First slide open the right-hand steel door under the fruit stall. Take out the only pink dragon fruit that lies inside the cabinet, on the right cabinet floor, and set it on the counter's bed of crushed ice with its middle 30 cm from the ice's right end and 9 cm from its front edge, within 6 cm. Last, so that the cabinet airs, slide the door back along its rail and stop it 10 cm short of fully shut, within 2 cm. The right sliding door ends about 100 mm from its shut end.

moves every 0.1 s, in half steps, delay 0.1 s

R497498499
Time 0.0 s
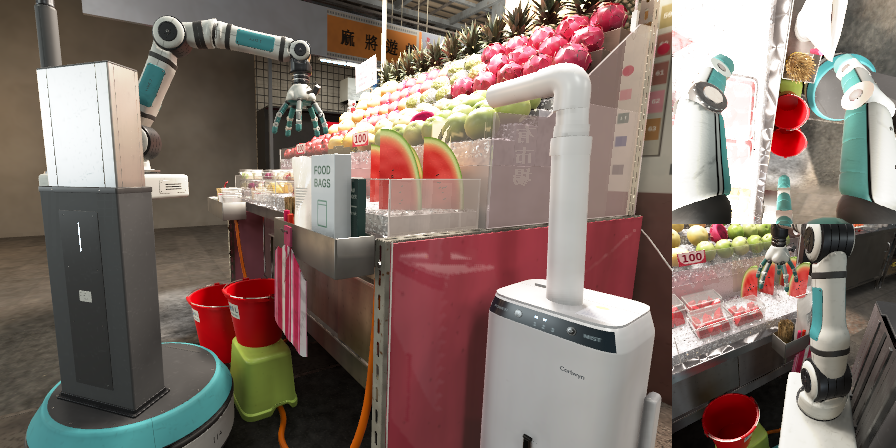C508 R470461558500600500404500529158t500410647i585472647m553573647r447573647l415472647e369390547

R492504503501502497500t500504500i496501500m498497500r502497500l504501500
R486514507500506493500t500507500i493502500m496494500r504494500l507502500
R476522511498508489500t500510500i491503500m494492500r506492500l509503500
R467530515498512487500t500510500i491503500m494492500r506492500l509503500
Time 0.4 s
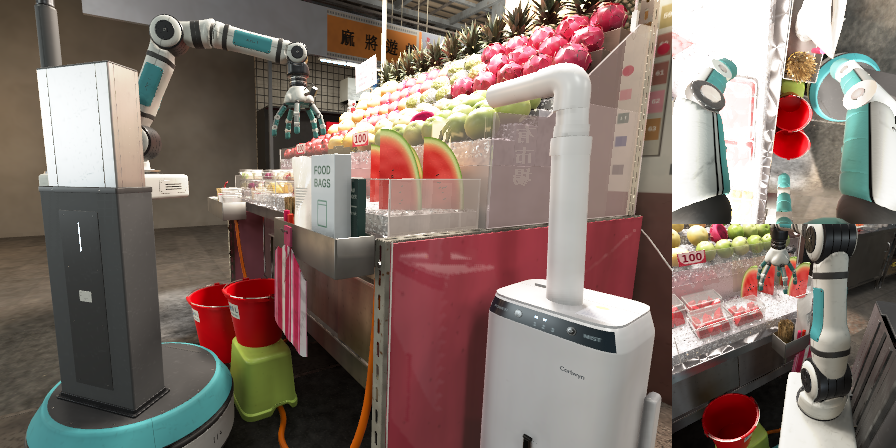C508 R468464559503600500405503532152t500416647i580474647m550568647r450568647l420474647e367389547

R456540518500516483500t500509500i490503500m494492500r506492500l510503500
R447550522501518480500t500506500i490504500m494491500r506491500l510504500
R437556524504518481500t500505500i490504500m494491500r506491500l510504500
R429558524505518479500t500505500i490504500m494491500r506491500l510504500
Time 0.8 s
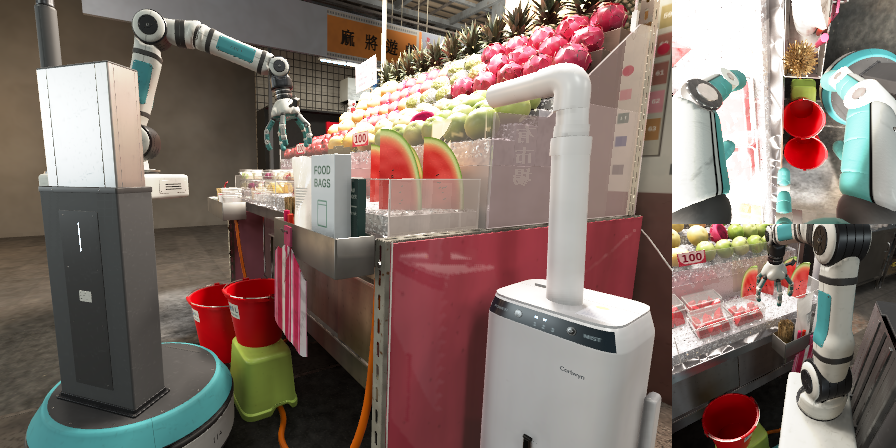C508 R459474563516599499411515543128t500426647i568478647m542558647r458558647l432478647e354386547

R427556524508518480500t500506500i490503500m494491500r507491500l510503500
R428554523509516482500t500507500i489503500m493491500r507491500l511503500
R435550518510512483500t500508500i489503500m493491500r507491500l511503500
R445542516510510486500t500509500i489503500m493491500r507491500l511503500
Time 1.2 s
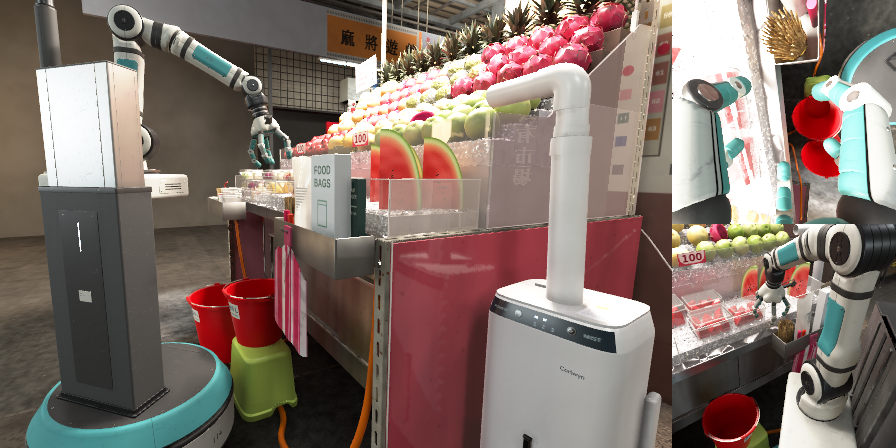C508 R443486568531595501421525555105t500434647i556482647m535547647r466547647l444482647e337384544

R457532512508508490500t500509500i489504500m493491500r507491500l511504500
R470524509507506493500t500509500i489504500m493491500r507491500l511504500
R482514505t500509500i489504500m493490500r507490500l511504500
Rt500510500i494502500m497495500r503495500l506502500
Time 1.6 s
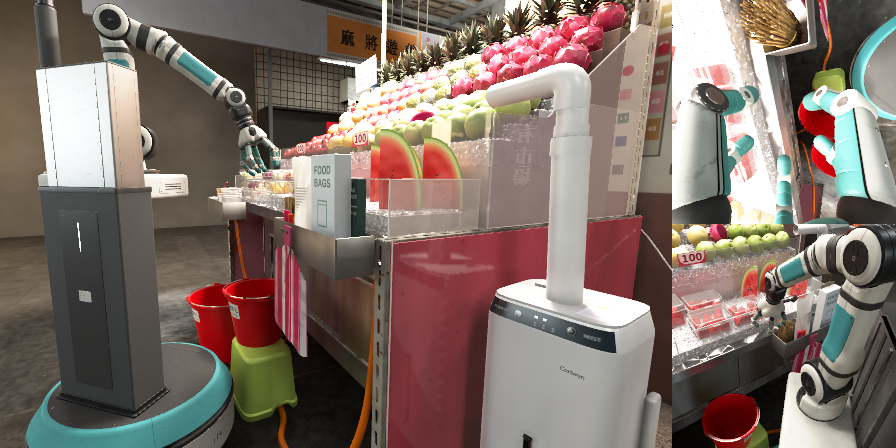C508 R435493571539592505426528561080t500445647i543486647m527537647r474537647l457486647e327385541

Rt500510500i494502500m497495500r503495500l506502500
Rt500511500
Rt500506500
Rt500506500
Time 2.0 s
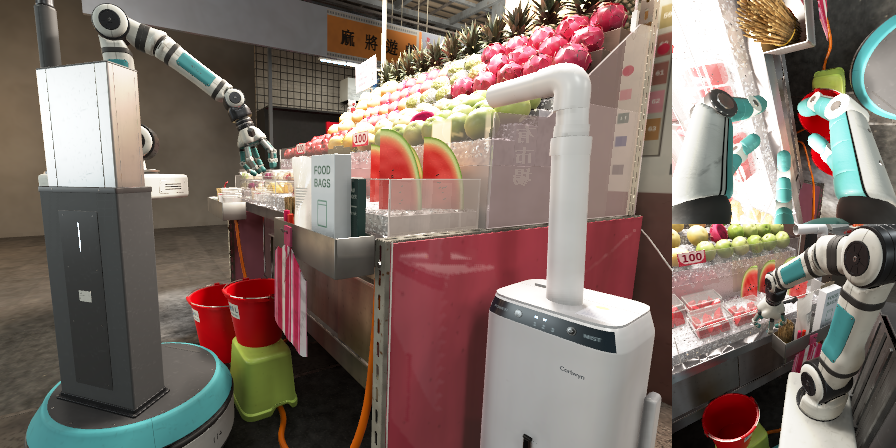C508 R435493571538592505426527561063t500458647i536488647m523531647r477531647l464488647e327385541

R500500500t500504498i495501498m497496498r503496498l505501498
R500506500t500503500i500500499m499500500r500500499l500500499e497506499
R500514500t500501500i501500500r500501500l499500500e497514499
R500520500e497522499
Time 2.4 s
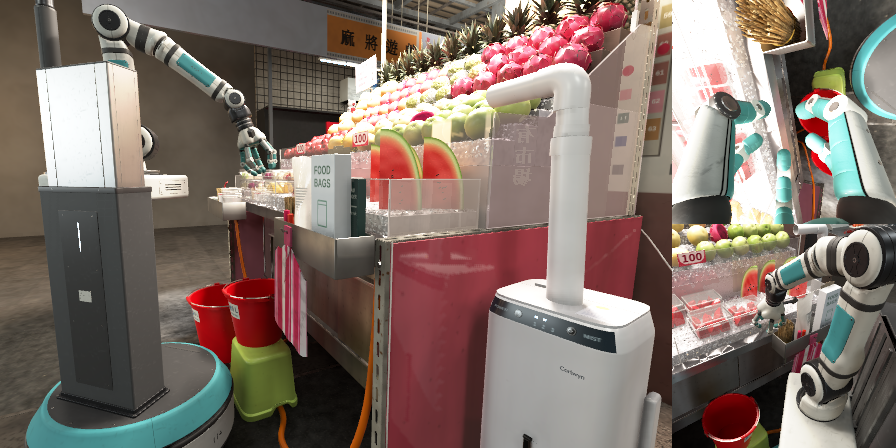C508 R435494571538592505426527561057t500463646i534489646m521529646r479529646l466489646e327385541

R500524500m501501500e497526499
R500530500e497532499
R502536499e497538499
R502542499e500542500
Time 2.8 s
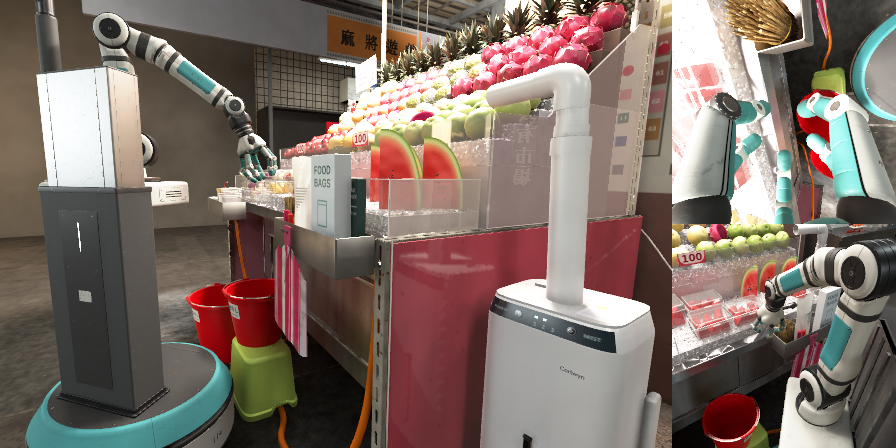C508 R435500571538592505426527561059t500463647i535489647m522530647r478530647l465489647e327391541

R500548500e503542501
R500554500e506540501
R500548500e503540501
R500542500e500540500
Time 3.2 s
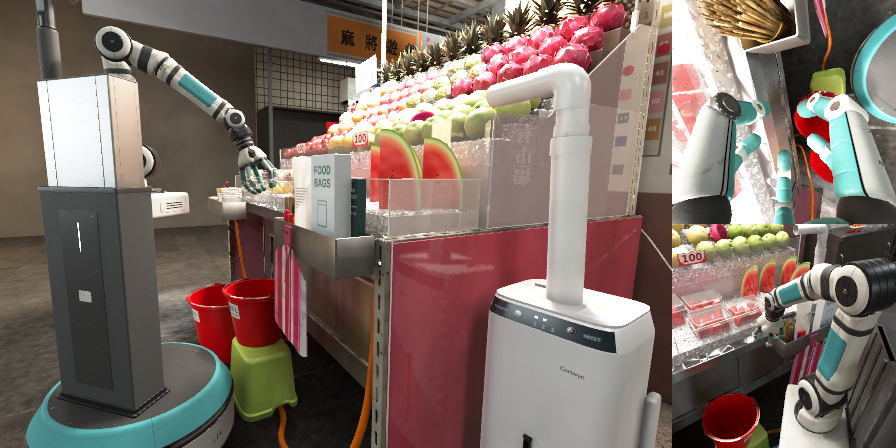C508 R435513571538592505426527561059t500463647i535489647m522530647r478530647l465489647e328402541

R500538500e497540499
R500540500e497540499
R500540500e499542498
R500542500e500542500
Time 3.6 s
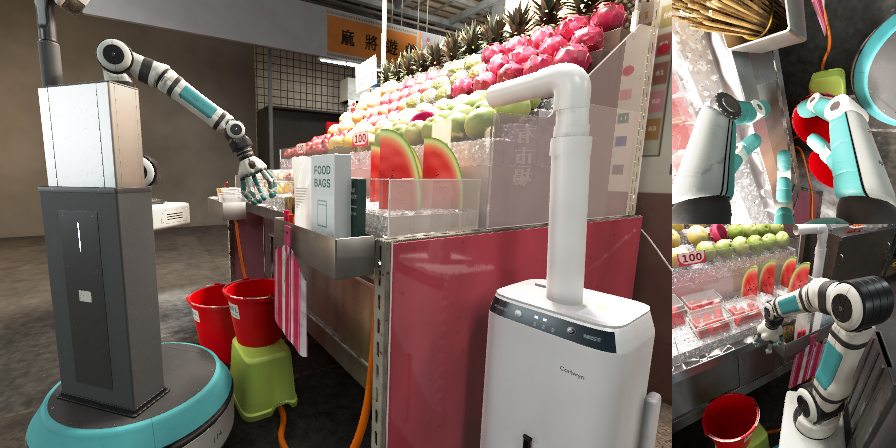C508 R435520571538592505426527561059t500463647i535489647m522530647r478530647l465489647e328409541

R502538499e497542499
R502540499e497542499
R500542500e500542500
R500542500e500540500
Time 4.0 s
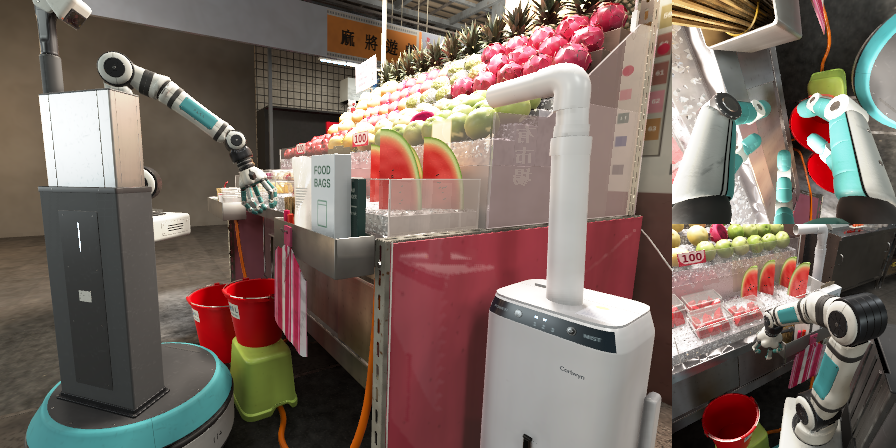C508 R435530571538592505426527561059t500463647i535489647m522530647r478530647l465489647e327419541

R500538500e497540499
R500542500e500540500
R500542500e500540500
R500540500e497540499
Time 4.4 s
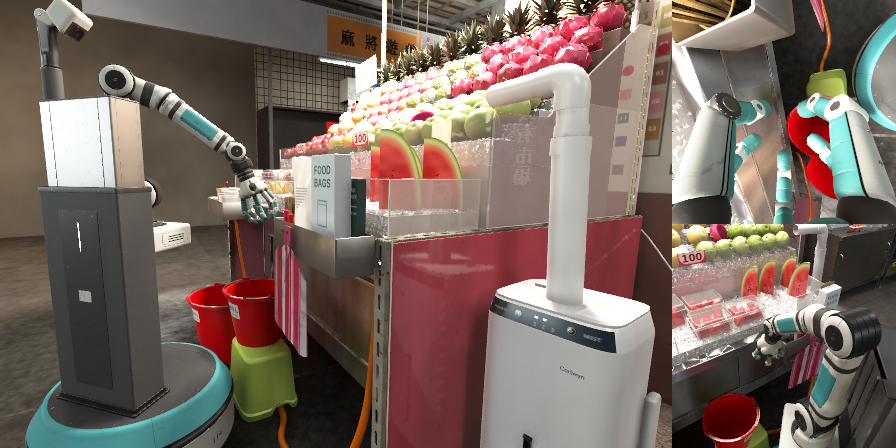C508 R435540571538592505426527561059t500463647i535489647m522530647r478530647l465489647e328430541

R500538500e497542499
R502540499e500542500
R502540499e500542500
R500542500e500542500
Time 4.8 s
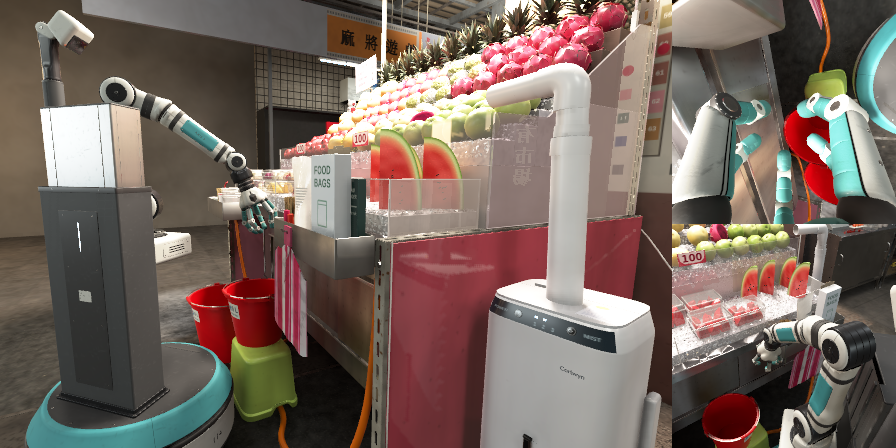C508 R435548571538592505426527561059t500463647i535489647m522530647r478530647l465489647e328437541

R500542500e499542498
R500542500e500542500
R500540500e497542499
R500540500e497542499
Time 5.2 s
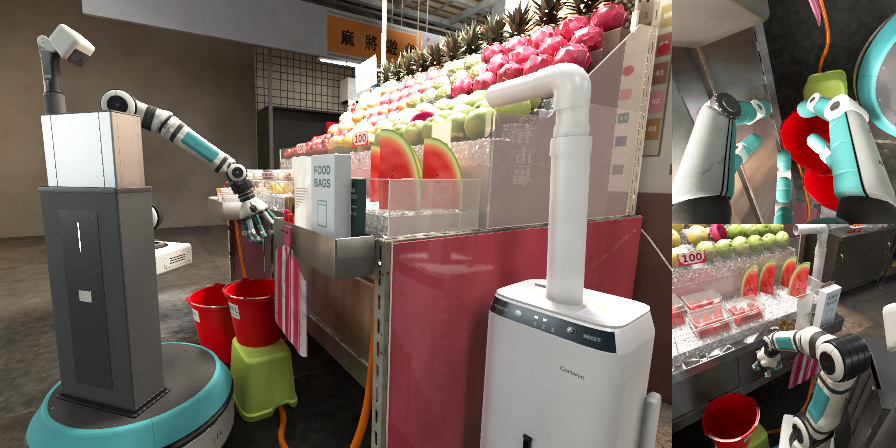C508 R435557571538592505426527561059t500463647i535489647m522530647r478530647l465489647e328446541

R500542500e500542500
R500542500e500542500
R500542500e500542500
R500542500e500542500
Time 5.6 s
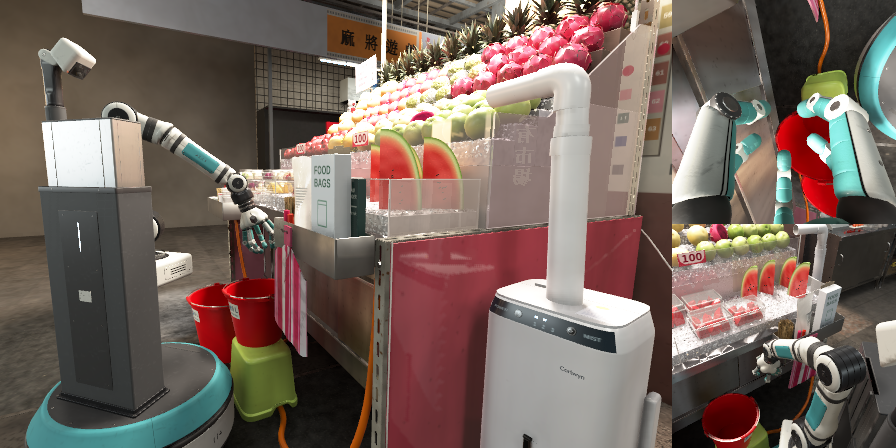C508 R435568571538592505426527561059t500463647i535489647m522530647r478530647l465489647e327458541

R500542500e500542500
R500542500e500542500
R502540499e500542500
R502540499e500542500
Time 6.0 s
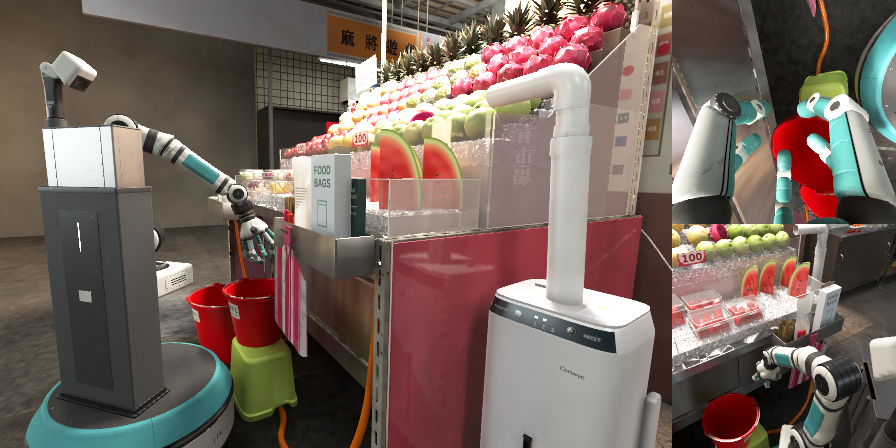C508 R435577571538592505426527561059t500463647i535489647m522530647r478530647l465489647e328467541

R500540500e499542498
R500540500e497542499
R500540500e497542499
R500538500e497542499
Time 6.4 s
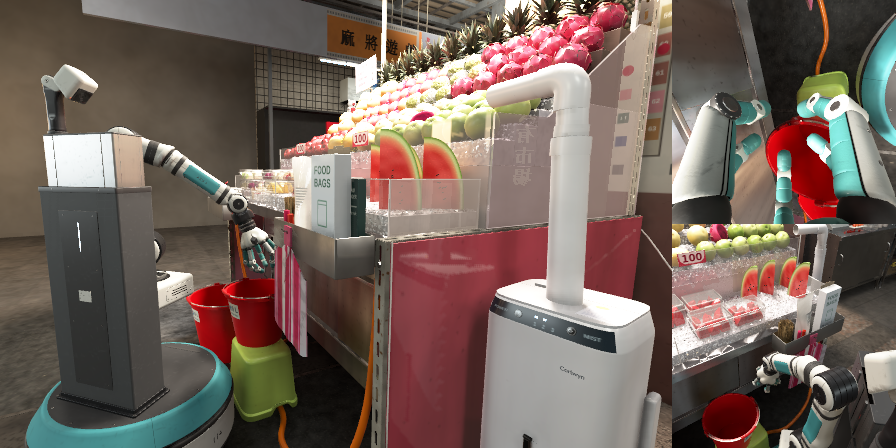C508 R435585571538592505426527561059t500463647i535489647m522530647r478530647l465489647e327474541

R500532500e494542499
R500526500e494536499
R500518500e497524499
R501512502e500512500
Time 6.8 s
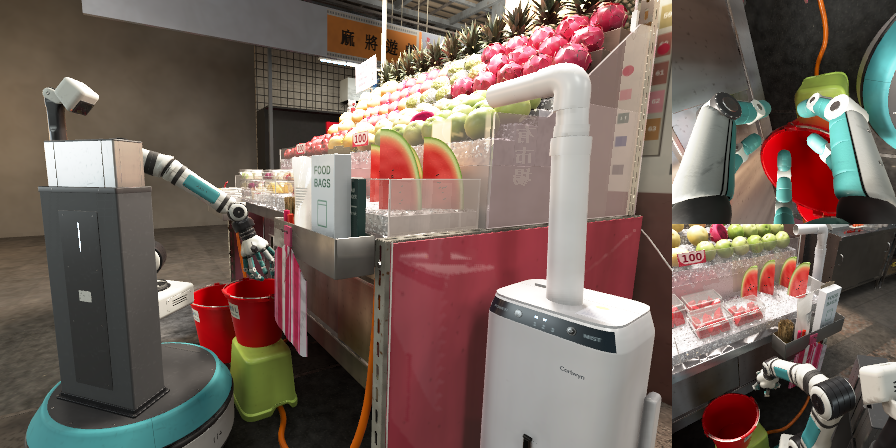C508 R434592571538592505426527561059t500463647i535489647m522530647r478530647l465489647e326483541

hold
R502504499
hold
hold
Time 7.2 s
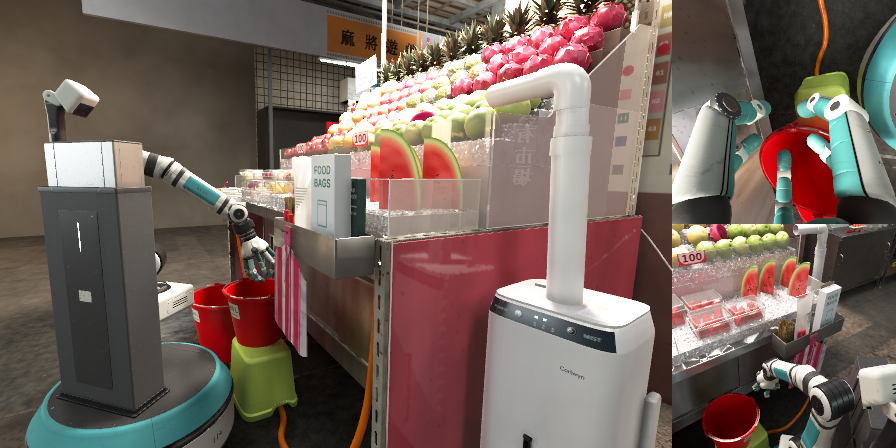C508 R435593571538592505426527561059t500463647i535489647m522530647r478530647l465489647e327485541

hold
R514510503506504498500
R529522507509510496500
R545532508513514494500
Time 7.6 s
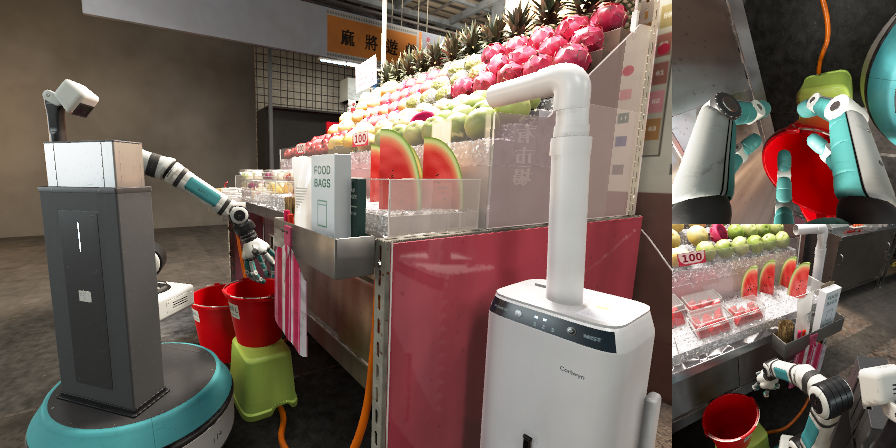C508 R437594571539592507428526564059t500463647i535489647m522530647r478530647l465489647e328484541

R554540509517518493500
R566548508519522492500
R575554507521526488500
R580558503521528485500
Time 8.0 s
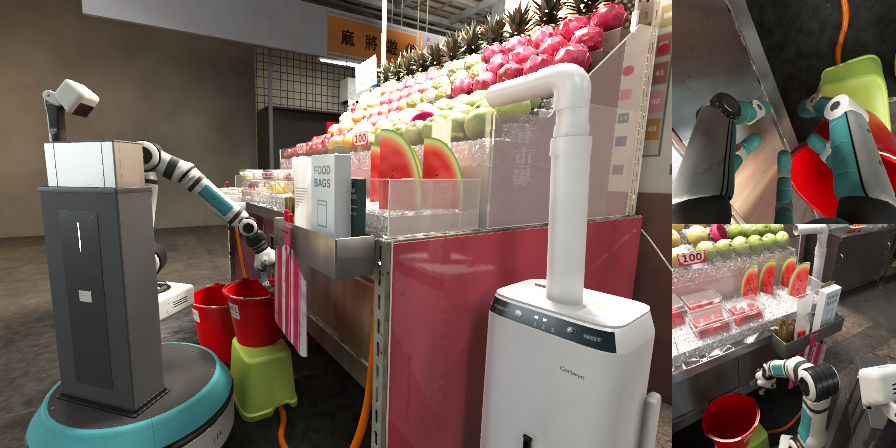C508 R450604573545588512439521577059t500463647i535489647m522531647r478530647l465489647e342484545

R579558499519528485500
R573552496516526484500
R566548493513526484500
R567550488512528482500
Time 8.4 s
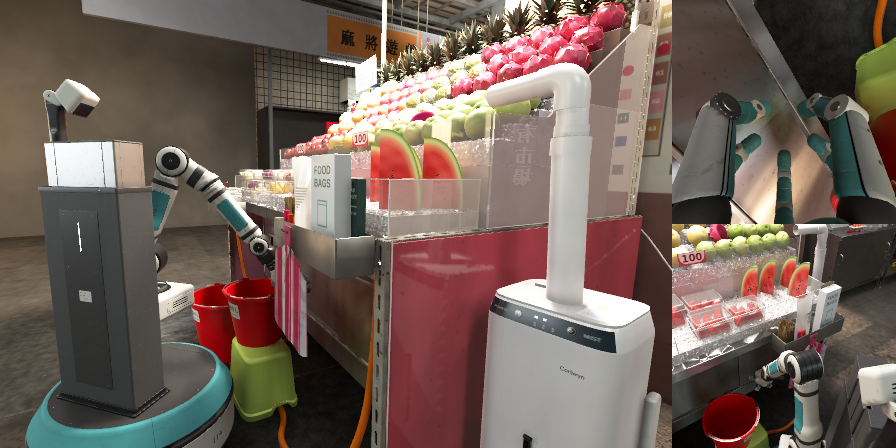C508 R467616573557581513458515590059t500463647i535489647m522531647r478530647l465489647e363488550

R572552482511530480500
R572554477507530478500
R570554474506528477500
R567552471505528475500
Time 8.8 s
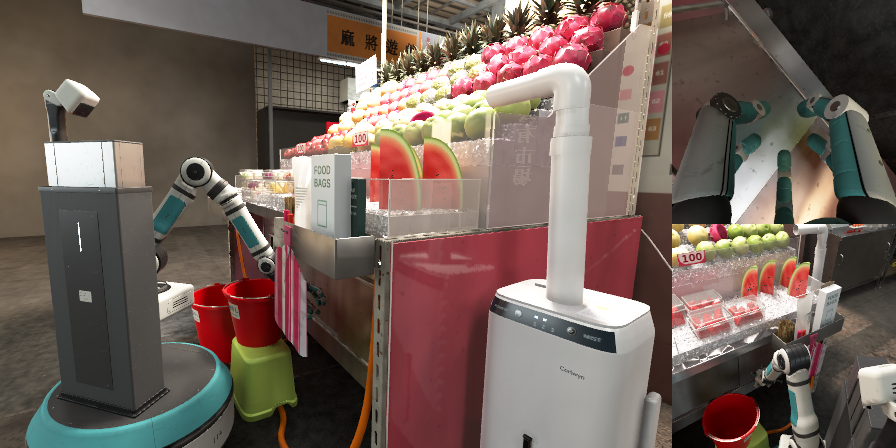C508 R483627569570571504481513597059t500463647i535489647m522531647r478530647l465489647e381497554

R566550469503528473500
R562546467501528473500
R558544465499528474500
R554540465498528472500
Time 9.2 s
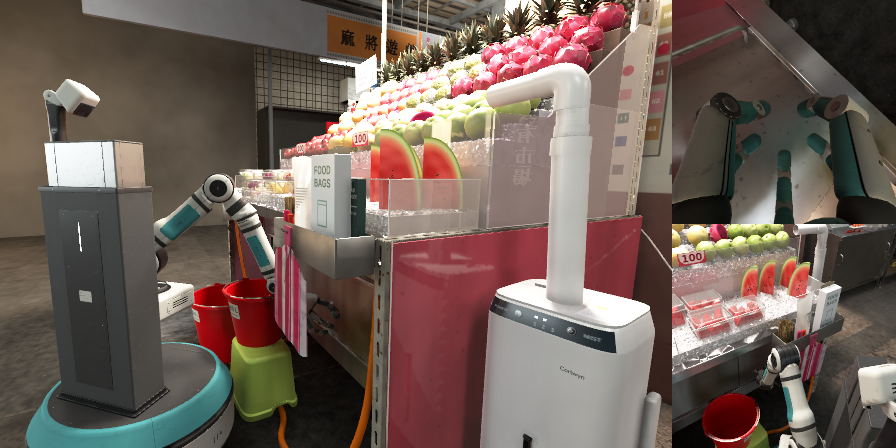C508 R498638561581557490504512599059t500463647i535489647m522531647r478530647l465489647e398510557

R550538463495526472500
R548534460494524470500
R545532457494524470500
R543526453494524470500
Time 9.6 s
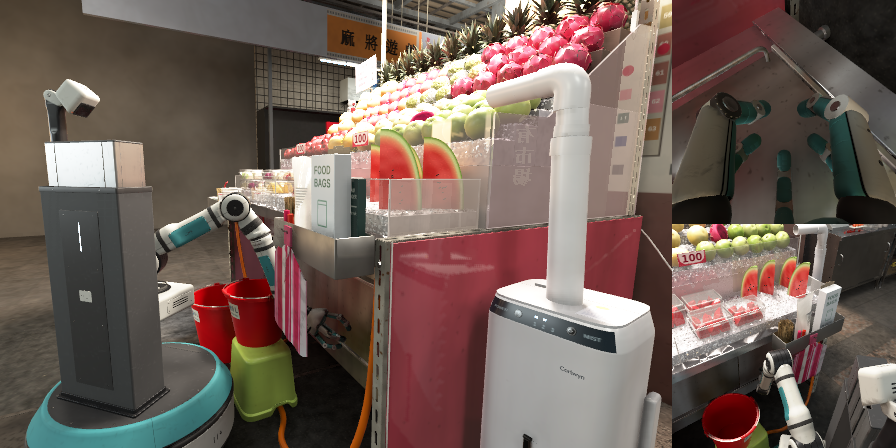C508 R509646552588539472525512596059t500463647i535489647m522531647r478530647l465489647e411527560

R540522448496524469500
R540516438496524469500
R541510428496522469500
R540502424495520472500
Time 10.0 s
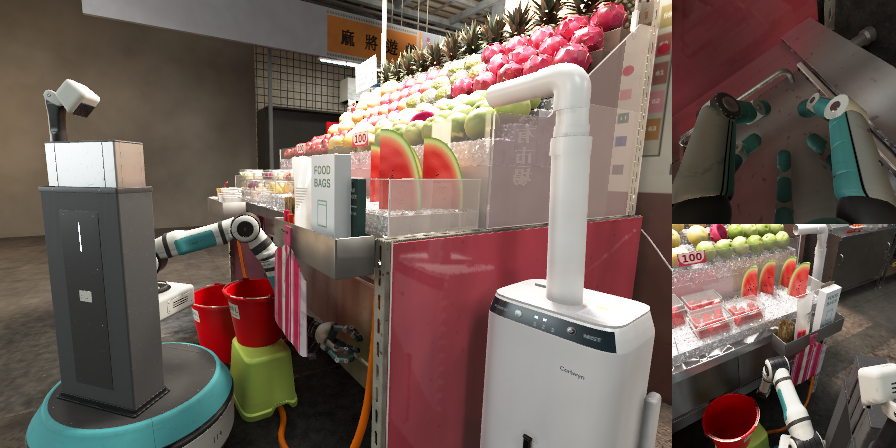C508 R519650539588518455544507589059t500463647i535489647m522531647r478530647l465489647e419546560

R538496421497518475500
R537492431499514481500
R536494446
R533496463499502496500
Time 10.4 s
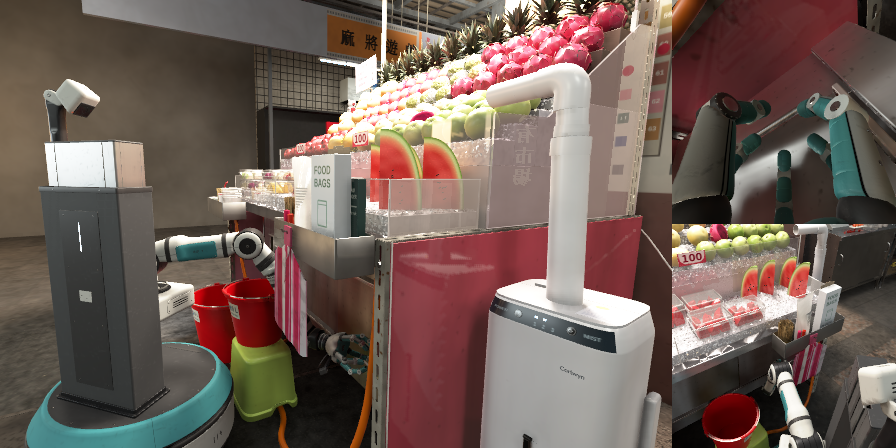C508 R527650523583503445555501583059t500463647i535489647m522531647r478530647l465489647e424559553

R529496475
R526498482
R525498483
R516498489
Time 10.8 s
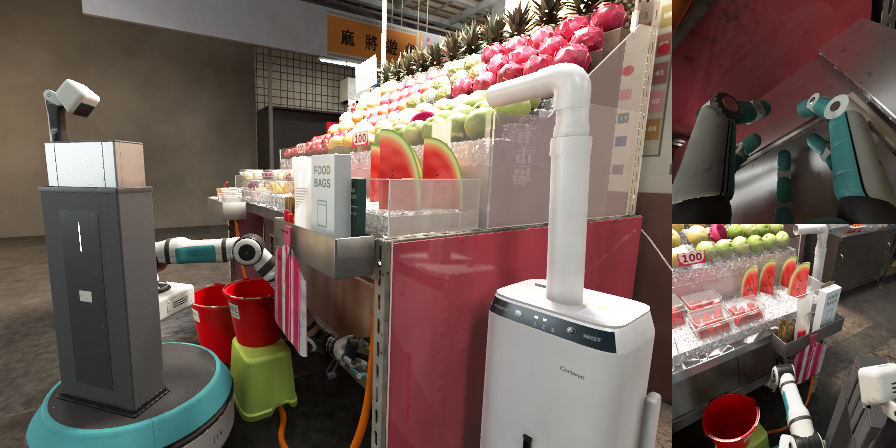C508 R534650518583502444556500583059t500463647i535489647m522531647r478530647l465489647e425564549

R505498494
hold
R500498500
Ri499500500r500499500l501500500
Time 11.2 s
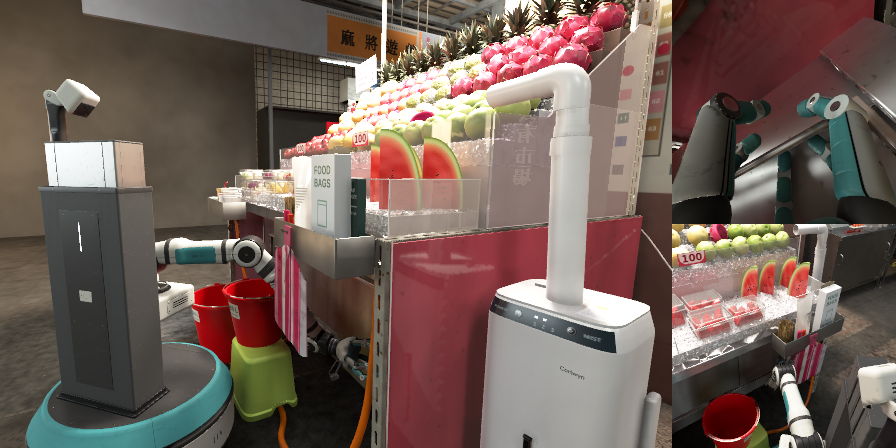C508 R535650516583502444556500583059t500463647i535489647m522531647r478530647l465489647e425565548

Rt500504500i496501500m498497500r502497500l504501500
Rt500507500i493502500m496494500r504494500l507502500
R501498502t500510500i491503500m494491500r506492500l510503500
Rt500511500i489503500m493490500r507491500l511503500
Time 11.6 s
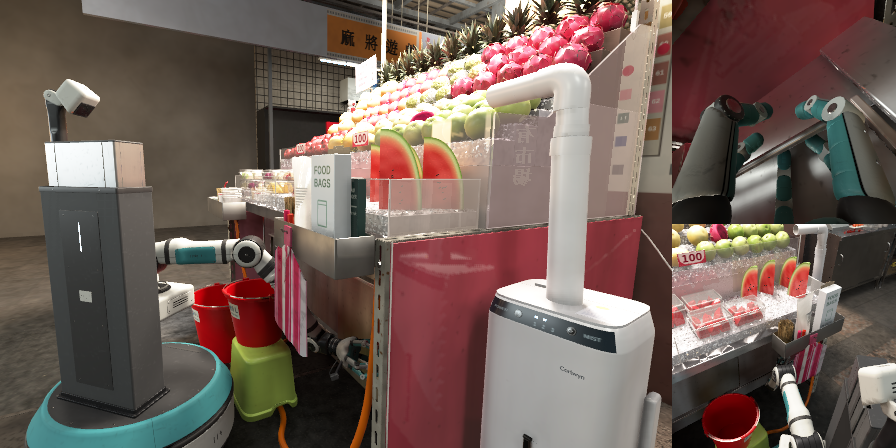C508 R536650516583502444556500583050t500468647i531490647m520527647r481527647l469490647e425565548

Rt500511500i489504500m493490500r507490500l511504500
Rt500502499i497501499m498498499r501498499l503501499
Rt500509496i487504494m492489494r508488494l513504494
Rt500502500i498501500m498498500r501498500l502501500
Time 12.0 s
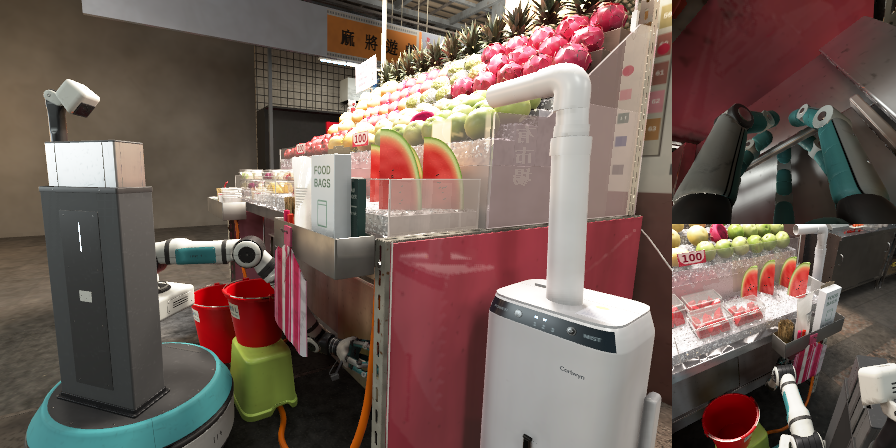C508 R536650517583502444556500583027t500478645i520494645m513517645r487517645l480494645e425565549

Rt500502501i498501501m499498501r501498501l502501501
R497498499t500501502i501500503m503504502r497504502l499500503
Rt500509495i487504492m491488492r509488492l513504492
Rt500520488i473509481m483476481r518476481l527509481
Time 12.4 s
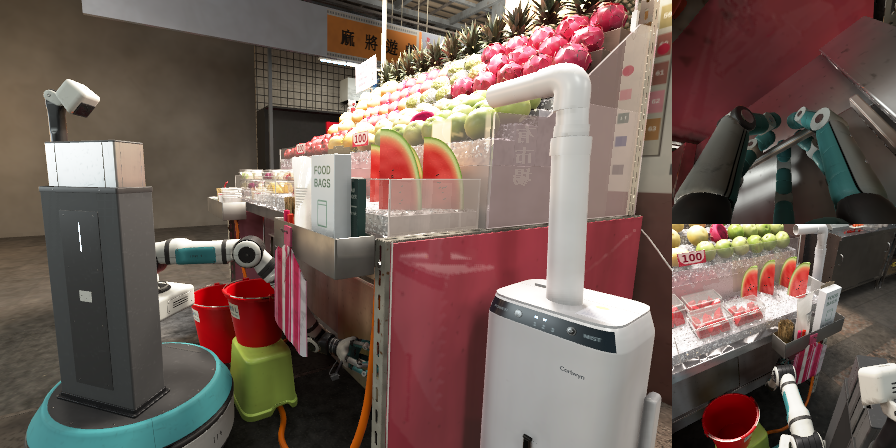C508 R536650517583502444556500583024t500481646i518495647m512517646r488516646l483495647e425565549

Rt500520486i472509478m481473478r519474478l528509478
Rt500510494i485505490m488482486r512482486l515505490
R493502500t500502499i496500498m494491495r506491495l504500498
R494502502t500496502i504498503m499499500r501499500l496498503
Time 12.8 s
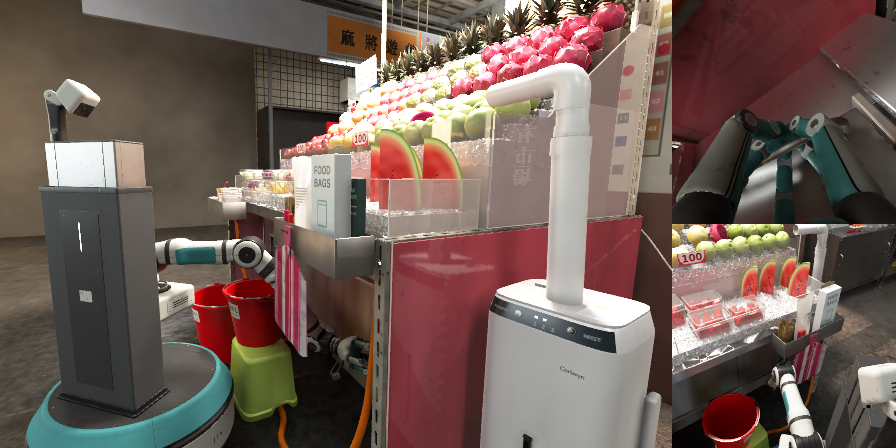C508 R537649517583502444556500583005t500490642i507499640m506509643r494509642l493499640e425566549

Rt500493504i508497505m501502502r499502502l492497505
Rt500493504i511497506m503504503r498505503l489497506
R498500501m503504503
Rt500498501m503503502r498503502
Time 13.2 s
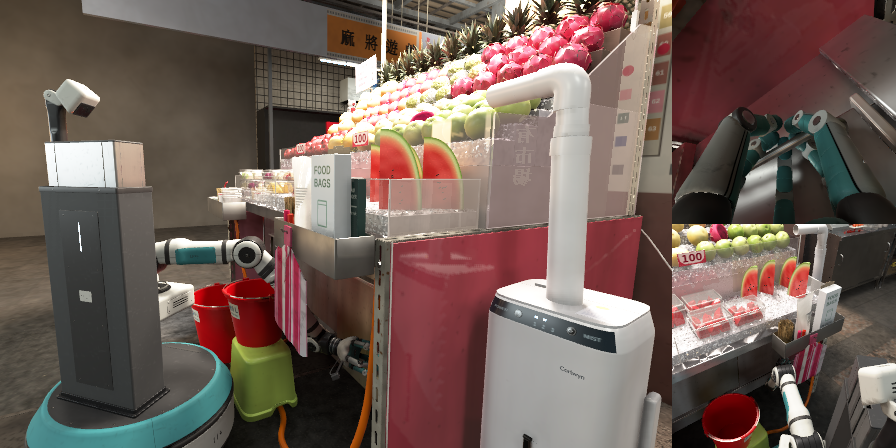C508 R536650517583502444556500583016t500482646i515496645m508513646r492513646l485496645e425566549

R497498507i502499501l498499501
R493498515500496500500i500499500m501500500r499500500
R489496522500492500500
R484496530500490500500l501500500
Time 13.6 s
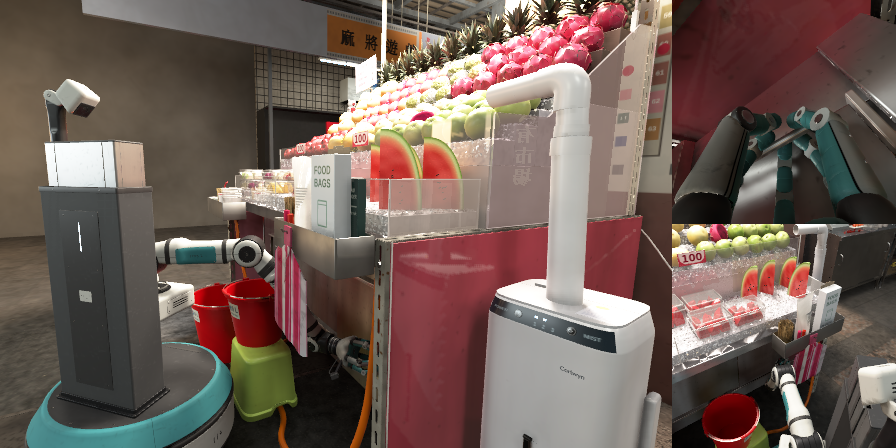C508 R535650519584502446554500584020t500482646i518493647m510515647r491515647l482493647e425565549

R477498545501486502500t500501500i498503499r499500500l502502499
R473498555501482502500l503504499
R468498566501478502500i497506499l503505498
R463498574501476502500i497507499l503506498
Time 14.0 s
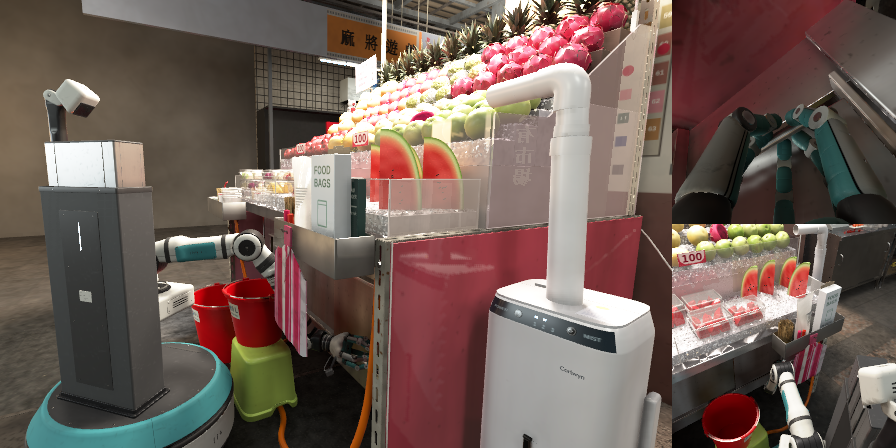C508 R530650528589503455545500589019t500482646i518490647m510515647r490514647l481491648e424560551

R461498580501472502500i497507498l504507497
R459498589501468502500i497508498l504507497
R457498593500464500500i497509497l504508497
R457496596500462500500l504508498
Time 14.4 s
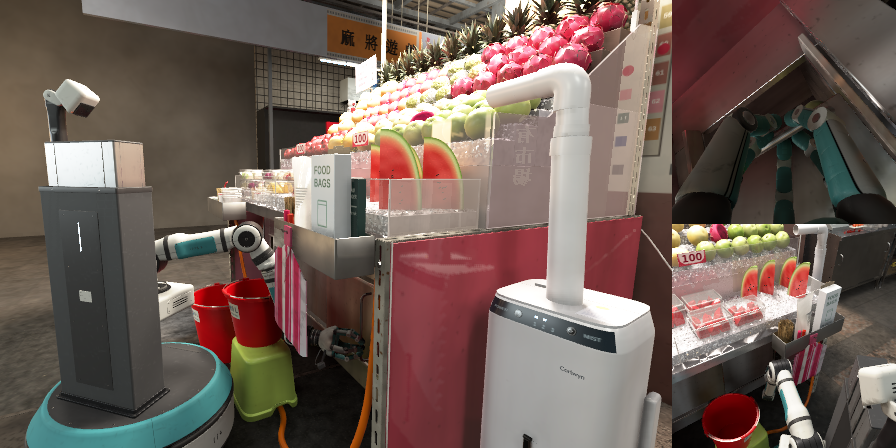C508 R520650548597505478522500598019t500482646i517492647m510515647r490514647l483492647e422552556

R457496593501464502500i498509498l503508498
R458496590499464503500i498509498
R458498587499462503500l501506498
R458498587501462502500l501505499
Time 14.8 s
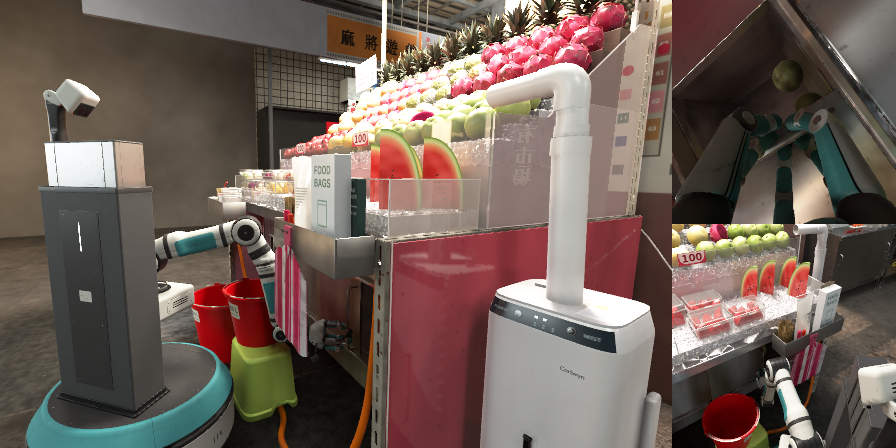C508 R512650564600507501499500600019t500482646i516495646m510515647r490514647l485496646e421548559

R459498584500464500500i499506499l500504499
R459498582498464501500i500505499
R463498577499464503500l499502500
R465498573501466502500i500504499
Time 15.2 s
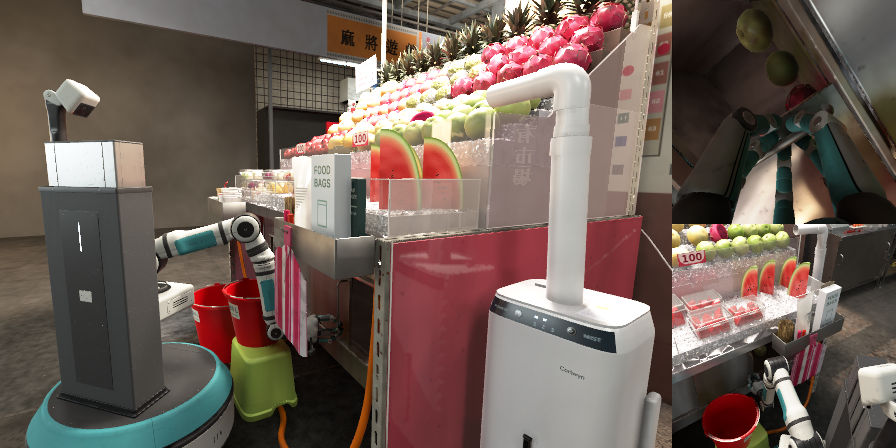C508 R503650582596509526474500596019t500482646i516497646m510515647r490514647l485497645e419546561

R468498563500470500500i501503500l499501501
R473498555500474500500l499500501
R476498546501478502500i501503500l499500501
R480498538498480501500i501503500l499500500
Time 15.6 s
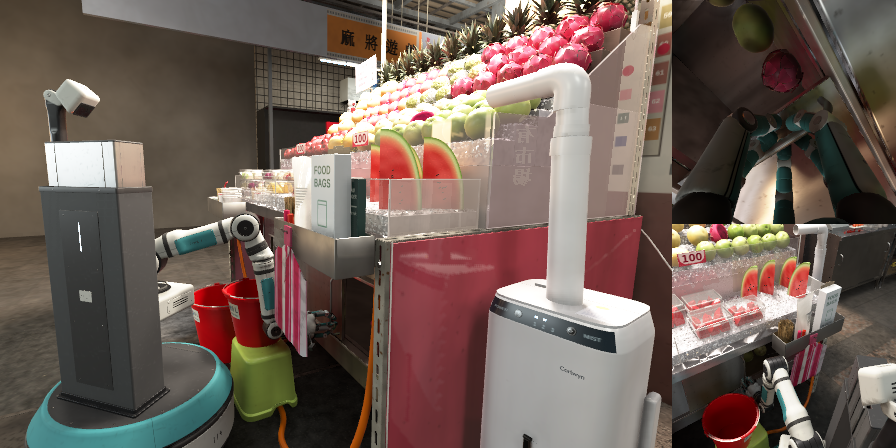C508 R497650595589509545455500589019t500482646i516496646m510515647r490514647l484496646e419545562

R484498530498484501500l499500500
R489498522500488500500i501503500
R491498516l499500500
hold
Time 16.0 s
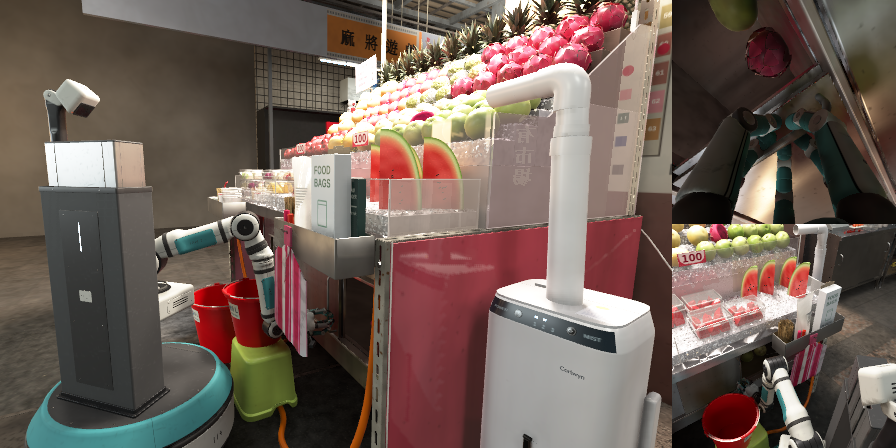C508 R494650600584510553446500584019t500482646i516494646m510515647r490514647l483495647e419544562

hold
Rt500498500i502502500m502502500r498502500l498499500
Rt500488499i507498500m505506500r495506500l493498500
Rt500482503i509497502m506508502r495506500
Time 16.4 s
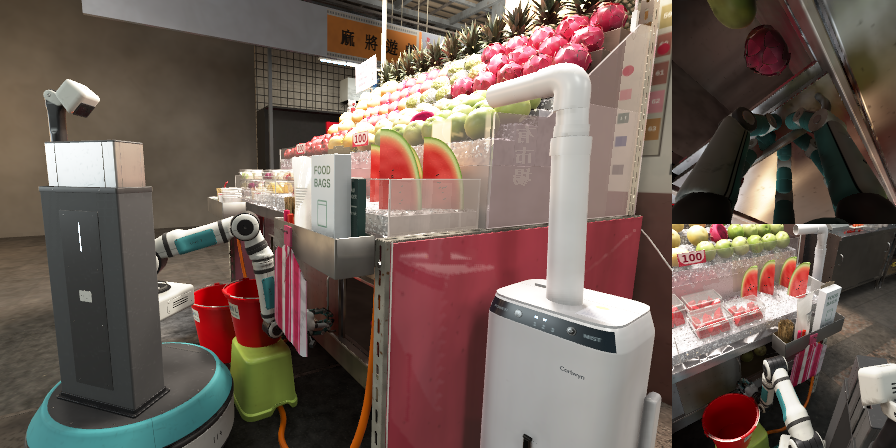C508 R494650601584510554446500584024t500479646i518493646m512516647r488516646l481493646e419544562

Rt500480503i516495505m510514505r495507501l493499499
Rt500477503i517496505m510514505r494509502l493498499
Rt500479501i517496504m510514504r493509502l493498499
Rt500480499i517495503m510514502r493509501l492497500
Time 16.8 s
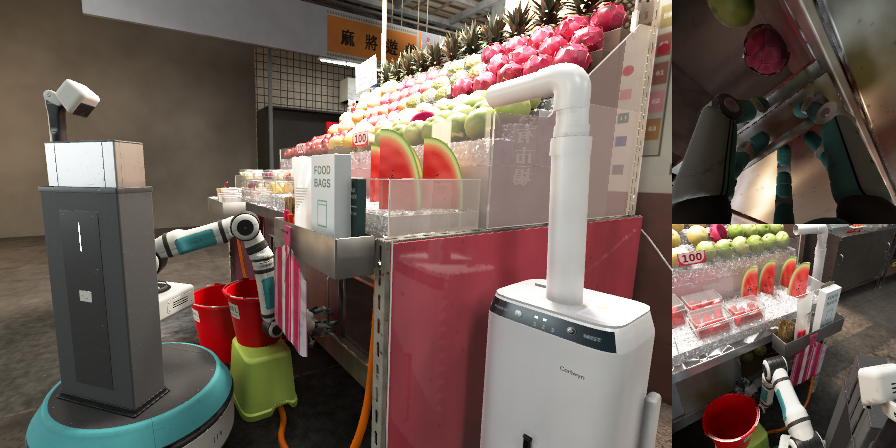C508 R493650601584510554446500584058t500455649i533488651m521530651r483524648l474492645e419545562

Rt500480497i517495501m511515501r493509500l489497501
Rt500485497i517494500m511515500r494509500l488496501
Ri517495499m511515499r493510500l488496501
Ri517495498m511515498r493510500l488496501
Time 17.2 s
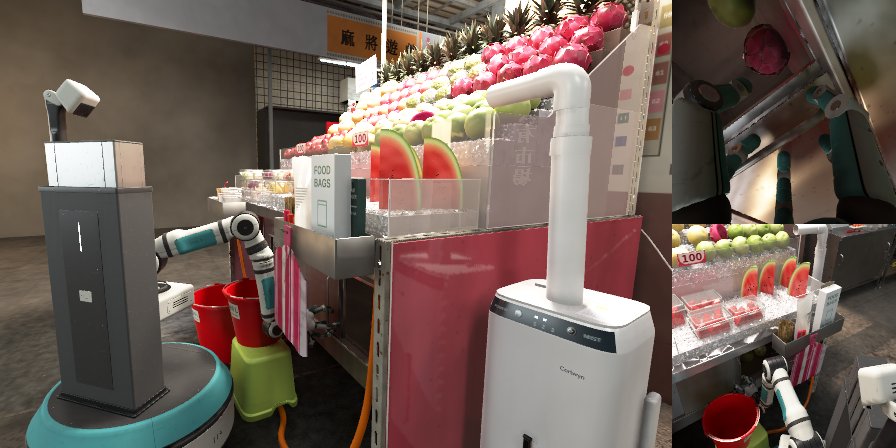C508 R493650601584510554446500584096t500433647i553482653m534547653r475535648l462488646e419545562

Rt500499500i517495497m511515497r493510499l488496500
Ri517494496m511515496r493510499l490497500
Ri517494496m510514495r493510499l494498500
Ri517495495m510514494r494508499
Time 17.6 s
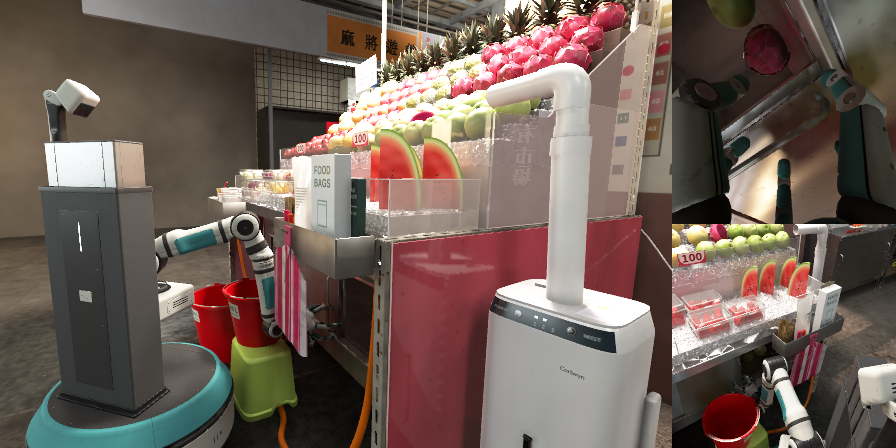C508 R494650601584510554446500584121t500431646i573476650m547565650r466546648l449484647e419545562

Ri517495493m510514493
R499496498i515495493m508511493
hold
R498496501
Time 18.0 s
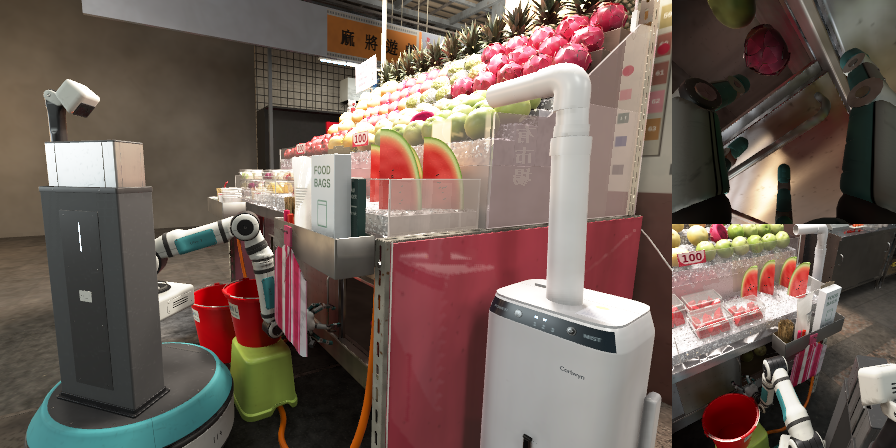C508 R493650601584510554446500584139t500431647i593470643m558579642r462552647l448483647e419544562

hold
Rm501501500
R497496495
R489496488
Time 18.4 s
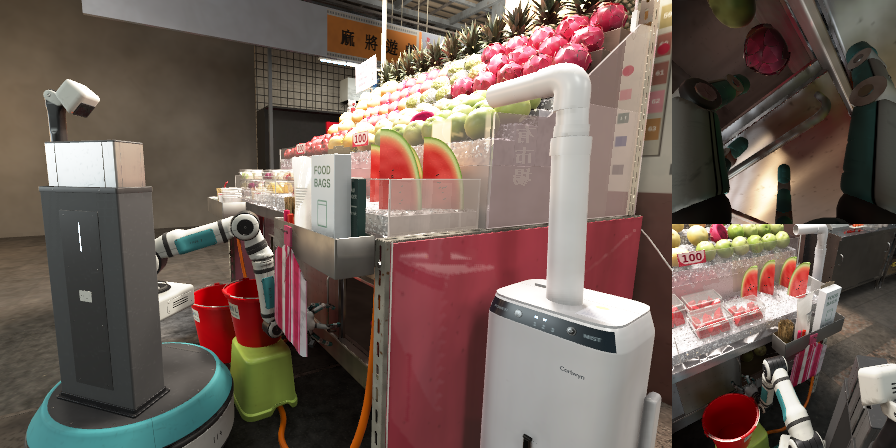C508 R493650601584510554446500584141t500431647i596469641m560582640r462553647l448483647e418544562

R484496484
R480496482
R481494476497500502500
R480496468490502507500
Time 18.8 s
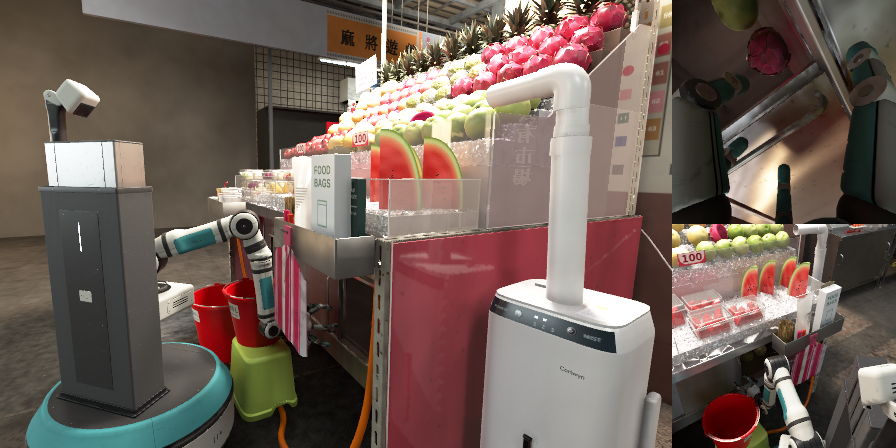C508 R490649598584510554446500584141t500431647i596469641m560582641r462553647l448483647e419543561

R485498457484506511500
R492498450477510513500
R500492444472512512500
R511484434469516512500
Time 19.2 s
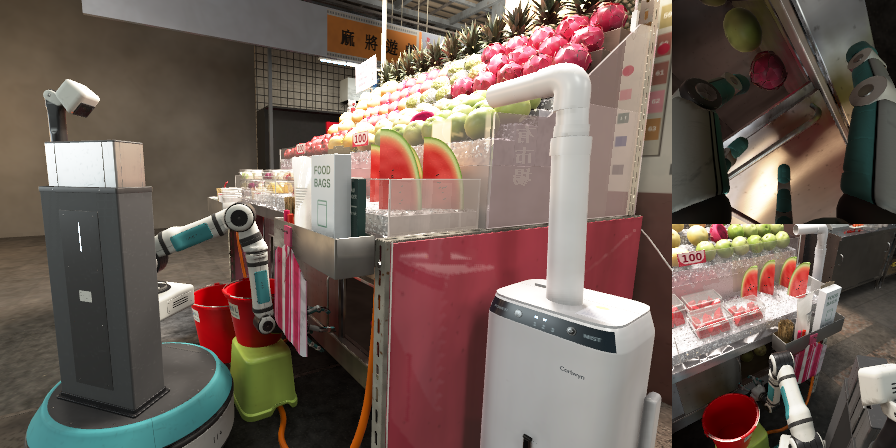C508 R488650587585525547450508586141t500431647i596469641m560582641r462553647l448483647e416535556

R531472432470518509500
R554458441473520504500
R563454454478520500500
R561456468484518501500
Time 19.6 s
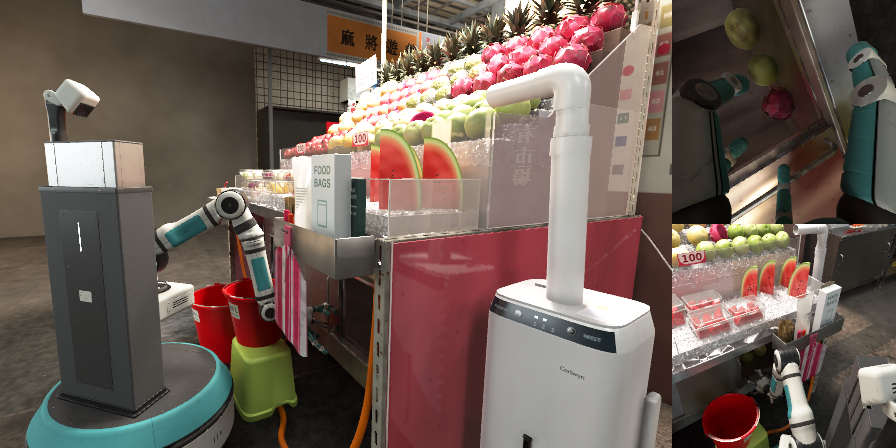C508 R496643573589537528462525589141t500431647i596469641m560582641r462553647l448483647e410524552

R551462479488514501500
R539470486493510500500
R523482491497506499500
hold
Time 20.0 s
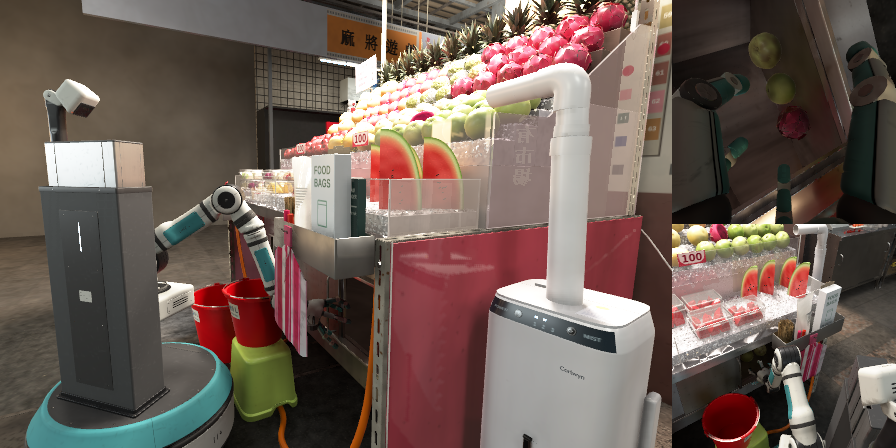C508 R507636569591539517469532590141t500431647i596469641m560582641r462553647l448483647e407520553

hold
hold
R512498511503502501500
R526498521507502500500
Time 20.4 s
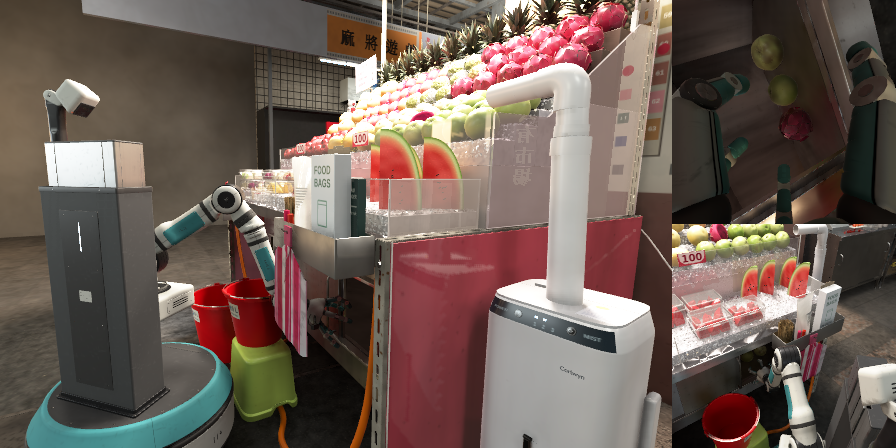C508 R508636569591539516470531590141t500431647i596469641m560582641r462553647l448483647e407520553

R539498532510504500500
R551498538513504501500
R562500545518504502500
R572504548519502504500
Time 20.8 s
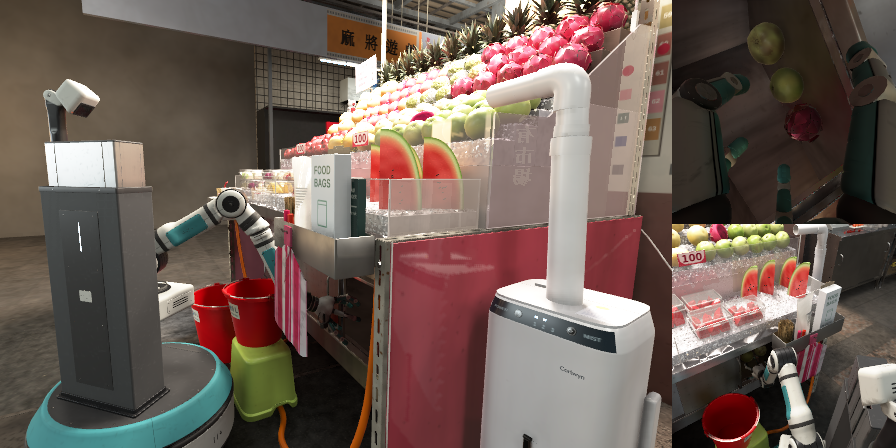C508 R520636577591538518473521594141t500431647i596469641m560582641r462553647l448483647e411526557

R577504552518500502500
R577504552518498502500
R571504553515492504500
R564504553511488505500
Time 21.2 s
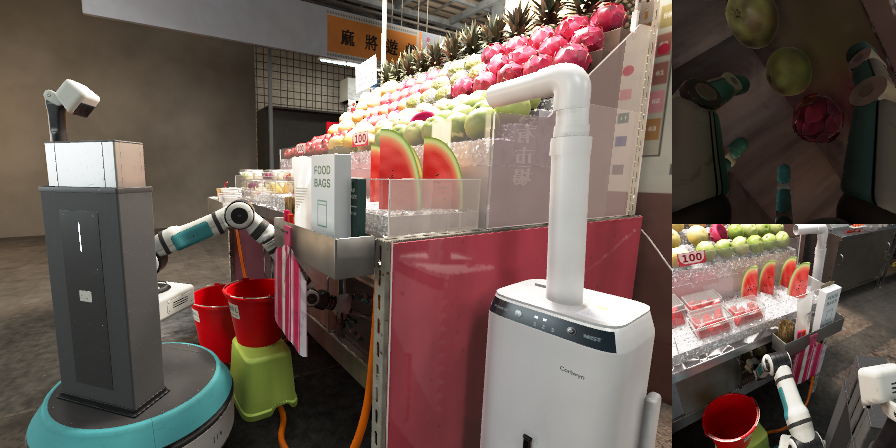C508 R535638588590538523472509595141t500431647i596469641m560582641r462553647l448483647e415534560

R548504545507486503500
R532504536502488503500
R521502524499490503500
R511500516498492501500
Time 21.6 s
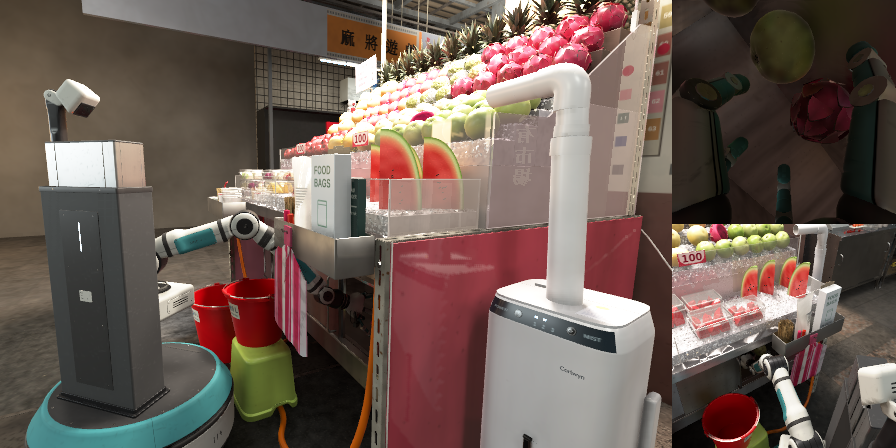C508 R544639598586539533463504593141t500431647i596469641m560582641r462553647l448483647e418543562

R505498507500496500500
hold
hold
R502498506500496500500t500501500
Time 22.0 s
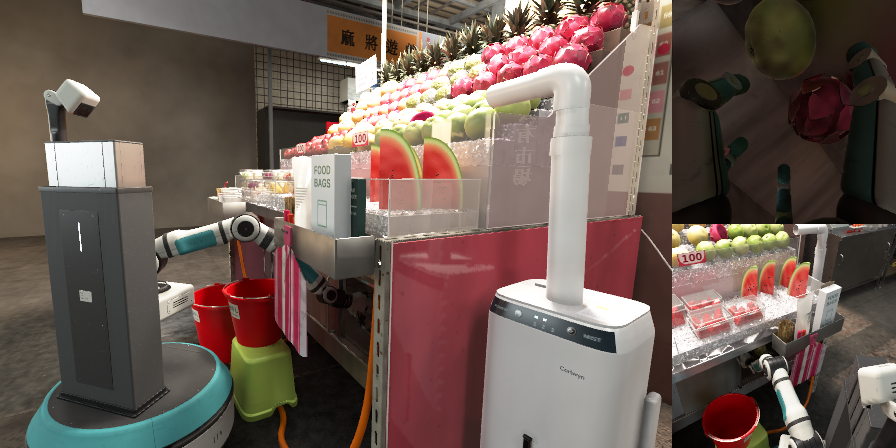C508 R545640599585540535460504592141t500431647i596469641m560582641r462553647l448483647e419545562

R507500514499494503500
R511504519498492504500
R514504524495488503500t500501500
R514506527492486503500
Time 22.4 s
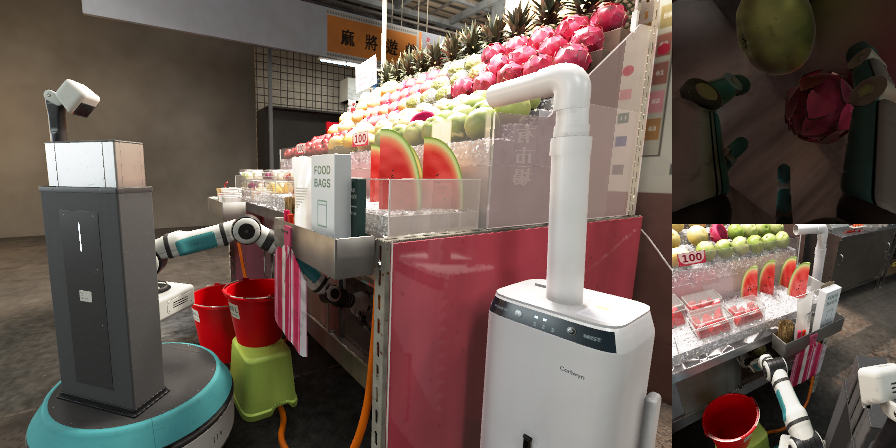C508 R547641603582542539456505589141t500431647i596469641m560582641r462553647l448483647e420548562

R514508527491486501500
R513510525491486501500
R512510521488486501500
R511510516488486501500
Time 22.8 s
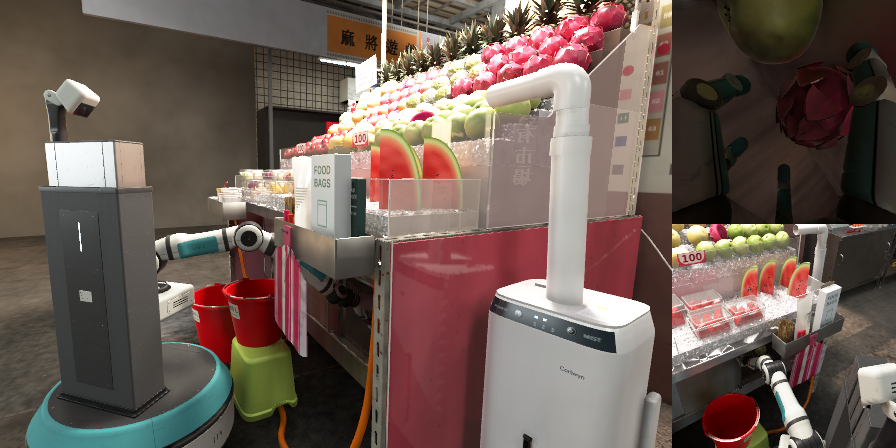C508 R551644609576547544445511583140t500432646i596469641m560582641r462553647l448483647e421556563

R512512514487488499500
R510514510487490499500
R510512510487490499500
R510506510490492500500
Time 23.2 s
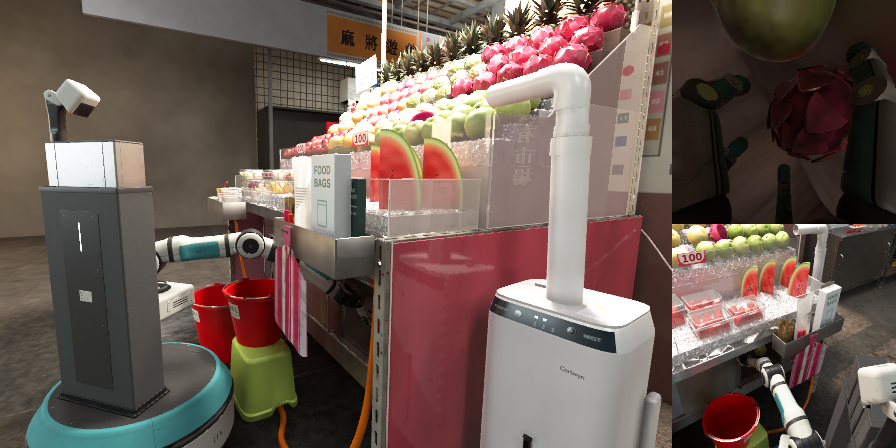C508 R553647612573550546439518577140t500432646i596469641m560582641r462553647l448483647e422561564

R507506510492496498500
R505504507494498499500
R505502504494498499500
R505500504
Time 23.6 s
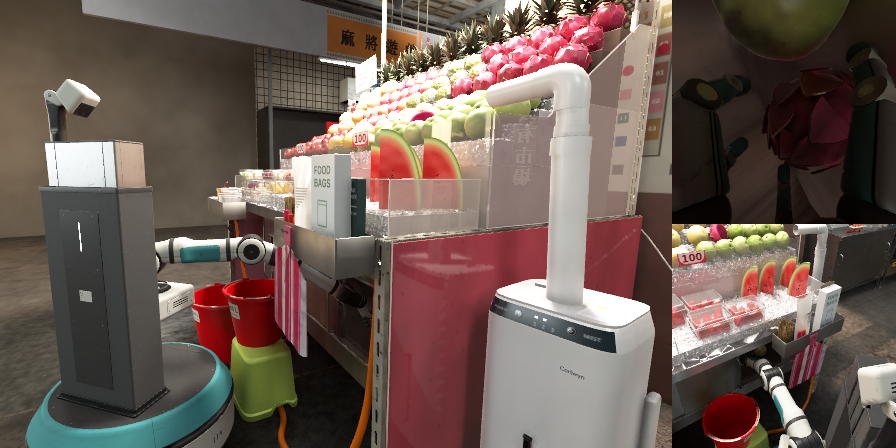C508 R555649614572553545437523574140t500432646i596469641m560582641r462553647l448483647e423567564

R503500505496500498500
R503498505496500498500
R502498503
hold
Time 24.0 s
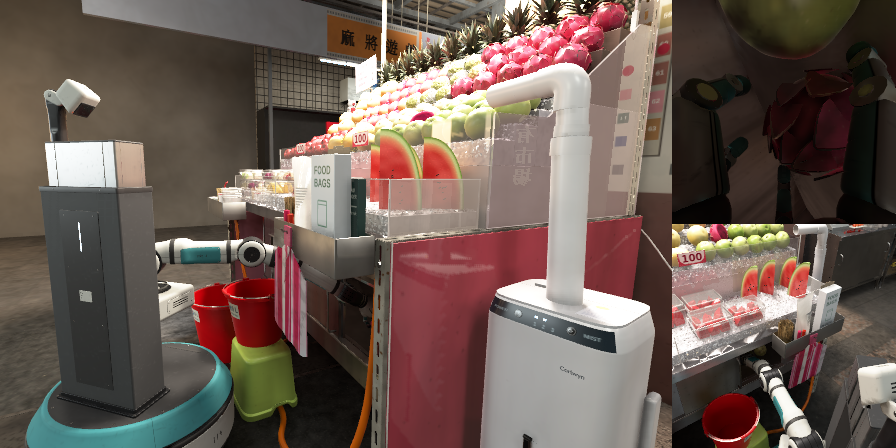C508 R556649615572553544436526573140t500432646i596469641m560582641r462553647l448483647e423569565

hold
hold
Rt500518501i494502503m495493505r507490500l507502501
Rt500520500r507491500l505501502
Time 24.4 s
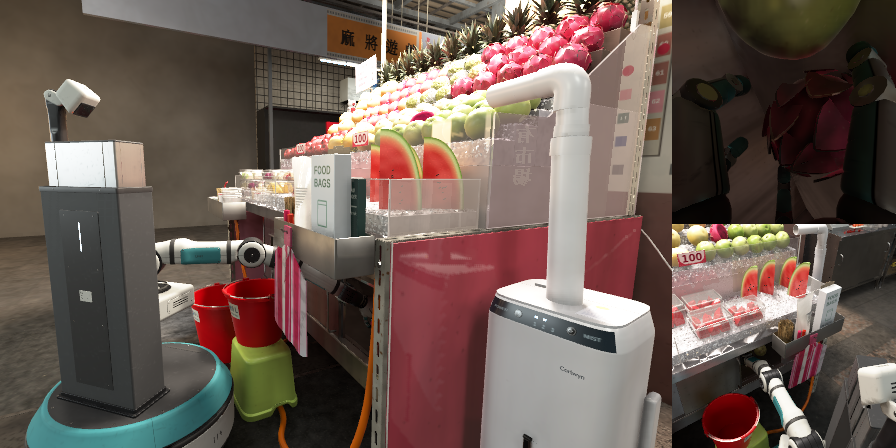C508 R556650615572553544437526573140t500432647i596469641m560582641r462552647l448483647e423570565

Rt500520500r506491500l505501502
Rt500519498r505493501l505502502
Rt500516497r505493500l506502501
Rt500510498r505493500l507503500
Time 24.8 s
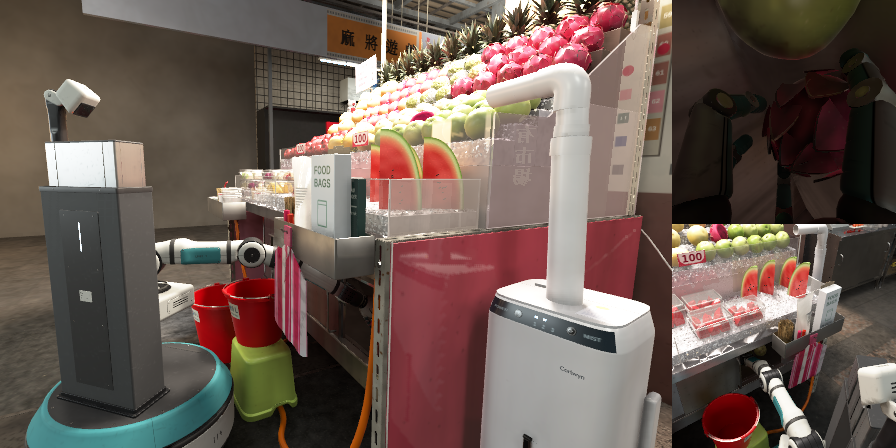C508 R556650615572553544437526573107t500459646i590470644m555575646r470542647l454485649e423570565

Rt500507499r505493500l508503500
Rt500508499m499499500r505493500l508503500
R500498500t500509499m500500499r505493500l508503500
Rt500509498r505494499l509503499
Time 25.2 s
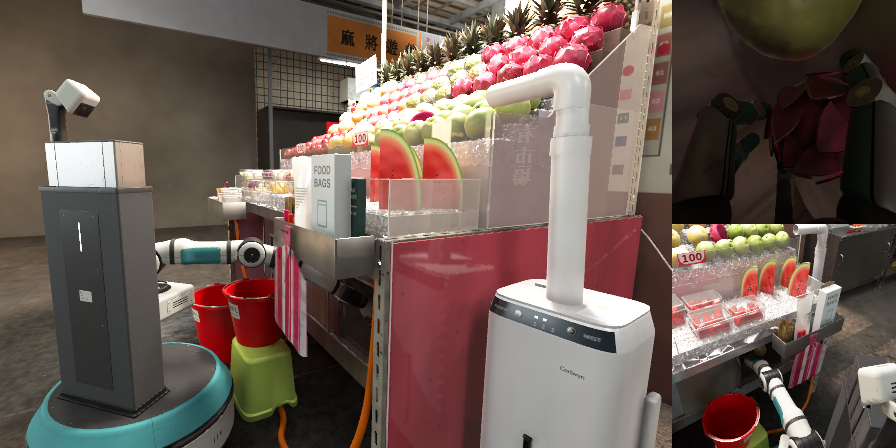C508 R556650615572553544437526573097t500465646i590470644m555576645r476533647l463488649e423570565

Rt500506499m499498500r505494499l509503498
Rt500502499m498495502r506493498l509503498
Rt500509500i494502502m495492503r504495500l508502498
R497498499t500507502i489504504m493490504r504496501l505501500
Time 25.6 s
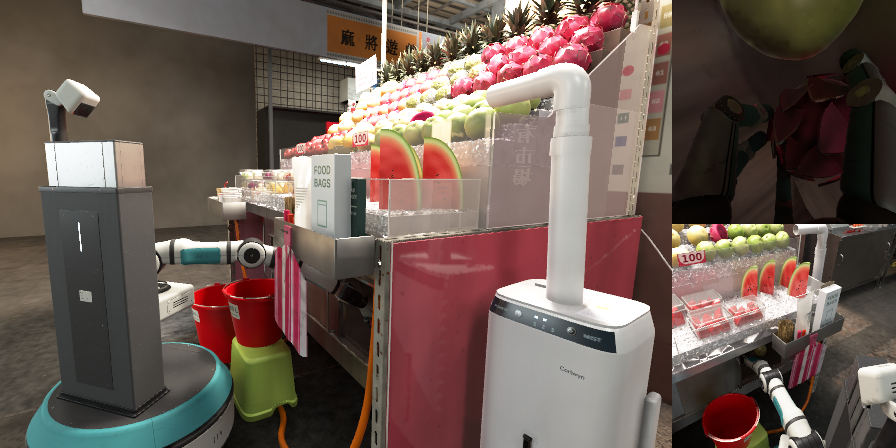C508 R556650615572553544437526573093t500468646i590470644m556577644r478529647l473492648e423570565

Ri488504505m492490505r504497501l505501501
Ri488504504m491490504l505502500
Ri488505504l505502501
Rm492490504l505502500
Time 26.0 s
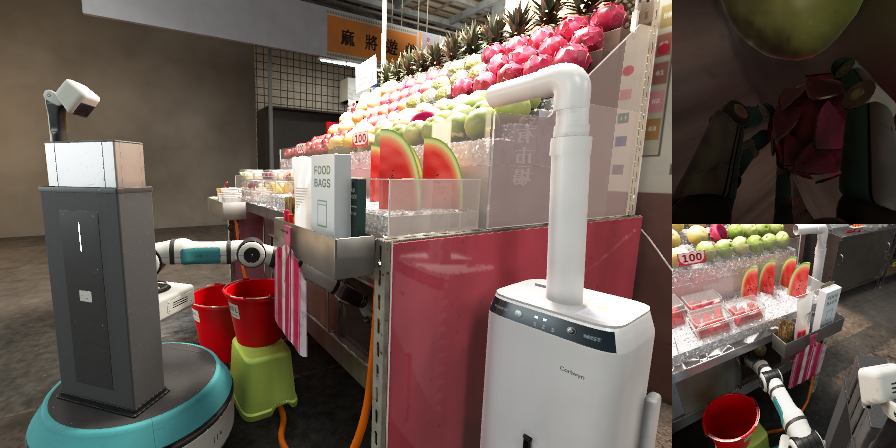C508 R556649615572553544437526573091t500469650i582473647m554575644r477529649l477492649e423570565

Rr505497499l505502500
Rl506502500
hold
hold
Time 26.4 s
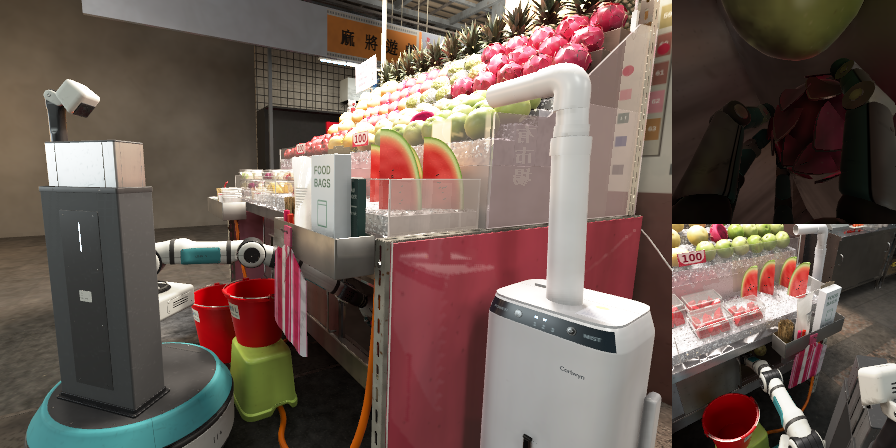C508 R556649615572553544437526573090t500469650i582473647m553575644r477529649l477493651e423570565

R496498498501500502500
R492496496504500502500
R488492494508500504500
R486488490511500505500
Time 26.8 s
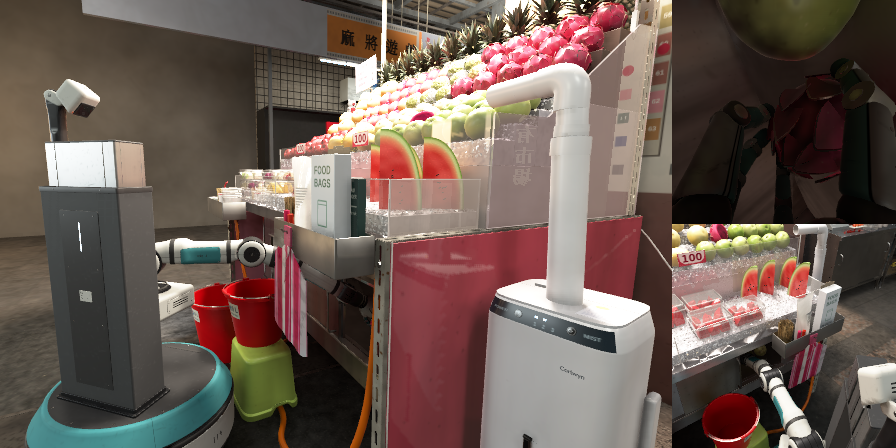C508 R555649614572553545436523574090t500469650i582473647m553575644r477529649l477493652e423568565

R482482488512502504500
R480476485511506502500
R477474477509510503500
R470476467505512504500
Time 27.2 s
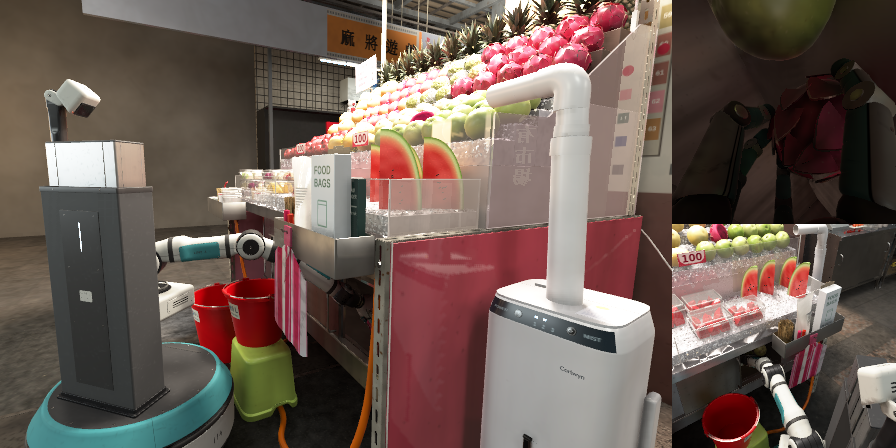C508 R552647612572551547438516577090t500469650i582474647m554575644r478529650l478493652e422562563

R461482447496516508500
R452486431488520511500
R439492423484522516500
R426494425482522520500
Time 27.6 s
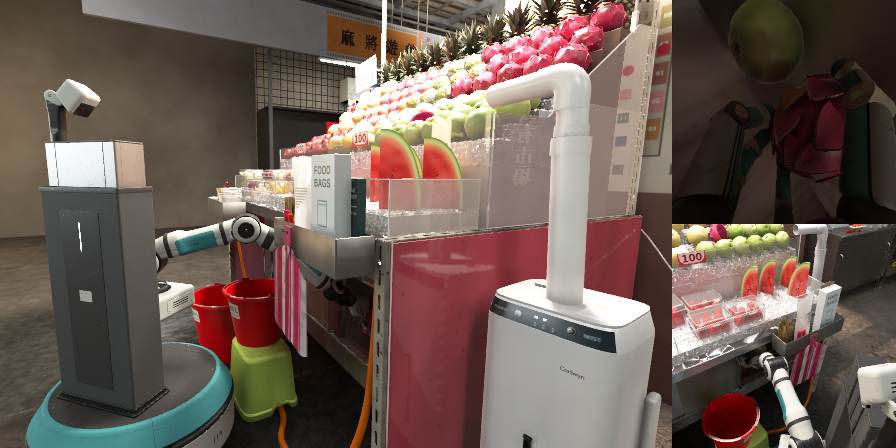C508 R541645596574559532450517585090t500469650i582474647m554575644r478529650l478493652e418542560

R415496433484520526500
R407496443488520528500
R404492452492520527500
R398486461497520527500
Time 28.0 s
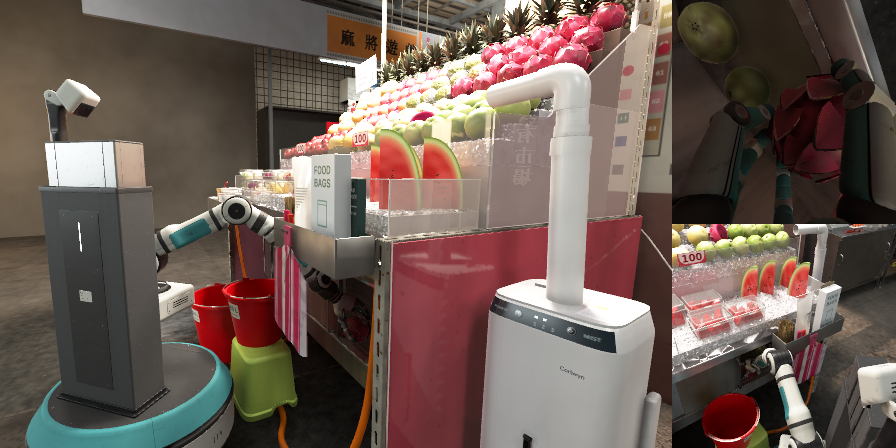C508 R525645583566573517458517589090t500469650i582474647m554575644r478529650l478493652e413530559

R394478469500520524500
R393470474501520523500
R396460479503518522500
R398450483504516519500
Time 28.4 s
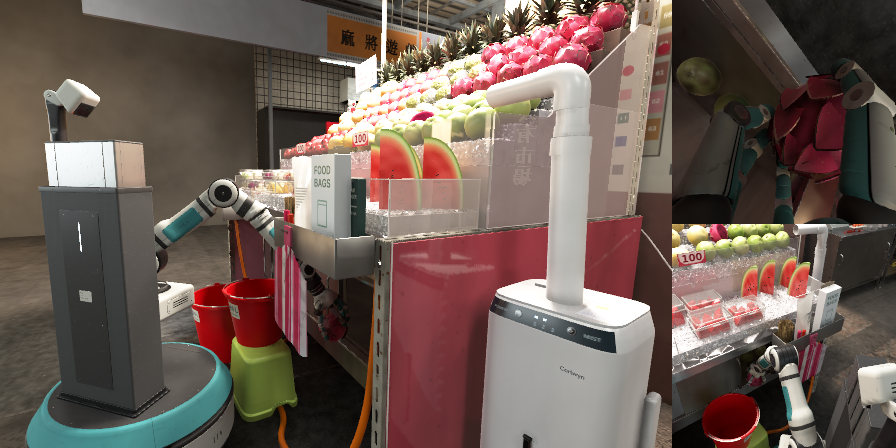C508 R503640576555583508470511595091t500469650i582474647m554575644r478529650l478493652e402515557

R405440485504516517500
R412432488503516515500
R417426489505514514500
R420420490505512514500
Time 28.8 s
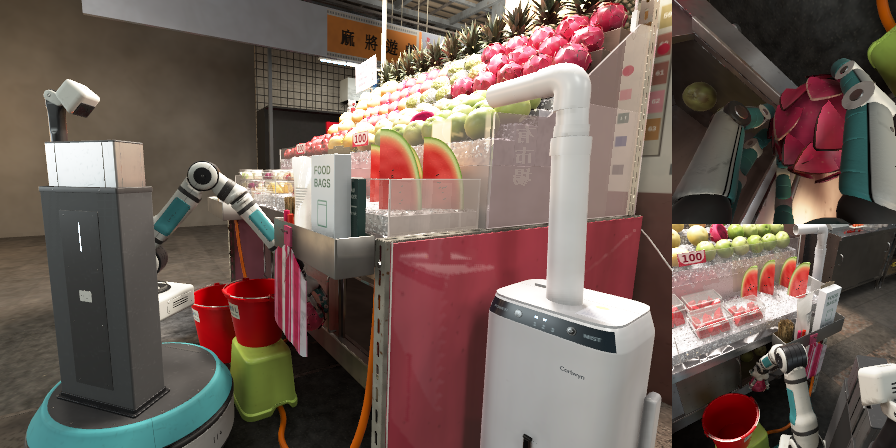C508 R482627572546589504480505598091t500469650i582474647m554575644r477529650l478493652e386500555

R423414490505510514500
R428412494503508515500
R432410496503506515500
R434406499502502513500
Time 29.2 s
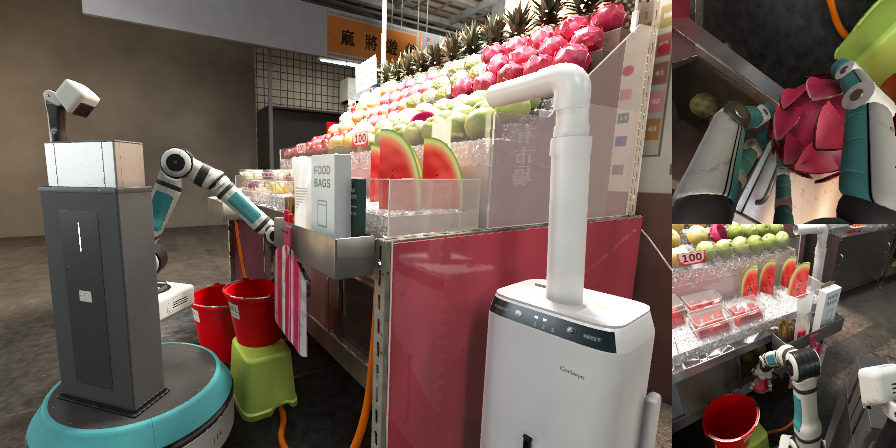C508 R463608570536593504487500599091t500469650i582474647m554575644r477529650l477493652e361488549

R436404503501498512500
R439404506501496512500
R444402510501492512500
R446398510500488510500
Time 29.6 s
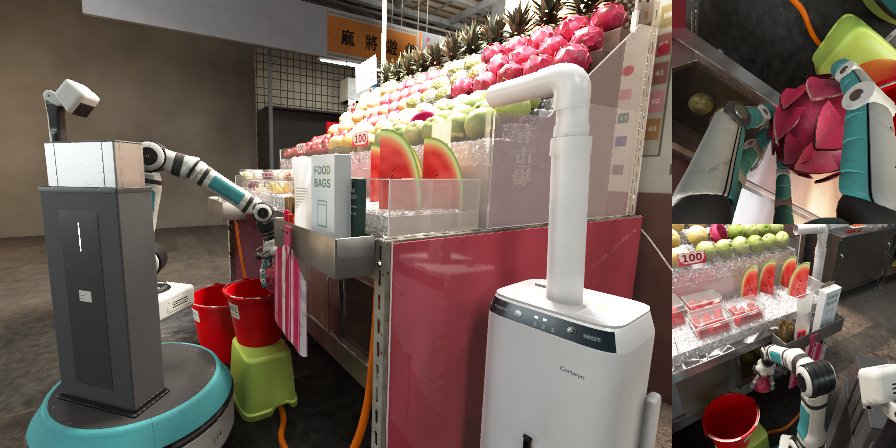C508 R451590571530595505485499599091t500469650i582474647m554575644r477529650l477493652e346485546

R452394508497486507500
R461392507496484505500
R472388505494484502500
R483386504494484499500
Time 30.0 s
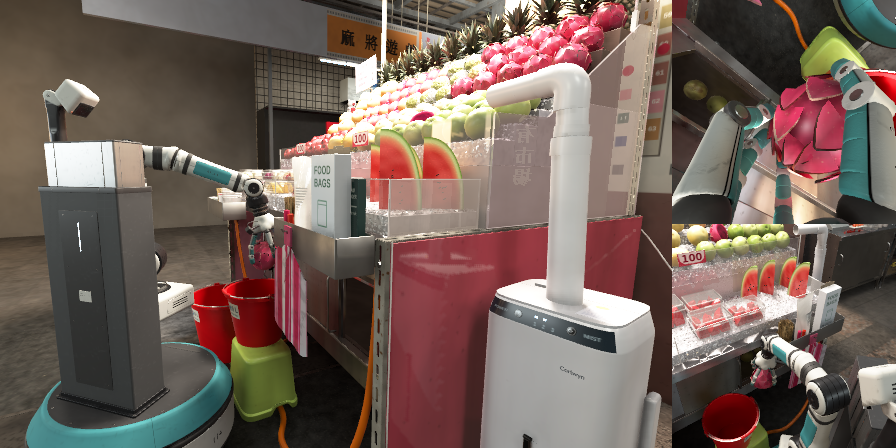C508 R441568573526596507474500597091t500469650i582474647m553575644r477529650l477493652e331484542

R496384501497484495500
R504384499497486492500
R511386498496488491500
R515386497496488491500
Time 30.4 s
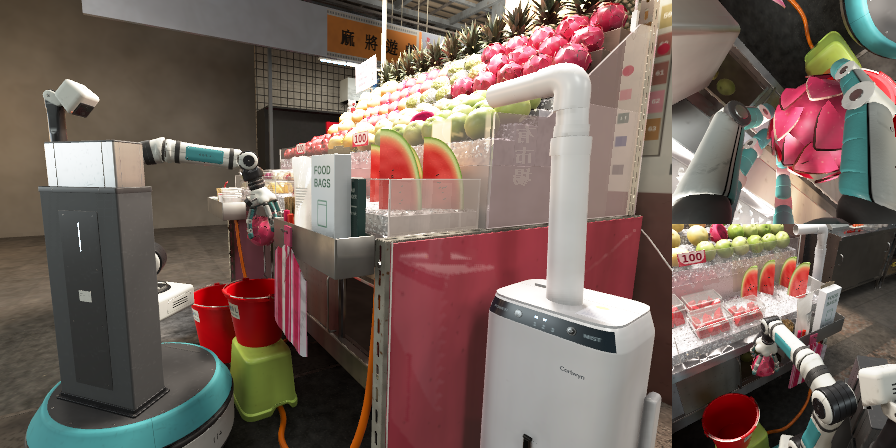C508 R440544573530595507463505593091t500469650i582474647m553575644r477529650l477493652e324485540

R519388496496490488500
R524390496497492485500
R528392495497492485500
R533394495499492484500
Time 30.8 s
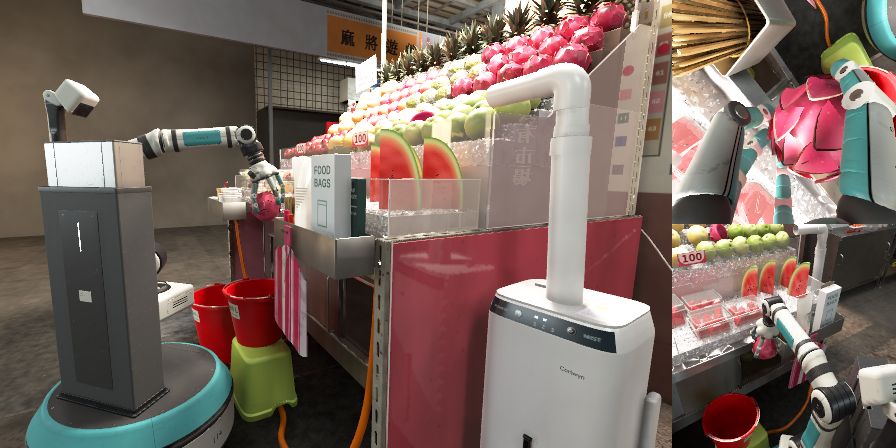C508 R445520572539592507457512590091t500469650i582474647m553576644r477529650l477493652e325485540

R537396494499492484500
R540396494499494481500
R544400497499494481500
R548402496499496481500
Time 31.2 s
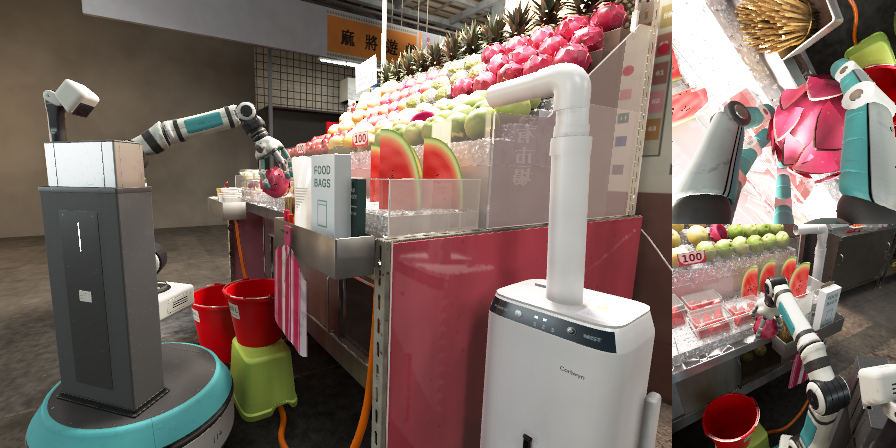C508 R455495571552585509454519587091t500469650i582474647m553576644r477529650l477493652e333484543

R558406496500496478500
R564410497501496477500
R571418494501498477500
R579428492500498478500
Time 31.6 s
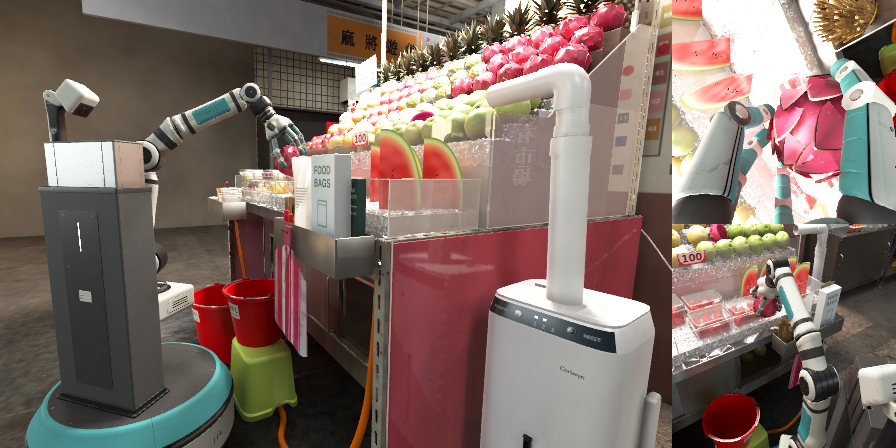C508 R467477571563577510455525586091t500469650i582474647m553576644r477529650l477493652e342484545

R586440484500500478500
R592454475499502477500
R595472466498502480500
R594490457497504485500
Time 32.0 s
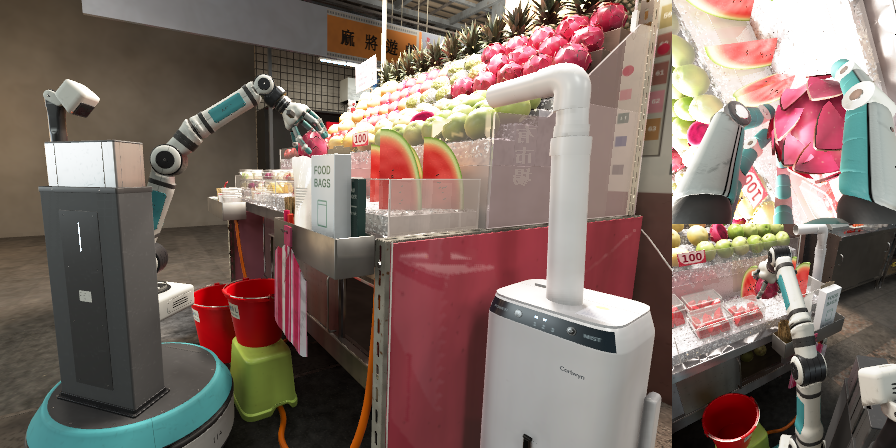C508 R488466567575566510460533585091t500469650i582474647m554576644r477529650l478493652e360487548

R591510452496506488500
R587528450497508492500
R578544451499506498500
R570560457501506504500
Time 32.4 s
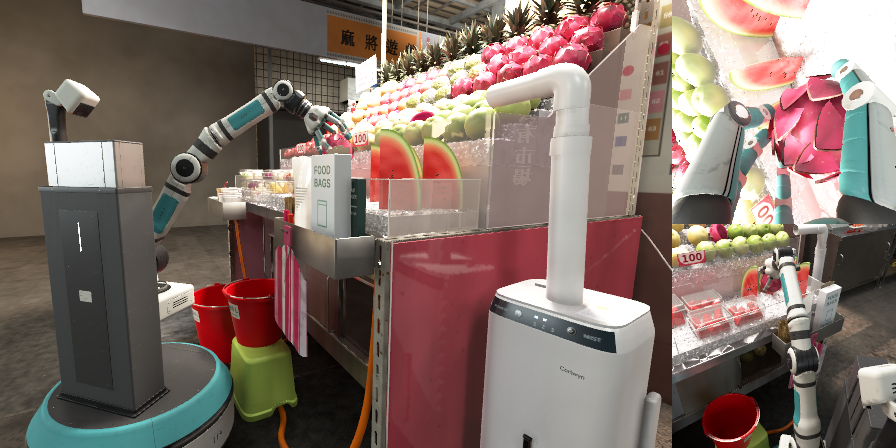C508 R508471556579561505466537586091t500469650i582474647m554576644r477529650l478493652e377494547

R555566464503506508500
R544566469503506508500
R533558475504504509500
R525554480504504509500
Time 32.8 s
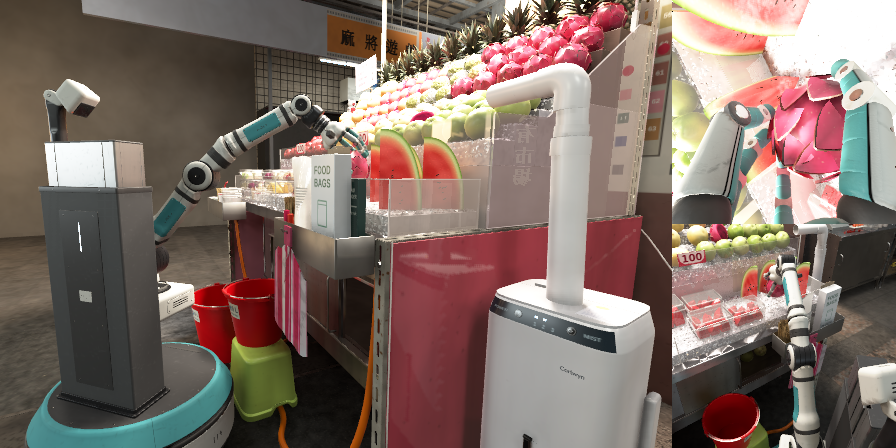C508 R522487548575566503467533588091t500469650i582474647m554576644r477529650l478493652e390502545

R519544485503504508500
R512532489503502508500
R508526490505502507500
R506522491503502505500
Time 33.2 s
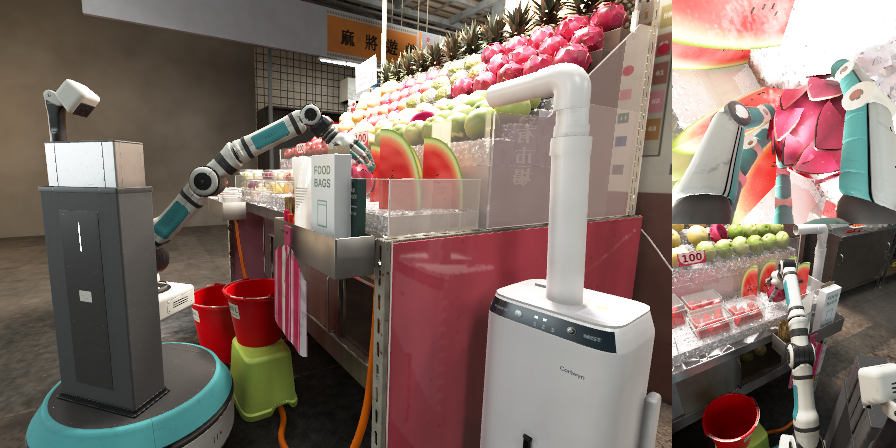C508 R526496546572570504467529590091t500469650i582474647m554576644r477529650l478493652e393504544

R501510494
hold
hold
R494496499
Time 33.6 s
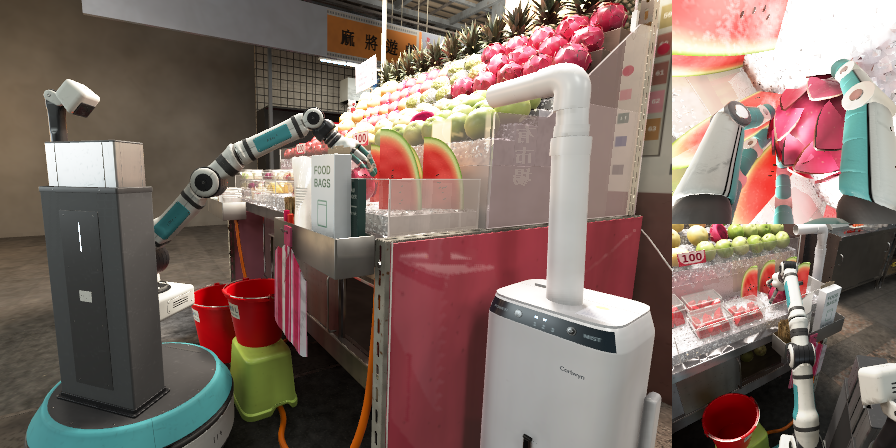C508 R527499545571571504467528590091t500469650i582474647m554576644r477529650l478493652e394505543

hold
R496498501
R496502501
R496506501
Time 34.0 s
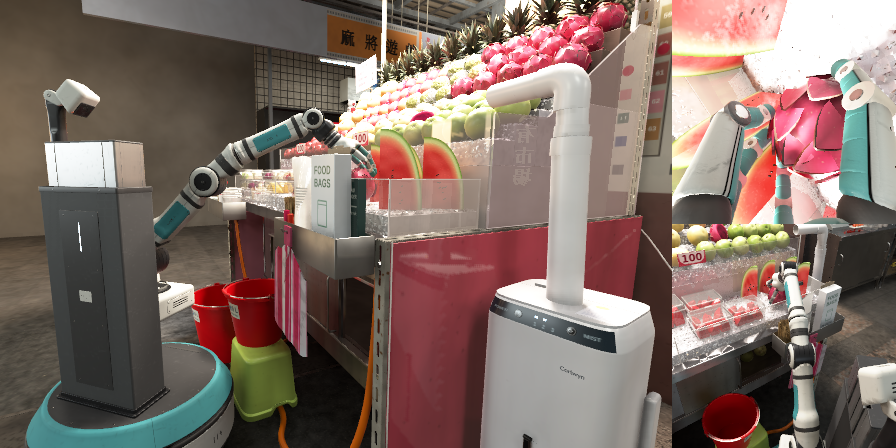C508 R526499545571571504467528590091t500469650i582474647m554576644r477529650l478493652e393505543

R497508499
R497508499
R496506501
R494506499
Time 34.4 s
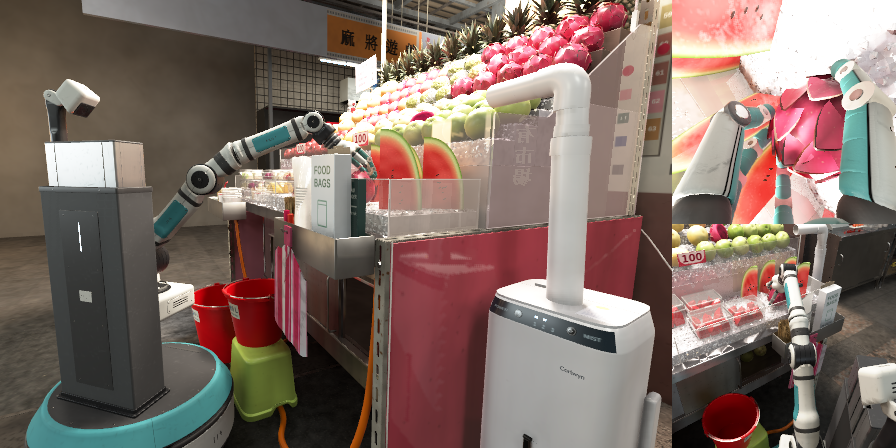C508 R526502545571571504467528590091t500469650i582474647m553576644r477529650l478493652e391503543

R497510499
R500496500
R500494500
hold
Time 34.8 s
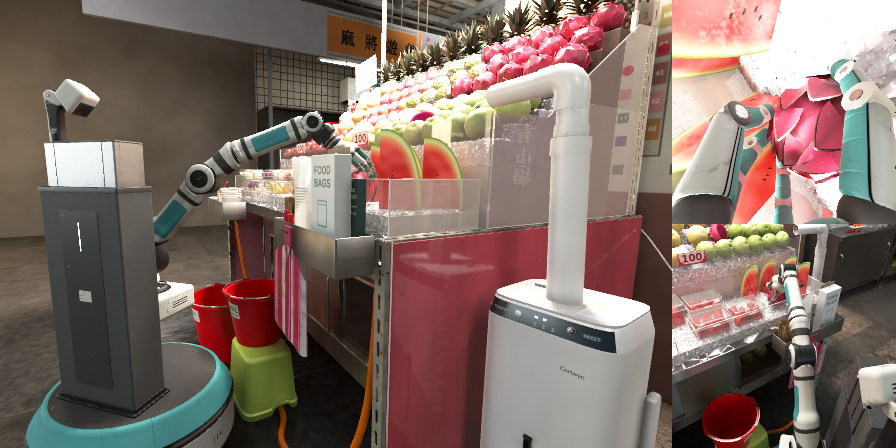C508 R526502545571571504467528590091t500469650i581474648m553576644r477529650l477493652e391502543

hold
hold
hold
R497496499t500491499i508497497m506508495r494508501l494498500
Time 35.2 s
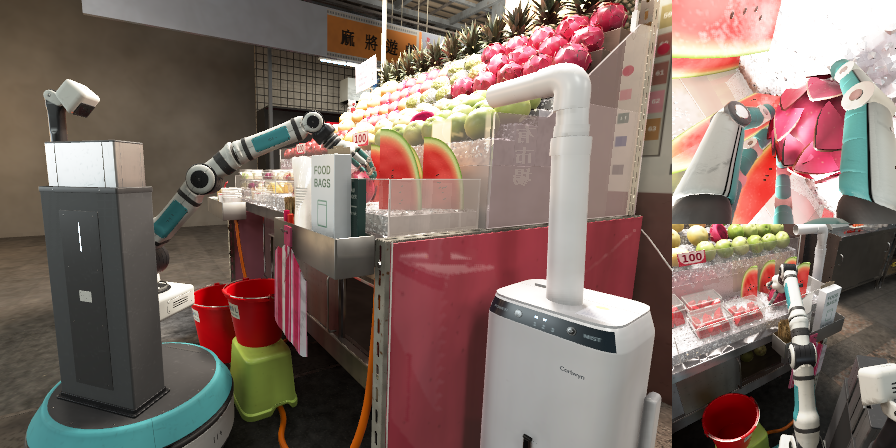C508 R526502545571571504467528590091t500469650i581474648m553576644r477529650l477493652e391503543

Rt500493498i512496495m507510494r495507501l495498500
Rt500493498i512496495m508509494r496507500l495498500
R500502500t500491498i512496494m508509493r497505499l495498500
Rt500489499i511496494m507508493r498505499l495498500
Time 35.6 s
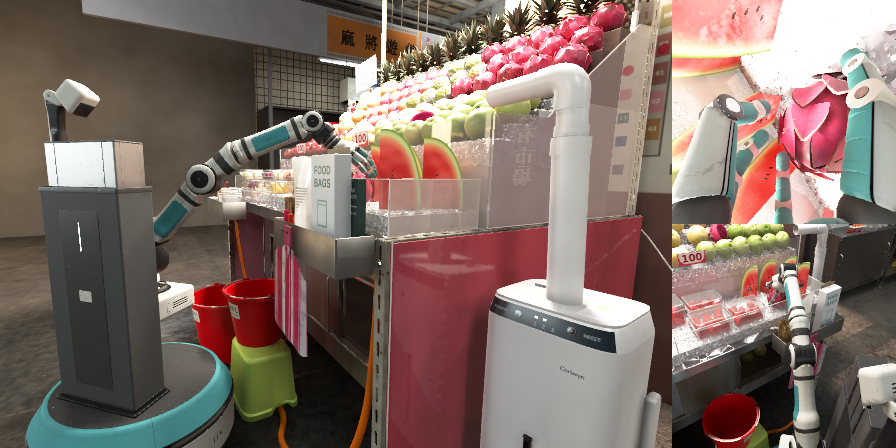C508 R526501545571571504467528590108t500462648i593470643m560585639r473536650l473492652e391503543

Ri508497494r498505498l495498499
Rt500496500m502502498r498504498l495498499
Rr497504498l495498499
Rt500501500r496505499l495498499
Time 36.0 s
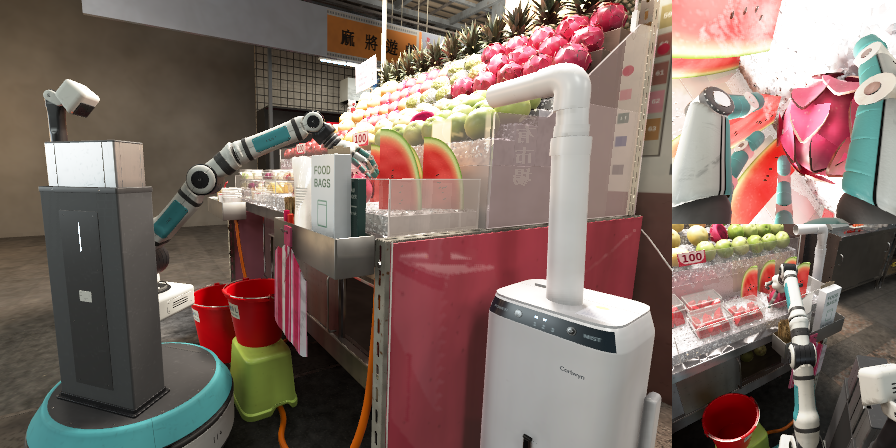C508 R526502545570571504467528590124t500452647i601467637m566591633r471541648l467490651e391503543

Rr496505499l495498499
R497498499l495498499
Rl495498498
R497496499l495498498
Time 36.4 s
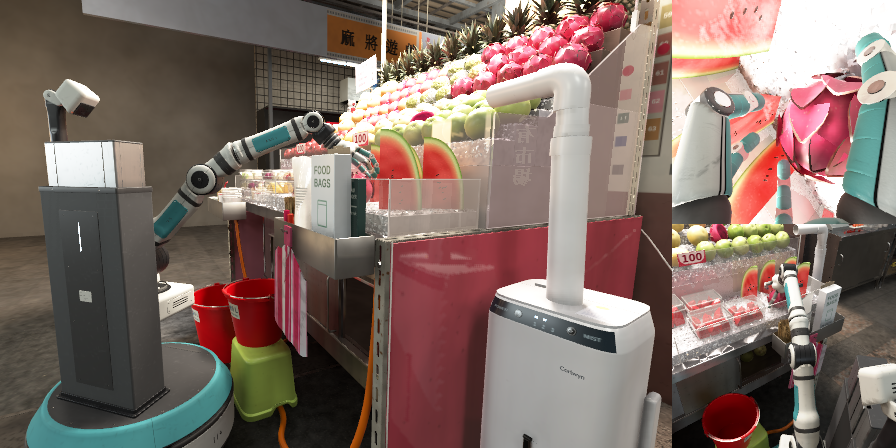C508 R526502544570571504467528590128t500453647i602467637m566591633r467546647l461487649e391503543

R495482503497500495500l495499498
R493464507496498491500t500501499l495499498
R488442511495494486500l497499499
R485428513493494483500
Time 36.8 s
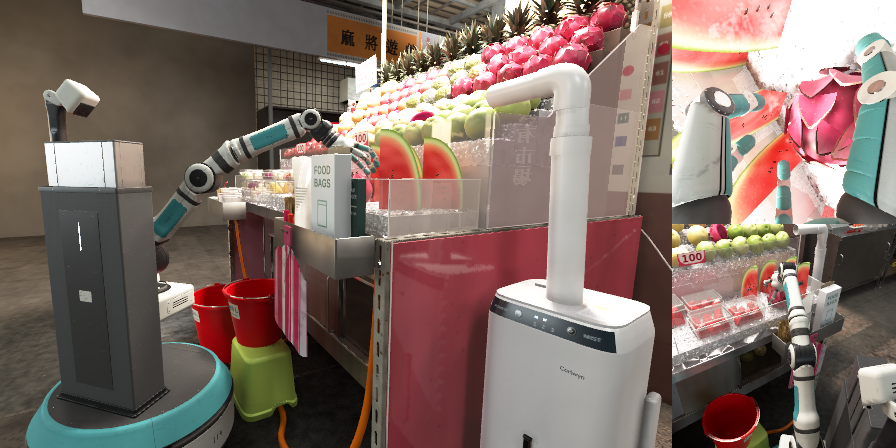C508 R526496546574568503467531589127t500454646i602467637m566591633r466546647l457486647e390502544

R477416516491494480500t500501500
R472414519492494478500
R465420524496496481500
R464432525500496486500
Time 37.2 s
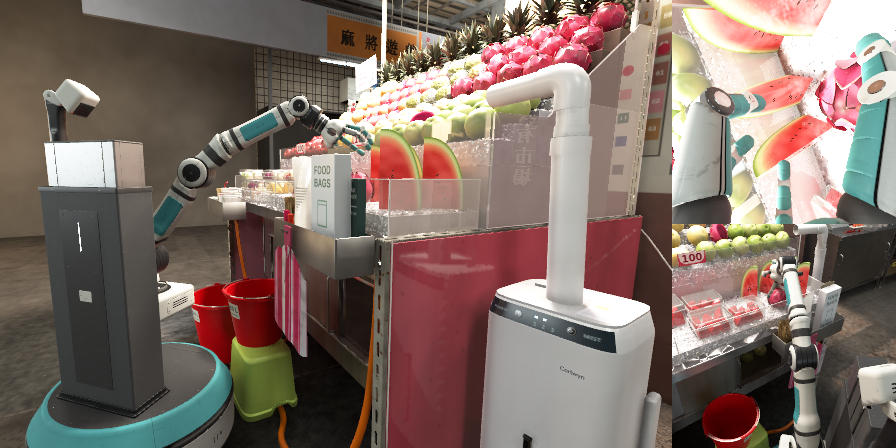C508 R520477550584555504469541586127t500455646i602467637m566591633r466546647l456485647e381496545

R465448524502496492500
R471466522501496494500
R483484514
hold
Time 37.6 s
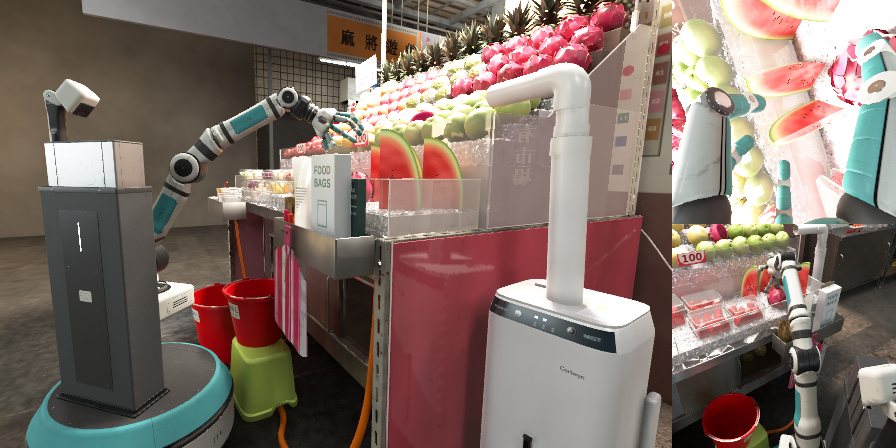C508 R514469554586551506469542585127t500455646i602467637m566591633r466546647l456485647e377494546

hold
hold
hold
R481488515503498501500t500479500i479507510m485479513r502497500l504501500
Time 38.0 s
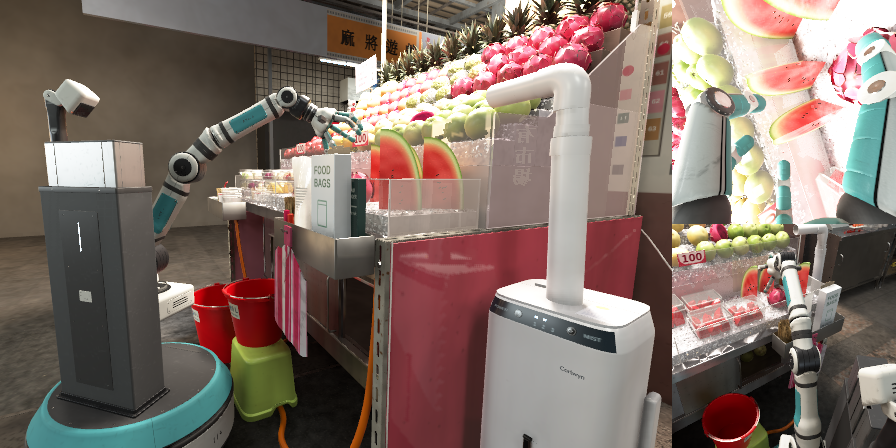C508 R514469554586551506469542585127t500455646i602467637m566591633r466546647l456485647e376493546

R461480532506496501500t500480500i478507510m484478513r503496500l505502500
R441482545507494503500t500484500i481506508m486481510l505502500
R430492553507494507500t500494500i489504503m492489504r503496500l505502500
R415504553507494514500t500497500i493502501m495493501r503496500l505502500
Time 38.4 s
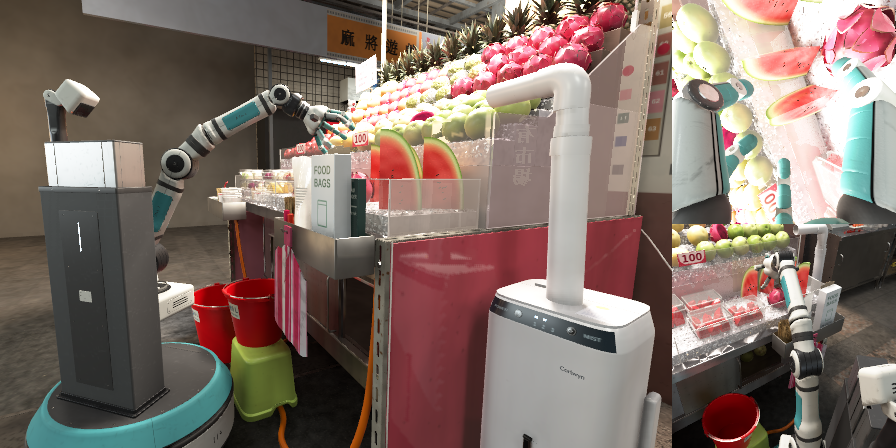C508 R503466564584553512465537586119t500435647i580474646m550569646r469542647l461487647e366489547

R409516548505492518500t500499500i495502500m496495501r503496500l505502500
R405526534505494521500t500502500i495502500m497496500r503496500l505502500
R404534523503496522500t500504500i495502500m497496500r503496500l505502500
R405538510500498524500t500505500i495501500m497496500r503496500l505501500
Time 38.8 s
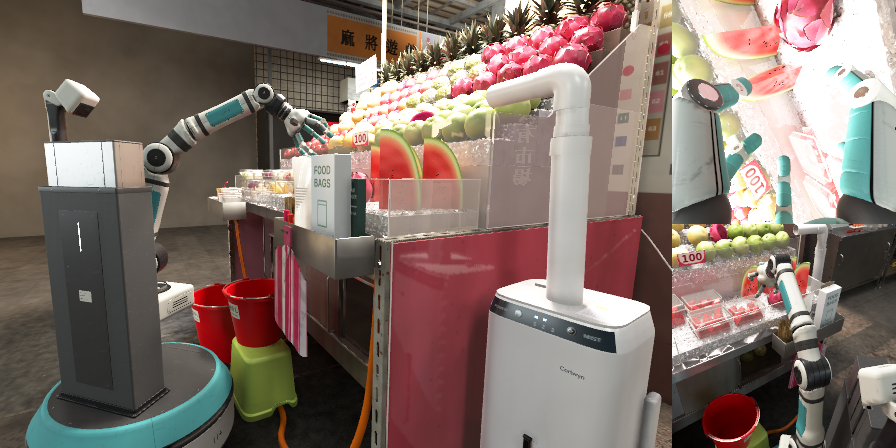C508 R485471571577562516458530586111t500435647i574476647m546563647r472538647l466489647e354486547

R405542500497500524500t500505500i495501500m497496500r503496500l505501500
R405544493495500525500t500505500i495501500m497496500r503496500l505501500
R407548489495500525500t500505500i495502500m497496500r503496500l505502500
R417558489495504525500t500505500i495502500m497496500r503496500l505502500
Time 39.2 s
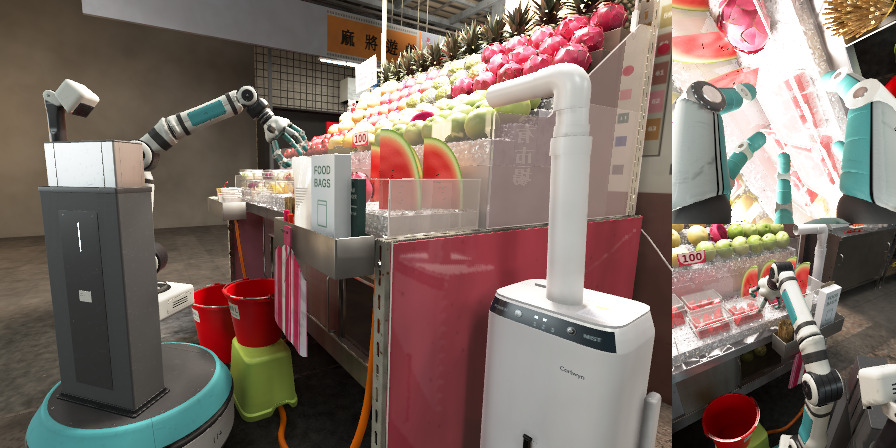C508 R461482570563576515452523585097t500442647i567478647m542558647r476533647l472491647e335484543

R427570492498506526500t500505500i495502500m497496500r503496500l505502500
R442582501501508526500t500505500i495502500m497496500r503496500l506502500
R456592506504512527500t500505500i495502500m497496500r503495500l506502500
R467598508504514527500t500505500i495502500m497496500r503495500l506502500
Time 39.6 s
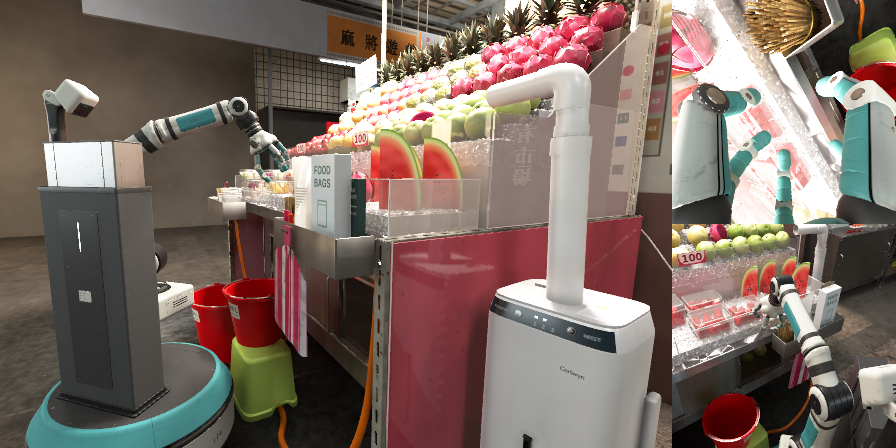C508 R447500570549587511455514588086t500448647i562480646m539553646r479528647l479493647e325485541

R472600509503514525500t500505500i495502500m497496500r503495500l506502500
R475600510501514523500t500505500i495501500m497496500r504496500l506502499
R477600509501514523500t500505500i495501500m497496500r504496500l506502499
R478602508499512520500t500505500i495501500m497496500r504495500l506502500
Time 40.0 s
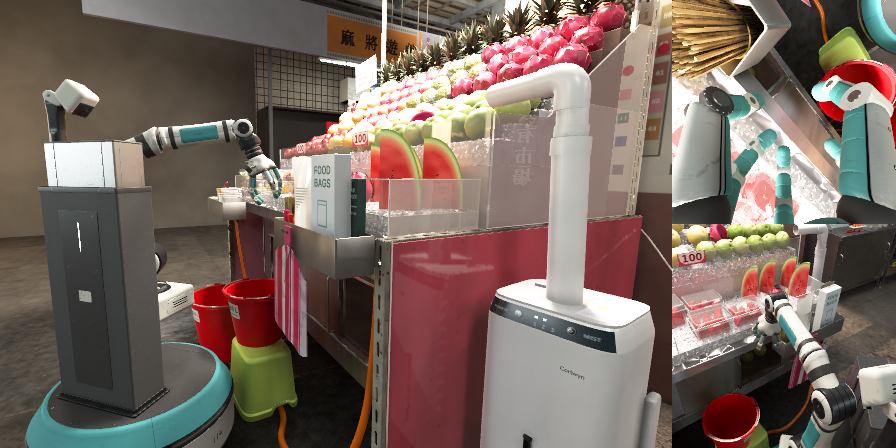C508 R441520572536593509462506592075t500453647i557482646m536549646r483524647l485495647e324485540

R480604506500512517500t500505500i495502500m497496500r503495500l505501500
R483604504499512513500t500505500i495502500m497496500r503495500l505502500
R491604504498510508500t500505500i495502500m497496500r504495499l506502499
R495604503501508504500t500505500i495502500m497496500r504495499l506502501
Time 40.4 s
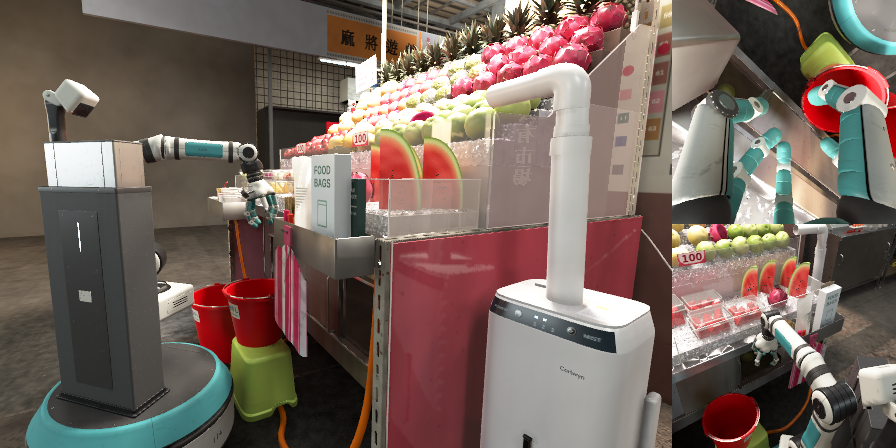C508 R437544573525597505470503595063t500460647i551483646m532545646r486518647l490497647e324485540

R499606503500506500500t500505500i495501500m497496500r504495500l506502502
R509604503500506493500t500505500i495501500m497496500r503496500
R519602504501504487500t500505500i495501500m497496500r503496500
R530598501500500483500t500505500i495502500m497496500r503495500
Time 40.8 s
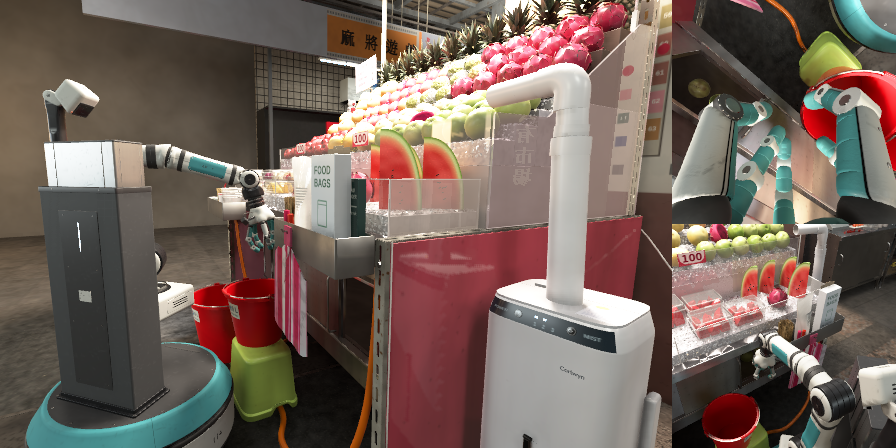C508 R439570574529596504475503597049t500467647i545485647m529540647r491513647l495499650e327485541

R540590502500496478500t500505500i495502500m497496500r503495500
R549580505500492476500t500505500i495502500m497496500r503495499
R555572506501490473500t500505500i495502500m497496500r504494499
R558564506502488472500t500505500i495502500m497496500r505493501
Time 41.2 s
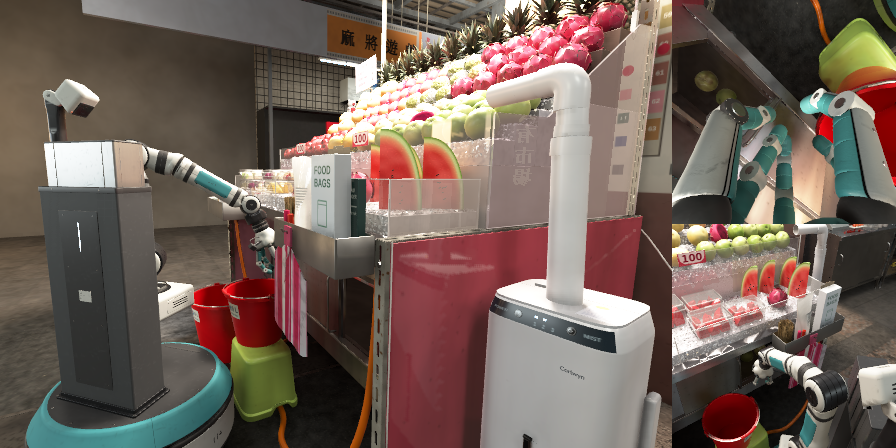C508 R448586575542590506472507596040t500472647i540487647m526536647r493510648l497497649e334484543

R559556508502486472500t500505500i495502500m497496500r505493501
R560550510504486471500t500505500i495501500m497496500
R557548512505484472500t500505500i495501500m497496500
R553544514507482471500t500505500i495501500m497496500
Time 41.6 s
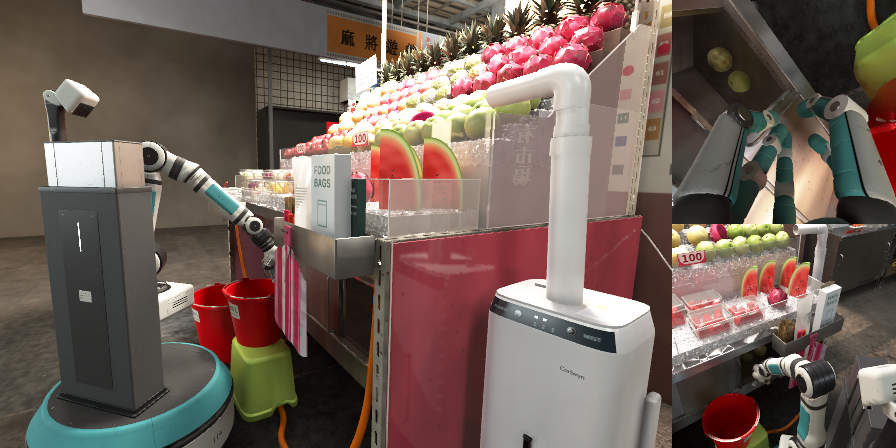C508 R461599577559580513464511593030t500478647i534489647m522531647r495508651l498496649e346485547

R552542515508484473500t500505500i495502500m497496500
R547540516511484473500t500505500i495502500m497496500
R543540517512482472500t500506500i495502500m497496500
R535540519513482474500t500506500i495502500m497496500
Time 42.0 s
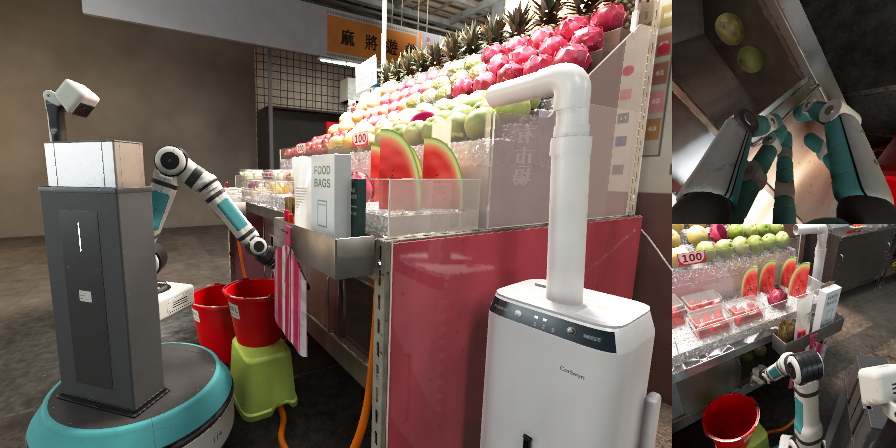C508 R472608581571566526455513589023t500483647i528491647m519526647r496508651l498496649e362488550

R532538522515484475500t500507499i495502500m497496500r502494498l500503500
R526536523517484476500t500508499i495502500m497496500
R521536527520482476500t500509498i495502500m497496500r502493497
R516534530523482477500t500509498i495502500m497496500l500501500
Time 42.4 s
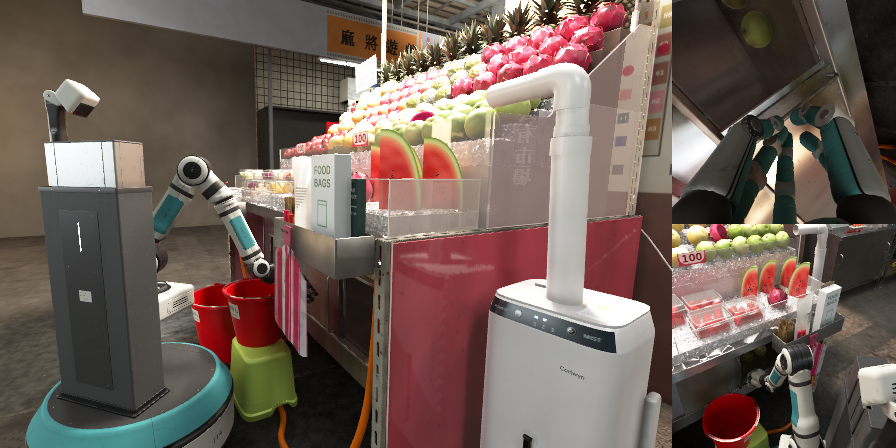C508 R478617587577548543446511584017t500487649i523493647m516522647r496509652l498498649e380496552

R508534533526482477500t500509497i495501500m497496500r502493497l499501500
R505532535527482479500t500508497i495501500m497496500
R503530539527484479500t500507497i495501500m497496500r503493497
R501526540526484482500t500506497i495502500m497495500
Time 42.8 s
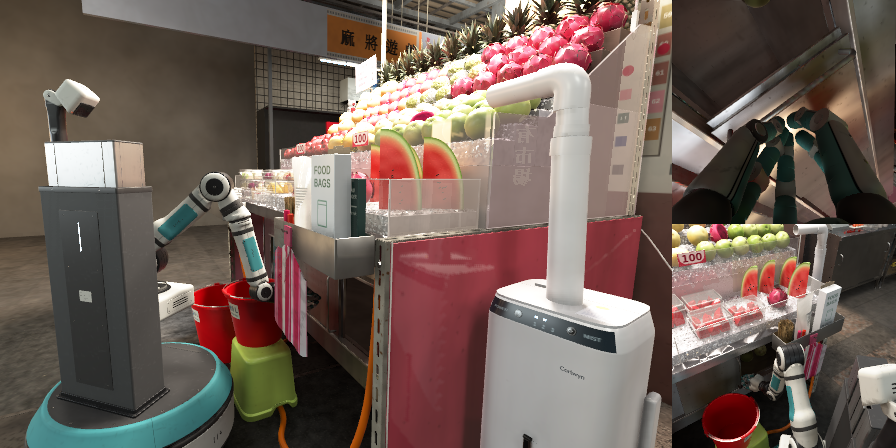C508 R480624595576526560437505577013t500489650i517494647m513517647r497510651l498500648e398509553

R500522542525486483500i494502500m497495500l498499501
R507516539518490488500t500505497i494502500m497495500r503492497l497499501
R513510537512492492500i494502499m496495499
R520504532i493502499m495495499l497500501
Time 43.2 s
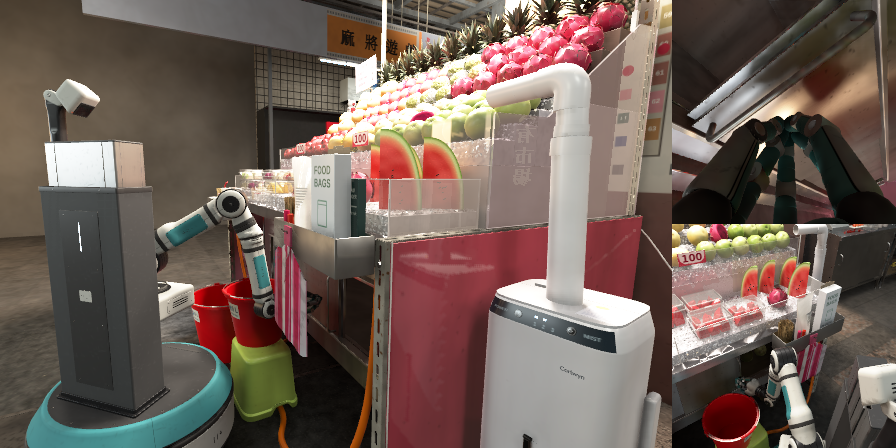C508 R481628604571508569430500572010t500488649i512496648m510513648r497510652l498500648e409524556

R520502525t500505498i491503501m495495499
R514498513t500504498m495495499
Rm495494499r503492497l498499501
R500498500502500499500m494492501
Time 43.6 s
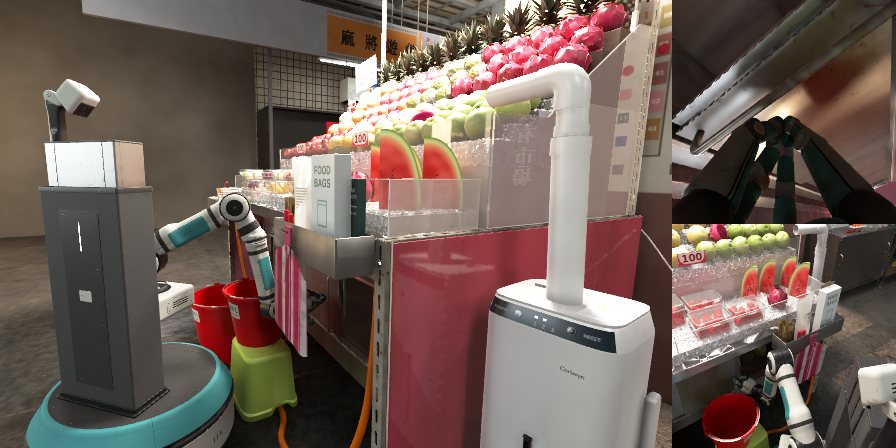C508 R485629609571507570429500571008t500488649i510497652m508510649r496510652l498500648e411527559

R497498499t500505496i489503495m494493497r506489495l503501498
Rt500506496i487504494m494493493r507487494l505502497
Rt500506496i488505494
hold
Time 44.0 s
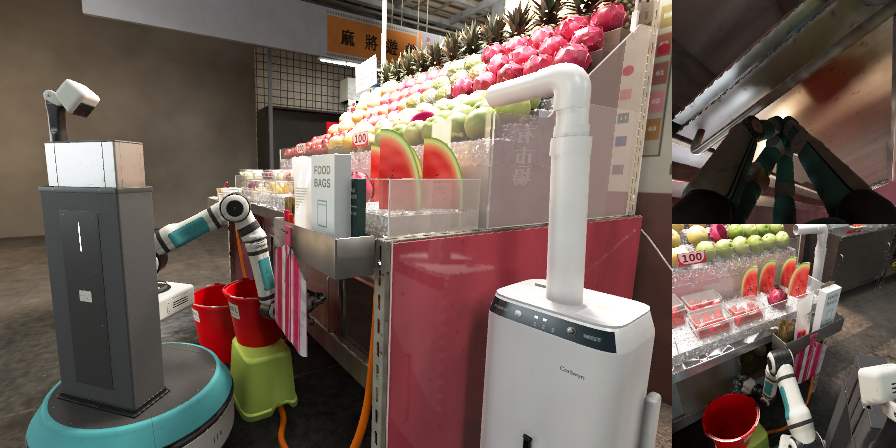C508 R485629609571506571429500571007t500487649i509496652m508508650r495509652l498499648e411528559

R503498493500504500500m495494495l505502498
R509498484500508500500r505488494
R516498474500514500500t500505496l505502497
R521498466500518500500i489505495
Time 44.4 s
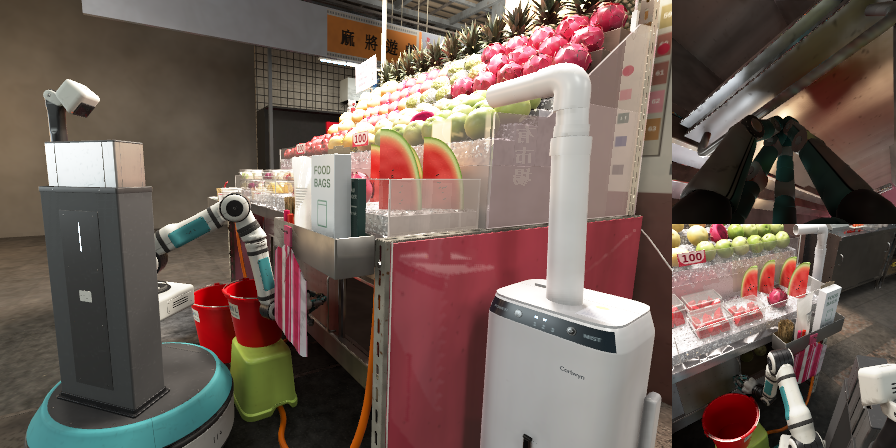C508 R486629607574506567432500574007t500487649i509496652m508508648r496509651l498498649e411527559

R527498457500522500500t500505497l505503497
R534496447499526498500t500504498r506489495
R540496441501530497500i490505495l504502498
R543496436502534499500t500503498r507489495
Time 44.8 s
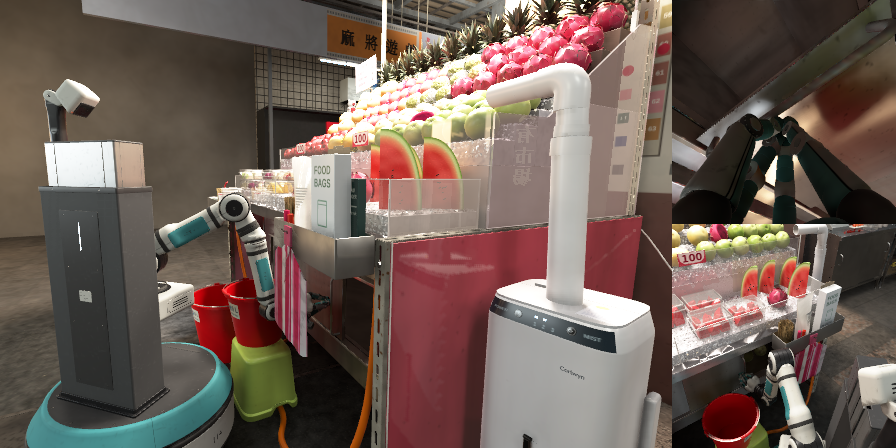C508 R492629597584506554446500584006t500488647i509496652m508508648r496509651l498499649e411527558

R547496431502534499500t500506496i485506492m492491493r511484491l509504495
R549496430500534500500t500513490i474510482m486481484r519474481l520508485
R549496430499536498500t500519485i464512472m482474474r526464470l530510475
R549496430501536497500t500516488i469511476m484477479r523468474l526509479
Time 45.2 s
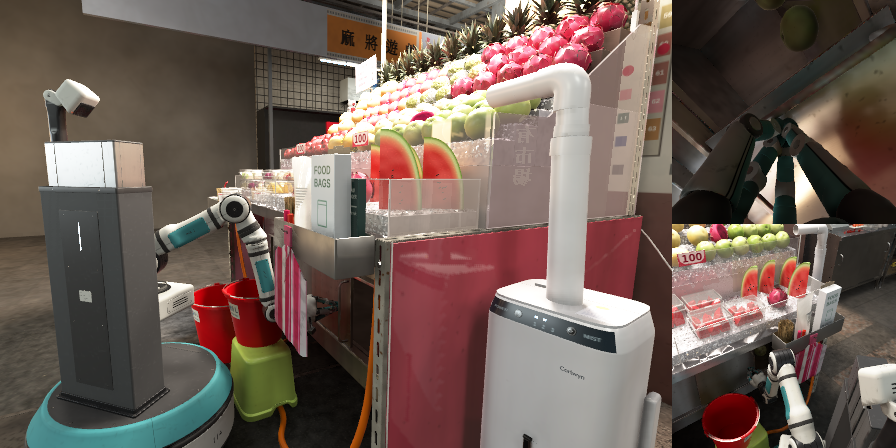C508 R502629582595506532468500595005t500489645i508497651m507508647r496509652l498500648e412528557

R548496428502536499500t500510493i478508485m488484487r517476483l515506488
R549496427500536500500t500504498i489506493m493493495r510486492l504503496
R549496430499534498500t500493501i499503498m498499500r504495497l493501501
R546496432501532497500t500495501i499503499m496496503r505495497
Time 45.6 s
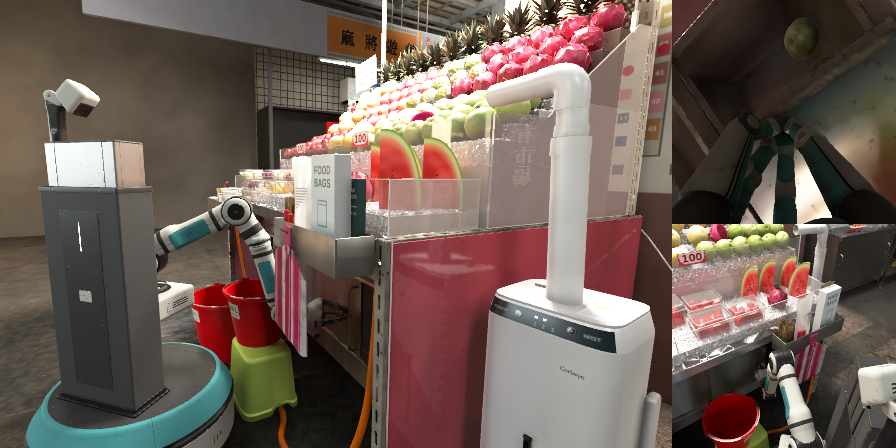C508 R512629566600505506494500600005t500488646i509495651m509506647r498508651l498498647e413530557

R542496437502530499500l494501502
R536496443500528500500t500495501r506495496
R532496451500524500500l495502501
R527496457499520498500m494495497
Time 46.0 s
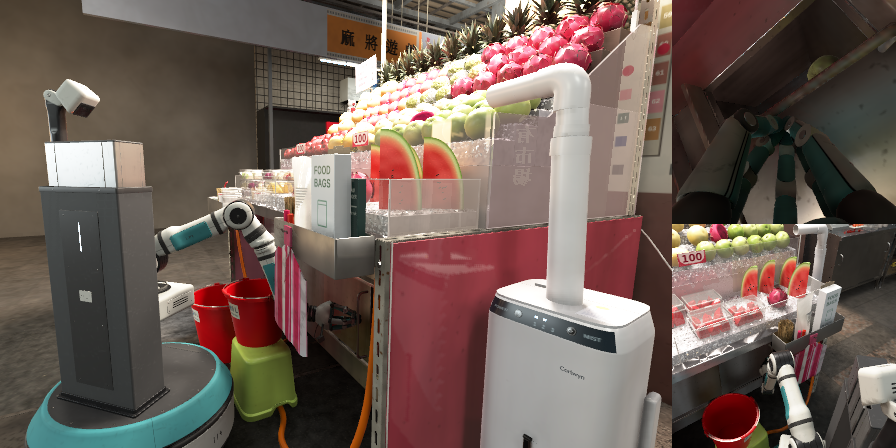C508 R521629554599504485515500599007t500485645i509495651m511507652r499507650l492497649e415534556

R519496465499514498500t500494502i499504498
R515496473500510500500t500490502m494496497r504498498
R509496482500508500500t500496499i488508491m487486490r511489492l511505490
R505496489t500504495i477512482m480476480r517479483l522508481
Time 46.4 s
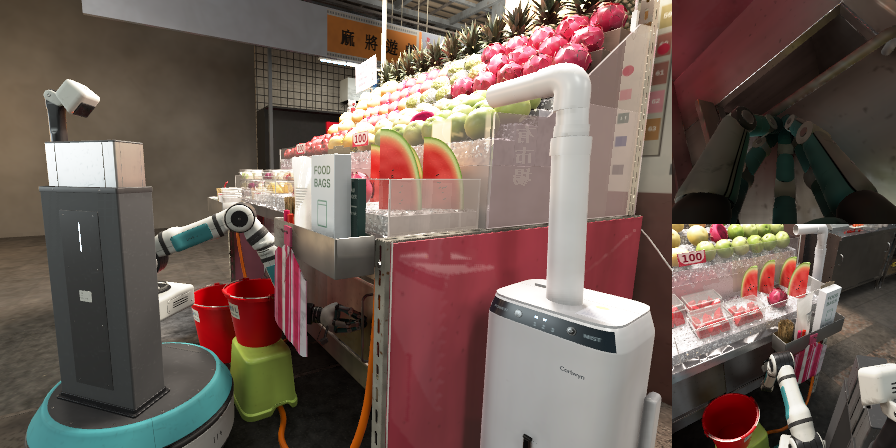C508 R524629547597504476524500597005t500484643i510493650m511505652r500503648l489497650e416536556

Rt500511492i471516474m475470472r522473475l528511474
Ri473516475m476473472l526511476
Rt500504498i481514484m480481482r514483485l517509486
Rt500498501i491511492m486490490r507491493l507506494
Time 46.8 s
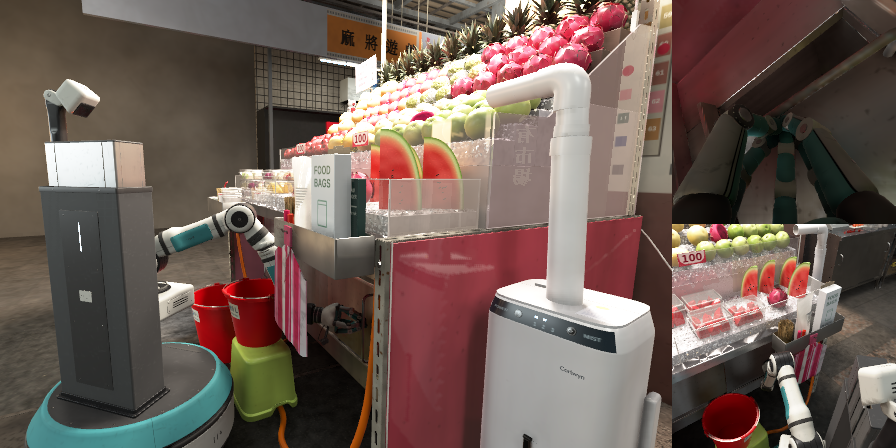C508 R525629547597504475525500597006t500485641i507490648m514499650r505500646l493497644e417536556

Rt500492504i500508499m491499497r500499500l498503500
Rt500492504m491498497r500499500
Rt500494503i496508497m490495495r502497498l503502498
Rt500502498i484511488m483483485r510486488l515505489
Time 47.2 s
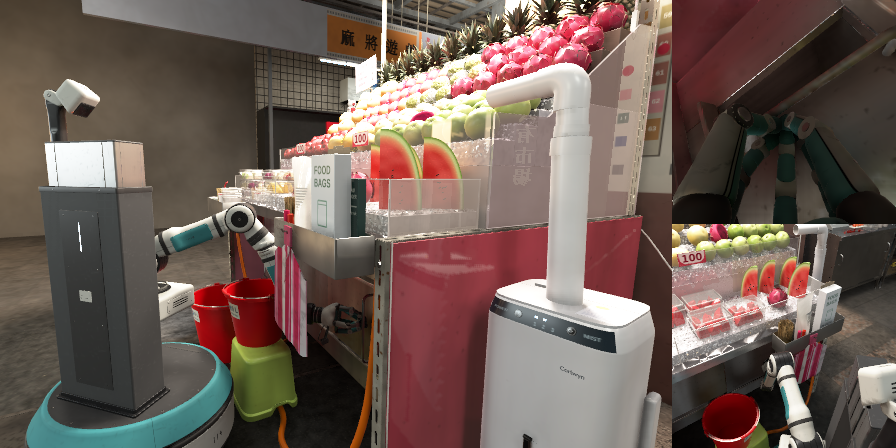C508 R525629547597504475525500597007t500484641i509491648m514503651r503502648l489499646e417536556

Rt500509494i474514479m476473475r517476478l525508480
Rt500509494i474514478m476473474r517476477l525508479
Rt500505496i479513483m480478480r512482483l518507485
R488496504t500497500i491509492m483488488r502491492l505503494
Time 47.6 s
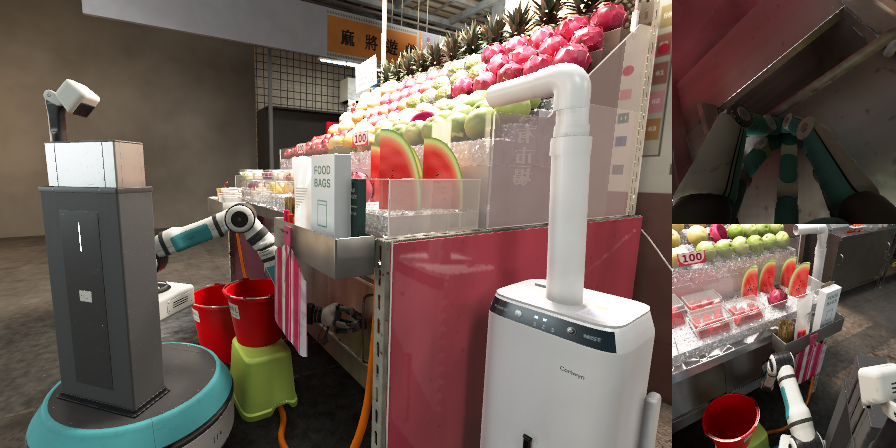C508 R525629547597504474526500597013t500485640i504492646m518496648r509501645l496500641e417536556

R473496514t500478505i520500503m498508499r485513503l477493505
R457496522500498500500t500465507i541492504m513533502r469535504l460487506
R445498526501496502500t500464505i545490504m519541500r466539502l458486505
R432498528501490504500t500479502i539492502r474528500l468489502
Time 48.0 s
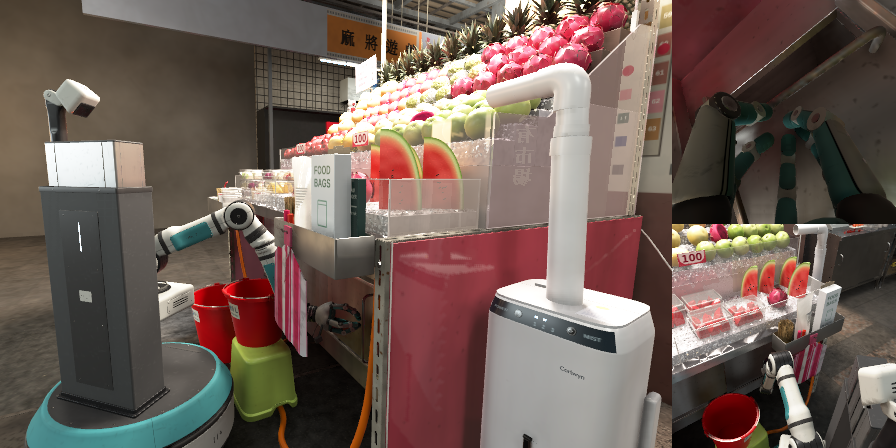C508 R518628550597504475525500597042t500459645i525489648m523512649r492519648l471493646e415534557

R422498527503484508500t500493500i519497499m509520497r485515498l484494499
R418498525504482509500t500501500i508500499m501510498l494497499
R418498525504482509500i500500499m498505499r497502500l500499500
R427498521504484509500t500502500i498500499m497502500
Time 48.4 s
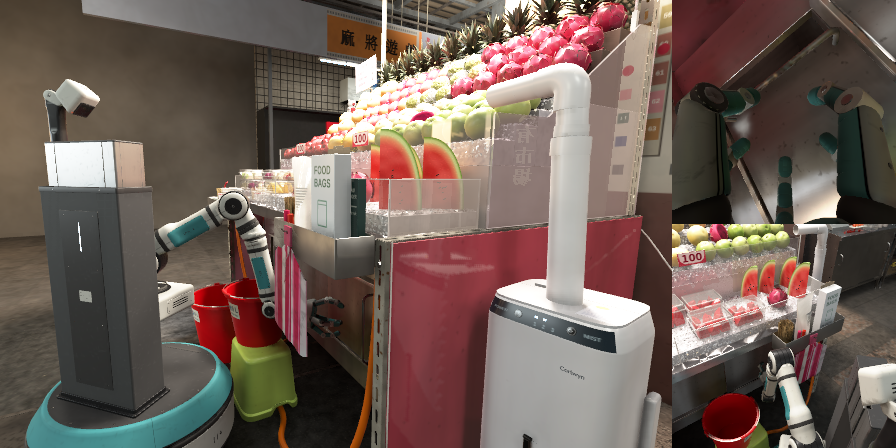C508 R501629556599511487513499599087t500447646i552484648m534538646r472541646l449485646e410526558

R439498518505486507500t500502500m497501500l502500500
R453498513503488505500i498501499
R465498509502492503500m498500500l502500500
R482496505501496502500t500501501r500499500
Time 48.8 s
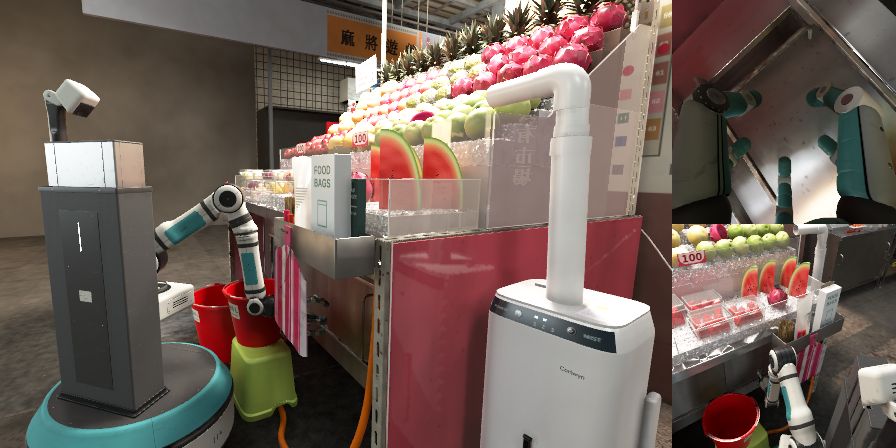C508 R488629560599516497504497600085t500449646i549484647m531540646r471541646l451485646e406519558

R494498502i499500500
Rt500501500m499500500
Rt500501500i499500500l501500500
Ri499500500
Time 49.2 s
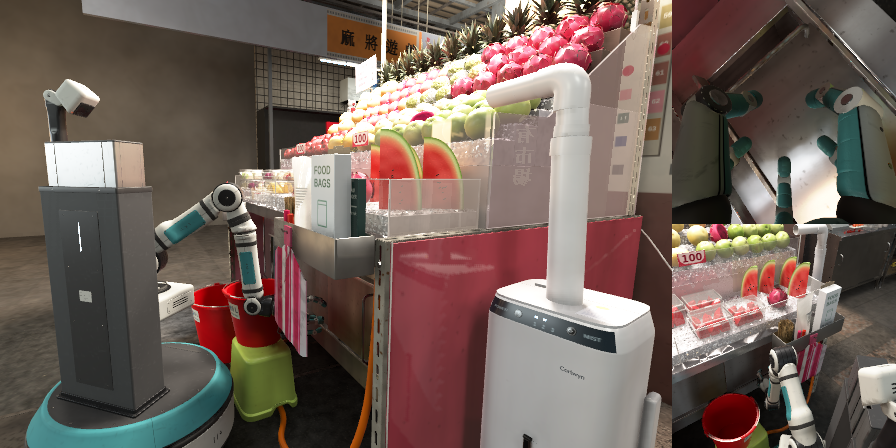C508 R487629560599517498503497600084t500450646i548485647m530540646r471540646l452485647e405518557

Rt500501500i499500500m499499500
hold
hold
Rm499500500
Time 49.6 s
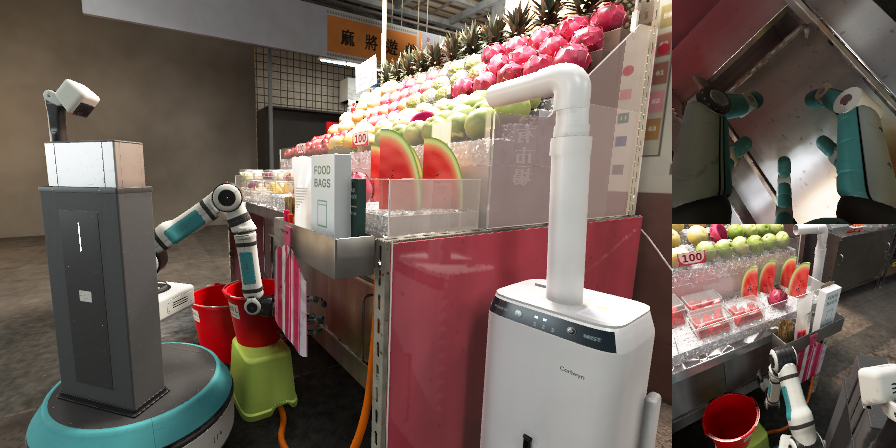C508 R487629560599517498503497600083t500451646i547485647m530540647r471540646l453485647e405518557

hold
Ri499500500
hold
hold
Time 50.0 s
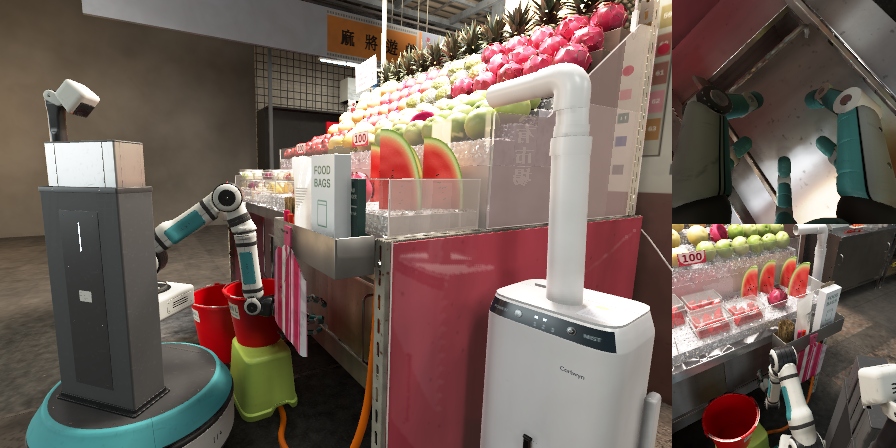C508 R487629560599517498503497600082t500451646i547485647m529540647r471540646l453485647e405518558

hold
hold
hold
hold
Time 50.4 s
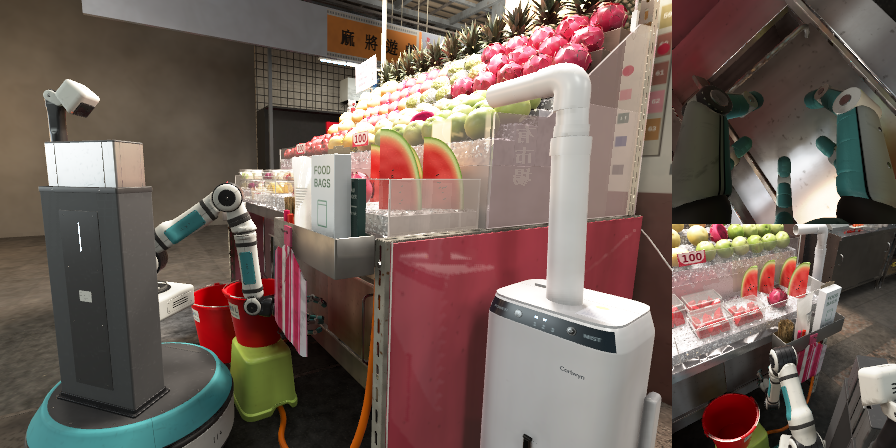C508 R487629560599517498503497600082t500451646i547485647m529540647r471540646l453485647e405518558

done
